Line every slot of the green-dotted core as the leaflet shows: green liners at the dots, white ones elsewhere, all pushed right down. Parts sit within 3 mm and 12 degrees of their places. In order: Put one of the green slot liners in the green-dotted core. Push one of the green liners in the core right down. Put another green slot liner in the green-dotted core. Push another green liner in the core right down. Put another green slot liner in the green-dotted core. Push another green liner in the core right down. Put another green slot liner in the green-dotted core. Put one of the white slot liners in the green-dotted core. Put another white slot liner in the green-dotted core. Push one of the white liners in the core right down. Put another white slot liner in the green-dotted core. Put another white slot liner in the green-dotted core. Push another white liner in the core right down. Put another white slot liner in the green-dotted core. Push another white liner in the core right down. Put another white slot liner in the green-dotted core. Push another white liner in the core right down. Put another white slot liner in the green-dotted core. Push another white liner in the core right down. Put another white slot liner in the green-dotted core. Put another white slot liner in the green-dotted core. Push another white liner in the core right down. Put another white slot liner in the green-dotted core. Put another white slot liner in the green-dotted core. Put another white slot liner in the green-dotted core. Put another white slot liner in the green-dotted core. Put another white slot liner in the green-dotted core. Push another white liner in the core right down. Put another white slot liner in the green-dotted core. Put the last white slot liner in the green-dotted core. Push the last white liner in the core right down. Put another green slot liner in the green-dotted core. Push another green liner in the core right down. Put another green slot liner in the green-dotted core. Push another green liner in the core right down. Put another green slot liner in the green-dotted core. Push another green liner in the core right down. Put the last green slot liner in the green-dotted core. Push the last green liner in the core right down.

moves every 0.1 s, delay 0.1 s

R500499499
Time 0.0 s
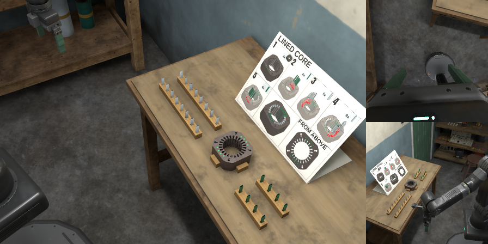C550 R396712518500600500571500429110e365613441

B504499500
B515496500
B529492500
B542488500
B551485500
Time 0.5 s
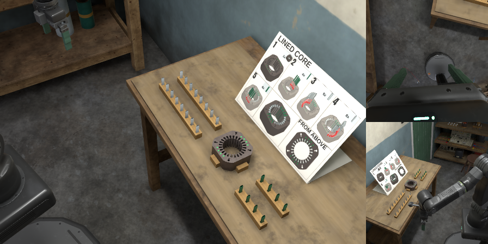C550 R403711522500600500571500429110e370613444

B556483500
B557483499
R500500499 B553484499
B546487500
B536490500
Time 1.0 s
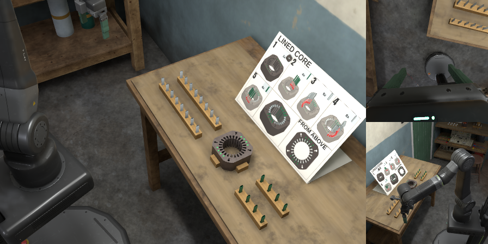C550 R431712537500600500571500429110e397613458

B523493500
hold
hold
hold
hold
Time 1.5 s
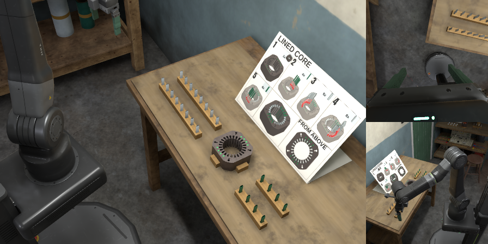C550 R437711540500600500571500429110e406612463

hold
hold
hold
R501499499500500500460
R505500498500500500460
R512500496500500500460
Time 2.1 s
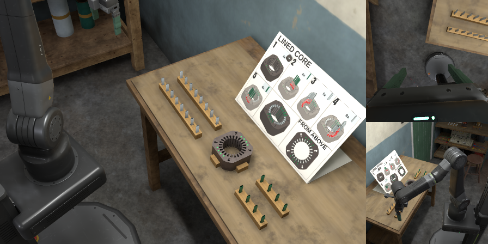C550 R438712541500600500571500429110e407613464

R523500493
R534501488501500500460
R546503481500500500460
R554505473500500500460
R555507467500500500477
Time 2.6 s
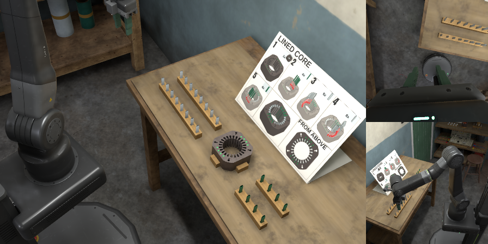C550 R456713535499600500571500429035e411613464

R553509463500500499500
R550510460
R548511457
R546513455
R544515454
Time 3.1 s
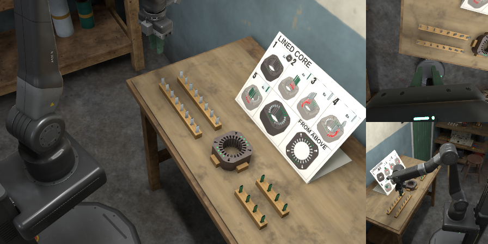C550 R484718514499600500571501429023e421614462

R543516453
R542517453
R542517453
R542518454
R543518454
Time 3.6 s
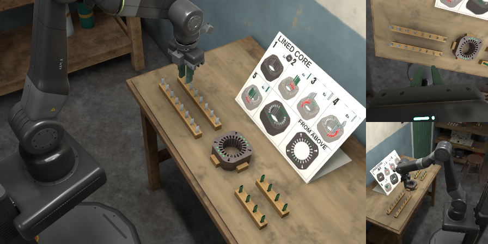C550 R507727489499600501571501429023e435617460

R543519455
R542519455
R542518454
R542518454
R541518454
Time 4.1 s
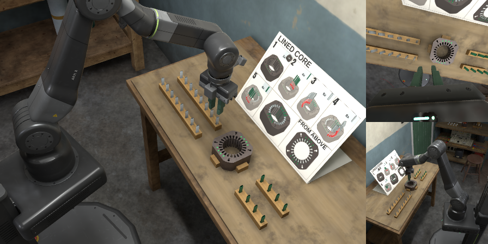C550 R533739463499600501571501429023e458627454

R540518453
R539518452
R538518452
R536517452
R529514458
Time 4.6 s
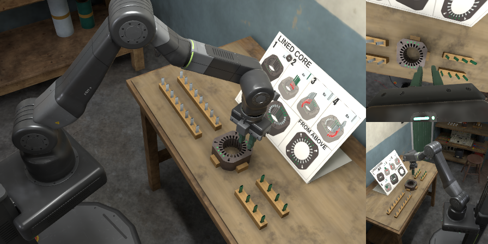C550 R553748439499600500571501429023e473637446

R522511467
R514506478
R508503487
R503501494
hold
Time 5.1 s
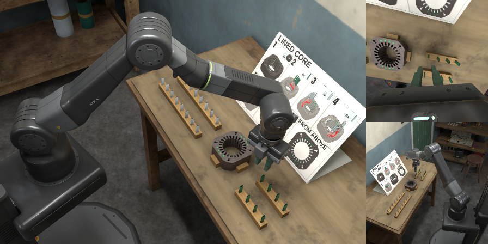C550 R562753426500600500571500429023e483646439

hold
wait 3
R497498501
hold
hold
hold
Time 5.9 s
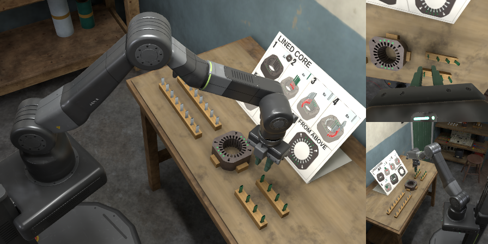C550 R562753426500600500571500429023e483646439

R499500500500506500500
R499501500500514500500
R500502501500526500500
R501503501500537500500
R501504501500543500500
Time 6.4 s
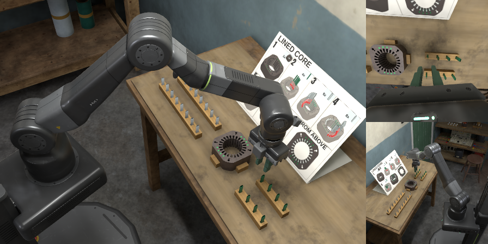C550 R562754426500600500548500412023e484647439

R501505501500544500500
R501506501500544500500
R501506501500545500500
R500506501500545499500
R500507501500544499500
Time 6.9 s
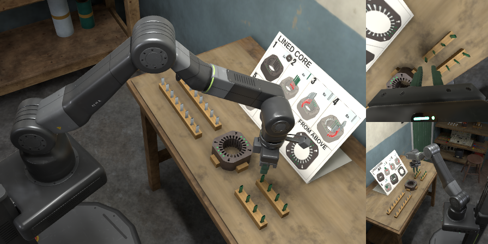C550 R563757427499600500475500403023e485649439

R501508501500544500500
R501508501500542500500
R500508501500531500500
R499508501500519500500
R499510500500509500500
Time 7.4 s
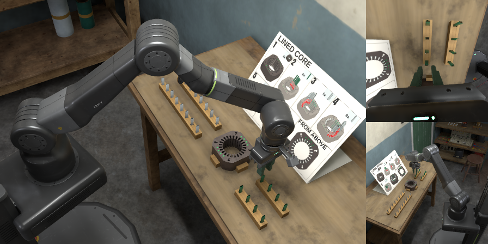C550 R564761427500600500416500446023e487652439

R499513500
R499514500
R499512500
R499508500
R499504500
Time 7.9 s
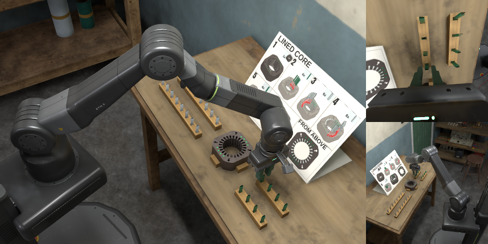C550 R564768427499600500412499453023e490656440

R499501500
hold
hold
hold
R498499500500500499493
hold
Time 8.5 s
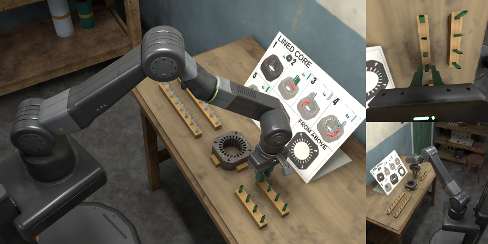C550 R564770427500600500412500453023e490656440

hold
R499499500500500500494
hold
R499499500500500500497
hold
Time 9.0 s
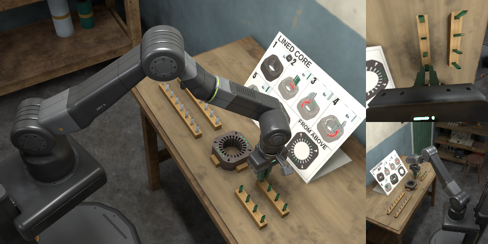C550 R564770427500600500412500453010e490656440

R499499500500500500497
R499499500500500500497
R499499500500500500497
R499499500500500500497
R498499500500500500497
R498499500500500500497
R499499500500500500497
R499497500500500500497
R499491500500500500497
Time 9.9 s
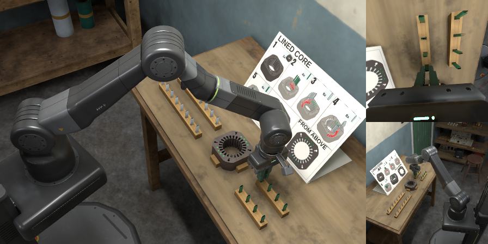C550 R564770427500600500412500453010e491656440

R499484500500500499497
R499476500500500499497
R498470501500501500500
R496470507500503500497
R492475517500506500497
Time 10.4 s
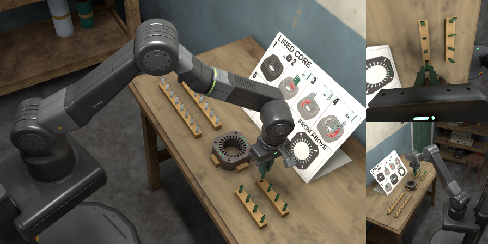C550 R564757428500600500411500454010e486650440

R487482533500512500497
R482488545500517500497
R479494552500519500497
R480497550500518500497
R485500537501514500497
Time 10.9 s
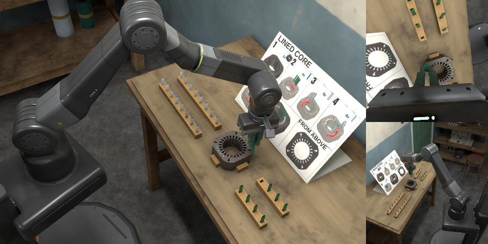C550 R556752449500600499402500479010e479643449

R491503523501509500497
R495506510500504500497
R497508503500501500497
R498506500501500500497
R499503500501500500497
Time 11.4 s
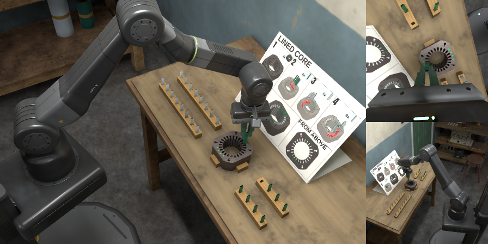C550 R553755457500600500400500490010e477642455

R499501500500500500497
R499500500500500500497
R499499500500500500497
R499499500500500500497
R499499500500500500497
R499499500500500500497
R498499500500500499497
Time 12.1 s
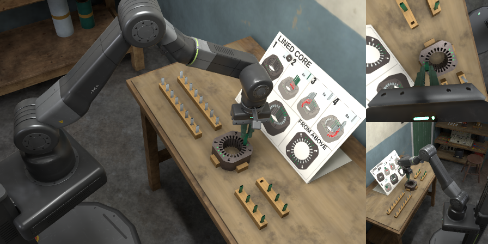C550 R553756457500600500400500490010e478643455

R498499500500500499497
hold
R499499500500500500497
R499500500500500500497
R499501499500500500497
R499504499500500500497
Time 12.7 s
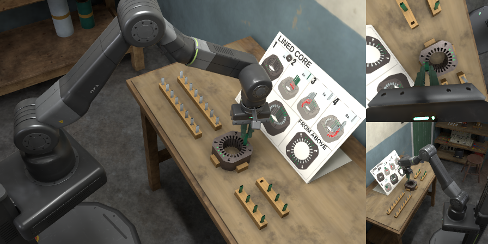C550 R553756457500600500400500490010e478643455

R499506500500500500497
R498504500
hold
R498504500500500500497
R498504500500500501497
R498504500500500501497
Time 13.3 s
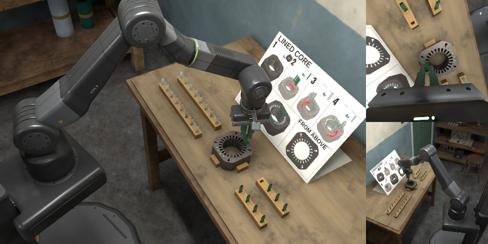C550 R553757457500600500400501490010e478644455

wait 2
R498501500
R498498500
hold
R497498500
R498501500
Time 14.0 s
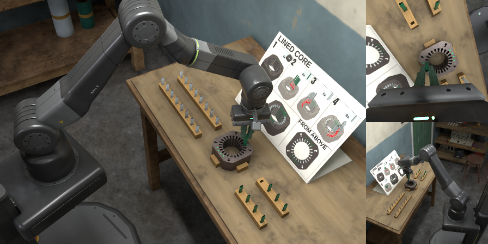C550 R553757457500600500400500490010e478644455

R498504500
hold
R498501500
hold
hold
R499506500
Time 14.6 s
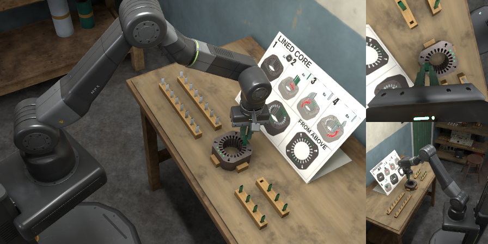C550 R553758457500600500400500490010e478644455

R499512500
R499516500
R498515500
R498511500
R498508500500500500510
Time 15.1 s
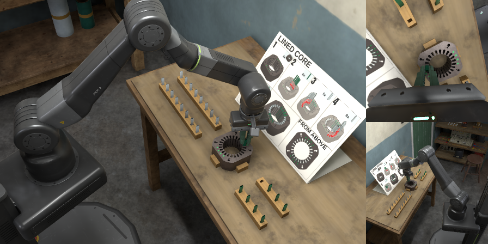C550 R553765457500600500400500490010e481647456

R498503499500500500507
hold
R498499499
R499499500
hold
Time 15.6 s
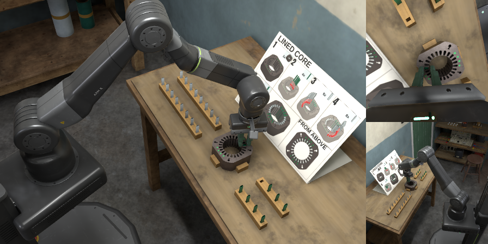C550 R553767457500600500400500490017e482648456

hold
hold
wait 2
R504499501
R509499501
R507501500
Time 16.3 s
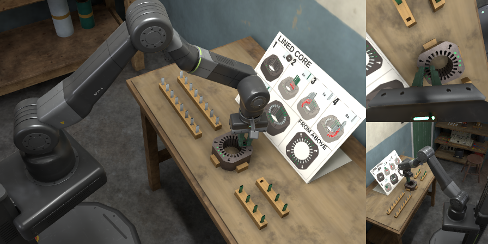C550 R554767457500600500400500490017e483649456

R502502500
R499502500
hold
hold
R500494494500498500505
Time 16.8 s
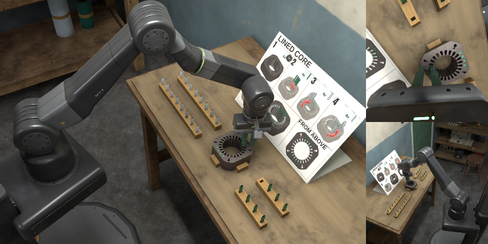C550 R556767457500600500400500490017e484650456

R503486485500495500500
R509482470500491499500
R513486457500488499500
R515492451500486500500
R515497450500486500500
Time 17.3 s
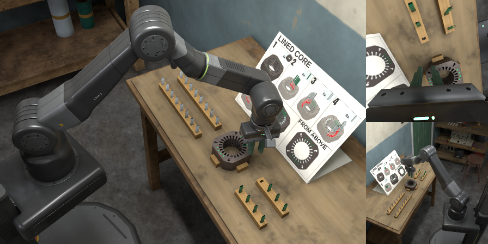C550 R561761443500600500403500475022e484649449

R515499451499486500500
R514500454499487500500
R510502465500490500500
R506505478500494500500
R502509491
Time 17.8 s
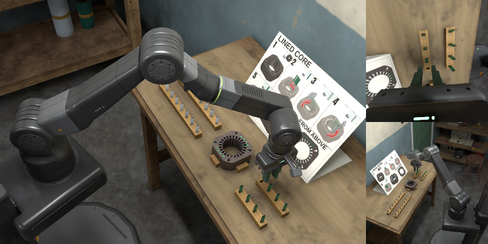C550 R568762420500600500411500454022e490655436

R500514498
R499515500500500499500
R498513500
R498508500
R499504500
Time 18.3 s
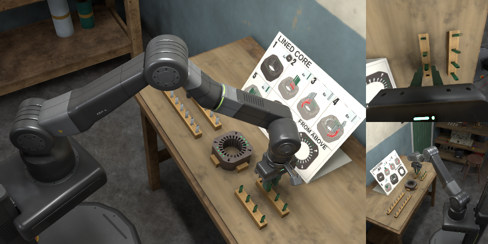C550 R569769419500600500412500453022e493659435

hold
hold
hold
R499499500500500500493
hold
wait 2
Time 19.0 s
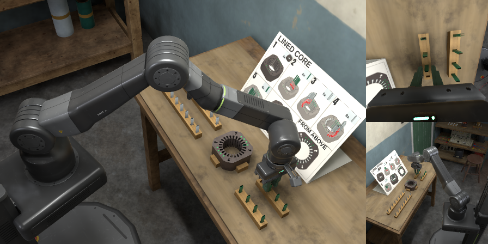C550 R569770419500600500412500453017e493660435

R498499501500500500494
hold
R499499500500500500497
hold
R499499500500500500497
R498499500500500500497
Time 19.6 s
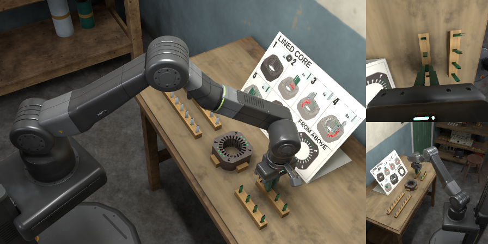C550 R569770419500600500412500453010e493660435

R498499500500500500497
R499499500500500499497
R499499500500500499497
R499499500500500500497
R499499500500500500497
R499495500500500500497
R499488500500500500497
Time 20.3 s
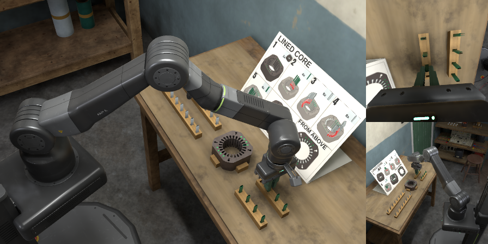C550 R569770419500600500412500453010e493660435

R499479500500500500497
R498472500500500500497
R497470504500500500497
R494472511500501500497
R489479524500502500497
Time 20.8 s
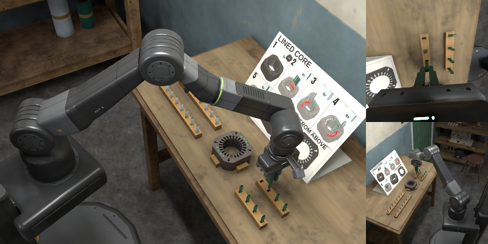C550 R569759419500600500412500453010e489654435

R483485539500503500497
R480490549500504500497
R478495553500505500497
R478499553500505500497
R478499552500505500497
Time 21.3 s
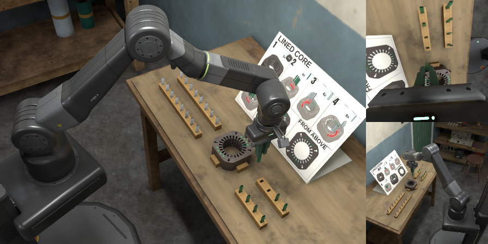C550 R560752440500600500409500459010e481645446

R481500543500504500497
R487501529500502500497
R493504516501501500497
R497507506501501500497
R498508501500500500497
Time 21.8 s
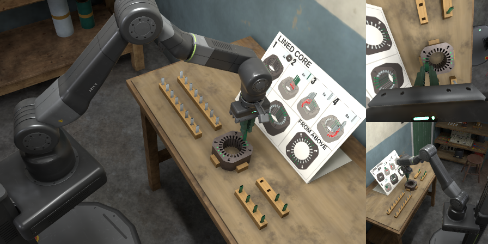C550 R553753460500600500406500465010e476642456

R498505500500500500497
R499502500500500500497
R499500500500500500497
R499499500500500500497
R498499500500500500497
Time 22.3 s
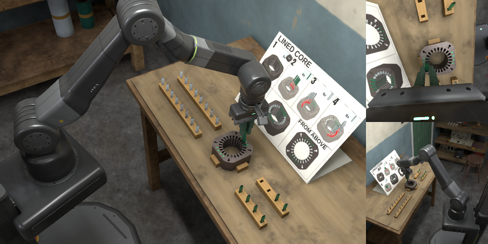C550 R552756460500600500406500465010e477643456

R499499500500500500497
R499499500500500500497
R499500500500500500497
R498502500500500499497
R499504500500500499497
R499504500
hold
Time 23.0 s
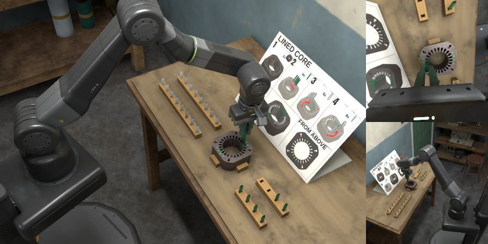C550 R552757460500600500406500465010e478644456

hold
hold
R498506500500500500497
R498513500500500500497
R499517500
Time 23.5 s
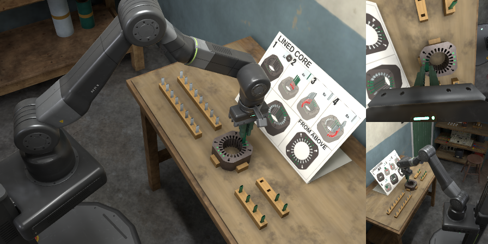C550 R552760460500600500406500465010e479645457

R499516500
R499512500
R498507500501500500510
R498503500501500500507
R498500501500500500500
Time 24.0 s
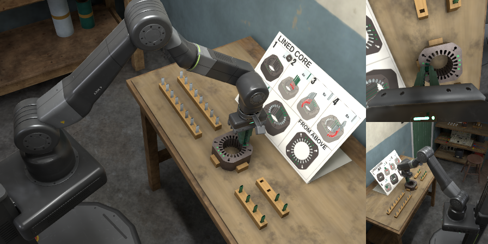C550 R552766460500600500406500465010e481648457

hold
R499499500
hold
hold
hold
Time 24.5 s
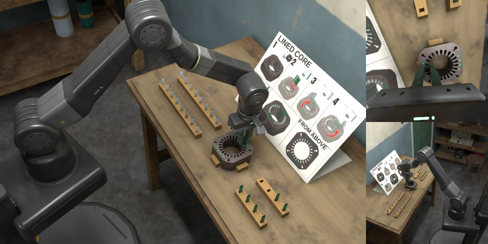C550 R552767460500600500406500465017e481648457

R504499502
R508499504
R506501503
R502503501
hold
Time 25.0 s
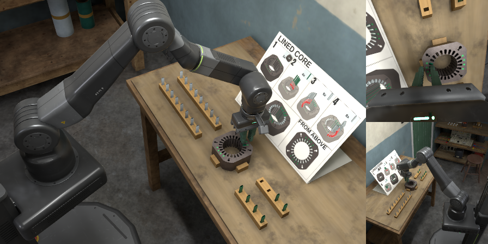C550 R555767461500600500406500465017e483650458

hold
R501494493500499500505
R504486484
R510483469500498499500
R514486457500497499500
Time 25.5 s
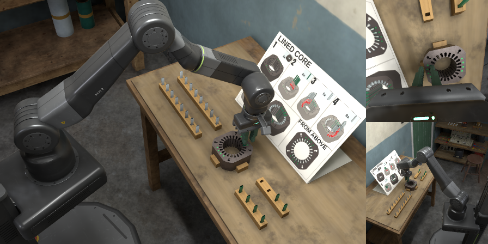C550 R556764458500600500407500464017e483649456

R517492450500496500500
R517497449500496500500
R517499449500496500500
R517499449500497500500
R517499449500497500500
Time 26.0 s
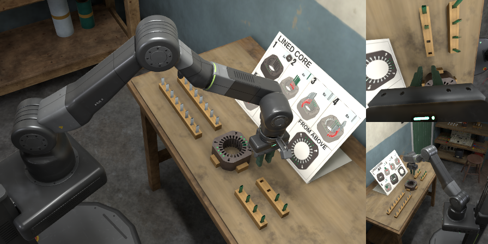C550 R566761432500600500409500458022e488653442

R516500452499496500500
R512502464
R507506479500499499500
R502511491500499499500
R499514497
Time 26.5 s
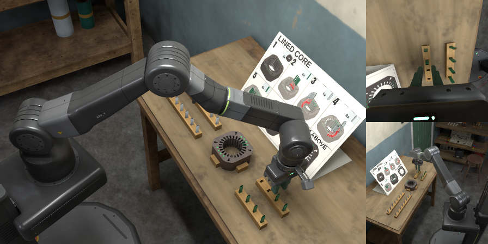C550 R574762411500600500411500453022e493661431

R499515500
R499512500
R499508500
R498504500
R499501500
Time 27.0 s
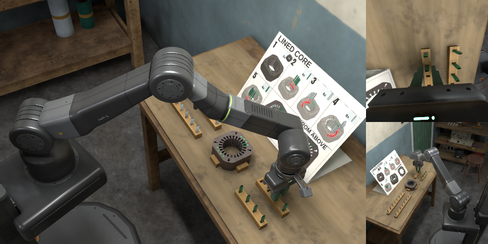C550 R574770410500600500412500453022e496665430

hold
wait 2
R499499500500500500493
hold
hold
R498499500500500500493
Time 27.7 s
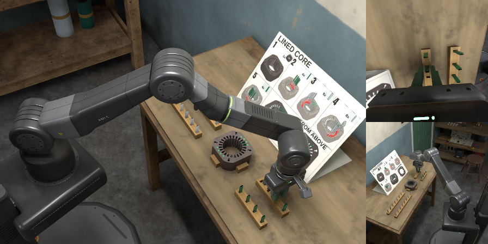C550 R574770410500600500412500453015e496665430

R498499500500500500494
R499498500500500500496
hold
hold
R498499500500500499497
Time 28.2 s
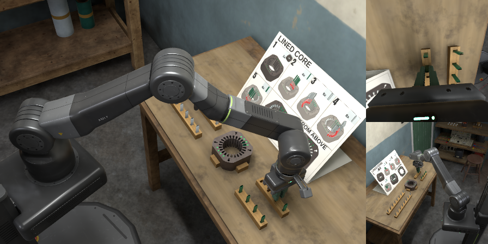C550 R574770410500600500412500453010e496665430

R498499500500500499497
R499499500500500500497
R499500500500500500497
R499499500500500500497
R499494500500500500497
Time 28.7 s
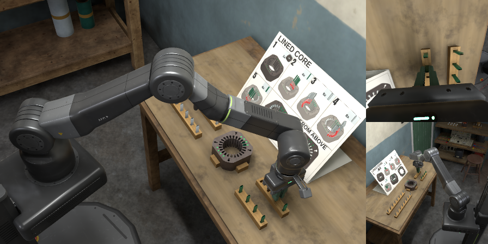C550 R574770410500600500412500453010e496665430

R499488500500500500497
R498480500500500500497
R498472500
R497469504500500500497
R494472511500499500497
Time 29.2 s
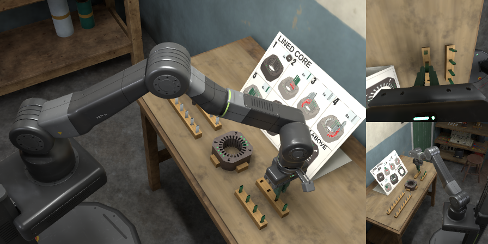C550 R574761410500600500412500453010e494661430

R489479524500498500497
R483485538500497500497
R478491548500497500497
R477495552500497500500
R476498552500496500500
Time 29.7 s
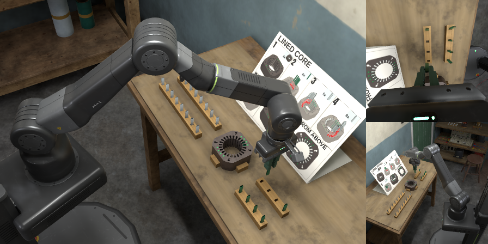C550 R565752431500600500414500449010e484648441

R476499552500496500500
R477499551501496500500
R477499551501496500497
R480500543500497500500
R486501530500498500497
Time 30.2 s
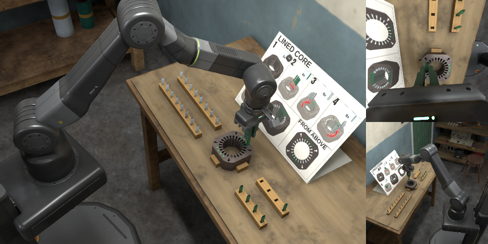C550 R553753458500600500418500443010e476642455

R492504515501499501497
R497507505501500500497
R499507501500500500497
R499505500
R498502500
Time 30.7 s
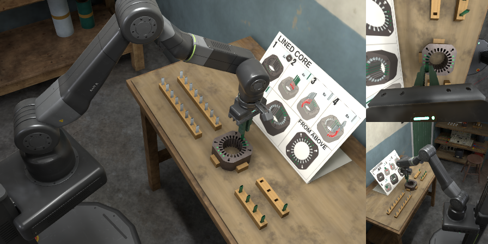C550 R552756462500600500419500442010e476642457

R498500500
hold
R499499500500500500497
R499499500500500500497
R499500500500500500497
R499500500500500499497
R499502500500500499497
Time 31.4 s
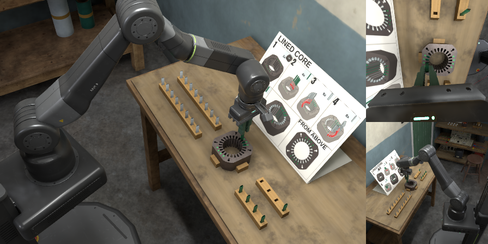C550 R551756462500600500419500442010e477643457

R498504500
R499504500
R499501500
hold
hold
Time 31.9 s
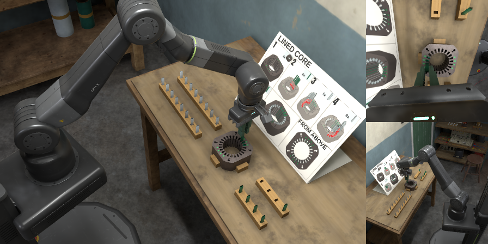C550 R551758462500600500419500442010e477643457

R499506500
R499513500500500500497
R499516500
R499515500
R498511500
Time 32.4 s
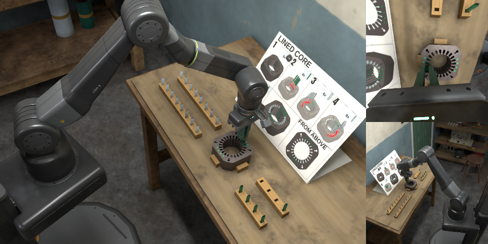C550 R552764462500600500419500442010e479646458

R498507500500500500510
R499503500500500500507
hold
hold
hold
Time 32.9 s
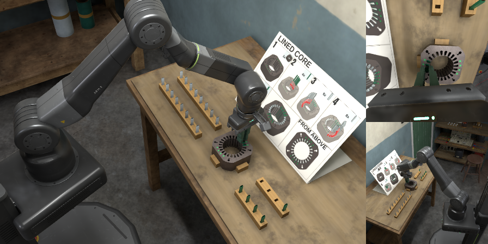C550 R552767462500600500419500442018e481648458

hold
hold
hold
hold
R494499497
R490499494
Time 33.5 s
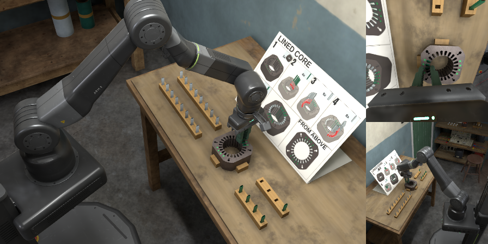C550 R551767462500600500419500442017e481648458

R492501495
R496503499
hold
hold
R502494492500500500505
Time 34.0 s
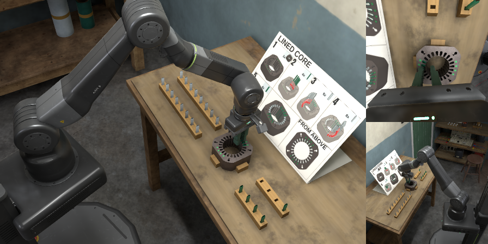C550 R549767460500600500419500442017e480646457

R508486482500501500500
R517483464500503500500
R523486450500504500500
R527492442500504500500
R528497442500503500500
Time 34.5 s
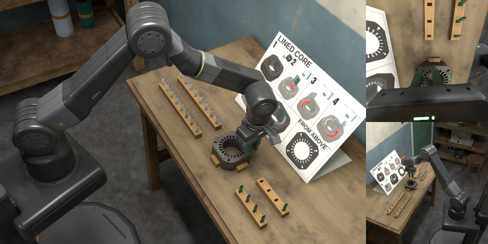C550 R559761440500600500416500446022e484648446

R528500442500503500500
R527499441500504500500
R527499441499504500500
R526499445499503499500
R519503460500502499500
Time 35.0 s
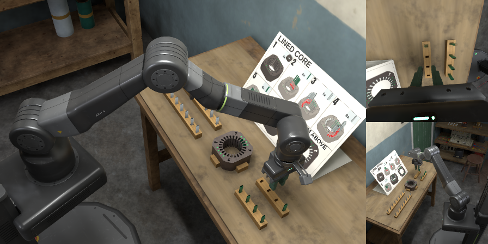C550 R574761411499600500413500451022e492659433

R511506475500502499500
R504511489
R500514497
R499515501
R499513501
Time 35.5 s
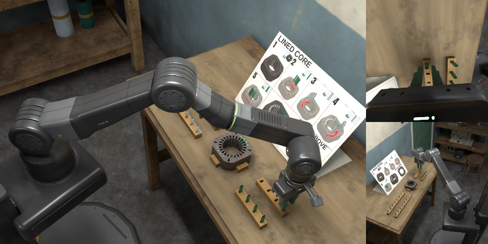C550 R578767402500600500412500453022e497668426

R499508500
R499504500
hold
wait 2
R498499500500500500493
hold
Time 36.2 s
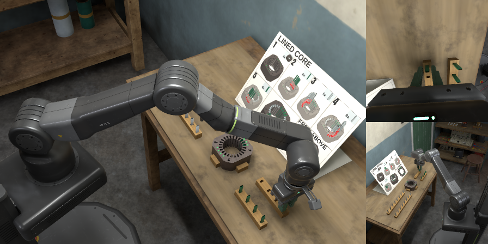C550 R578770402500600500412500453022e498670426

hold
R499499500500500500494
hold
R499499500500500500497
hold
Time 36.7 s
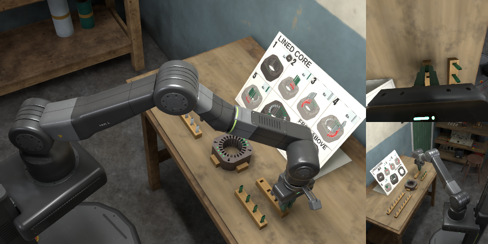C550 R578770402500600500412500453010e498670426

R499499500500500500497
R499499500500500500497
R498499500500500500497
R498499500500500500497
R499499500500500500497
R499499500500500500497
R499495500500500500497
R498488500500500499497
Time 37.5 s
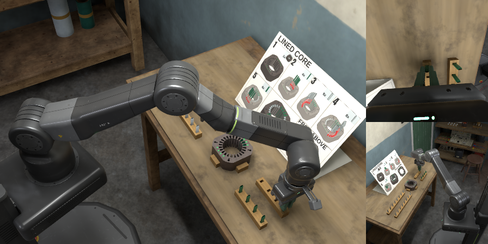C550 R578770402500600500412500453010e498671426

R499479500500500499497
R499471500500500500497
R497469504500499500500
R493473511500498500500
R488478523500496500497
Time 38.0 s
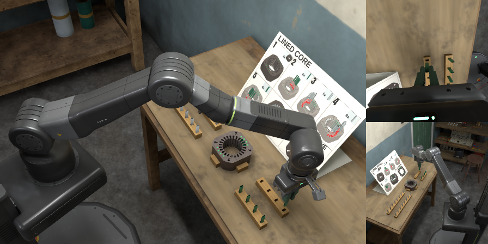C550 R578758403500600500412500452010e495665426

R482485537500493500497
R477491548500491500497
R475495551500491501497
R475498551500491501497
R476499551500491500500
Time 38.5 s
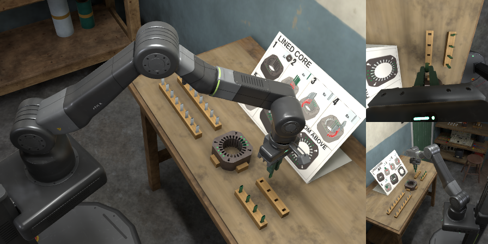C550 R566752428500600500421500439010e485649440

R475499551500491500497
R475499551500491500497
R476499551501491500500
R476499550501491500497
R479500542500492500497
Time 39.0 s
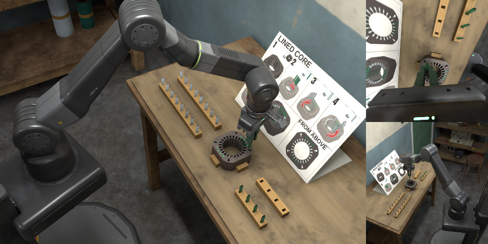C550 R555753453500600500431500428010e478643451

R485502529500494500500
R492504515
R497506505501499500497
R498507501500500500497
R499505500500500500497
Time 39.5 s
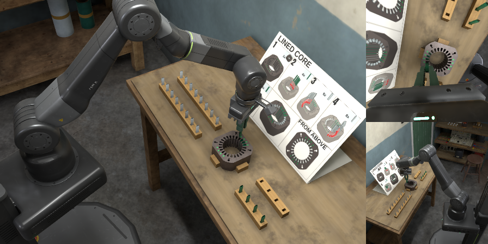C550 R550755464500600500437500423010e475641458

R499503500
hold
R498499500500500500497
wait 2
R499500500500500500497
R499501500500500500497
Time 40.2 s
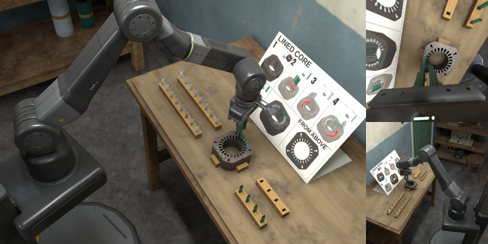C550 R550756464500600500437500423010e476642458

R499503500500500500497
R499505500500500500497
R499504500500500500497
hold
hold
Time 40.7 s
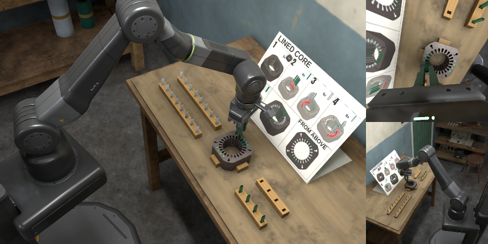C550 R550759464499600500437500423010e477643458

hold
R499505500
R499511500
R498515500
R498515500500500499500
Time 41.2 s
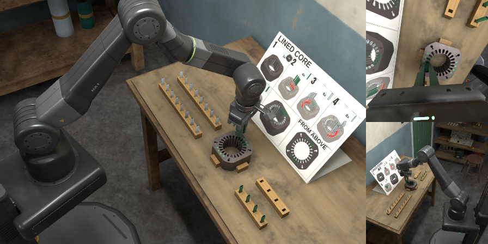C550 R550762464499600500437500423010e478644459

R499512500
R499507500500500500510
R499502500500500500507
hold
hold
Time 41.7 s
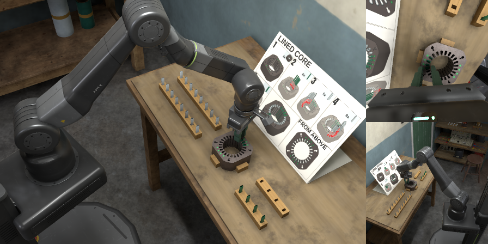C550 R550767464500600500437500423019e480647459

hold
hold
R502499504
R505499508
R504501506
R501503502
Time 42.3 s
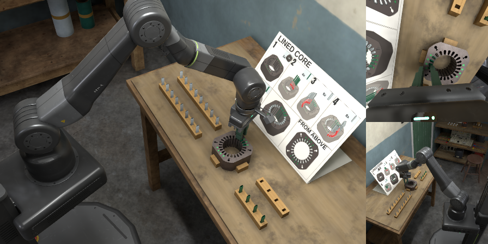C550 R551767466500600500437500423017e481648460

R499502500
hold
hold
R494494505500503500505
R488486512500506500500
R478483522500512499500
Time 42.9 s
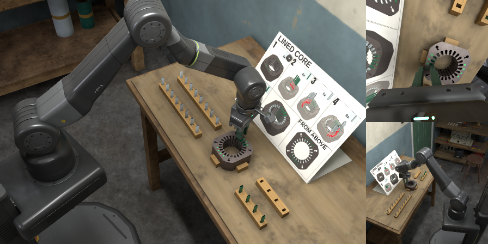C550 R551766467499600500435499424017e480648461

R470486530500517499500
R466492535500519500500
R468497535501519500500
R476502526501514500500
R485506515500509500500
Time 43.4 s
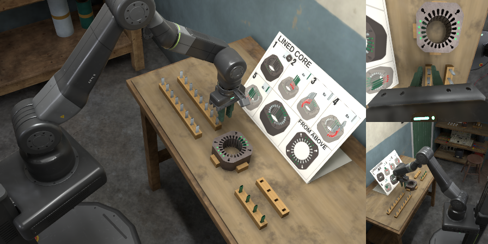C550 R535761484500600500414500448022e468639469

R492512507
R497515502
R499515500
R499513499
R499509499
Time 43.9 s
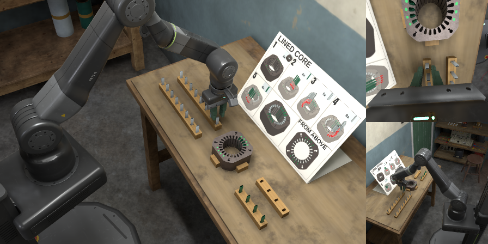C550 R533767487500600500412500453022e470642472

R499504500
hold
R499500500
hold
hold
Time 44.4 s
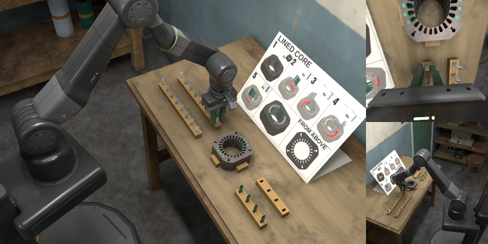C550 R533770487500600500412500453022e471643472

R499498500500500500493
hold
R499499500
R499500500500500500493
R499499500500500500494
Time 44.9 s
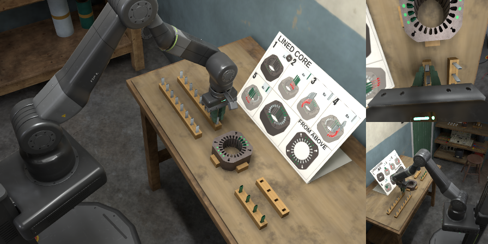C550 R533770487500600500412500453012e471643472

R499499500500500500496
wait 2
R499499499500500500497
R499499499500500500497
R499499500500500500497
R499499500500500500497
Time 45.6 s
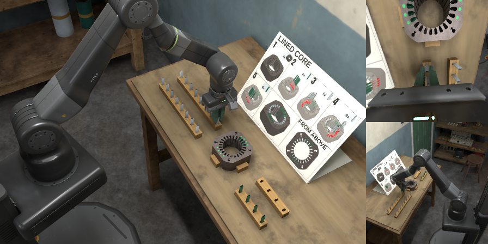C550 R533770487500600500412500453010e471644472

R499499500500500500497
R499498500500500499497
R498492500500500499497
R498484500500500500497
R499476500500500500497
R500471499
R502471494500496500497
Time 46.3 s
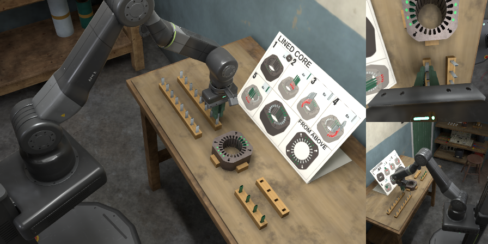C550 R533763487500600500412500453010e467639470

R507475488500489500497
R515482477500480500497
R521488468500472500497
R524494463500468501497
R523498464500469500497
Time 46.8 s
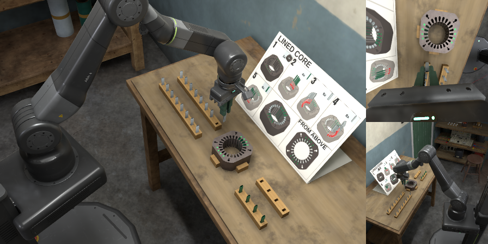C550 R539753477500600500428500430010e467636464

R517501473500477500497
R510503483500486500497
R504505493500493500497
R500507498499498499497
R498506500499500499497
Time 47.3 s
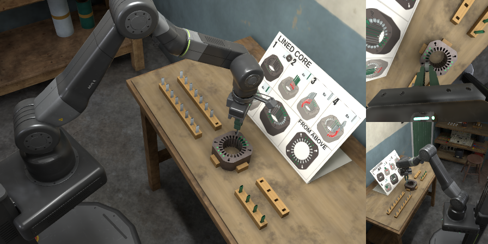C550 R547754465499600501458500409010e473640458

R498504500500500500497
R499502500500500500497
R499500500500500500497
R499499500500500500497
R499498500500500499497
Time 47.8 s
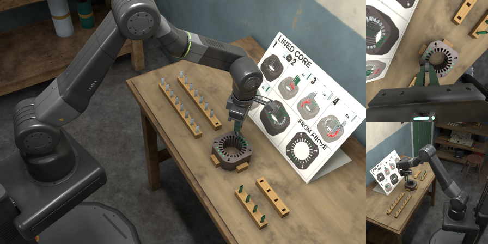C550 R547756465500600500459500409010e474641459

R499499500500500499497
R498499500500500500497
R498499500500500500497
R499499500500500500497
R498500501500500500497
R498501501500500500497
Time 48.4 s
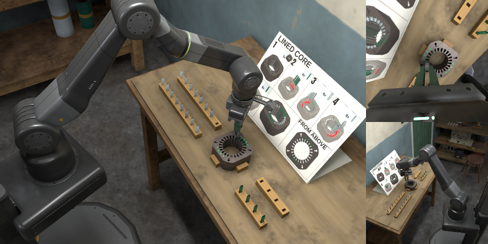C550 R547756465500600500459500409010e474641459

R498503500500500500497
R499504500500500500497
R499503500500500500497
R499500500500500500497
R498499500500500500497
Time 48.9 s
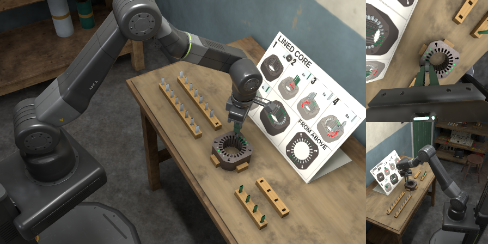C550 R547758465500600500459500409010e475642459

R498499500500500500497
R499499500500500500497
R499499500500500500497
R499503500500500500497
R498509500500500500497
R498514500500500499497
R499516500
R499513500500500500497
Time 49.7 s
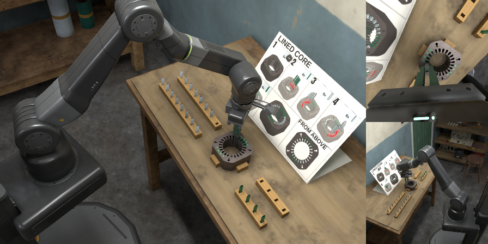C550 R547763465500600500459500409010e477644460

R499509500
R499505500500500500507
hold
hold
hold
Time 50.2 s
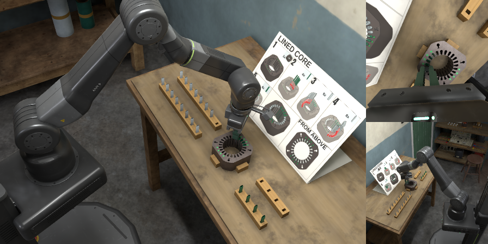C550 R547767465500600500459500409010e479646460

hold
hold
hold
hold
hold
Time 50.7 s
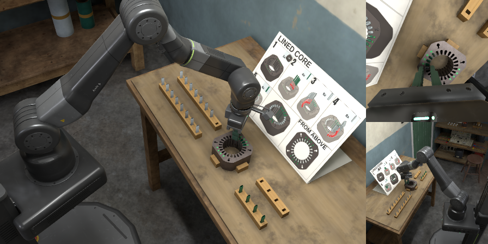C550 R547767465500600500459500409017e478646460

R501499505
R503499509
R502501507
R500503502
R499502500
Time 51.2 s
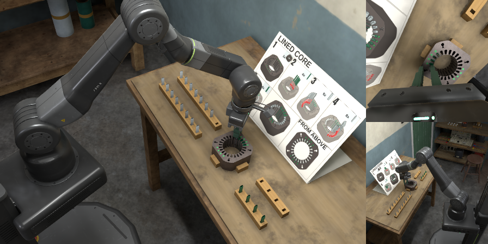C550 R548767468500600500459500409017e479647462

hold
hold
R494494507501505500505
R487486515501511500500
R477483529500520499500
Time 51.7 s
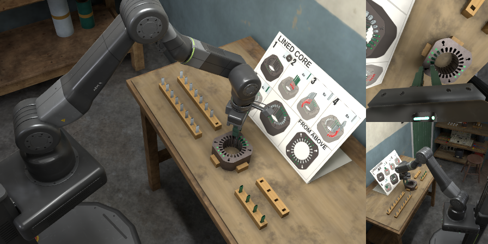C550 R546764471500600500452500412017e477645463

R468486541500528500500
R465492547500531500500
R466497544500531500500
R474502533500524500500
R484506520500515500500
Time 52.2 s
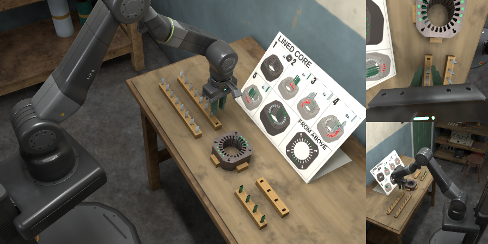C550 R531761491500600500417500445022e467639472

R492512509501507500500
R497515502
R499515500
R499513500
R499509500500500500500
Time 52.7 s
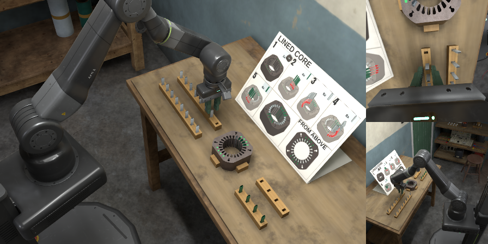C550 R528768495500600500412500453022e467641476

R499504499
R500501500
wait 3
R499499499500500500493
hold
hold
R499499500
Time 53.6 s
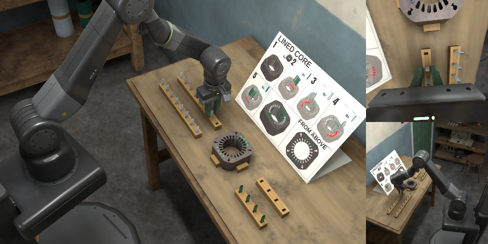C550 R528770495500600500412500453022e468643477

hold
R499499500500500500494
hold
R499499500500500500497
hold
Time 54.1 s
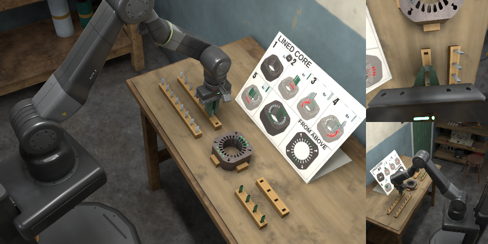C550 R528770495500600500412500453010e468643477

R499499500500500500497
R499500500500500500497
R499500499500500500497
R499499499500500500497
R499499500500500499497
R499499500500500499497
R499499500500500500497
R499496500500500500497
R499489500500500500497
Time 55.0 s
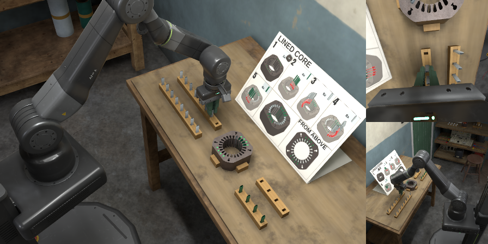C550 R528770495500600500412500453010e468643477

R499479500500500500497
R499472499
R501470496500496500500
R505473489500490500500
R512479477500480500500
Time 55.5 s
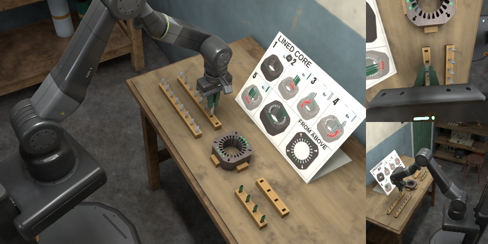C550 R529758494500600500414500449010e463636472

R520485462500467500500
R526491452500457500500
R528496449500454500500
R523500457499461500497
R515502471499473500497
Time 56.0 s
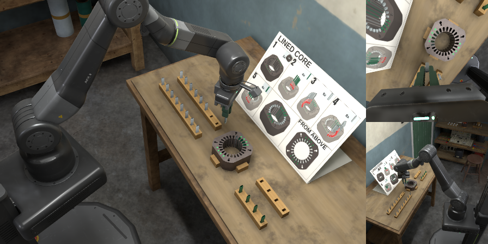C550 R540752474500600501458501409010e468636462

R507504485499485499500
R502507494500494499497
R499507499500499500497
R499506500500500500497
R499503500500500500497
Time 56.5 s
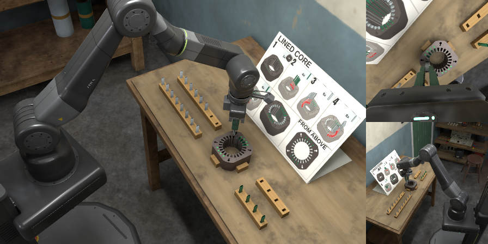C550 R545755466500600500484500401010e472639459

R498500500500500500497
R498499500500500500497
R499499500500500499497
R499499500500500499497
R499499500500500500497
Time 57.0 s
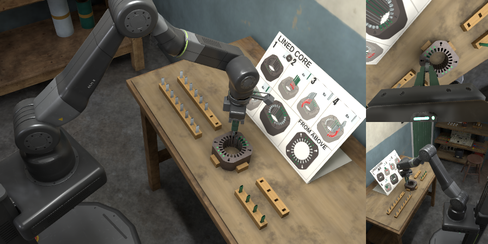C550 R545756466500600500484500401010e473639459

R499499500500500500497
R499500500500500500497
R498502500500500500497
R498504500500500500497
R499504500500500500497
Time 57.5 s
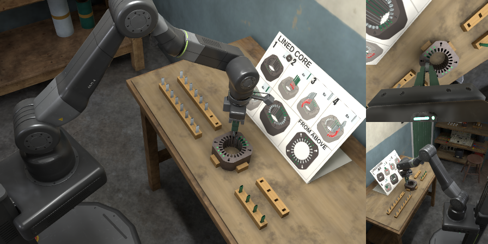C550 R545757466500600500484500401010e473640459

R499502500500500500497
hold
R498499500500500500497
R498499500500500500497
R499499500500500500497
R499500500500500500497
R499505500500500500497
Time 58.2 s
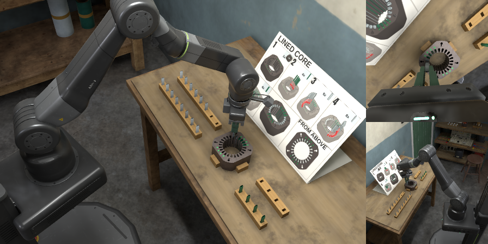C550 R545758466500600500484500401010e474640459

R498511500500500500497
R498515500500500500497
R499516500
R499512500
R499506500500500499507
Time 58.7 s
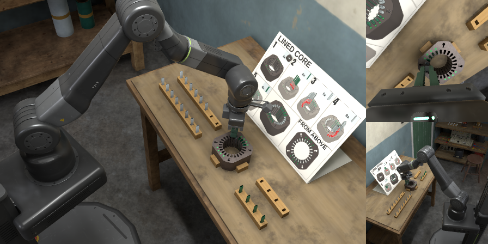C550 R545765466499600500484500401010e476644460

R499502500
hold
hold
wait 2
R499499505
R500499510
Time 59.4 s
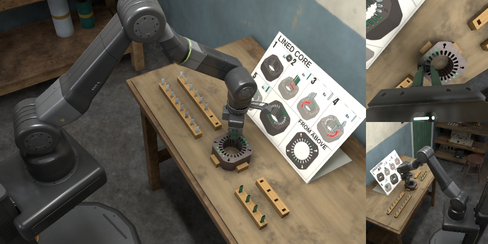C550 R545767466500600500484500401017e477644460

R500501508
R499503503
hold
R499502500
hold
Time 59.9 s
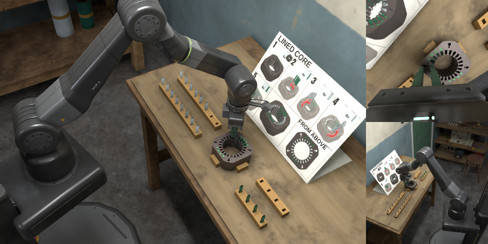C550 R545767469500600500484500401017e477645462

hold
R495494506500505500505
R490486514500511500500
R482483527500520500500
R475486537500528500500
R472492543500532500500
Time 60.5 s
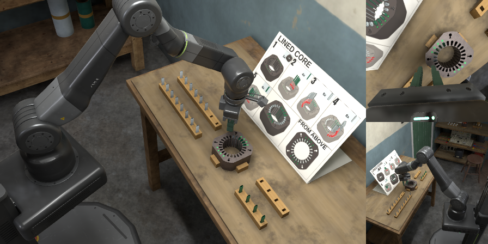C550 R542763475500600500467500405022e473642465

R472496544500534500500
R472499543501534500500
R473500541501532500500
R479502531500524500500
R487506519500515500500
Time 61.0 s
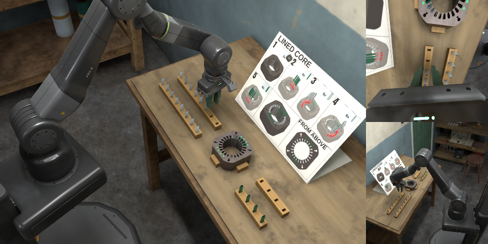C550 R526761500500600500417500445022e462639477

R494512508501507500500
R498515502
R499515500500500500500
R499513499
R499509499
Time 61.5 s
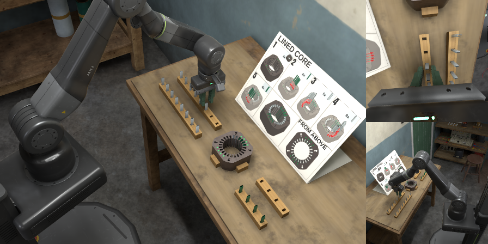C550 R524768503500600500412500453022e465642481

R499505499
R500501500
hold
hold
hold
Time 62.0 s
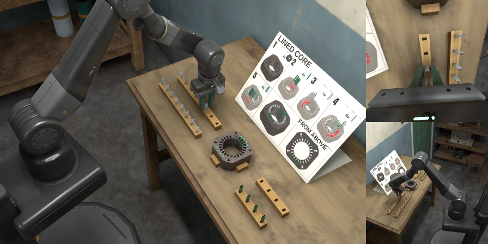C550 R524770503500600500412500453022e465643481

hold
R499499500500500500493
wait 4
R499499499500500500494
hold
R499500500500500500497
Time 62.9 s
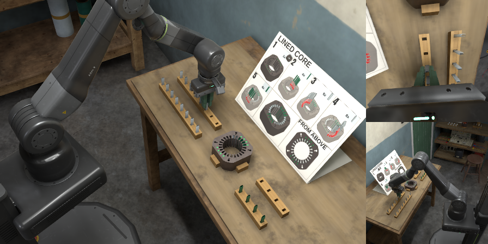C550 R524770503500600500412500453011e465643481

R499500500
R499499500500500499497
R499499500500500499497
R499499500500500500497
R499500499500500500497
R499500499500500500497
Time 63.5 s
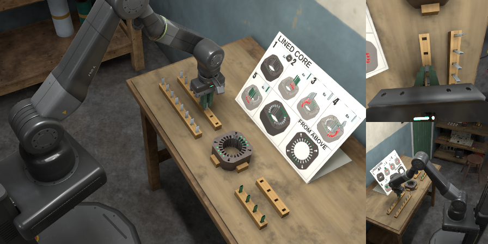C550 R524770503500600500412500453010e465643481

R499499499500500500497
R499498500500500500497
R499492500500500500497
R499484500500500500497
R499476499500500500497
R500471498500499500497
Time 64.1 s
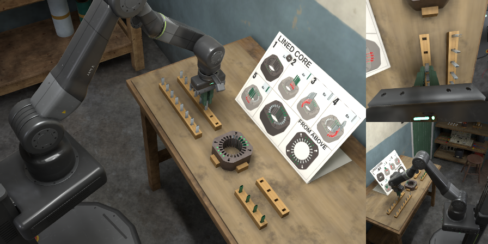C550 R524764503500600500412500453010e463640479

R502471493500494500497
R506475486500487500497
R513482472500475500497
R520488459500464500497
R523494453500458500497
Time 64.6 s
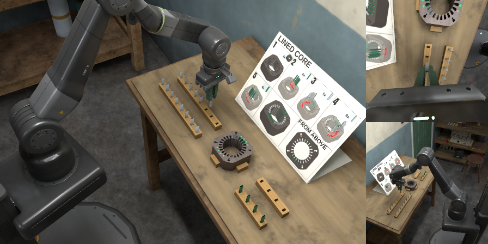C550 R529753492500600500434500425010e461634471

R522498452500456500497
R522500452500456500497
R521500455500459500497
R515501467499469500497
R509502480499481499497
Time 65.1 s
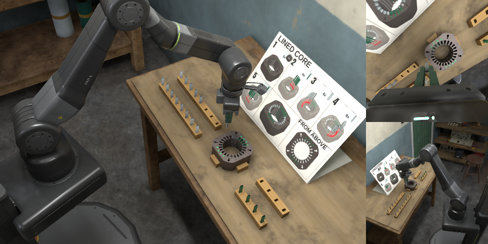C550 R540753469499600501497501400010e468636461

R503505491500491499500
R500507497500497500500
R499507500500500500497
R499504500
R498501500500500500497
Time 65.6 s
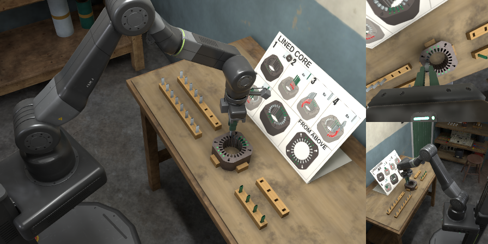C550 R542756466500600500509500400010e471638459

R498499500500500500497
R498499500500500500497
R499499500500500500497
R499499500500500500497
R499500500500500499497
R499501500500500499497
R499503500500500500497
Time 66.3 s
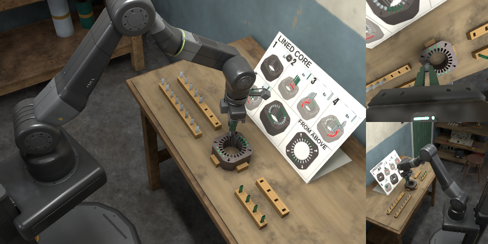C550 R542756466500600500510500400010e471638459

R499504500500500500497
R499503500500500500497
R498500500500500500497
R499499500500500500497
R499499500500500500497
R499500500
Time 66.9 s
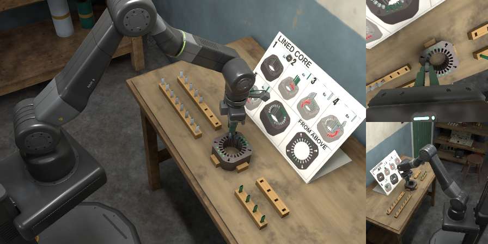C550 R542758466500600500510500400010e472639459

R498506500500500500497
R498512500500500500497
R499516500500500499497
R499516500
R499511500
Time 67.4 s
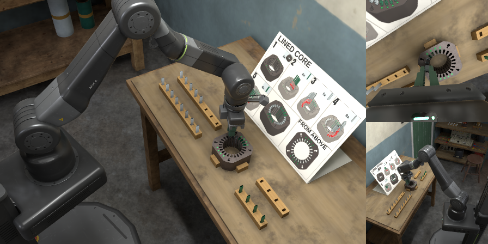C550 R542764466500600500510500400010e474641460

R499506500500500500510
R499502500500500500507
hold
hold
hold
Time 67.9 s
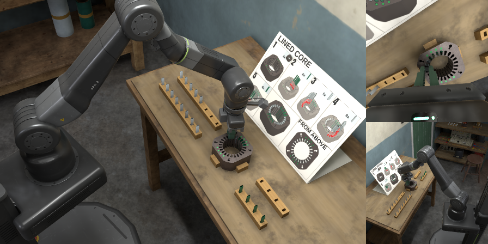C550 R542767466500600500510500400017e476643460

hold
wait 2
R498499506
R497500510
R498502508
R499503503
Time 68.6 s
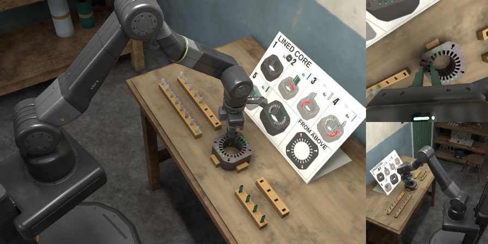C550 R542767468500600500510500400017e476643462

hold
hold
R495494508500506500505
R490487518500514500500
R481483533500526500500
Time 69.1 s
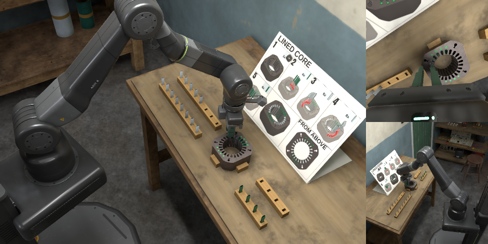C550 R541765471500600500503500400019e473642464

R473486546500536500500
R470492553500542500500
R470497554501544500500
R470499553501543500500
R472499550500541500500
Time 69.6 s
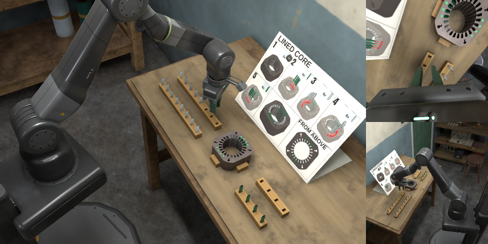C550 R529761494500600500444500417022e464638474

R479503538500531500500
R487507524501519500500
R494511510501509500500
R498514502
R499515499
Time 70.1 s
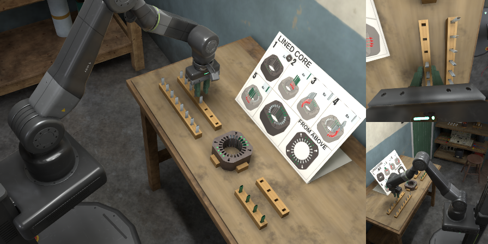C550 R519764511500600500412500453022e460640483

R499513499
R499509500
R499505500
hold
hold
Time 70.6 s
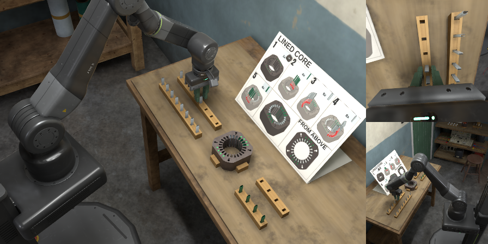C550 R519770511500600500412500453022e462643485

hold
R499499499500501500500
R499499499500501500493
hold
hold
hold
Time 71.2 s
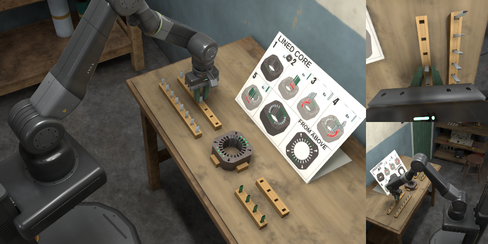C550 R519770511500600500411500454022e462643485

hold
R499500500500500500494
hold
R499500500500500500497
hold
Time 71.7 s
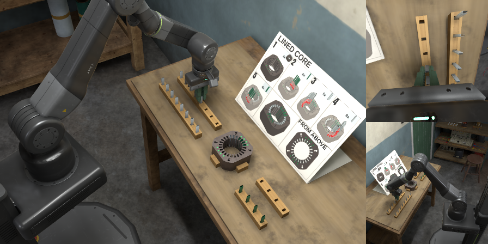C550 R519770511500600500411500454010e462643485

R499500500500500500497
R499500500500500500497
R499500499500500500497
R500500499500500500497
R500500499500500500497
R499500500500500500497
R499498500500500499497
R499492500500500499497
R499484499501500500497
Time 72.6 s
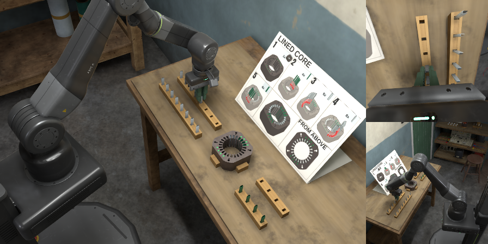C550 R519770511500600500411500453010e462643485

R499476499500500500497
R500471498500499500500
R502471494500494500500
R506475486500488500497
R511482472500476500497
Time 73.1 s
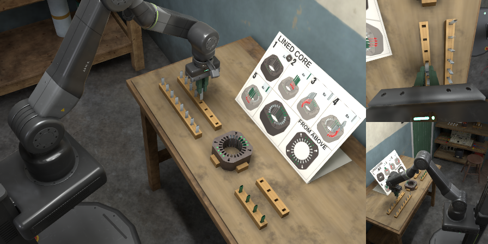C550 R520758510500600500413500450010e457637481

R517488460500465500497
R519494454500460500497
R520498454500458500497
R520500453499458500497
R520500453499458500497
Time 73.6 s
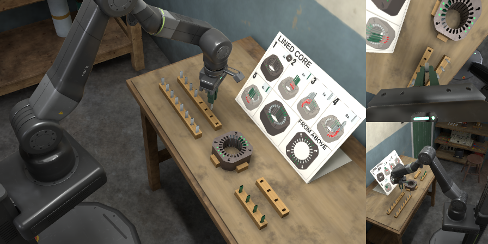C550 R530752488500600501466501406010e462634467

R519499454500458500497
R517499457500460500497
R513500468499470499497
R508502480499482499497
R502506491499491500497
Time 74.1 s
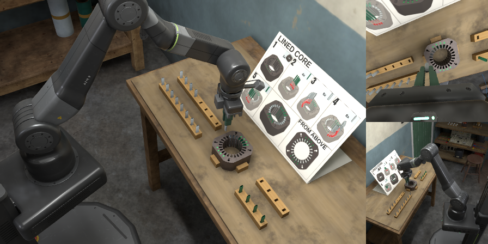C550 R539753467500600500531500405010e468635458

R499508498500497500497
R499507500500500500497
R499503500500501500497
R499501500500500499497
R499500500500500499497
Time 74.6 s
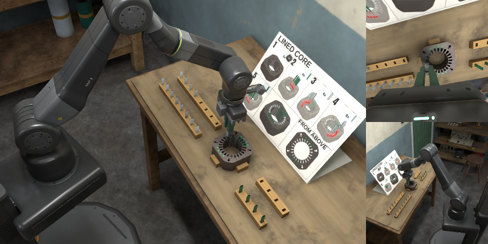C550 R540756465499600500535500406010e470637458

R499499500500500500497
R499499500500500500497
R498499500500500500497
R498499500500500500497
R499501500500500500497
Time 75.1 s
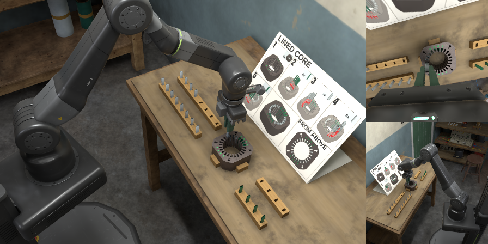C550 R540756465500600500535500406010e470637458

R499503500500500500497
R499504500500500500497
R498503500500500500497
R498501500500500500497
hold
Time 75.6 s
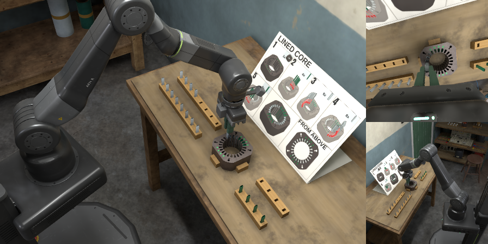C550 R540758465500600500535500406010e471638459

R499499500500500500497
R499500500
R499506500500500500497
R498512500500500500497
R499515500
R499515500
R499512500
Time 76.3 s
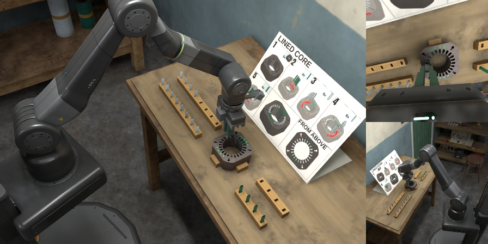C550 R540763465500600500535500406010e473640460

R499507500500500499507
hold
R498500500
hold
hold
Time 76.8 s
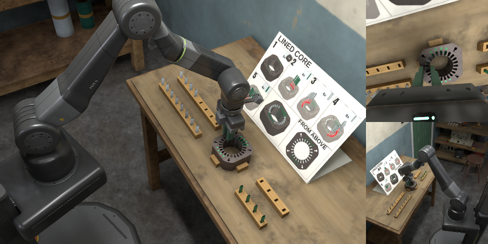C550 R540767465500600500535500406017e475642460

hold
hold
R497499505
R495499510
R496501508
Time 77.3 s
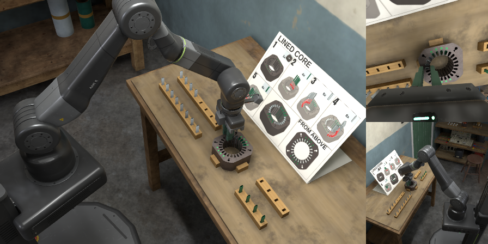C550 R539767466500600500535500406017e474642461

R498503503
hold
hold
R496494507500506500505
R491487516500513500500
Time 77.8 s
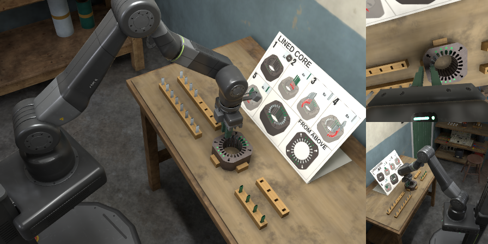C550 R539767468500600500534500406017e474642462

R484483531500525500500
R478486544500535500500
R476492551500540500500
R475497552501542500500
R475499551501542500500
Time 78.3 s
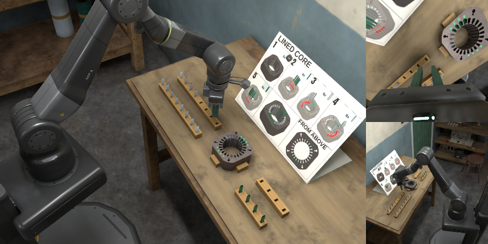C550 R529761489500600499478500402022e466638470

R475499551501542500500
R476499551500542500500
R477500548500539500500
R482503536501529500500
R489506521501519500500
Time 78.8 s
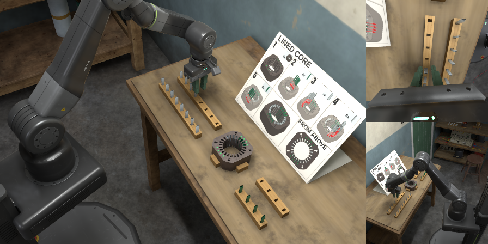C550 R517761516500600499418500443022e457638484

R495511509501509500500
R498515503
R499516500
R500513499
R500509499500500500500
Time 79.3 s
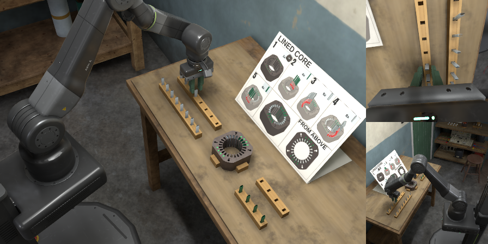C550 R515768520500600500412500453022e458642489

R499504499
R499501499
hold
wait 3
R500499499
hold
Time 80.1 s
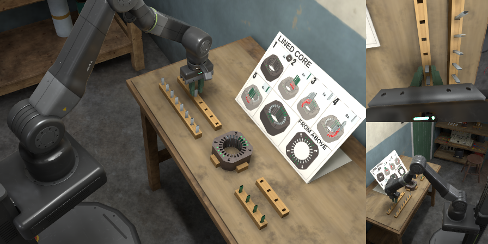C550 R515770519500600500412500453022e459644490

hold
hold
R499500499500500500493
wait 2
R499499500500500500495
hold
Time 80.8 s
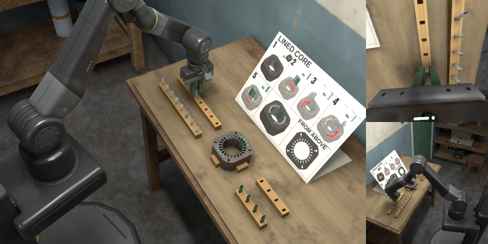C550 R515770519500600500412500453015e459644489

R499499500500500500497
hold
R500499499500500500497
R500499499500500500497
R499499500500500500497
R499499500500500500497
R499499499500500500497
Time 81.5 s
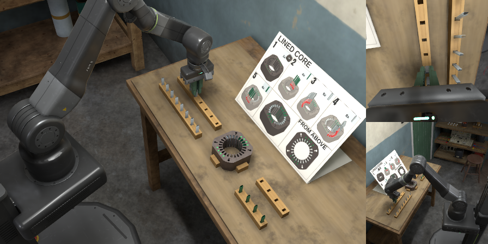C550 R515770519500600500412500453010e459644490

R499500499501500500497
R499500500501500500497
R499499500500500500497
R499495500500500500497
R499488499500500500497
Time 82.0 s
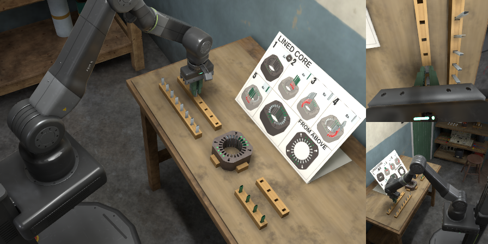C550 R515770519500600500412500453010e459644489

R499480499
R500472500500500500497
R501470497500497500497
R503473490500492500497
R508479479500483500497
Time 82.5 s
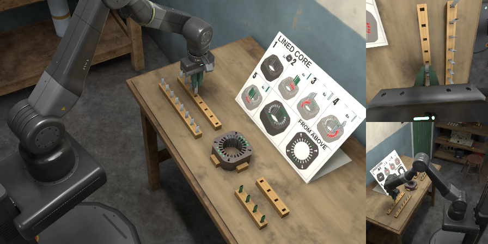C550 R515759519500600500412500452010e455638485

R513485466500471500497
R517491457500463500497
R518496454500460500500
R518499454500459499500
R518500454500459499500
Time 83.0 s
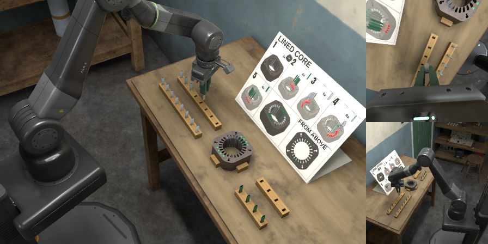C550 R523752501499600501450500413010e457633475

R518500454499459500500
R518499454499459500500
R517499455499460500497
R517499455500460499497
R515501462500466499497
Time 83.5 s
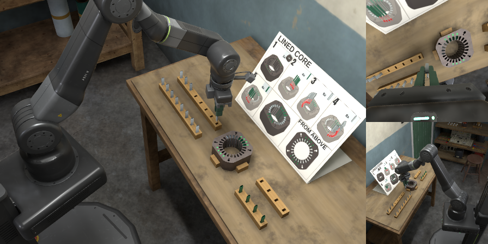C550 R534753474499600500530500405010e465634461

R510502474499477500497
R504504487499487500497
R500507496500495500497
R498508499500499499497
R499505500499500499497
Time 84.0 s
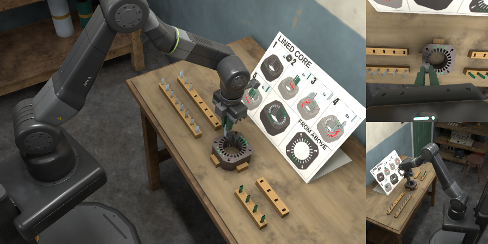C550 R538755464499600500558501419010e468635458

R499502500499500500497
R499500500500500500497
R499499500500500500497
R499499500500500500497
R499499500500500500497
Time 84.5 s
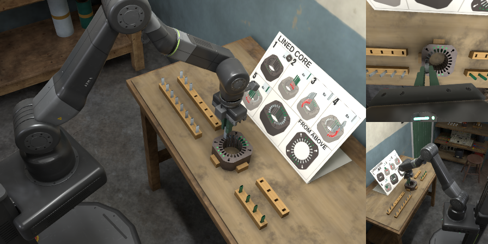C550 R538757464500600500558500419010e469636458

R498499500500500500497
R498499500500500500497
R498500501500500500497
R499501501500500499497
R499503501500500499497
R499504500
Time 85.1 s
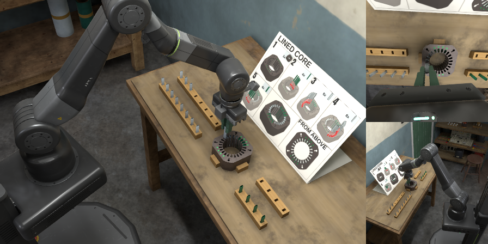C550 R538757464500600500558500419010e469636458

R499503500
hold
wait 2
R499499500500500500497
R499502500500500500497
R498508500
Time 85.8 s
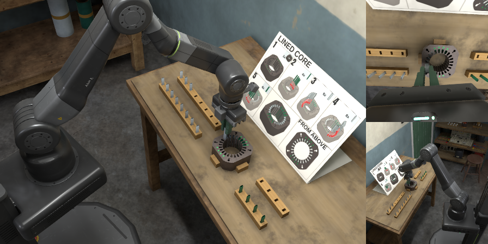C550 R538759464500600500558500419010e470637459

R498513500
R499515500
R499513500
R498509500
R498505500501500500510
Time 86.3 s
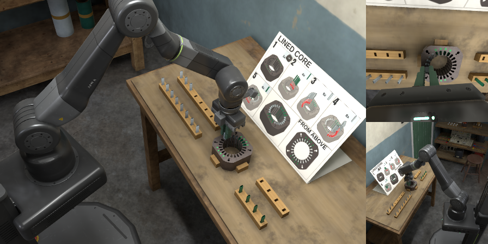C550 R538765464500600500558500419010e473640460

R499502500501500500507
hold
hold
hold
hold
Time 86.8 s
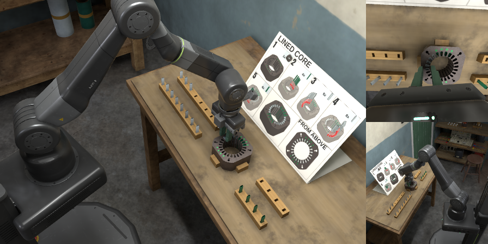C550 R538767464500600500558500419020e474641460

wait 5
R498499500
R498499501
hold
hold
hold
R495499504
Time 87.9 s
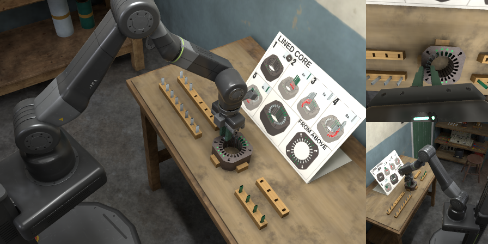C550 R538767465500600500558500419017e474641460

R493499508
R494501507
R497503502
hold
hold
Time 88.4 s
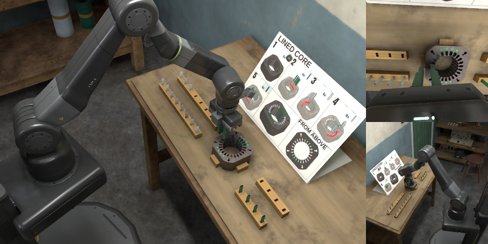C550 R536767467500600500558500419017e473640461

hold
R496494507500506500505
R492487516500513500500
R486483530500524500500
R480486543500534500500
R478492550500539500500
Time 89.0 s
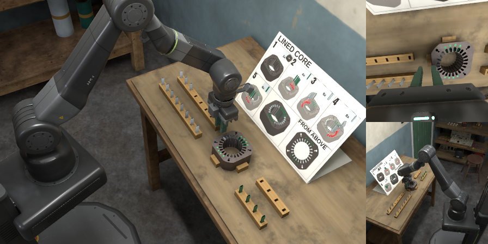C550 R533763474500600500541500409022e469638464

R478497550500540500500
R478499550500541500500
R477499550501541500500
R477499550501541500500
R478499550501541500500
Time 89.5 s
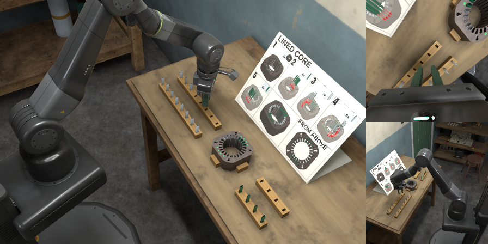C550 R521761501500600499468500405022e460637477

R479500550501540500500
R480501547501538500500
R484503535500529500500
R490506521500518500500
R496511509501509500500
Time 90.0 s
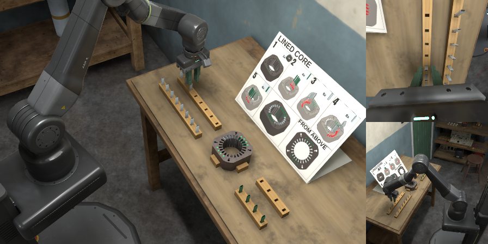C550 R511762526500600499415500447022e453640490

R498515502
R499515499
R499513499
R500509499
R500504499
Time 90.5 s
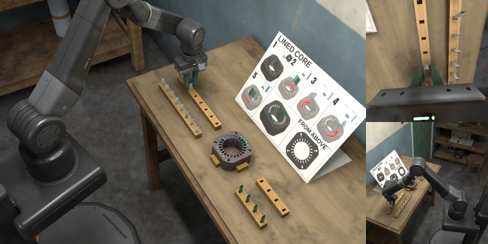C550 R510770528500600500411500454022e455644494

hold
R499500499
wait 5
R500499499
hold
hold
hold
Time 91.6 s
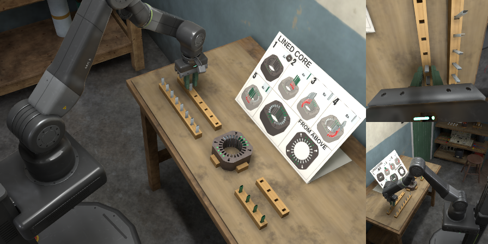C550 R510770528500600500411500454022e456644494

R499500499500500500493
hold
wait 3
R500499500500500500494
hold
R499499499500500500497
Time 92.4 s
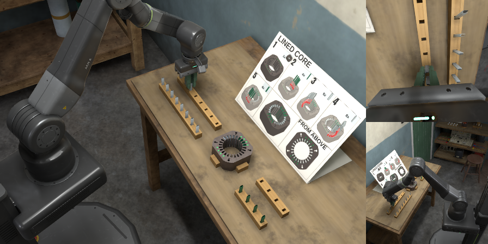C550 R510770528500600500411500454011e456644494

R499499499
R499499500500500500497
R499499500500500500497
R500499499500500500497
R500499499500500500497
R499500499500500500497
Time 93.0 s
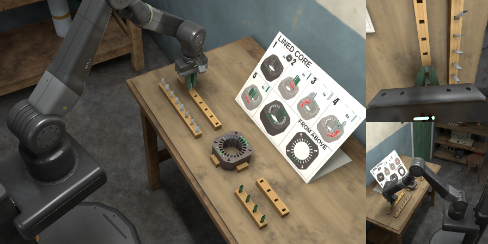C550 R510770528500600500411500454010e456644494

R499500500500500500497
R499499500500500500497
R499498499500500500497
R499492499500500500497
R500484499500500500497
R499475499501500500497
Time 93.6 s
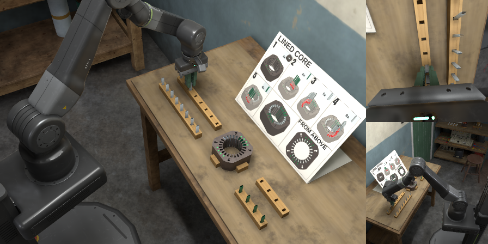C550 R510768528500600500411500454010e455644493

R500470498500499500500
R502472492500494500497
R506476484500486500497
R512482467500473500497
R517488453500461500497
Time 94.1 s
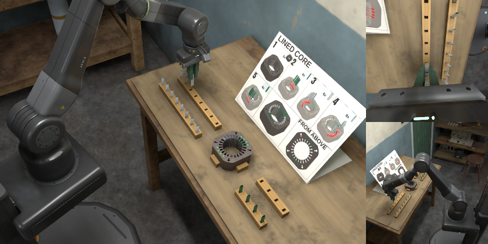C550 R513754520500600500424500435010e452635484

R520494447500455500500
R521498446500453500500
R521499445499453500497
R520499445499453499497
R520499446500452499497
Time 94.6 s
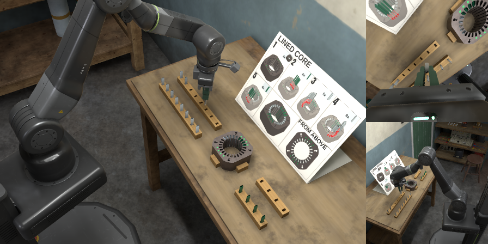C550 R523753494500600500491500400010e457633473

R519499446500452500497
R519499446499453500497
R518500449499456499497
R514501462499467499497
R508503477499479500497
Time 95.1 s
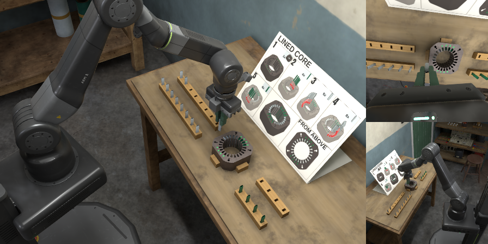C550 R534753466500600501568500427010e464633459

R503506490500490500497
R500508497500497500497
R498506500499500500497
R498504501499501499497
R499501500500500499497
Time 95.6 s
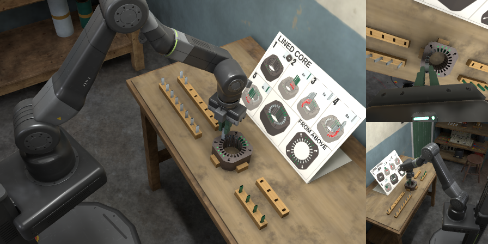C550 R536756462500600500577500436010e468635457

R499500500500500500497
R499499500500500500497
R499499500500500500497
R499499500500500500497
R499500500500500500497
R498501501500500500497
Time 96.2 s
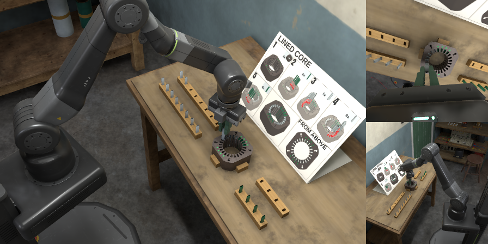C550 R536757462500600500577500436010e468635457

R498503501500500500497
R498504500500500499497
R499503500500500499497
hold
R499499500501500500497
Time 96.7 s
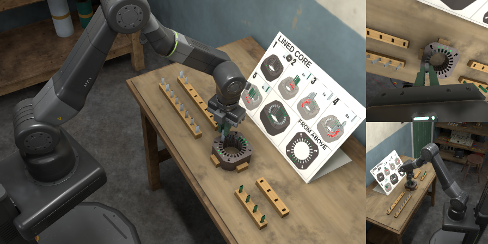C550 R536758462500600500577500436010e469635458

R499499500501500500497
R499499500500500500497
R499499500500500500497
R499499500500500500497
R499499500500500500497
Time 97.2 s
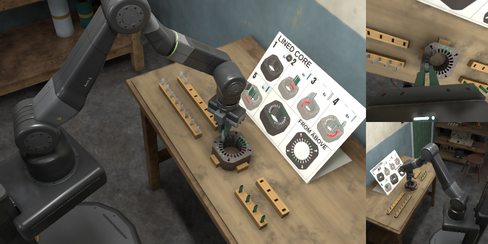C550 R536758462500600500577500436010e469636457

R498502500500500500497
R498508500500500500497
R499514500500500500497
R499516501
R499513500
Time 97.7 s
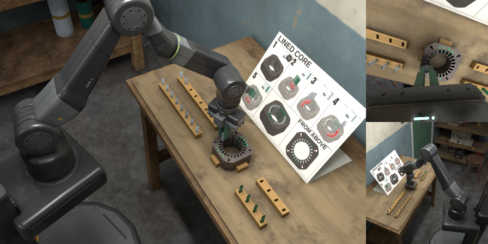C550 R536763462499600500577500436010e471637458

R499509500
R499505500500500500510
R499502500500500500507
hold
hold
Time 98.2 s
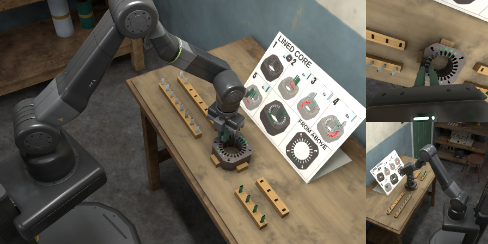C550 R536766462500600500577501436011e473640459

hold
hold
hold
hold
hold
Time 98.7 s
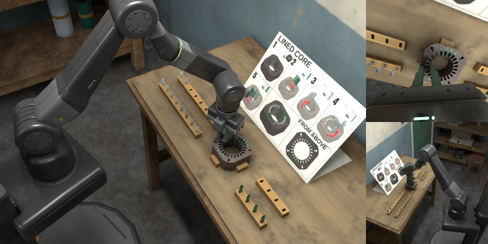C550 R536767463500600500577501436017e473640459

R498499500
hold
R498499501
hold
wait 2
R494499503
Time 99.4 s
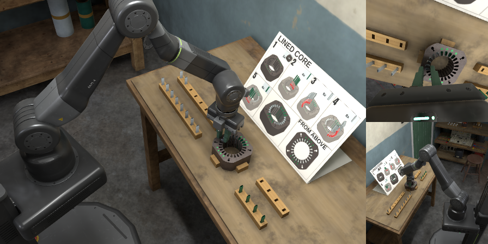C550 R536767463500600500577500436017e473640459

R491499506
R493501505
R497503502
hold
hold
R495494508500506500505
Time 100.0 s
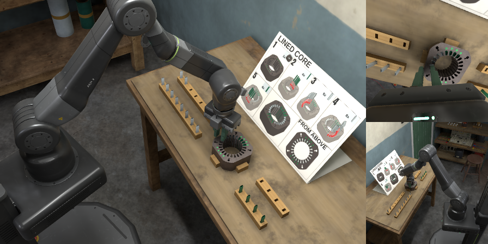C550 R533767464500600500577500436017e472639460

R491486519500515500500
R485483536500528500500
R480487550500539500500
R477492558500545500500
R476497559500547500500
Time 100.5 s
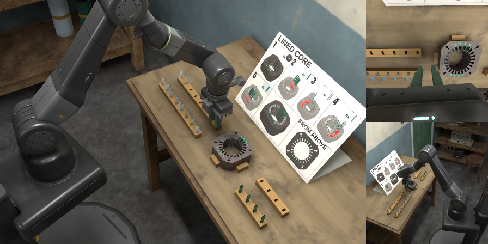C550 R527761482500600500540500408022e463635470

R476499559501547500500
R476499559501547500500
R476499560501547500500
R476499560501547500500
R476500558500547500500
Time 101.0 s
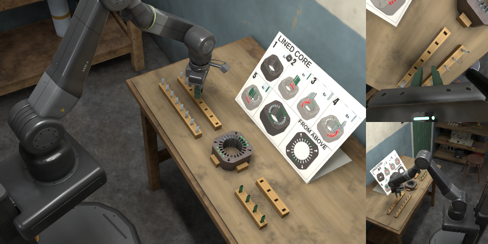C550 R514761514500600500455500411022e454637485

R478500554500544500500
R484503541501533500500
R490507525501521500500
R495512510501510500500
R498515503
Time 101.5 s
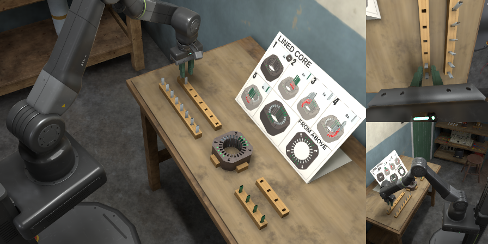C550 R506763536500600499413500451022e450642495

R500515499
R500513499
R500509499
R499505499
hold
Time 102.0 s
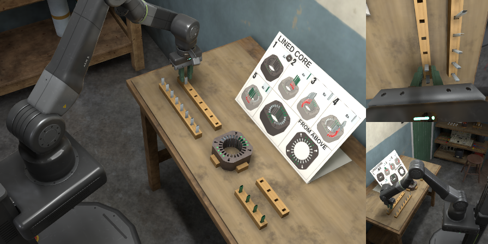C550 R505770537500600500412500453022e452645498

hold
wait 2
R500499499
R501499499
hold
hold
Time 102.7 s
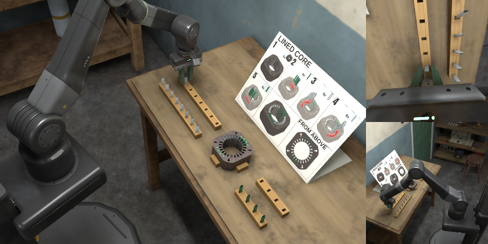C550 R506770537500600500412500453022e453646498

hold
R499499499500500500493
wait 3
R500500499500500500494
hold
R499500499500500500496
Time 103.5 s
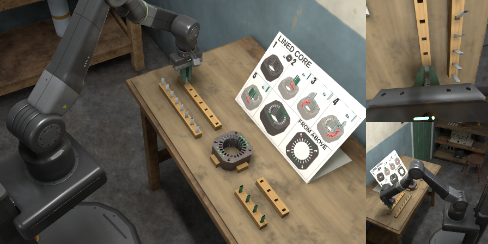C550 R506770536500600500412500453011e453646498

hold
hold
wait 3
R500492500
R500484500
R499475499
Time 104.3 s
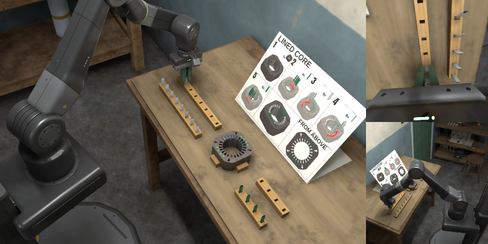C550 R506768537500600500412500453010e452644497

R500471498500499500500
R502471492500494500504
R506475483500487500500
R511482468500474500500
R516488454500462500500
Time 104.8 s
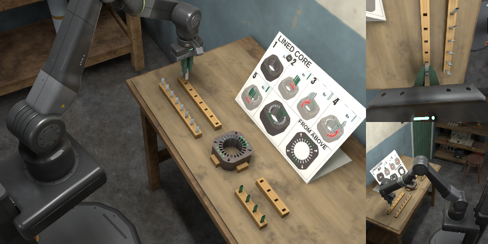C550 R507756533500600500417500445010e449638491

R519494447500457500500
R520497446500456500500
R519499446499455500500
R519500446499454500500
R519500446499454500500
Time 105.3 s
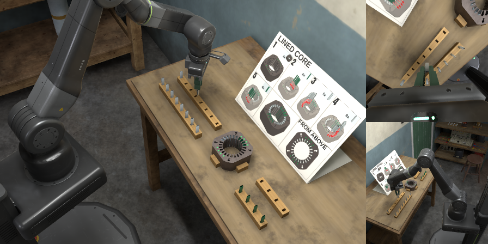C550 R517753506500600501479500402010e454632477

R519499446500455499500
R519499447500455499500
R519499447499455500500
R518500447499455500500
R517500450500458499500
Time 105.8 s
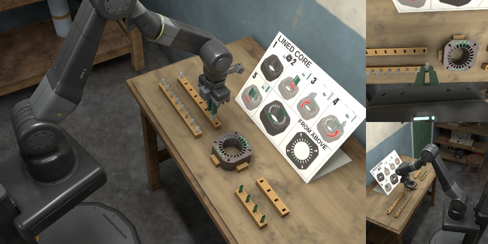C550 R528753477500600500559501420010e461631463

R513500463500468499500
R508502477499480500500
R503505490499490500500
R499508497
R498507500
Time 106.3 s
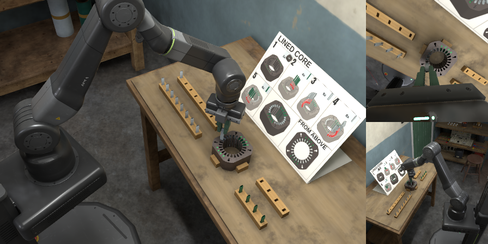C550 R535755460499600500591501459010e467633456

R498504501
hold
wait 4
R498499500
hold
hold
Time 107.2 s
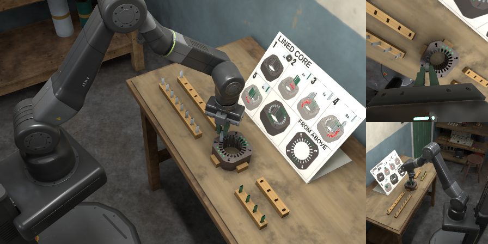C550 R534756460500600500591500459010e467634456

hold
R499500501
R499501501
R499503500
R499504500
R499503500
hold
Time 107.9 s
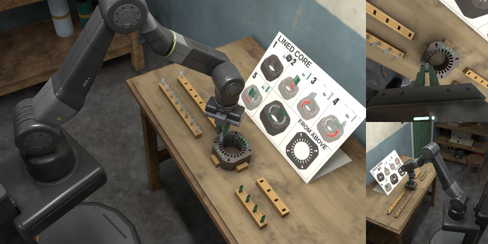C550 R534757460500600500591500459010e468634456

hold
R499499500
R499497500
R499496499
R499498499
R499502499
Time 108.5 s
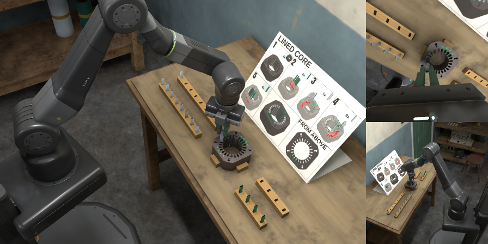C550 R534757460500600500591500459010e467634456

R499504500
R498503500
hold
hold
hold
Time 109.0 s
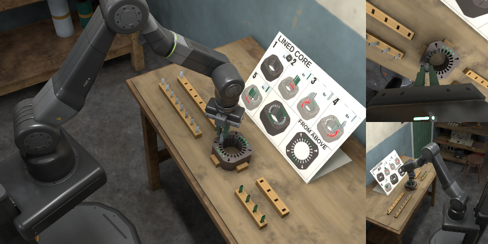C550 R534758460500600500591500459010e468635456

R499505500
R499512500
R499516500
R499515500
R499511500
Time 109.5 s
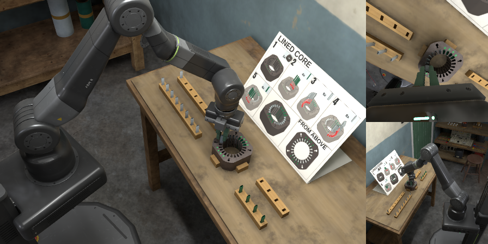C550 R534764460500600500591500459010e471638457

R499507500500500499510
R499503500500500499507
R499500500500500500500
hold
hold
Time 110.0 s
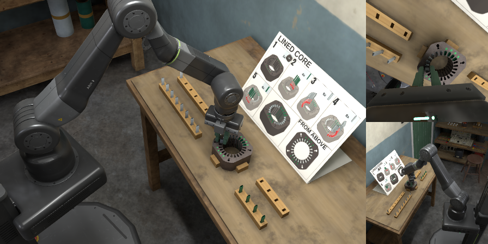C550 R534767460500600500591500459020e472639458

R498499500
hold
hold
R494499502
R490499504
R491501504
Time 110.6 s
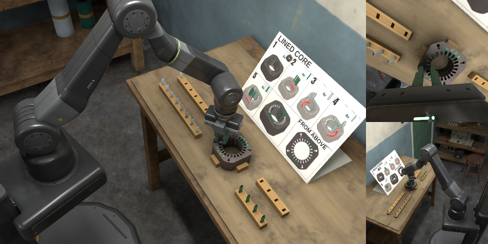C550 R534767460500600500591500459017e472638458

R496503502
R499503500
hold
hold
R496494507500506500505
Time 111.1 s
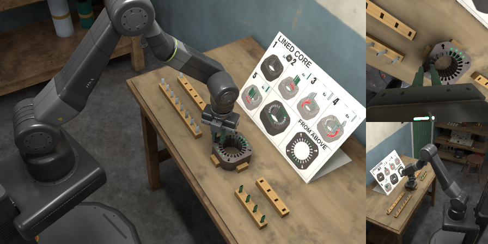C550 R532767462500600500591500459017e471638458

R492486518500514500500
R486483535500527500500
R480486549500538500500
R478492557500543500500
R478497558500545500500
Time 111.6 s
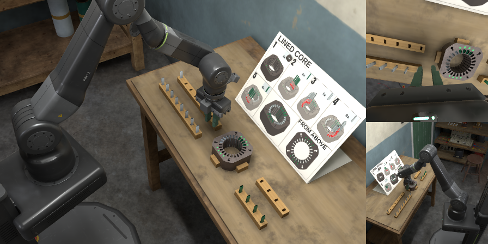C550 R525761479500600500564500423022e464634465

R478499558501545500500
R477499558501545500500
R477499558501545500500
R478500559501545500500
R478500558501546500500
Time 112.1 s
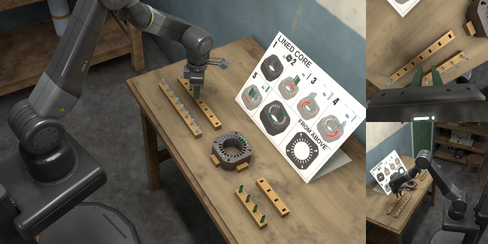C550 R514761510500600500485500401022e456635480

R479499558501546500500
R479499557500545500500
R480500554500542500500
R484503540501531500500
R490507524501520500500
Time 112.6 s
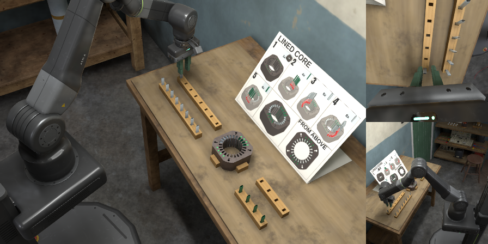C550 R503761541500600499418500442022e449641496

R496512510501510500500
R499515502
R500515499
R500513499
R499509499
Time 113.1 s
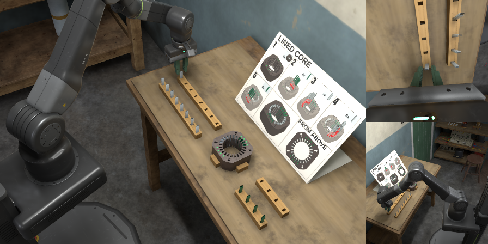C550 R501768545500600499412500453022e449646501

R499504499
hold
R500500499
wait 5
R500499498
hold
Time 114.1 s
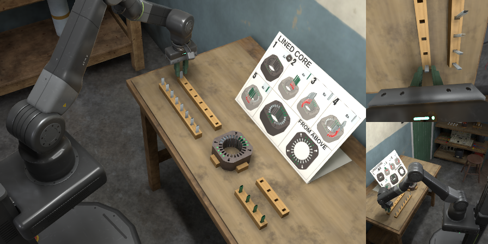C550 R501770545500600500412500453022e450647502

hold
hold
R500500500500500500493
hold
hold
R499499499500500500495
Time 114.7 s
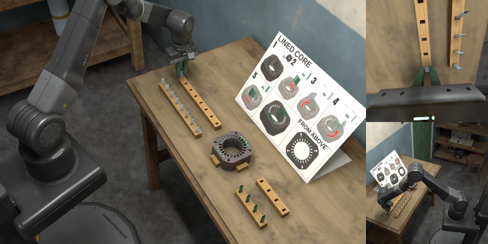C550 R501770545500600500412500453015e450647502

hold
R499499499500500500497
hold
R500499499501500500497
R500499499501500500497
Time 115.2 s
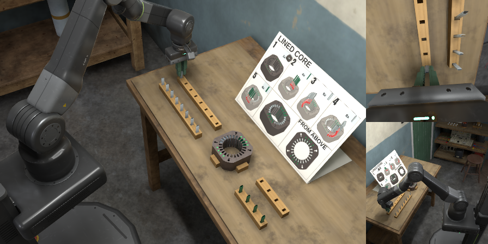C550 R501770545500600500412500453010e450647502

R500499499500500500497
R499499500500500500497
R499500500500500500497
R499500499500500500497
R500499499500500500497
R500498499500500500497
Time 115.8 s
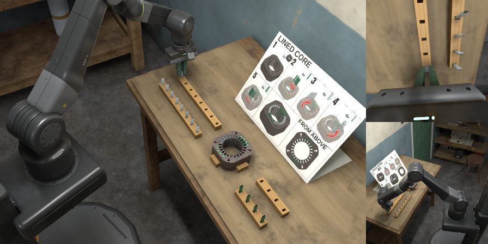C550 R501770545500600500412500453010e450647502

R500492499500500500497
R499484499500500500497
R499475499500500500497
R500470498500499500497
R502471492500494500500
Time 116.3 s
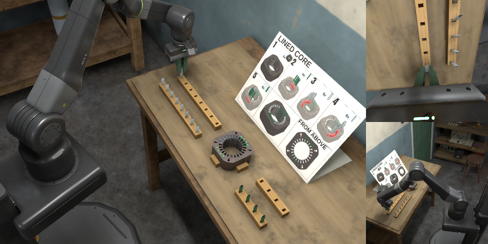C550 R501764545500600500412500453010e448644500

R506475484500487500500
R511482468500475500500
R516489454500464500500
R519494448500458500500
R519497447500457500500
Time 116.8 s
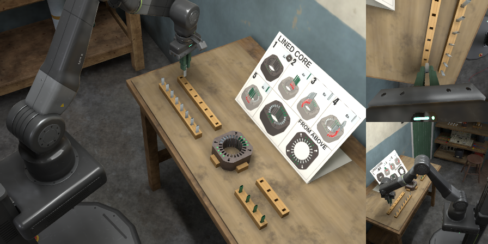C550 R506753532500600500434500425010e448636489

R519499446499456500500
R519499446499456499500
R518500447500456500500
R518500447500456500500
R519499447499456499500
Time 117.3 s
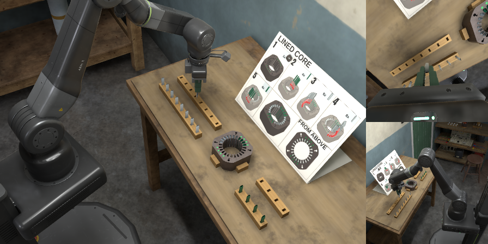C550 R516753503500600501509501400010e454631475

R519499447499456499500
R518499447499456500500
R518500447499456500500
R518500448500457500500
R517500451500459500500
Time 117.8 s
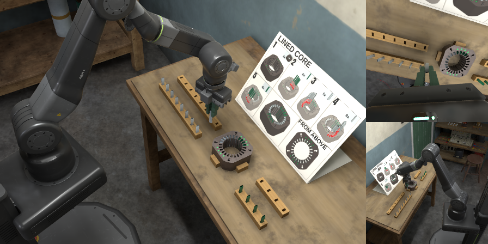C550 R527753475500600500579500439010e461631462

R512501463499469499500
R507503477499481499500
R503505490500491500500
R500507497500497500500
R499506500
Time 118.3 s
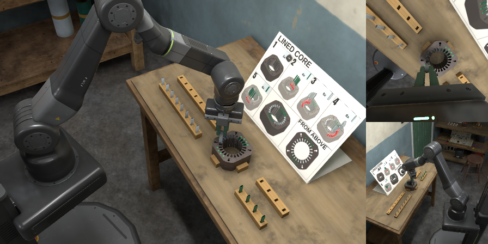C550 R534754458500600500599501483010e466632454

R498504501
hold
hold
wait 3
R498499501
hold
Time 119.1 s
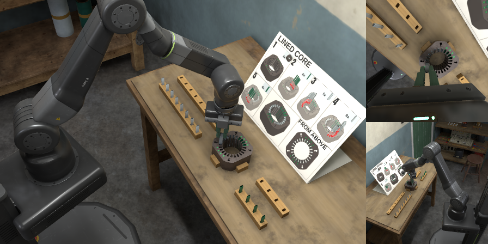C550 R534757458500600500599500483010e467633455

hold
hold
R499500500
R499501499
R499503499
R499504500
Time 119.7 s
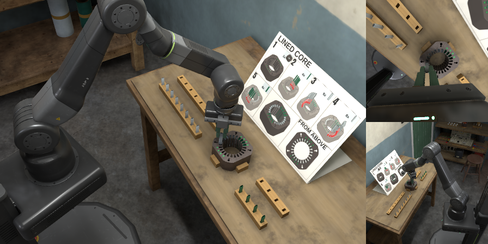C550 R533757458500600500599500483010e467634455

R499503500
hold
R498499500
hold
R498500500
R498505500
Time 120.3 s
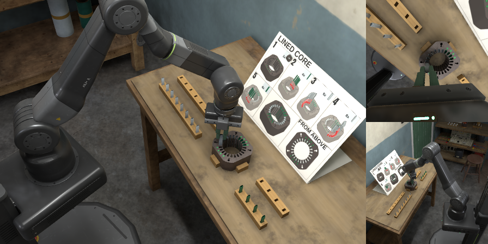C550 R534758458500600500599500483010e468634455

R498511500
R499515500
R499516500
R499511500
R498506500500500499510
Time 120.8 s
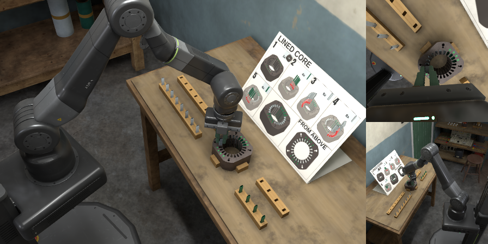C550 R534765458499600500599501483010e471637456

R498502500500500499507
hold
hold
hold
hold
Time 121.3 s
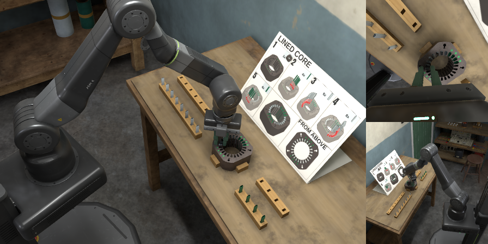C550 R533766458500600500599500483017e472638456

hold
hold
R494499501
R489500502
R491501501
R496503500
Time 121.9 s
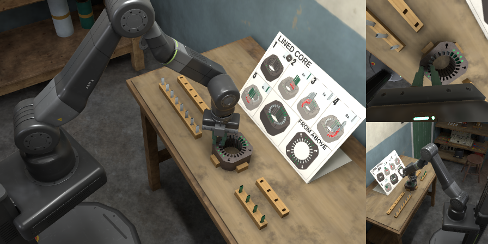C550 R531767458500600500599500483017e471637457

hold
hold
R495494505500495501505
R490486511500489501500
R482483521500480500500
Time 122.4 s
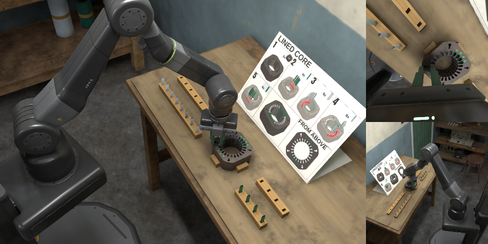C550 R530766459500600500599500486017e470637457

R475486528500472499500
R472492532500468500500
R473498531500469500500
R480503523500476500500
R487506514500485500500
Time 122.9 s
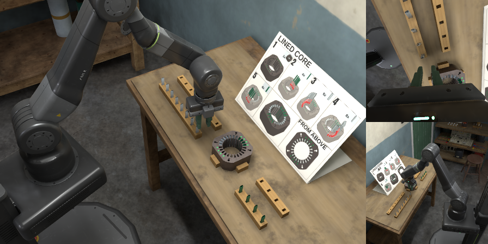C550 R518761473500600500594500534022e460631463

R493511506501493500500
R497515502
R499515500
R499513499
R499509499
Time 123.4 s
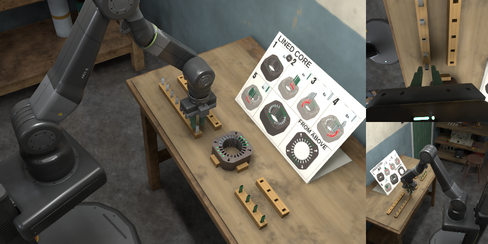C550 R515767477500600500588500547022e462633467

R499504500
R499501500
hold
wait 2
R499499500500500500493
hold
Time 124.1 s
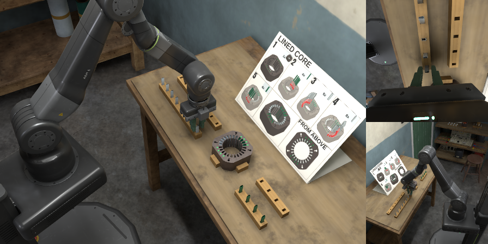C550 R515770477500600500588500547022e463635468

hold
hold
R499499499500500500494
hold
R499499500500500500497
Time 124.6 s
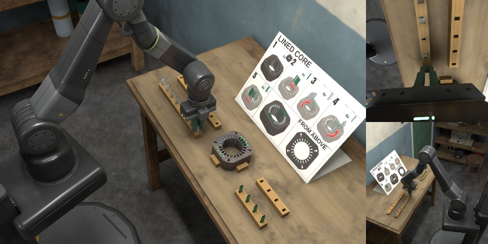C550 R515770477500600500588500547010e463635468

hold
R499500500500500500497
R499500500500500500497
R499499500500500500497
R499499500500500500497
R499499499500500500497
R499500499500500500497
R499500500500500500497
R499500499500500500497
R499500499500500500497
hold
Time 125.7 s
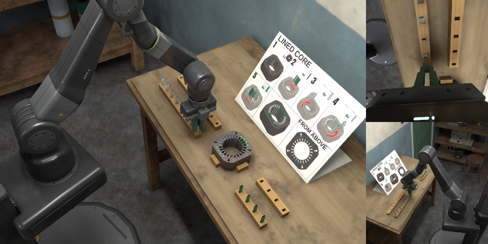C550 R515770477500600500588500547010e464635468

R499500499500500499497
R499500499500500499497
R500499499499500500497
R500493500499500500497
R500485500500500500500
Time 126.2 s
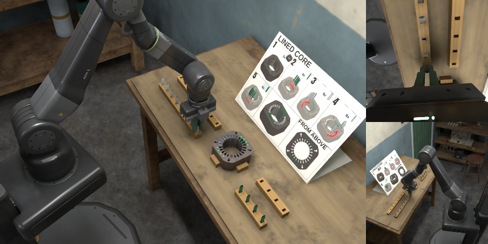C550 R515770477500600500588500547010e463634468

R499475499
R500470499500501500500
R505471496500503500500
R514476491500507500497
R528482482500514500497
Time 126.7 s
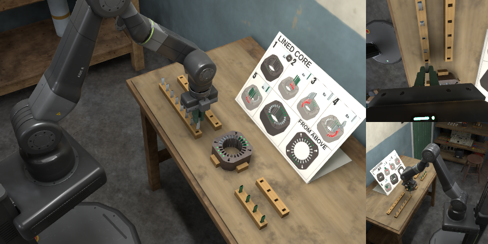C550 R516758476500600500589500545010e457629464

R540488475500521500497
R546494472500524500497
R548498471500524500497
R547500471500524500497
R544500472500523500497
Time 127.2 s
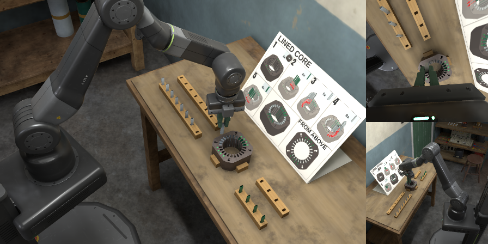C550 R537753464500600500599500510010e467634457

R532500480499517499497
R519502488499510499497
R508505495500504499497
R502508498500501500497
R499507500500500500497
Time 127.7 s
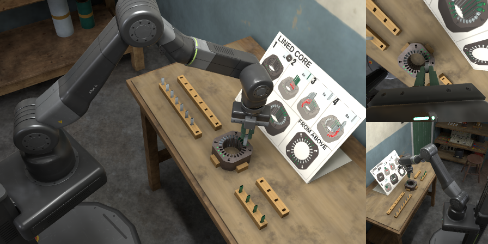C550 R553754454500600500599500484010e477642453

R498504501500500499497
R498501500500500499497
R498499500500500500497
hold
R499499500
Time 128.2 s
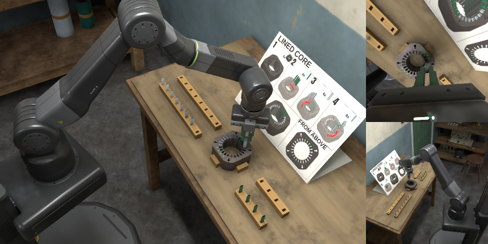C550 R553756454500600500599500483010e478643453

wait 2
R498498500500500500497
R498498501500500500497
R499498501500500500497
R499499500500500500497
R499499500500500499497
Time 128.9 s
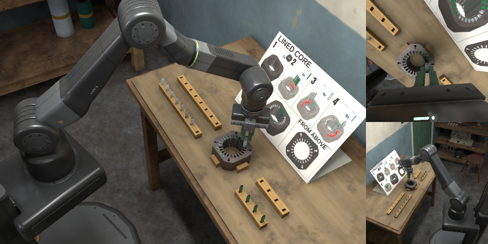C550 R553756455500600500599500484010e478643453

R499499500500500499497
R498499500500500500497
R499500500
R499502500
R499504500
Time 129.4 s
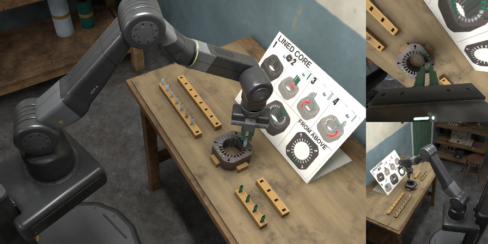C550 R553756455500600500599500484010e478643453

R498504500500500500497
R499502500500500500497
hold
R498499500500500500497
R498499500500500500497
R499502500
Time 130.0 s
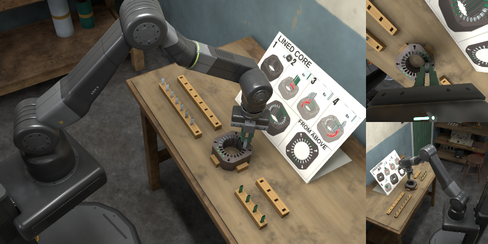C550 R553758455500600500599500483010e479644454

R499509500
R499514500
R498516500500500500497
R498513500
R498509500
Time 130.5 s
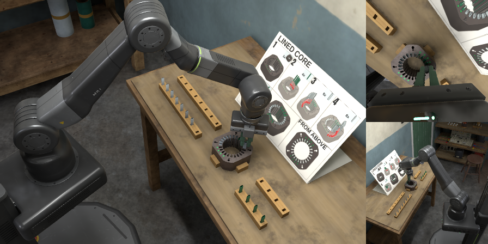C550 R553764455500600500599500484010e481647454

R499505500500500500510
R499502500500500500507
hold
hold
hold
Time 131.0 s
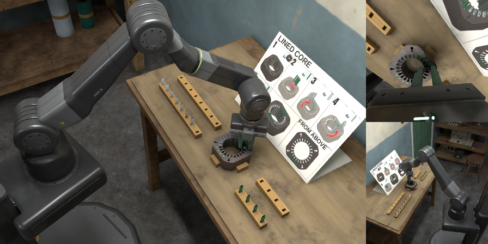C550 R553767455500600500599500484020e482648454

hold
hold
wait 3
R493499500
R488499501
R490501502
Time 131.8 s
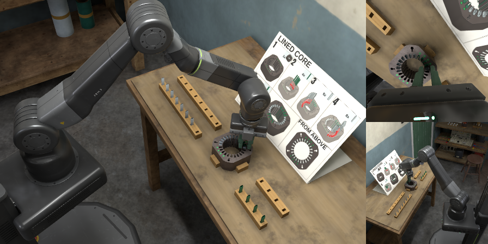C550 R552767455500600500599500484017e481647454

R496503501
hold
hold
R492494505500497500505
R483486512500492500500
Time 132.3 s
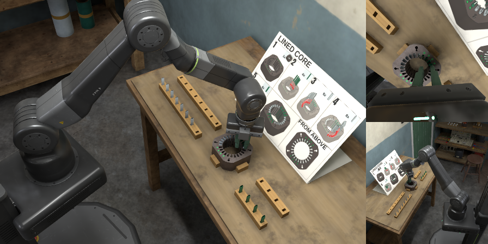C550 R549766456500600500599500485017e480646455

R468483524500485500500
R455486533500480500500
R449492538500477500500
R448497539500476500500
R449499539500476500500
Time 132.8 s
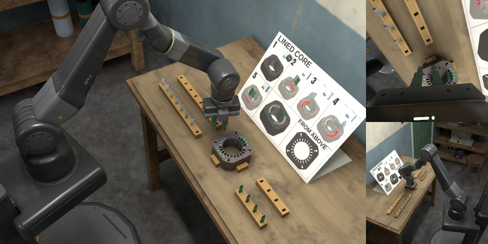C550 R527761473500600500598500522022e465634463

R452499536500477500500
R463503526500483500500
R477507516500490501500
R490512508501495501500
R496515502
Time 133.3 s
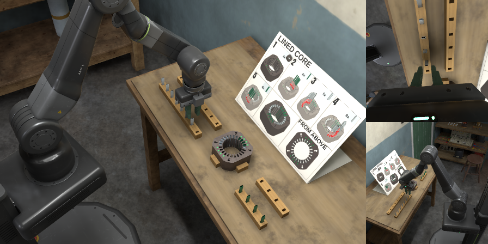C550 R511763485500600500588500547022e456631470

R499515499
R499512499
R499509500
R499505500
hold
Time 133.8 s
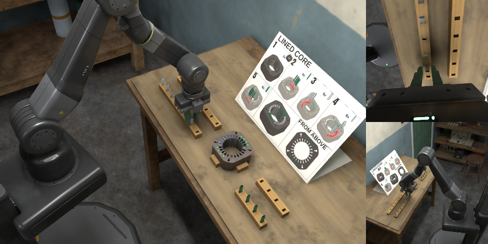C550 R510770485500600500588500547022e460634472

hold
hold
R499499500500500500493
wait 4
R499500499500500500494
hold
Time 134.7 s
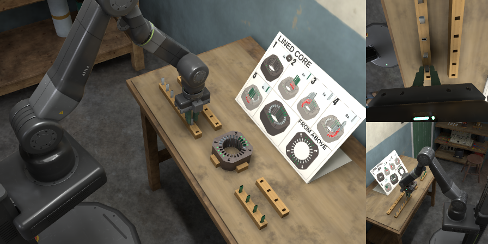C550 R510770485500600500588500547010e460635473

R499500499500500500497
hold
R499500500500500499497
R499500500500500499497
R499500500500500500497
R500500500500500500497
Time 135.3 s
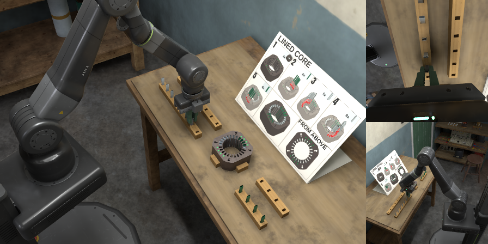C550 R510770485500600500588500547010e460634473

R500500500500500500497
R499500500500500500497
R499496499500500500497
R499489499500500500497
R499480500
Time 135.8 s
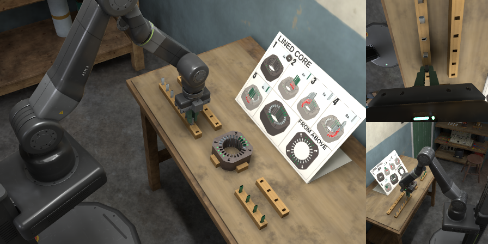C550 R511769485500600500588500547010e460634472

R499472500
R502470497500502500500
R507473493500505500497
R518479485500512500497
R530485475500520500497
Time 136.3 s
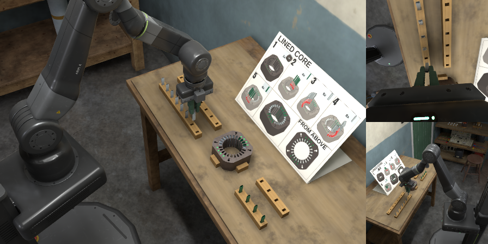C550 R513755483500600500591500542010e454628467

R538491468500524500497
R541496466500526500497
R541499466499527500497
R540500466499527500497
R540499467500526499497
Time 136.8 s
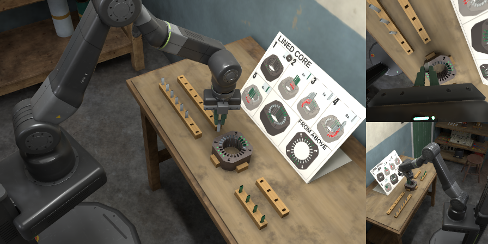C550 R534752466499600500600501497010e464632459

R540499467500526499497
R533500472500522499497
R522502481500515500497
R511503490499508500500
R503507497
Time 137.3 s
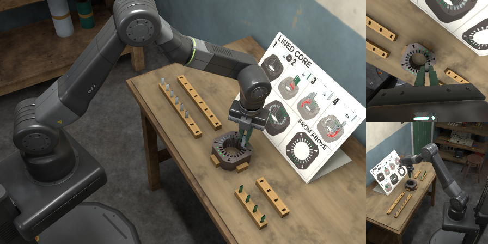C550 R552754452499600500591501459010e476641452

R499507500
R499505500
R499502500
hold
hold
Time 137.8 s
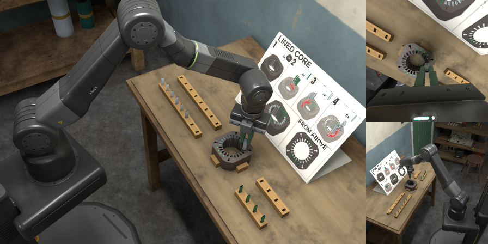C550 R552756452500600500591500459010e478642452

hold
R499500500
R499501501
R499503501
R499504500
R498503499
hold
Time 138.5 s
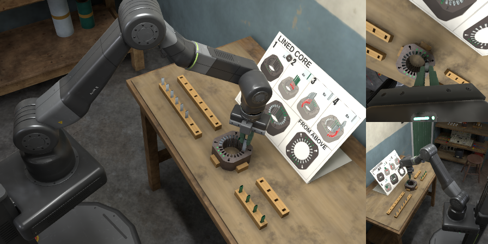C550 R552758452500600499591500459010e478643452

R498499500
hold
R498500500
R499505500
R499512500
R499516500
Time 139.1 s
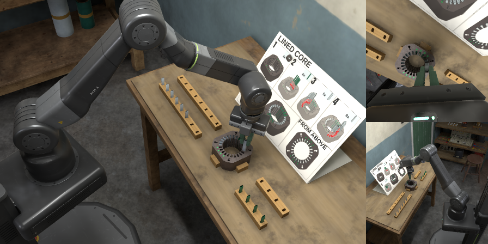C550 R552760452500600500591500459010e480645453

R498516500
R498511500
R498506500500500499510
R498503500500500500507
hold
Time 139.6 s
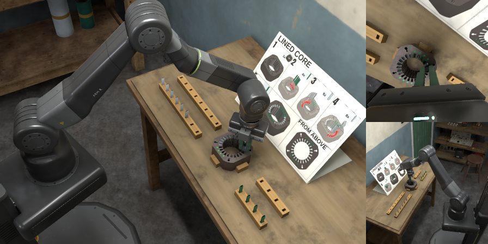C550 R552766452501600500591499459010e482647453

hold
hold
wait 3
R494499502
R490499504
R492500504
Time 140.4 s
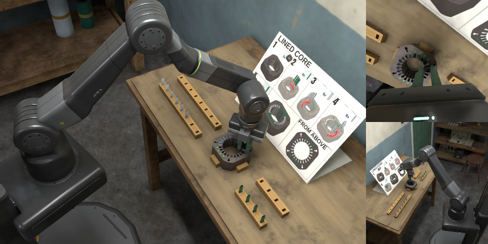C550 R551767452500600500591500459017e481647453

R496502501
R499502500
hold
hold
R498502500
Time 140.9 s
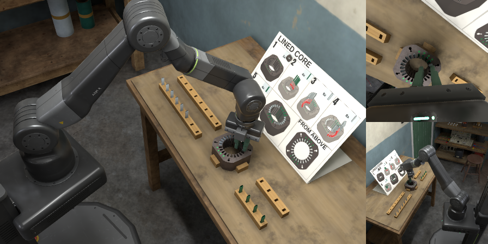C550 R550767453500600500591500459017e481646454

R497501501500499500505
R492494505500497500500
R485486512501492500500
R473483525501484500500
R462486535500478500500
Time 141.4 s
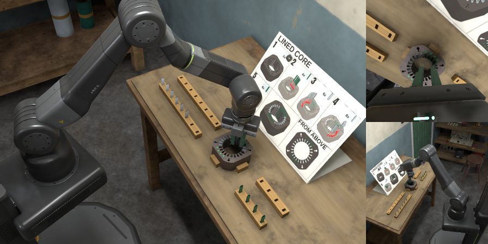C550 R544763459500600500596500471022e475641456

R457492540499475500500
R456497540500473500500
R455499540500473500500
R455499540500474500500
R456499541500474501500
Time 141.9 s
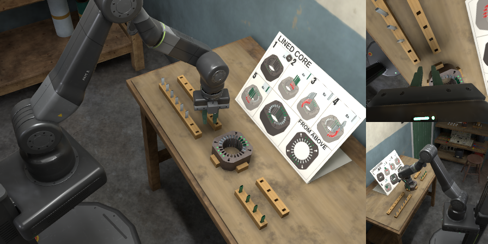C550 R523761478501600500599499514022e463634465

R459500538501475501500
R469503528501482500500
R480507517500489500500
R491511508
R497515502
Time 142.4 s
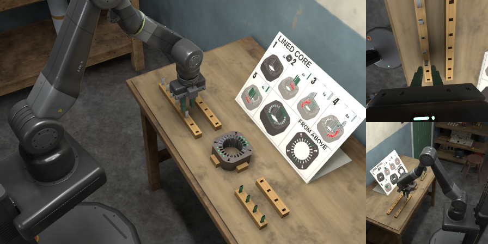C550 R506764494500600499588500547022e454631475

R499515499501500500500
R499513499
R499509499
R499505499
R500501500500500500500
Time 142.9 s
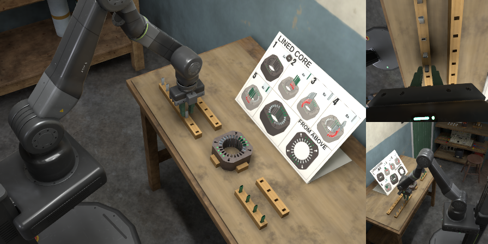C550 R506770494500600500588500547022e457634477

hold
hold
R499499499
hold
hold
R499499500500500500493
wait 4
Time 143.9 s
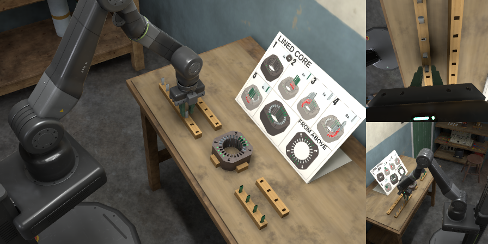C550 R506770494500600500588500547022e457635477

R499500499500500500494
hold
R499500500500500500497
hold
R499500500500500500497
R499500499500500500497
R499500499500500500497
R499500499500500500497
R499500500500500500497
R500500500500500500497
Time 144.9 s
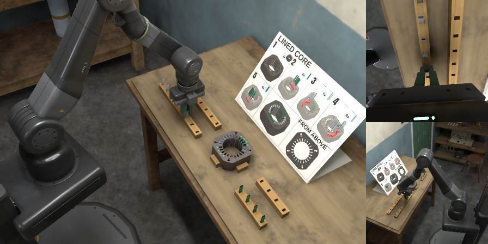C550 R506770494500600500588500547010e457635477

R500496500500500500497
R499489499500500500497
R499479499500500499497
R499472500500500499497
R502470497500502500500
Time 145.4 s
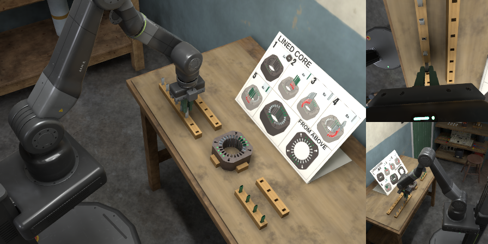C550 R506764494500600500588500547010e455632475

R508473491500507501500
R520479480500515500497
R533485467500525500497
R541491458500531500497
R544497455500534500497
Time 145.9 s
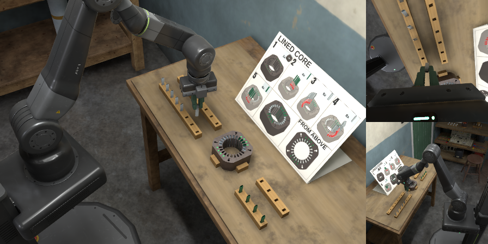C550 R517753483500600500598500520010e453628467

R543499455500534500497
R543500456500534500497
R543499456499534499497
R543499456499533499497
R536500463500528500497
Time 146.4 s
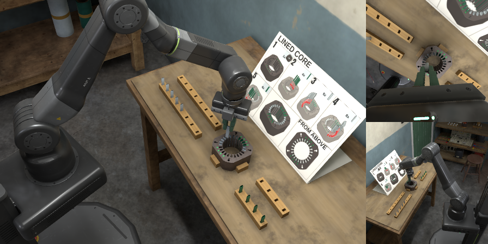C550 R541752459500600500591500458010e468634456

R524502475500519500500
R512504487499510499500
R504506496499504499497
R499507500500501500497
R498505500500500500497
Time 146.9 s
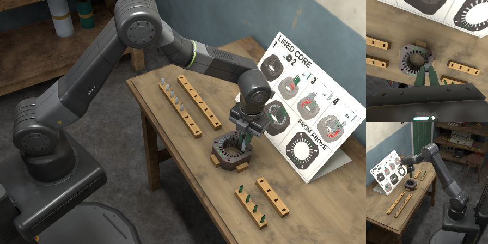C550 R551755450500600500577500436010e476641451

R499503500500499499497
R499501500500499499497
R499499500500500500497
R499498500500500500497
hold
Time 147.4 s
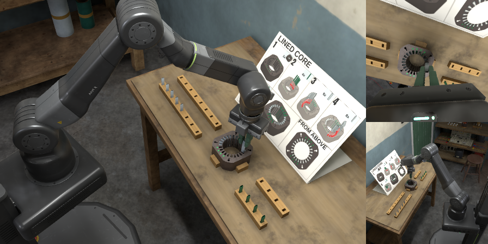C550 R551756450500600500577500436010e477642451

R498500500500500500497
R498500501500500500497
R499502501500500500497
R499504500500500500497
R499504500500500500497
R498502500500500499497
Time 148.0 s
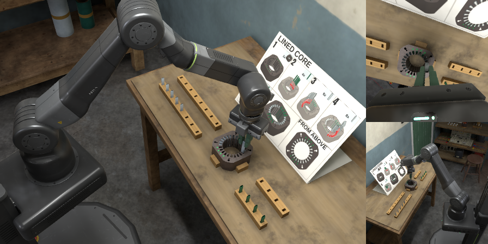C550 R551757450500600500577500437010e478642451

hold
R499499500500500500497
hold
R499499500500500500497
R498502500500500500497
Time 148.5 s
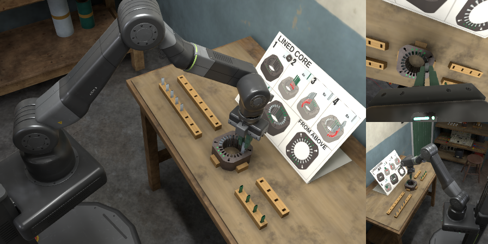C550 R551758450500600500577500437010e478642451

R498508500500500500497
R499514500500500500497
R499516500
R499513500
R499509500
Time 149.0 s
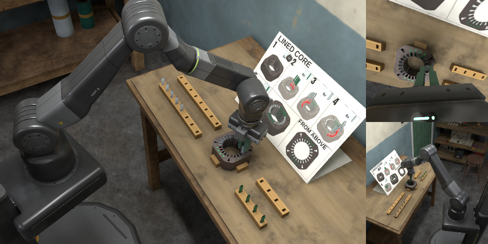C550 R551764450500600500577500437010e480645452

R499504500500500499507
hold
hold
hold
hold
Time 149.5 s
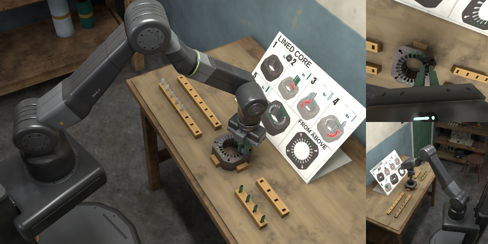C550 R551766450500600500577499437010e481646452

hold
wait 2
R494499504
R491499507
R492501505
R497503501
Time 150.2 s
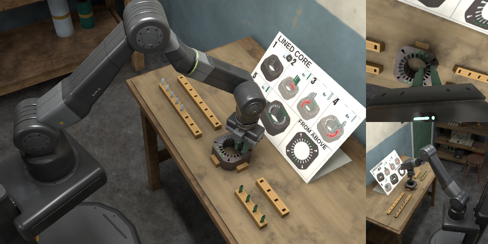C550 R549766451500600500577500436017e480645453

hold
R499502500
hold
hold
R494494505500496501505
R487486513500491501500
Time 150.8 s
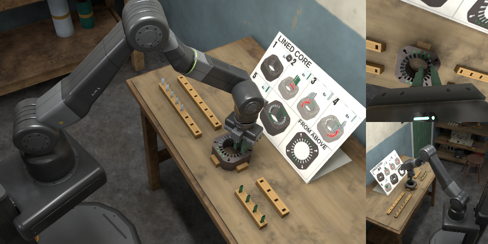C550 R549767452500600499578499437017e480645453

R475483525501484500500
R465485535501477499500
R461491541500473500500
R460497542500472500500
R460500541500472500500
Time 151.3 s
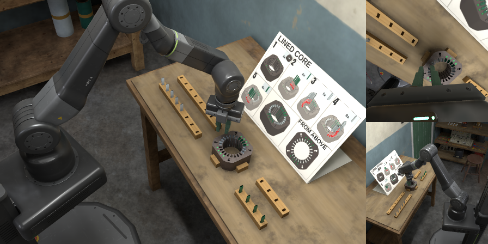C550 R531761471500600500597500476022e467635462

R460499541500472500500
R460499541500472500500
R460499541500472500500
R461499541500473501500
R463500539501474501500
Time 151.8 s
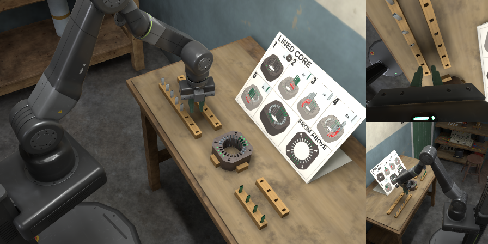C550 R512761491501600499597499523022e456631471

R472503529501481500500
R482507517500488500500
R492511507
R497515502
R499515499501500500500
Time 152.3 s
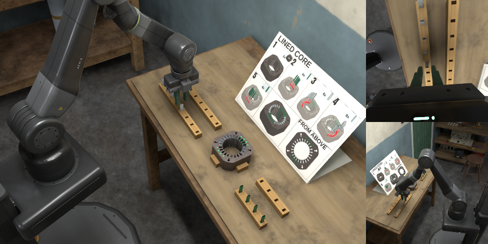C550 R501765502500600499588500547022e450631479

R499513499
R500509499
R500505499
hold
hold
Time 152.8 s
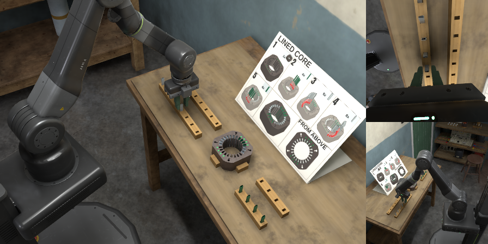C550 R502770502500600500588500547022e454635481

R499499500
hold
R499499500500500500493
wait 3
R499500499500500500495
hold
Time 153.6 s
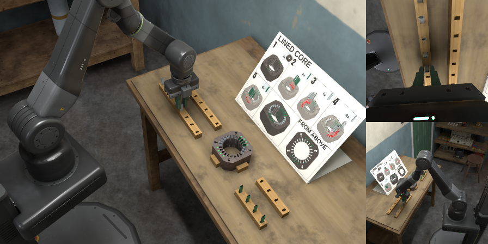C550 R501770502500600500588500547011e454635481

R499500499500500500497
hold
R500500500500500500497
R500500500500500500497
R499500500500500500497
R499500499500500500497
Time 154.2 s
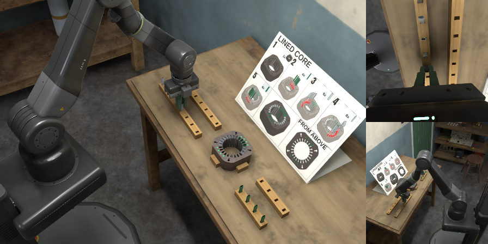C550 R502770502500600500588500547010e454635481

R499500499500500500497
R499499499500500500497
R499493499500500500497
R499484500500500500497
R499475500500500500497
R500470499500501500497
R505471493500505500497
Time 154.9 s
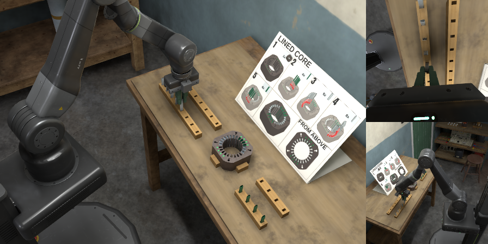C550 R501762502500600500588500547010e451631479

R512476486500510500497
R523483473500520500497
R532488462500529500497
R537494456500533500497
R538498455500534500497
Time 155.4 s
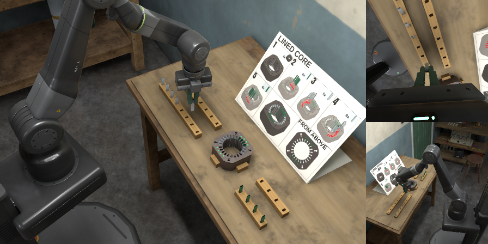C550 R513752489500600500599500514010e451627469

R539499455499534500497
R538499455499534499497
R538500455499534499497
R538499455500534500500
R537499456500533500497
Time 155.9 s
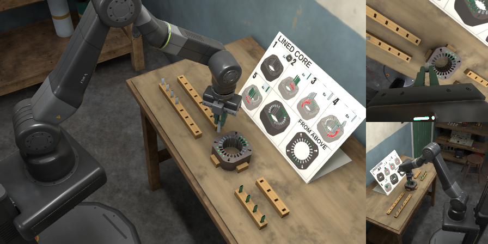C550 R534752465500600500587500451010e464632459

R535500458500531499497
R526501469499524499497
R515502481499515500497
R506505492500507500497
R501507497500502499497
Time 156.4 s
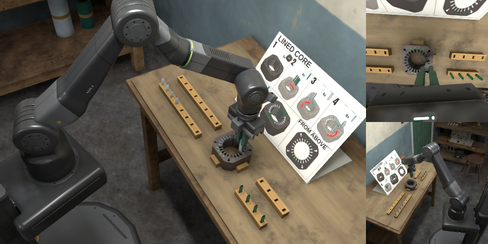C550 R549753448499600500558500419010e474639450

R498506500500500499497
R498504501500499499497
R499501500500499500497
R499500500500500500497
hold
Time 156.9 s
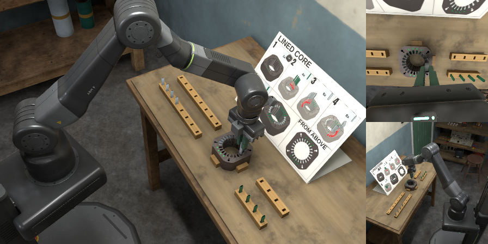C550 R549756448500600500558500419010e476640450

R498499500500500500497
R499499500500500500497
R499499500500500500497
R499501500500500500497
R498503500500500500497
R498504500
R499502500
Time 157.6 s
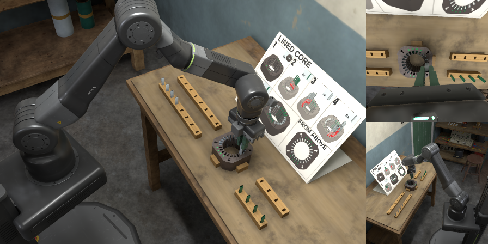C550 R549757448500600500558500419010e476641450

hold
hold
R499506500
R499513500
R499516500
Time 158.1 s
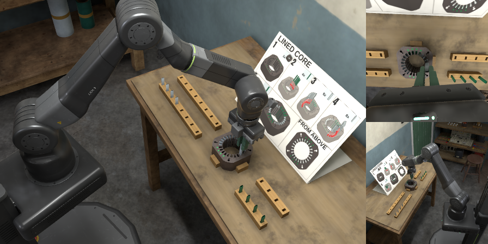C550 R549759448500600500558500419010e477642450

R498515500
R498511500
R499507500500500499510
R499503500500500500507
hold
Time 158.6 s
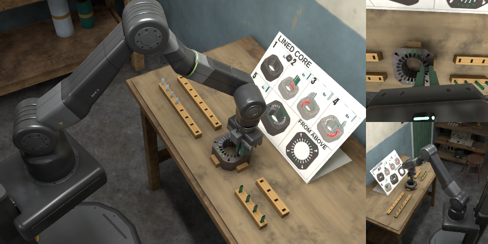C550 R549766448500600500558500419010e481645451

hold
hold
hold
hold
hold
R495499505
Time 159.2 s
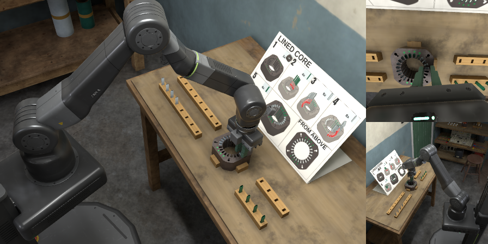C550 R549766448500600500558500419017e481645451

R492499508
R494501506
R497503502
R499503501
hold
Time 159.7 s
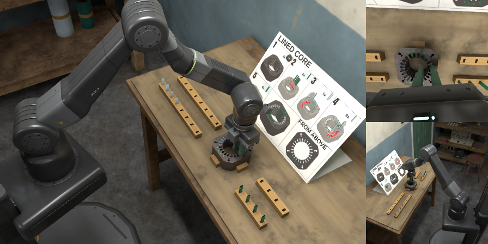C550 R547767450500600500558500419017e480645452

hold
R493494507500495500505
R486486516500489500500
R474482531500480500500
R463485542500472500500
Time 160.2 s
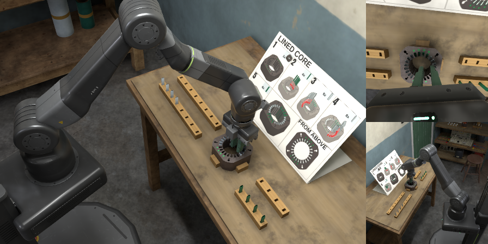C550 R545764453500600500564500423017e477642454

R458492548500467500500
R458497549500466500500
R458499549500465500500
R457499550501465500500
R457499550501466500500
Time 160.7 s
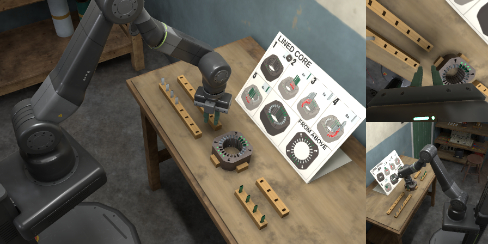C550 R524761478500600499596500473022e463634466

R457499549500466500500
R458499549500466500500
R461500546500469501500
R471503534501477501500
R482507520501485500500
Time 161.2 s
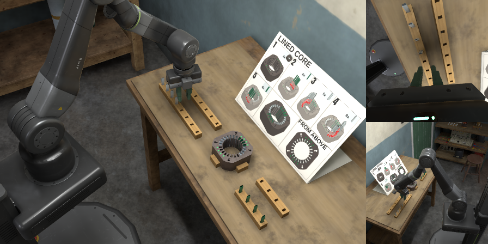C550 R500761507500600499592500539022e447630481

R491512508501493500500
R497515502
R500515500
R500513500
R499509499
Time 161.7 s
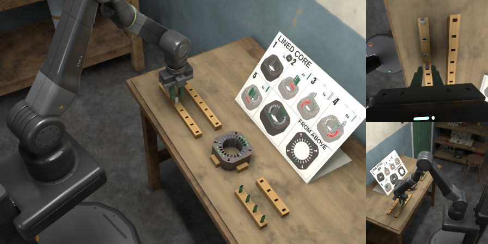C550 R497767510500600500588500547022e449633484

R500505499500500500500
hold
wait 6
R500499499500500500493
hold
hold
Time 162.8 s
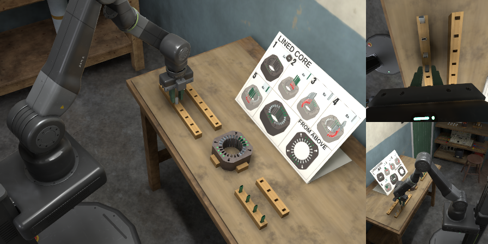C550 R497770510500600500588500547022e450635486

hold
R499500499500500500494
hold
R499500499500500500497
hold
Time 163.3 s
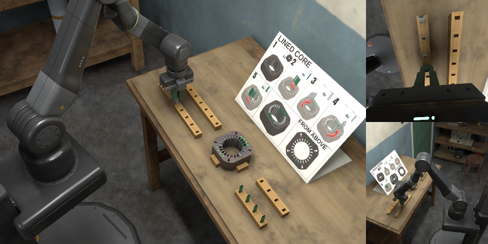C550 R497770510500600500588500547011e450635486

R499500500500500500497
R499500500500500500497
R499500500500500500497
R499500499500500500497
R499500499500500500497
R499496499500500500497
R500489500500500500497
R500480500
R499472499500500500497
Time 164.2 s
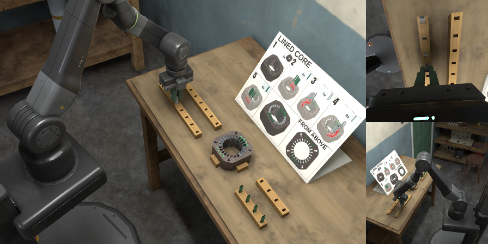C550 R497768510500600500588500547010e450634485

R502470495500503500497
R508473489500508500497
R518479476500518500497
R529485461500529500497
R537491451500537500497
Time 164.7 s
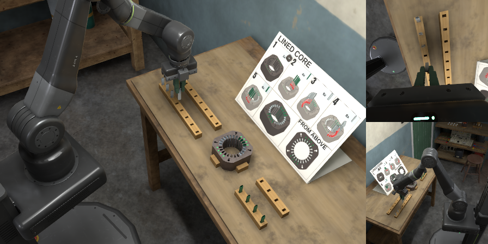C550 R501755505500600500594500535010e446627476

R540496447500540500497
R540499447500541500497
R540500447499541500497
R540500447499540500497
R540500447499540499500
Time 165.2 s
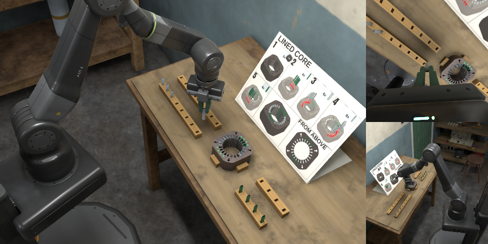C550 R523752478499600500593501463010e458629463

R540499447499540499500
R539499448500540500497
R533500457500533500500
R521502470499523499500
R510504485499512499500
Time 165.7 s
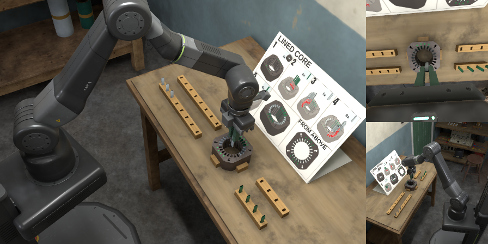C550 R544753451499600501545501411010e471636451

R503506495500504499497
R500507499
R499505500500500500497
R499502501500500500497
R499500501500500500497
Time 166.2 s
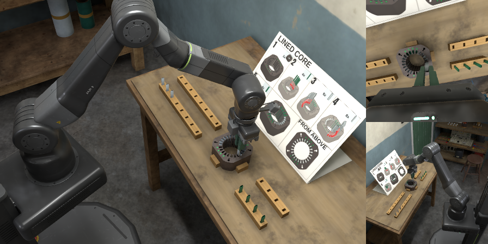C550 R547756446500600500535500406010e475639449

R498499500500500500497
R498499500500500499497
R499499500500500499497
R499499500500500500497
hold
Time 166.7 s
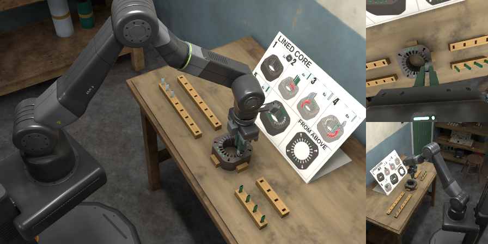C550 R547756447500600500535500406010e475639449

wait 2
R499499500500500500497
R498499501500500500497
R498499501500500500497
R498499501500500500497
R499499500500500500497
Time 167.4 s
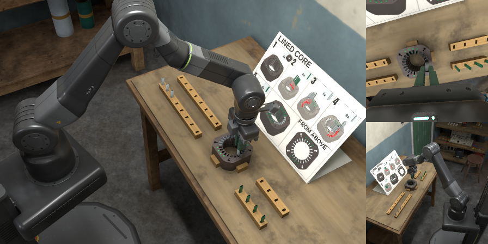C550 R547756447500600500535500406010e475639449

R499499500500500499497
R499499500500500499497
R498499500500500500497
R499501499500500500497
R499503499
R499504500
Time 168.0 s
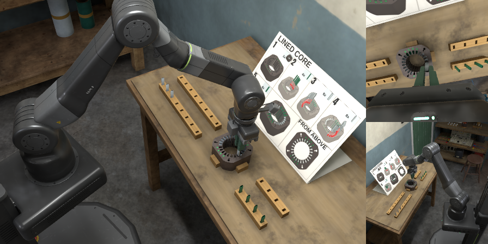C550 R547757447500600500535500406010e475639449

R498503500500500500497
R498501500500500500497
hold
R499499500
R499500500500500500497
R499506500500500500497
R499512500500500500497
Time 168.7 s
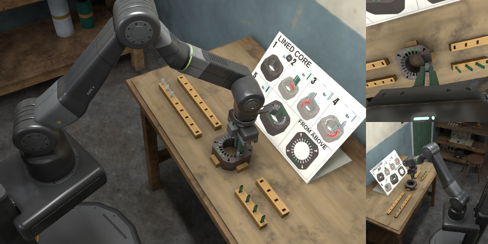C550 R547758447500600500535500406010e476640450

R499515500500500500497
R499515500500500500497
R498511500
R499507500500500499510
R499502500500500499507
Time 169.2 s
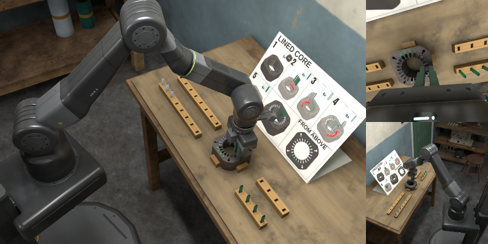C550 R547766447499600500535500406010e479644450

hold
hold
hold
hold
hold
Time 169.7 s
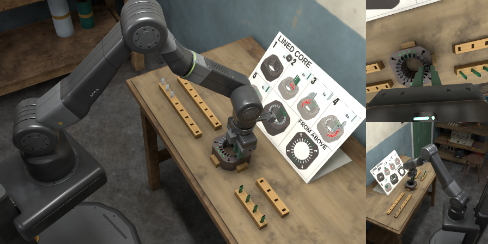C550 R547766447500600500535500406017e479644450

hold
hold
R497499506
R495500510
R495501508
R498503502
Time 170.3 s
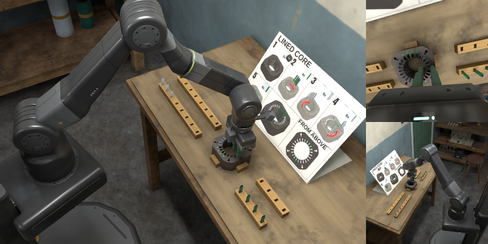C550 R546767449500600500535500406017e479644452

hold
hold
R494494507500495500505
R487486515500489500500
R477482530500480500500
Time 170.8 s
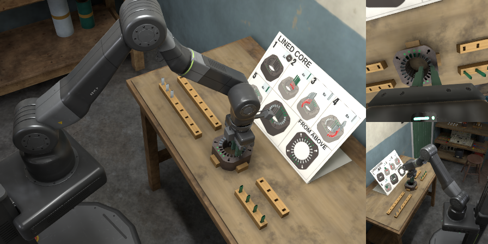C550 R545766450500600500537500407017e478643452

R467486541500471500500
R463492548500467500500
R462497548500466500500
R462499548500466500500
R461499548500466500500
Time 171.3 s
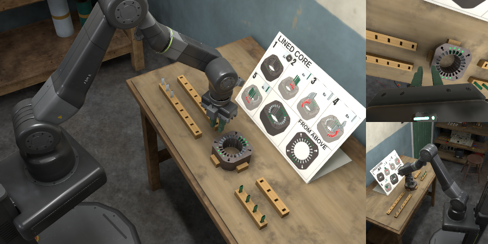C550 R529761472500600500578499438022e466635463

R462499549501465500500
R462500548501465501500
R462499548500466501500
R462499548500466500500
R462499548500467500500
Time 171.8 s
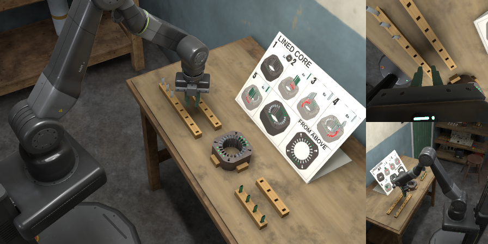C550 R507761501500600499600500505022e450631478

R464500545501469500500
R473503533501476501500
R484507520500485501500
R493512509500493500500
R498515502
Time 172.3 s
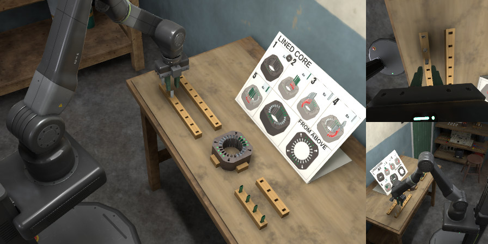C550 R493762518500600499589500546022e444632486

R500515499
R500513499
R499508499
R499505499
hold
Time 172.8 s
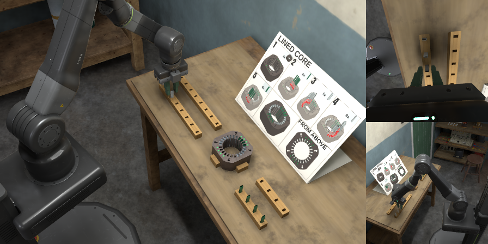C550 R492770519500600500588500547022e447636490

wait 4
R500499499
hold
R500500499
R500500499
hold
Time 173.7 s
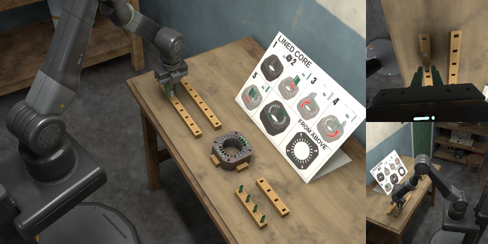C550 R493770519500600500588500547022e447636490

hold
R499499499501500500493
hold
R499499499500500500500
R500499500500500500495
R500500500
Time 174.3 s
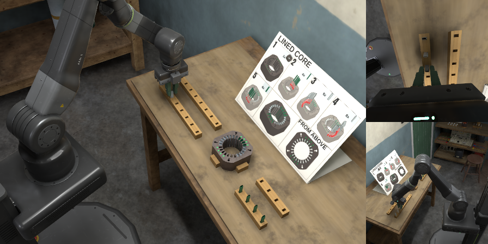C550 R493770518500600500588500547011e447636490

R499500499500500500497
hold
R499500499500500500497
R500500499500500500497
R500500499500500500497
R499500500500500500497
R499500500500500500497
R499500499500500500497
R500496499500500500497
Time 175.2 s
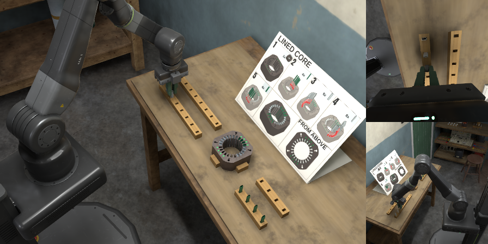C550 R493770519500600500588500547010e447636490

R500489499500500500497
R500480500500500500497
R499472499500500500497
R502470496500503500497
R507473489500508500497
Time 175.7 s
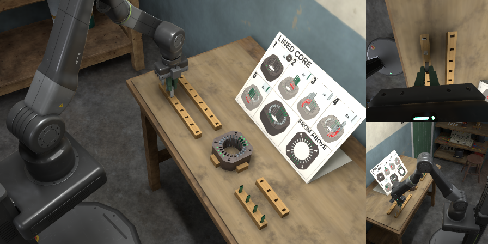C550 R493763518500600500588500547010e444632486

R516479477500517500497
R526485462500529500497
R533491452500537500500
R535496449500539500500
R535499448499539500497
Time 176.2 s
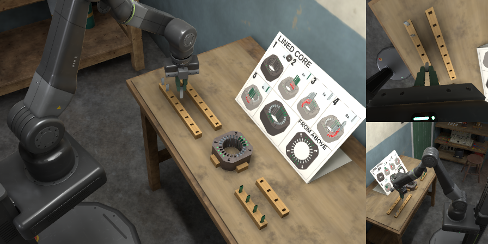C550 R503752504500600501600500509010e446627475

R535500448499540500497
R535500449499540499497
R535499449499539499497
R535499449500539500497
R535500449500540500500
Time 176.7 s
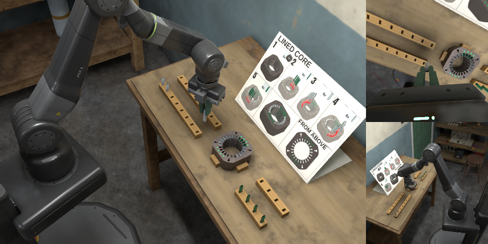C550 R525752473500600500574500433010e460630460

R535500449499539500500
R534499450499538499500
R528500458500533499500
R518501471500523499500
R509504485499512500500
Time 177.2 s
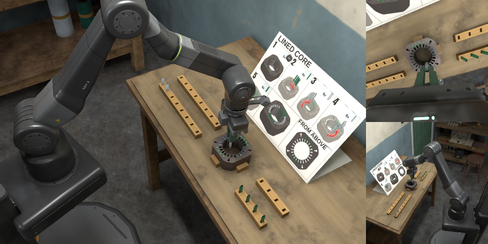C550 R542753450500600500520500402010e470635450

R503507495
R500507499500501499497
R499505500
R498502500500500500497
R499501500500499500497
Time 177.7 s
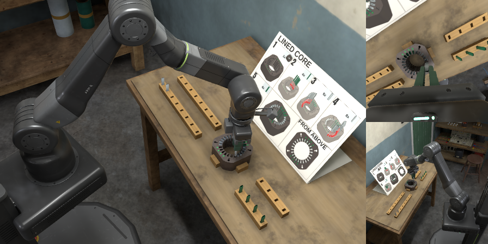C550 R544756446500600500509500400010e473638449

R499499500500499500497
R498499500500500500497
R499499500500500500497
R499499501500500500497
R499499500500500500497
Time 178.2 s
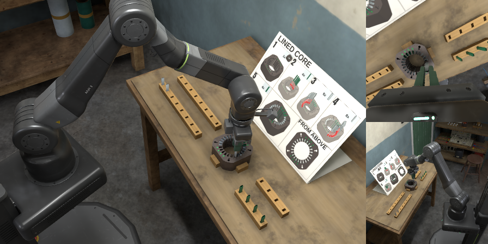C550 R545756446500600500510500400010e473638449

R498499500500500500497
R498499500500500500497
R499499500500500499497
R499499500500500499497
R499499500500500500497
R499499500500500500497
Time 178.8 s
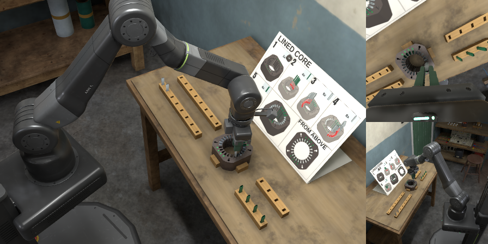C550 R544756446500600500510500400010e473638449

R498500501
R498502501500500500497
R498504500500500500497
R499504500500500500497
hold
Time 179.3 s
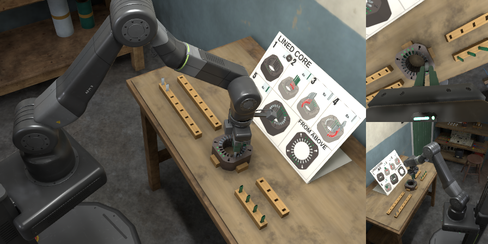C550 R544758446500600500510500400010e474638449

R499499500500500500497
R498499500
R498499500500500500497
R499499500500500500497
R499500500
R499506500500500499497
R499512500500500499497
R498515500
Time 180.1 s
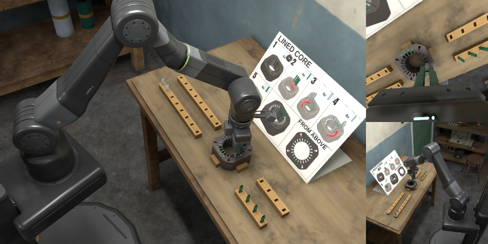C550 R544759446500600500510500400010e475639449

R498515500
R498511500
R499507500500500500510
R499503500500500500507
hold
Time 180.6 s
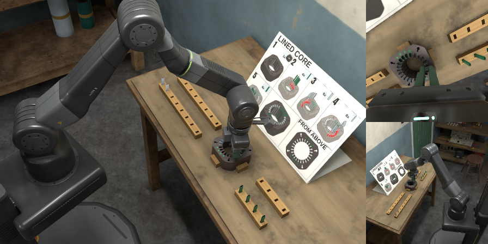C550 R544766446500600500510500400010e478642450

hold
hold
hold
hold
hold
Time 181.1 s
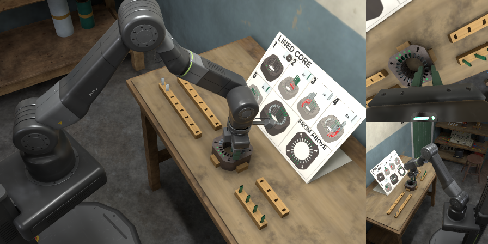C550 R544767446500600500510500400020e478643450

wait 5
R498499501
hold
hold
hold
R498499505
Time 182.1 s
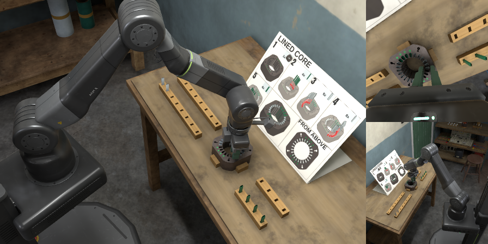C550 R544766446500600500510500400017e478642450

R498499510
R498501508
R498503503
hold
R499502500
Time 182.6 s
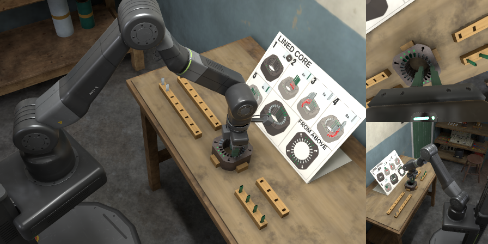C550 R544767449500600500510500400017e478643452

hold
hold
R494494506500496500505
R488486515500489500500
R478482529500479500500
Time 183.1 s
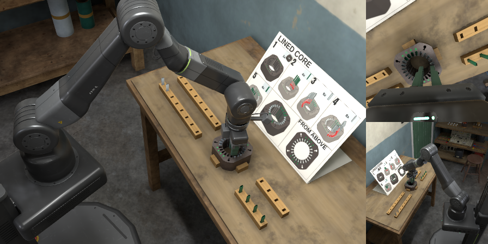C550 R542765452500600499517499401017e475640453

R470485540500471500500
R466492546500467500500
R465497547501466500500
R466499548501466500500
R465499548500466500500
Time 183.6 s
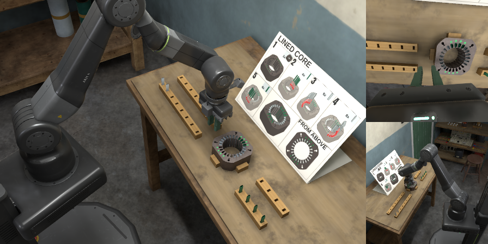C550 R526761473500600500565500424022e465634462

R465499548500466500500
R465499547500466501500
R466499547500466501500
R466500547501466500500
R465500547501466500500
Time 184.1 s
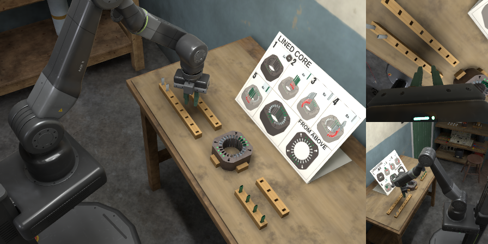C550 R508761499500600499598500478022e454631475

R465499547500466500500
R466499546500466500500
R468500543501468501500
R476503532501477501500
R486507520500486500500
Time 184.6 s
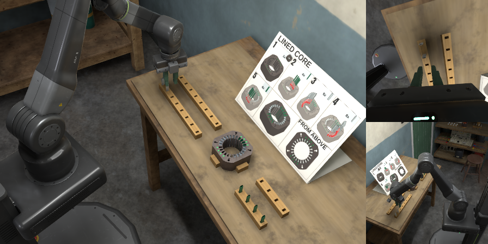C550 R489761525500600500591500541022e442632489

R494511509500493500500
R498515502
R499515499
R500513499
R500509499
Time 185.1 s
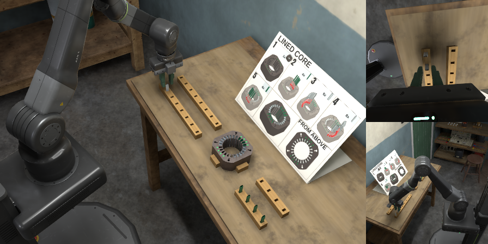C550 R488768527500600500588500547022e443635493

R500504499
R499501499
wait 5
R500499499
hold
hold
R500500499
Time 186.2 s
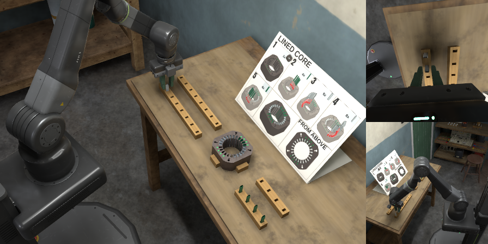C550 R488770527500600500588500547022e444637494

hold
R500499499501500500493
hold
R499499499500500500500
hold
R500500500500500500494
hold
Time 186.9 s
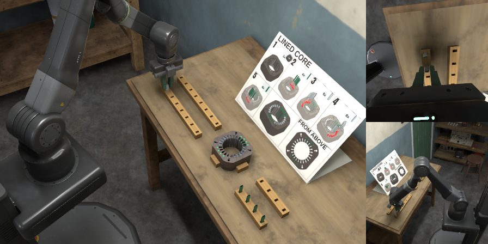C550 R488770527500600500588500547015e444637494

R500500499500500500497
hold
R499500499500500500497
R499500499500500500497
R499500499500500500497
R499500499500500500497
R499500499500500500497
R500498499500500500497
R500492499500500500497
R500484500500500500497
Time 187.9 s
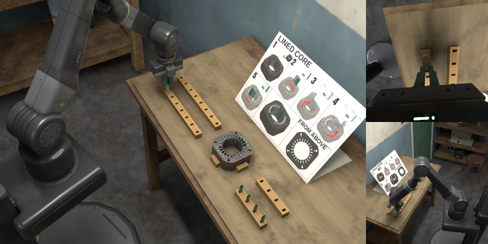C550 R488770527500600500588500547010e444637494

R499476500
R500471498500501500500
R504471492500505500500
R510475484500512500500
R519482470500523500500
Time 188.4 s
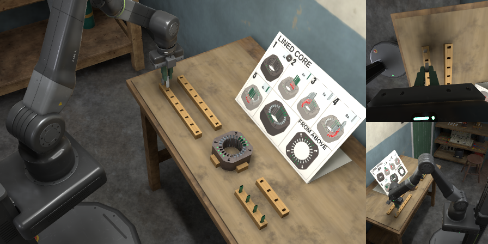C550 R489756525500600500591500542010e440629485

R527489458500533500500
R531495451500537500500
R532498450500538500500
R532499450499539500500
R532499450499539500500
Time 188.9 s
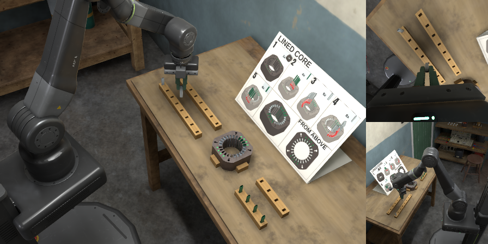C550 R503752505500600501599500487010e446627475

R531500450499539499500
R531500450499539499500
R532499451500538500500
R532499451500538500500
R531499450499539500500
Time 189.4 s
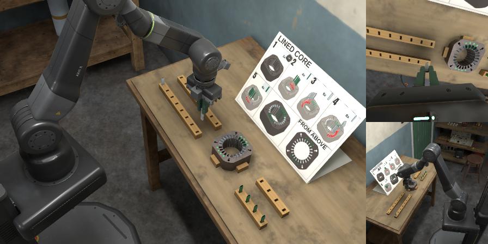C550 R521752478500600500565501424010e457628463

R531500451499539499500
R531499451500538499500
R529499454500536500500
R521500466500527500500
R512503479499517499500
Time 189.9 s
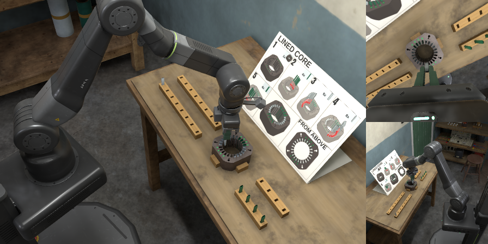C550 R538752452500600501499501400010e468633451

R504505491499508499497
R501508498500502500497
R499507500500500500497
R499504500
R499500500500499499497
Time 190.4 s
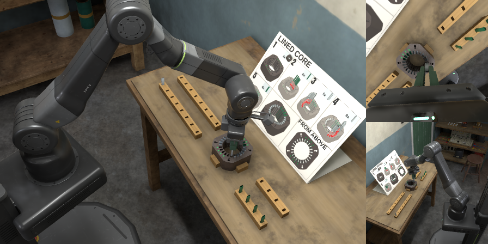C550 R542756446500600500483500401010e472636449

R499499500500499500497
R498499500500500500497
R498499500500500500497
R499499500500500500497
R499499500500500500497
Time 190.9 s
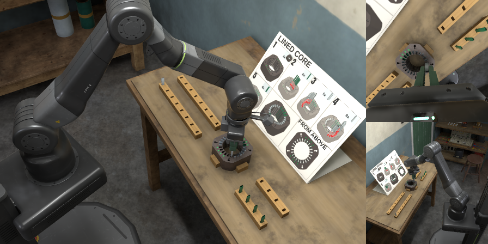C550 R542756446500600500484500401010e472636449

R499499500500500500497
R499499500500500499497
R499499500500500499497
R498499500500500500497
R498499500500500500497
R499499500500500500497
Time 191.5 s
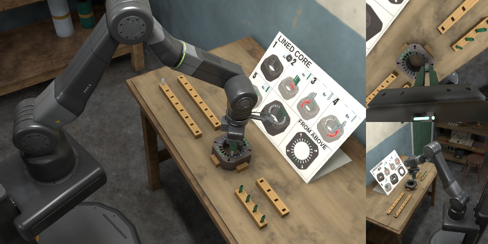C550 R542756446500600500484500401010e472636449

R499499500500500500497
R499500500500500500497
R498500501500500500497
R498502501500500500497
R499504500500500500497
R499504500500500500497
R499502500500500500497
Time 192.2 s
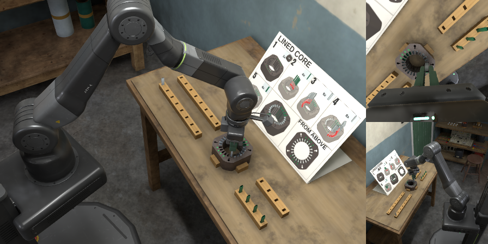C550 R542757446500600500484500401010e473637449

hold
R499499500500500499497
R498499500500500499497
R498499500500500500497
R499503500500500500497
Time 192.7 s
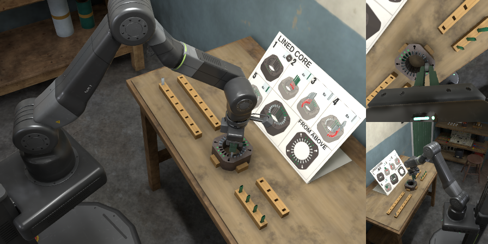C550 R542758446500600500484500401010e473637449

R499509500
R499514500500500500497
R499515500
R499513500500500500497
R498509500
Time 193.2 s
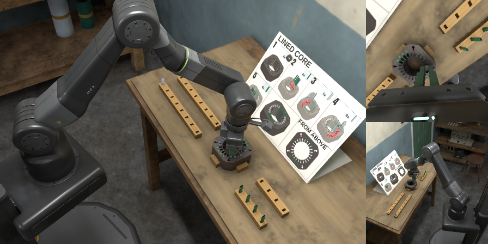C550 R542764446500600500484500401010e476640450

R498505500500500500510
R499501500500500500507
hold
hold
hold
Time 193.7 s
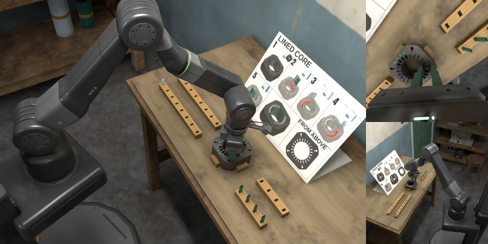C550 R542767446500600500484500401020e477642450

hold
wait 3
R498499500
hold
R498499501
hold
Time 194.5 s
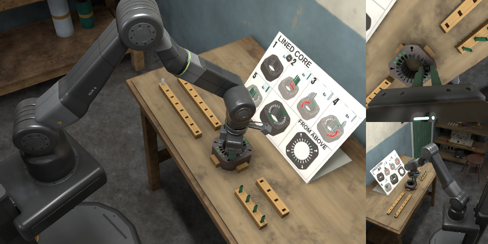C550 R542767446500600500484500401017e477641450

hold
hold
R500499505
R500499510
R500501508
R499503503
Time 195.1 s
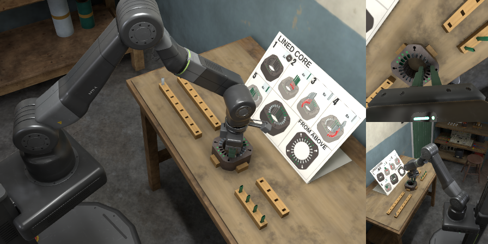C550 R542766449500600500484500401017e477642451

hold
hold
R494493507500495500505
R487486517500488500500
R477483532500477499500
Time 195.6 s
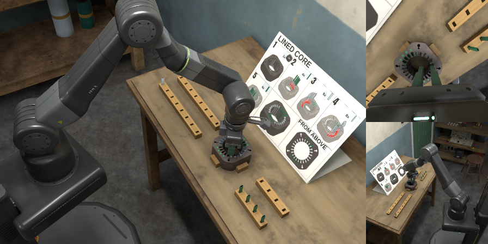C550 R541765451500600500489500401017e476641452

R469486544500467499500
R465492551500462500500
R464497552500461501500
R463499552500461501500
R463499552501461500500
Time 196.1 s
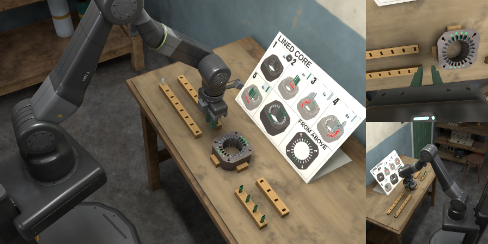C550 R524761476500600499550499414022e464634464

R463499552501462500500
R464499552500462500500
R464499553500461500500
R463499552501461501500
R464499552501461501500
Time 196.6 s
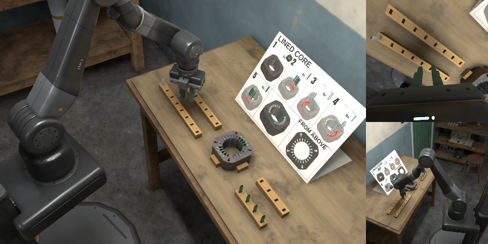C550 R504761505500600499595499470022e452631477

R464500552500462500500
R464500551500462500500
R467500548501464500500
R476502536501473500500
R484507522501483501500
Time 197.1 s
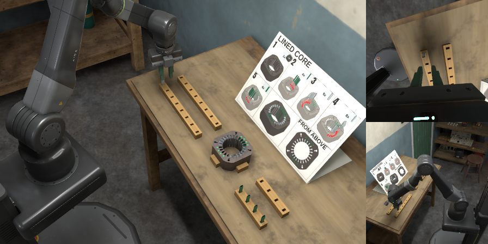C550 R486761532501600500593499538022e440633491

R493512509
R498515502500498500500
R500515499500500500500
R500513499
R500508499
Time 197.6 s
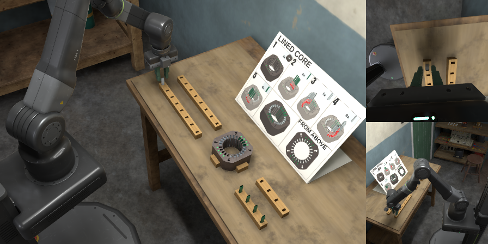C550 R483769536500600500588500547022e440638497

R500504499
R499501499
hold
hold
R500499499
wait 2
R500500499
R501500498
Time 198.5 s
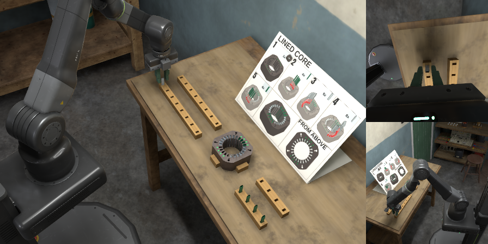C550 R483770535500600500588500547022e441638498

hold
hold
hold
R499499499500500500493
hold
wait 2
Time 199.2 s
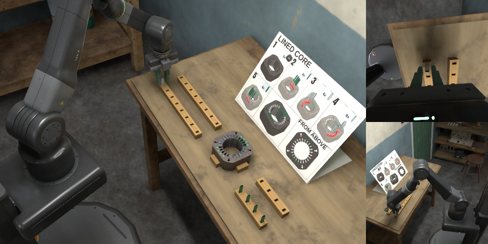C550 R484770535500600500588500547019e441638498

R500499500500500500494
hold
R500500499500500500497
hold
R500499499501500500497
R499499499501500500497
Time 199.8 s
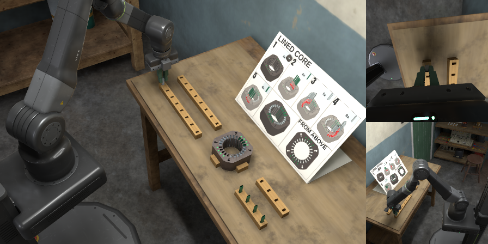C550 R484770535500600500588500547010e441638498

R499499499500500499497
R500500499500500499497
R500500500500500500497
R500495499500500500497
R500488499500500500497
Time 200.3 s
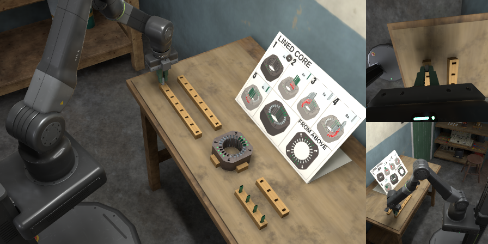C550 R484770535500600500588500547010e441638498

R499480499
R499473499500500500497
R502470496500503500497
R507473489500509500497
R515479475500519500497
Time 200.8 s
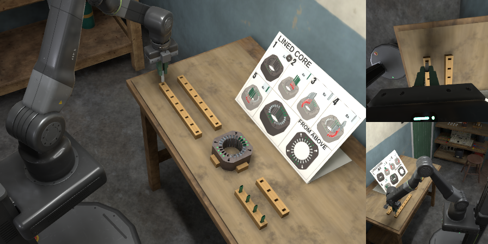C550 R484759535500600500589500546010e437632492

R524485459500532500497
R530491449500540500497
R533496446500543500497
R533499446500543500497
R533500446500543500497
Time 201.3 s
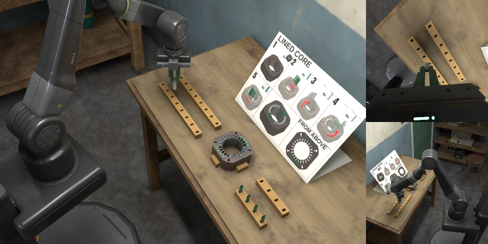C550 R497752514500600500599500488010e442627479

R532500446499544500497
R533500446499544500497
R533500446499543500497
R533499445500543500497
R532499446500543499497
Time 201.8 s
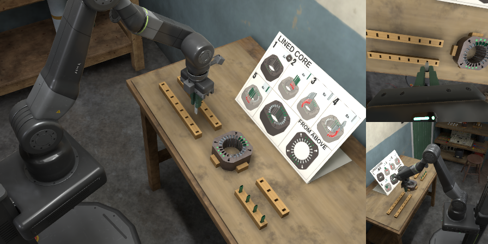C550 R517752482499600500552500415010e456628463

R532499446499543499497
R532499447499543500500
R532500447499543500500
R526500455500536500497
R517501470500524499500
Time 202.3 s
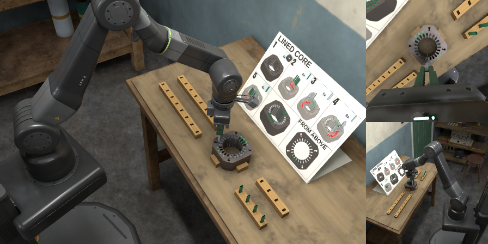C550 R534752456500600500482500402010e465632453

R508503485499513499497
R502507495499505500497
R500508499
R499505500
R498502500500500499497
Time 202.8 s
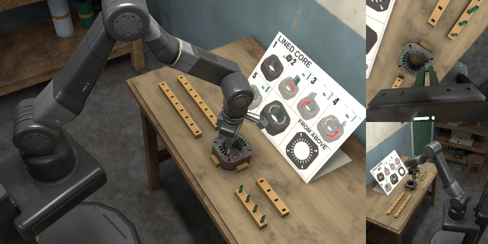C550 R539755447500600500459500409010e470635449

R498500500500500499497
R499499500500500500497
R499499500500500500497
hold
R498500500500500500497
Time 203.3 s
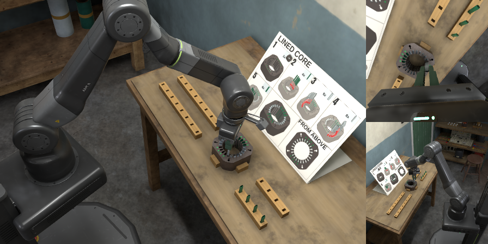C550 R539756447500600500458500409010e470635449

R499500501500500500497
R499502501500500500497
R499504500500500500497
R498505500500500500497
R499502500500500499497
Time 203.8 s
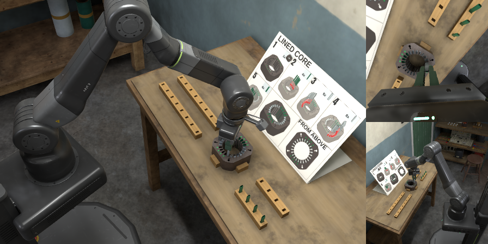C550 R539757447500600500458500409010e471636450

R499499500500500499497
R498498500500500500497
hold
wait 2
R499499500500500500497
R498499501500500500497
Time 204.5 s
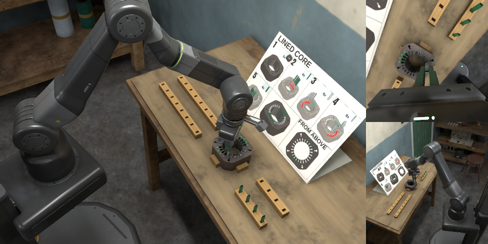C550 R539758447500600500458500409010e471636450

R498499501500500500497
hold
hold
R498506500
R498512500
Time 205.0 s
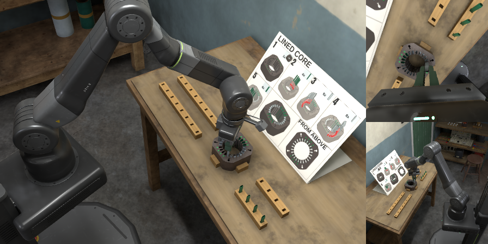C550 R539759447500600499458499409010e472636450

R498516501
R499516500
R498512500
R498509501500500500510
R498504501500500500507
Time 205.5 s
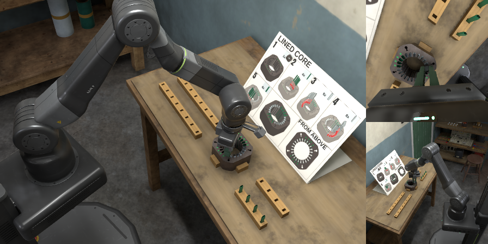C550 R539766447500600499458499409010e475640451

hold
hold
hold
hold
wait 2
R497499495
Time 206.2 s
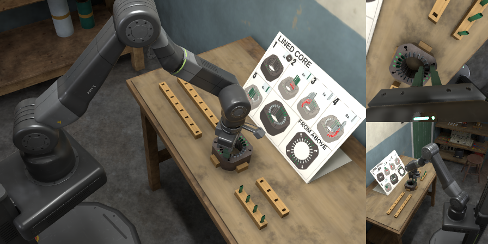C550 R539767447500600500458499409017e475640451

R495499491
R495501492
R497503497
hold
hold
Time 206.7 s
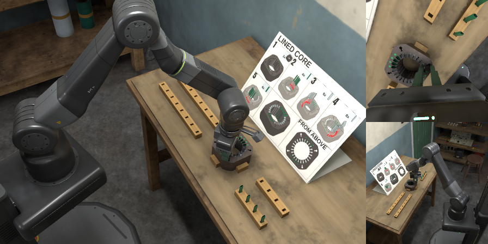C550 R538767445500600500458500409017e475640449

R501494493500504500505
R503486485500510500500
R508483471500520500500
R512486460500528500500
R515492454500532500500
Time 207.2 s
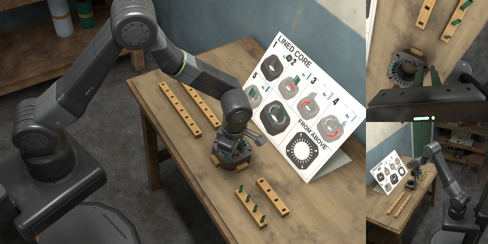C550 R540763438500600500445500417017e475638445

R514498456500531500500
R509503466500524500500
R505506479500515500500
R502510491499507499500
R500514498
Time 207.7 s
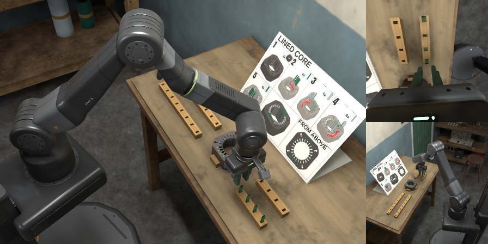C550 R547763418499600501412500453022e480643435

R499515501
R499513500
R498509500
R498505500
hold
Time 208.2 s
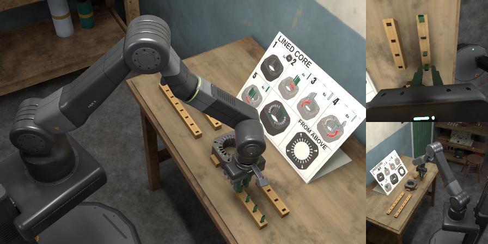C550 R547770418500600500412500453022e483646435

hold
hold
R499499500500500500493
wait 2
R499499500500500500493
R499499500500500500494
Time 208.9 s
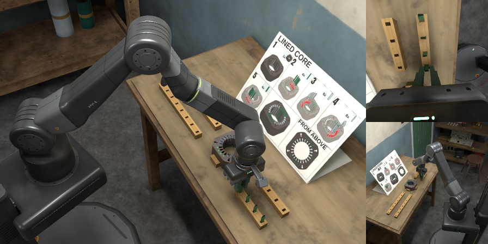C550 R547770418500600500412500453015e483646435

R499499500500500500496
R498499500
hold
R498499500500500500497
R498499500500500500497
R498499500500500500497
R499499500500500500497
R499499500500500500497
R499495500500500500497
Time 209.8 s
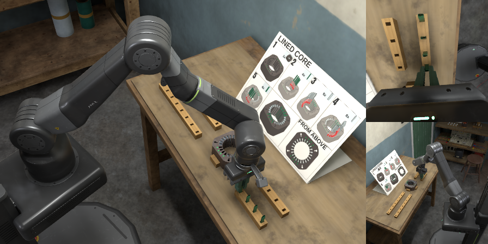C550 R547770418500600500412500453010e483646435

R498488500500500500497
R498479500500500500497
R499472500
R498470501500496500500
R497473504500490500500
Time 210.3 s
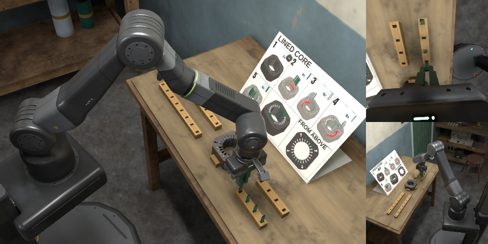C550 R547761418500600500412500452010e479642435

R496479510500479500500
R494485517500466500500
R492491521500456500500
R491496522500453500500
R491498522500452500500
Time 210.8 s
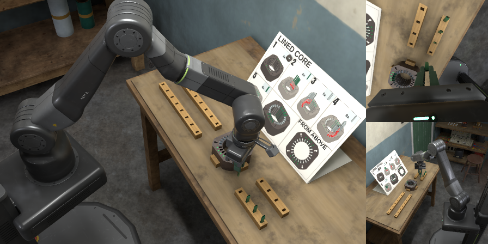C550 R544753426500600500452500412010e473636438

R490499522500452500500
R490499522500452500500
R491499522500452500500
R491499522500452500500
R491499523500452500500
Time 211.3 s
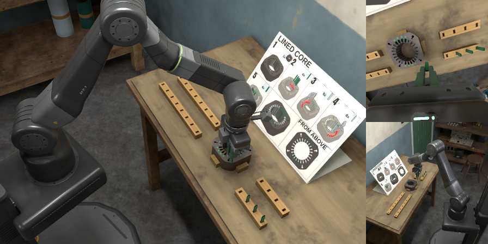C550 R539752438500600500539500408010e469633444

R491499522500451500500
R491499522500451500500
R491499522500452500500
R491499522500453500500
R492500518500460500500
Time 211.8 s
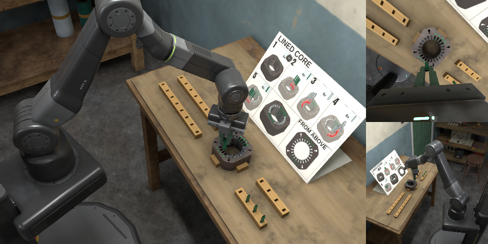C550 R535752450500600500597500474010e466632450

R494502512501473500500
R496505507501485500500
R498507502500494500500
R499507500
R498505500
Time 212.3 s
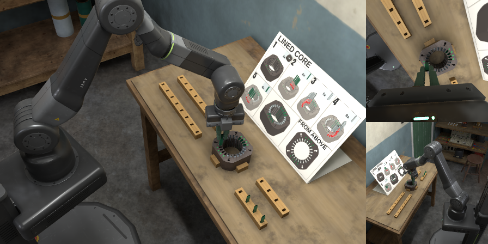C550 R533755454500600500600500510010e466632453

R498503500
hold
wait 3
R499500500
R499503499
R499505499
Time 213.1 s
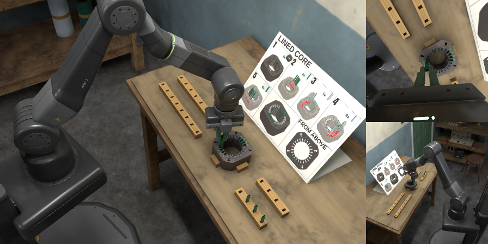C550 R533757454500600500600500510010e467633453

R499503500
hold
hold
hold
R499505500
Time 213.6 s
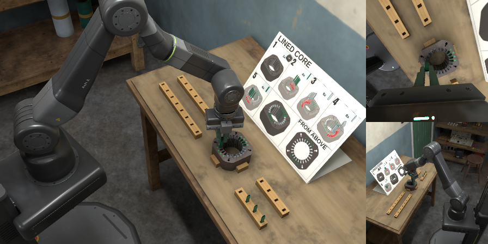C550 R534758454500600500600500510010e468634453

R499512500
R498516500
R498515500
R499511500
R499506500500500500510
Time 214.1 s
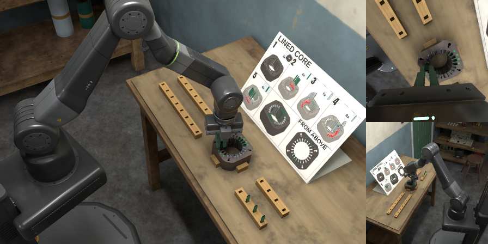C550 R534765454500600500600500510010e471637454

R499502500500500500507
R499500500
hold
hold
hold
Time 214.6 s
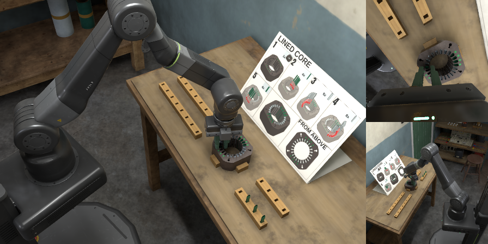C550 R534766454500600500600500510017e473638454

hold
hold
R504499500
R509499501
R506502501
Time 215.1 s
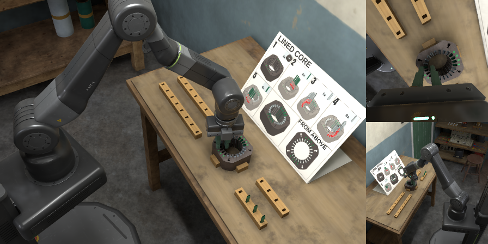C550 R535766454500600500600500510017e473638454

R501503500
R499502500
hold
hold
hold
R501494492500498499505
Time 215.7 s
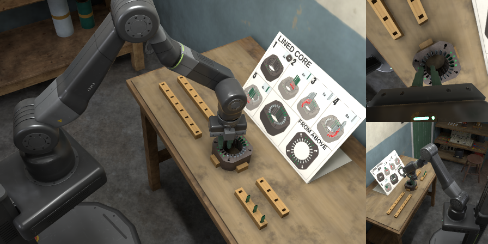C550 R537767455499600500600501510017e474640455

R504486481500495499500
R510483464500491500500
R515486450500488500500
R518492443500486500500
R518497441500486500500
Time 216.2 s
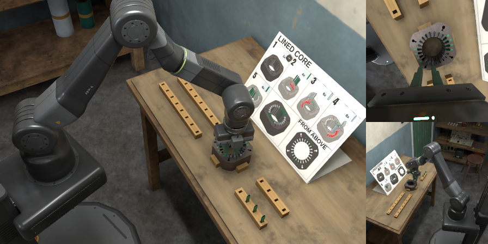C550 R542761437500600500597500524022e476639443

R517499442500486499500
R516500445499486499500
R512502459499490499500
R507507475500494500500
R503511489500497500500
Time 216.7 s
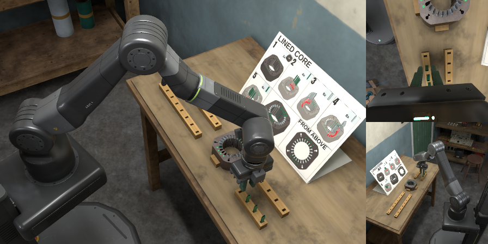C550 R550762412500600500589500545022e481644431

R500514497
R499514501
R498513501
R499509500
R499504500
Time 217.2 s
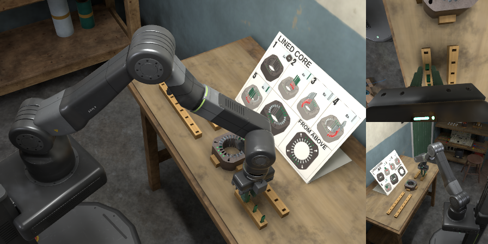C550 R551769409500600500588500547022e485649429

hold
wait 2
R499499500500500500493
hold
hold
R499499500500500500494
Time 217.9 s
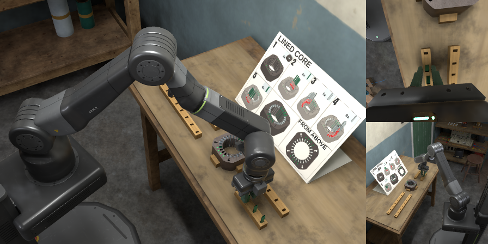C550 R552770409500600500588500547015e485649429

hold
R499499500500500499497
hold
R498499500500500500497
R498499500500500500497
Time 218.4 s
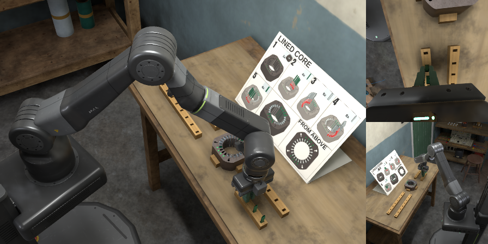C550 R552770409500600500588500547010e485649429

R499499500500500500497
R499499500500500500497
R499500500500500500497
R499499500500500500497
R499495501500500500497
R499489501500500500497
R498480500500500500497
R499472500
R498469501500503500500
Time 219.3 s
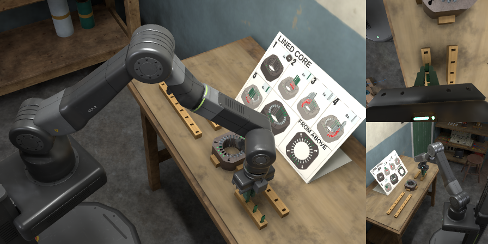C550 R552766409500600500588500547010e484647430

R497472504500509500497
R495479509500520500497
R493485516500533500497
R491491520500541500497
R490496521500544500497
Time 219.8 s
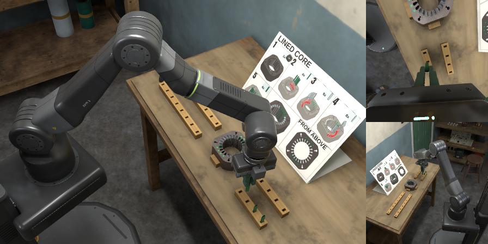C550 R550753413500600500598500519010e477640432

R491499521500546500500
R491499521500546500497
R490499521500545500497
R490499521500545500497
R491499521500546500497
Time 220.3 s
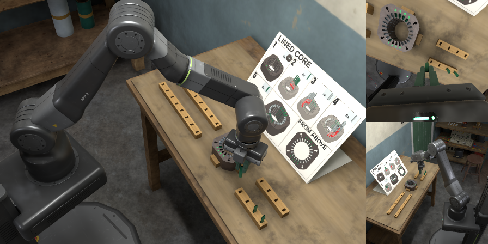C550 R545752424500600500580500440010e473636438

R491499521501546500497
R490499521501546500497
R490499521500545500497
R490499521500545500497
R490499522500546500500
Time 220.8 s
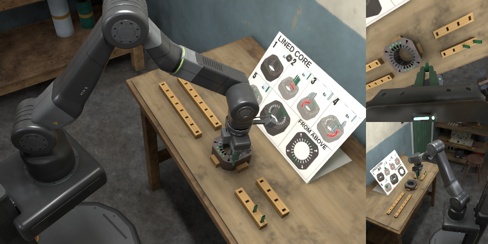C550 R541752436500600500507500400010e470634444

R491499521501546500497
R491499521501546500497
R490499521500545500497
R490499521500544500497
R492500517500538500500
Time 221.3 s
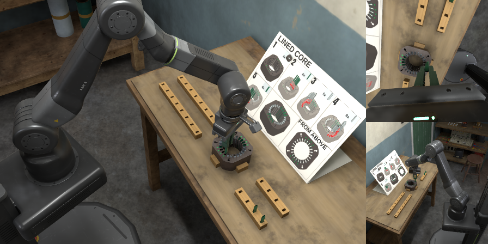C550 R536752447500600500430500429010e467632449

R494501511500526500497
R496504506501514500497
R498507503501506500497
R499507501500502500497
R499505500500500500497
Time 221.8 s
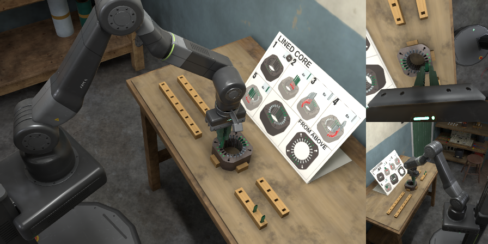C550 R534755453499600500406500465010e467632452

R498502500500499499497
R498500499500500499497
R498499500500500500497
R499500500
hold
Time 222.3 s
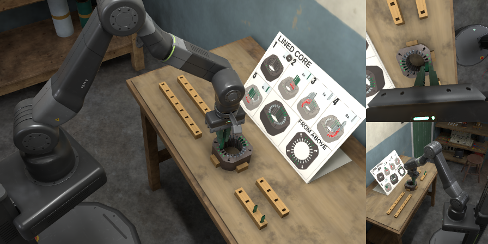C550 R534756453500600500406500465010e467633452

hold
R499500500500500500497
R499502500500500500497
R499504500500500500497
R498504500500500499497
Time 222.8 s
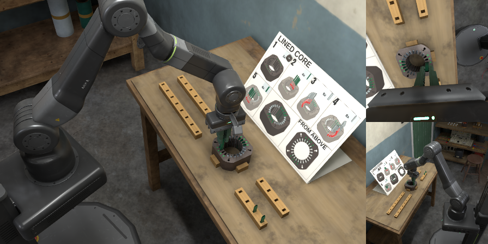C550 R534757453499600500406499465010e468634452

R498502500500500499497
hold
hold
R499505500
R499512500
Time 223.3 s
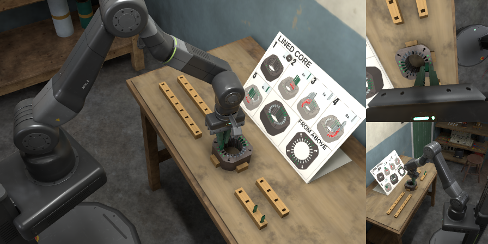C550 R534758453500600500406500465010e468634452

R499515500
R499515500
R499511500
R499507500500500500510
R499503500500500500507
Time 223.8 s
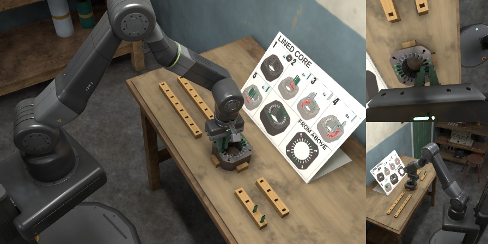C550 R534766453500600500406500465010e472638453

hold
hold
hold
hold
hold
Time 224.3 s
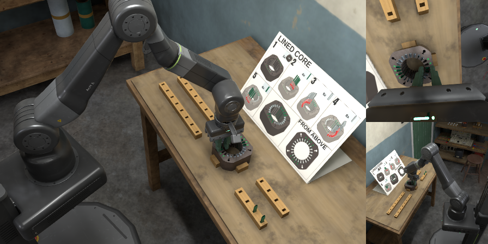C550 R534767453500600500406500465017e473638454

hold
R504499502
R508499503
R506501503
R501503501
hold
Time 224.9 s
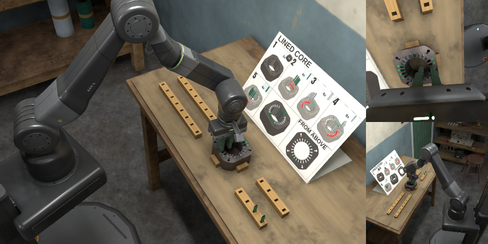C550 R537767454500600500406500465017e474640454

hold
hold
R501494493500499500505
R504486483
R510483467500498499500
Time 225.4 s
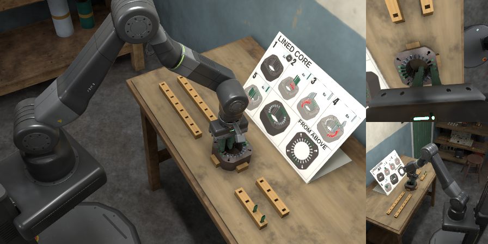C550 R538765452499600500407500464018e474640453

R515486455500497499500
R518492448500496500500
R519497447500496500500
R518499446499496500500
R517499446499497500500
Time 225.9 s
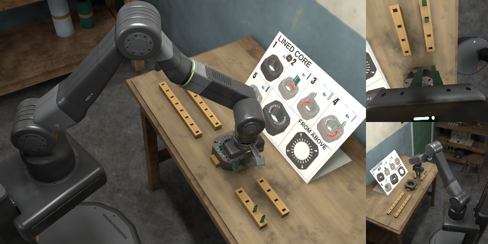C550 R547761426500600501409500458022e477640440

R517499447500497500500
R516500451500497500500
R512503463499497499500
R507506477499498499500
R503511490
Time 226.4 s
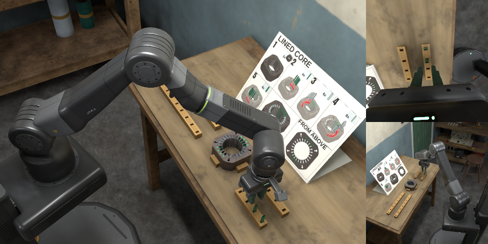C550 R555762402500600500412500453022e484648427

R500514498
R499515500
R499513500
R499509500
R499504501
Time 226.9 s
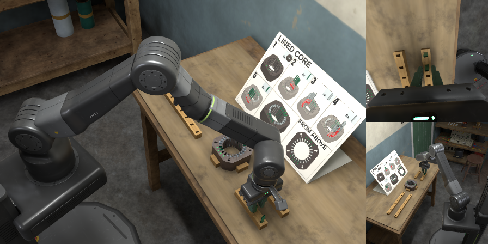C550 R556770401500600500412500453022e488653425

R499501501
hold
hold
hold
R499499500500500500493
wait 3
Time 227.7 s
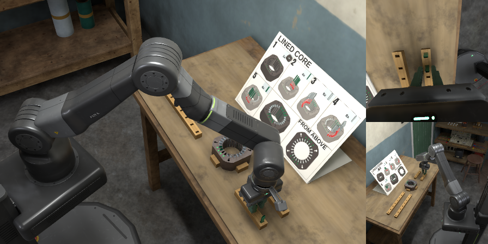C550 R556770401500600500412500453015e488653425

R498499500500500500494
hold
R499499500500500500497
hold
R499499500500500500497
R499499500500500500497
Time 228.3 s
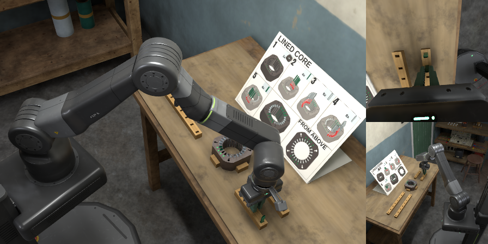C550 R556770401499600500412499453010e488653425

R499499500500500500497
R499499500500500499497
R498499500500500499497
R498499500500500500497
R499495500500500500497
R499488500500500500497
R499479500500500500497
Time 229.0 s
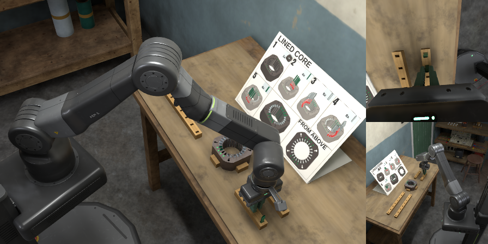C550 R556770401500600500412500453010e488653425

R498472500500500500497
R498470502500497500497
R497473505500491500497
R495478510500480500497
R491485517500467500497
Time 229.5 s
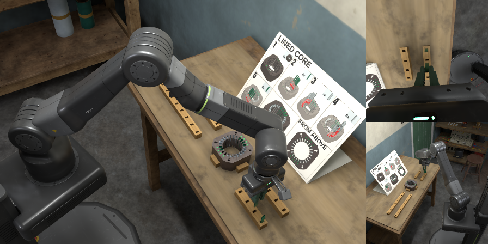C550 R556757402500600500415500448010e482646426

R490491523500458500497
R489496524500455500497
R489498524500455500497
R489499524500455500497
R489499524500455500497
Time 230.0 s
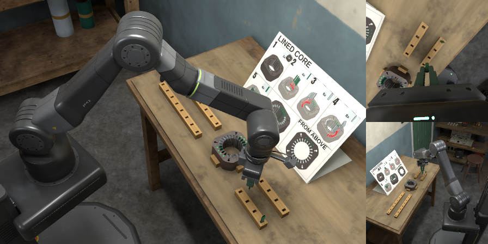C550 R551752413500600500473500404010e477640432

R488500524500455501497
R489499524500454500497
R489499523500454500497
R489499524500455500497
R489499524501455500497
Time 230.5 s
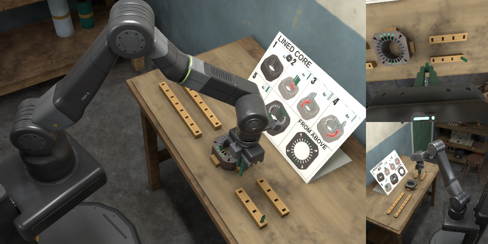C550 R546753426500600500555500416010e473637439

R489499524501455500497
R489499523500455500497
R489499524500454500497
R489499524500454500497
R489499523500455500497
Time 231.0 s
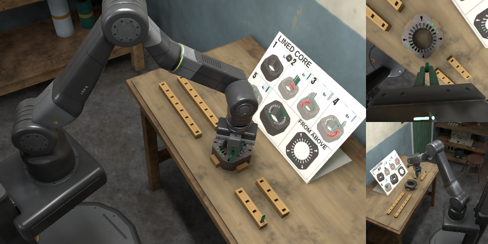C550 R540753439500600500599500486010e470634445

R489499523500456500497
R490500520500463500497
R493502514501474500497
R496504507501486500497
R497507502500495500497
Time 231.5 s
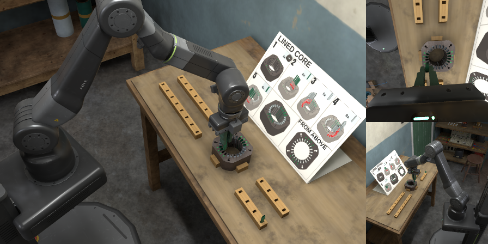C550 R536753450500600500584500554010e467632450

R498507500500499499497
R499505500500500499497
R499502500
R499501500500500500497
R498499500500500500497
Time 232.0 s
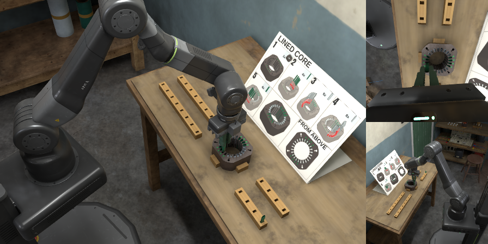C550 R535756450500600500581500558010e468634451

R498499500500500500497
R499499500500500500497
R499499500500500500497
R498500500500500500497
R498501500500500500497
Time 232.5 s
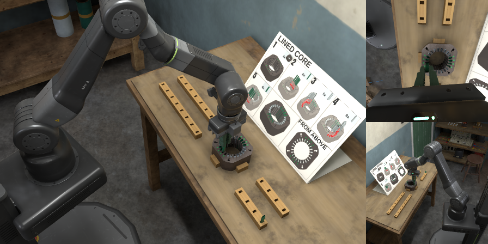C550 R535757450500600500581500558010e468634451

R498504500500500500497
R499504500500500499497
R499502500500500499497
R499499500
R499499500500500500497
R499499500500500500497
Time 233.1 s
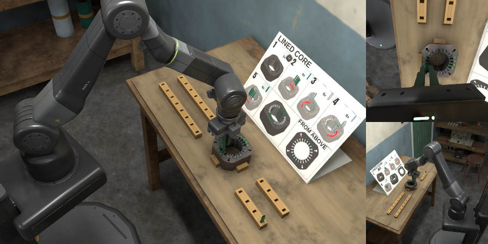C550 R535758450500600500581500558010e469634451

R499499500500500500497
R499499500500500499497
R499499500500500499497
hold
R499502500500500500497
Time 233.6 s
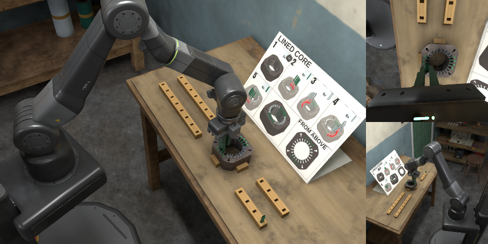C550 R535758450500600500581500558010e469634451

R499508500500500500497
R499513500
R498516500
R498514500
R498509500
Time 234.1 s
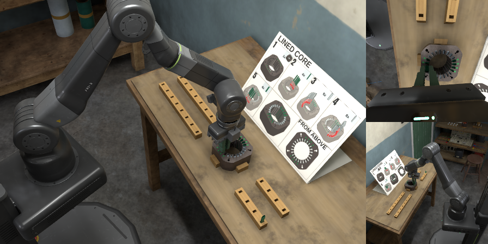C550 R535765450500600500581500558010e472637452

R499504500500500500507
hold
hold
hold
hold
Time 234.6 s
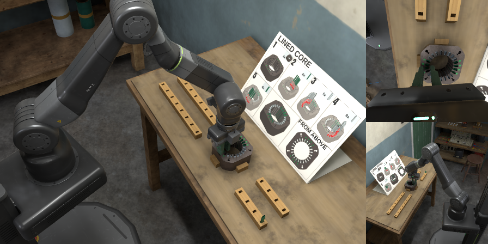C550 R535766450500600500581500558017e474639452

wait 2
R494499497
R490499494
R492501495
R497503498
R499503500
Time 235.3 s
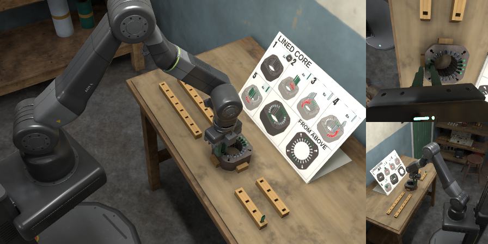C550 R533767448500600500581500558017e473638451

R498502500
hold
hold
R502494492500500500505
R507486482500501500500
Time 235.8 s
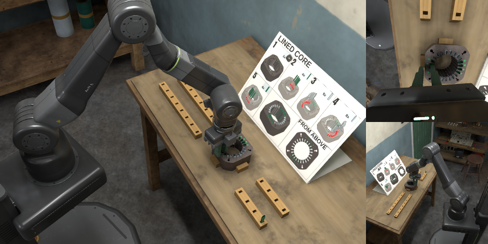C550 R533767448500600500581500558017e473638451

R516483466500502500500
R522486452500503500500
R526492445500504500500
R526497443499504500500
R526499443499504500500
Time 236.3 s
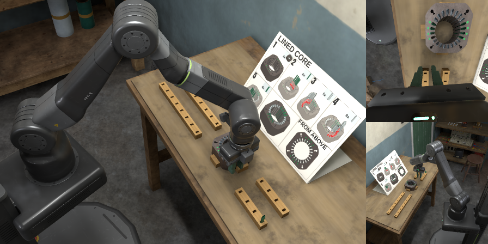C550 R544761426500600501584500554022e476639440

R526499444500504499500
R526499444500504499500
R524500447499504500500
R518503461
R511506476
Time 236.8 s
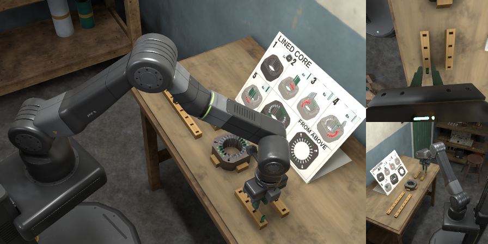C550 R559761396499600500588500548022e485650424

R504510489500501499500
R500515497
R499515501
R499513501
R499509501
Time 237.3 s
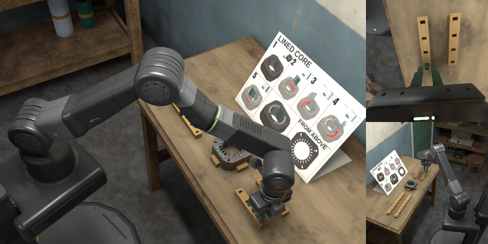C550 R561768392500600500588500547022e489656420

R499504500
R499501500
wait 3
R499499500500500500493
hold
hold
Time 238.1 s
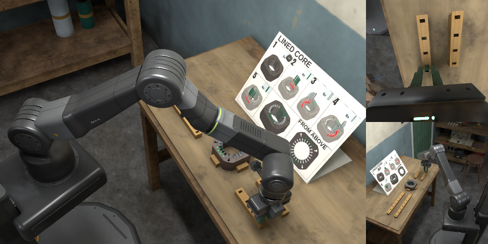C550 R561770392500600500588500547022e490658420

hold
R498499501500500500494
hold
R499499500500500500497
hold
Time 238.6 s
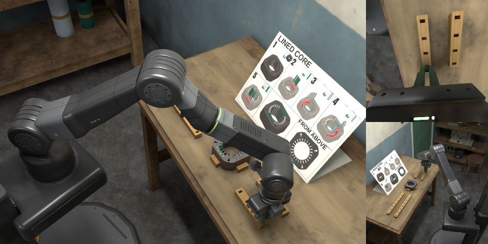C550 R561770392500600500588500547010e490658420

R499499500500500500497
R499499500500500500497
R499499500500500500497
R499499500500500500497
R498499500500500499497
R498499500500500499497
R499499500500500500497
R499499500500500500497
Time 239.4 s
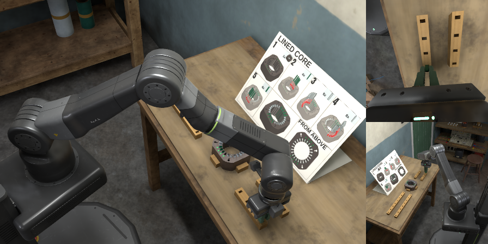C550 R561770392500600500588500547010e490657420

R499495500500500500497
R499488500500500500497
R499479500
R498472501500500500497
R497470503500503500497
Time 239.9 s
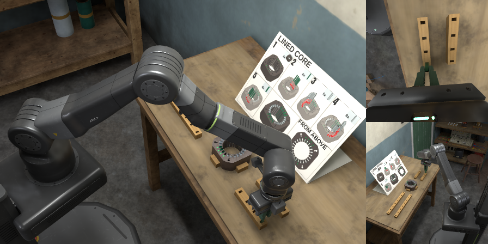C550 R561764392500600500588500547010e489655420

R496472507500509500497
R493478515500521500497
R489485525500535500497
R485491532500544500497
R484496535500548500497
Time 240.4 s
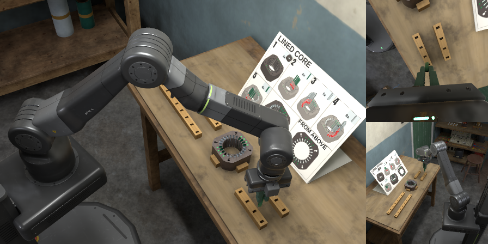C550 R557753400500600500600500510010e483647425

R485498534500549500497
R485499534500548500497
R484499534500548500497
R484499534501549500497
R484499534501549500497
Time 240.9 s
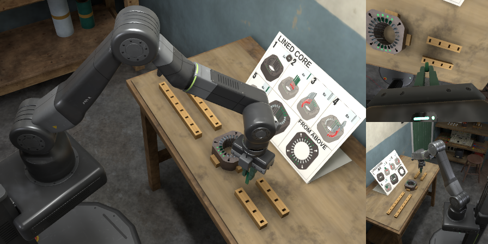C550 R549752419500600499569499428010e476639434

R484499534500549500500
R484499535500548501497
R485499535501548500497
R485499534501548500500
R484499533500548500500
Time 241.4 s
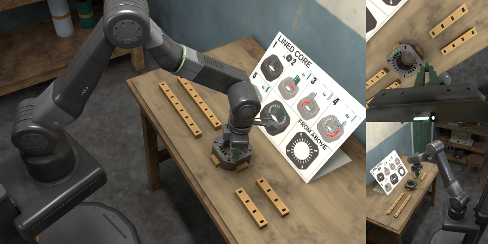C550 R541752439500600500477500403010e470634445

R487500528500540500497
R491502519500528500497
R494505510501516500500
R497508504501506500497
R498507501
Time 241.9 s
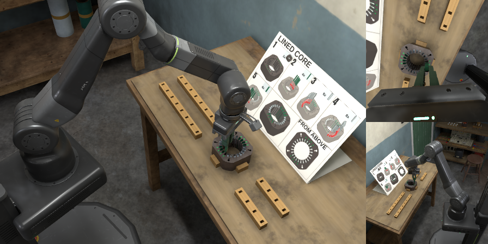C550 R537754448500600500437500423010e468633450

R499505500500500500497
R499502500500500499497
R499500500500500499497
hold
R498499500500500500497
R498499500500500500497
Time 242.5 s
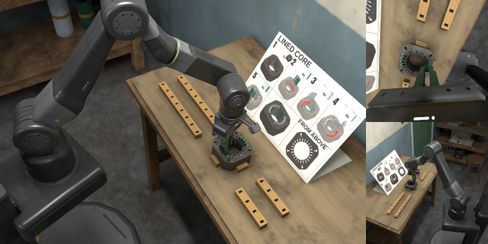C550 R537756449500600500436500423010e469634450

R498499500500500500497
R498500500500500500497
R498502500500500500497
R499504500500500500497
R499504500500500500497
R499502500500500500497
R498500500500500500497
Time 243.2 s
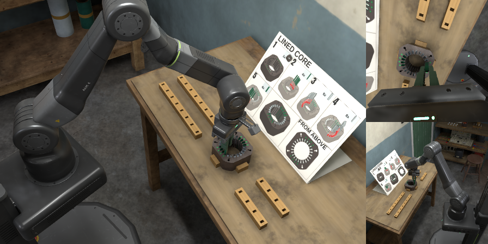C550 R537758449500600500436500423010e470635450

R498499500500500499497
R498499500500500499497
hold
R499502500500500500497
R499508500500500500497
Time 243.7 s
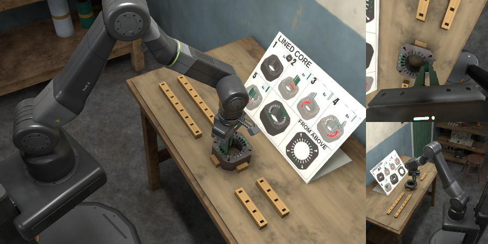C550 R537759448500600500436500423010e470635450

R499513500500500500497
R498515500
R498513500500500500497
R499509500
R499504500500500500510
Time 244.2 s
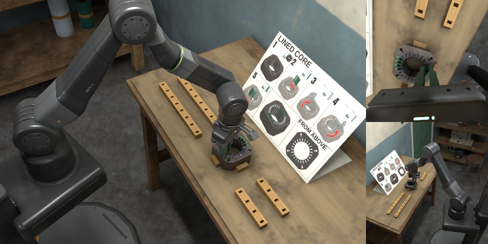C550 R537765448500600500436500423010e474638451

R499501500500500500507
hold
hold
hold
hold
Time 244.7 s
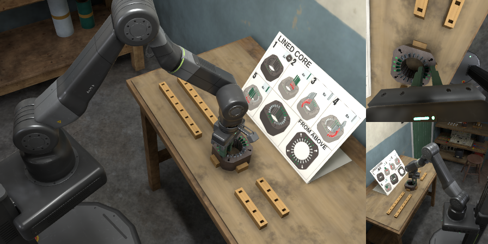C550 R537767448499600500436500423017e475639451

hold
hold
R495499496
R492499492
R494501493
R497503498
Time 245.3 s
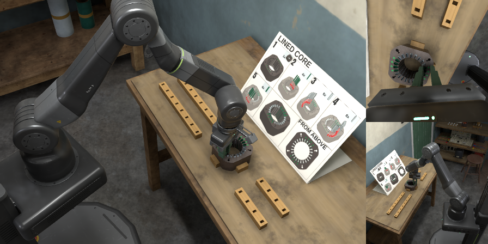C550 R535767446500600500436500423017e474638450

hold
R498502500
hold
hold
R498495500
R499486501500500500540
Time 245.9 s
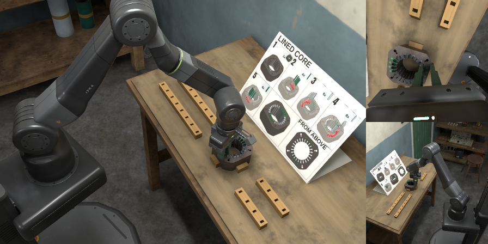C550 R535767446500600500436500423017e474638450

R500475505500500500540
R501467511500500500540
R503464519500500500537
R505465524
R505471522
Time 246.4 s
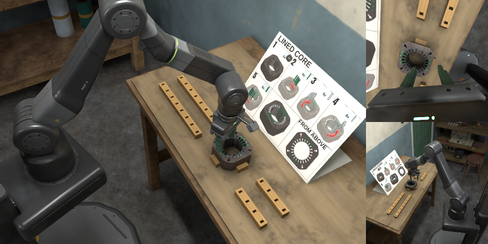C550 R536754451500600500436500423057e467633451

R503478518
R501487512
R500493507
hold
hold
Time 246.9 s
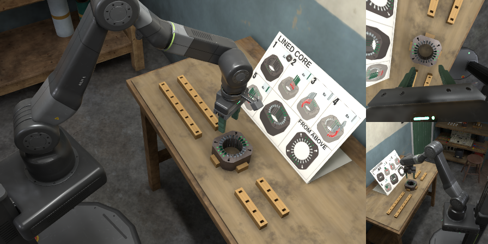C550 R538744459500600500436500423060e463630454

hold
hold
R499499500
hold
hold
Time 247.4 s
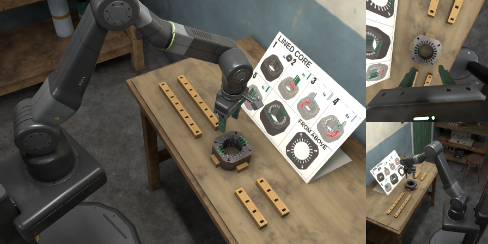C550 R538744459500600500436500423060e463630454

hold
hold
hold
hold
hold
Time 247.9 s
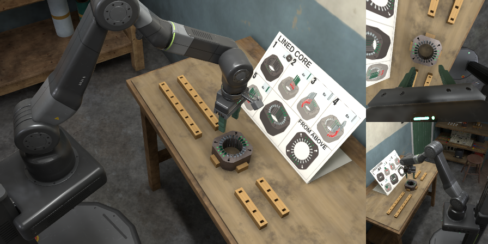C550 R538744459500600500436500423060e463630454

done
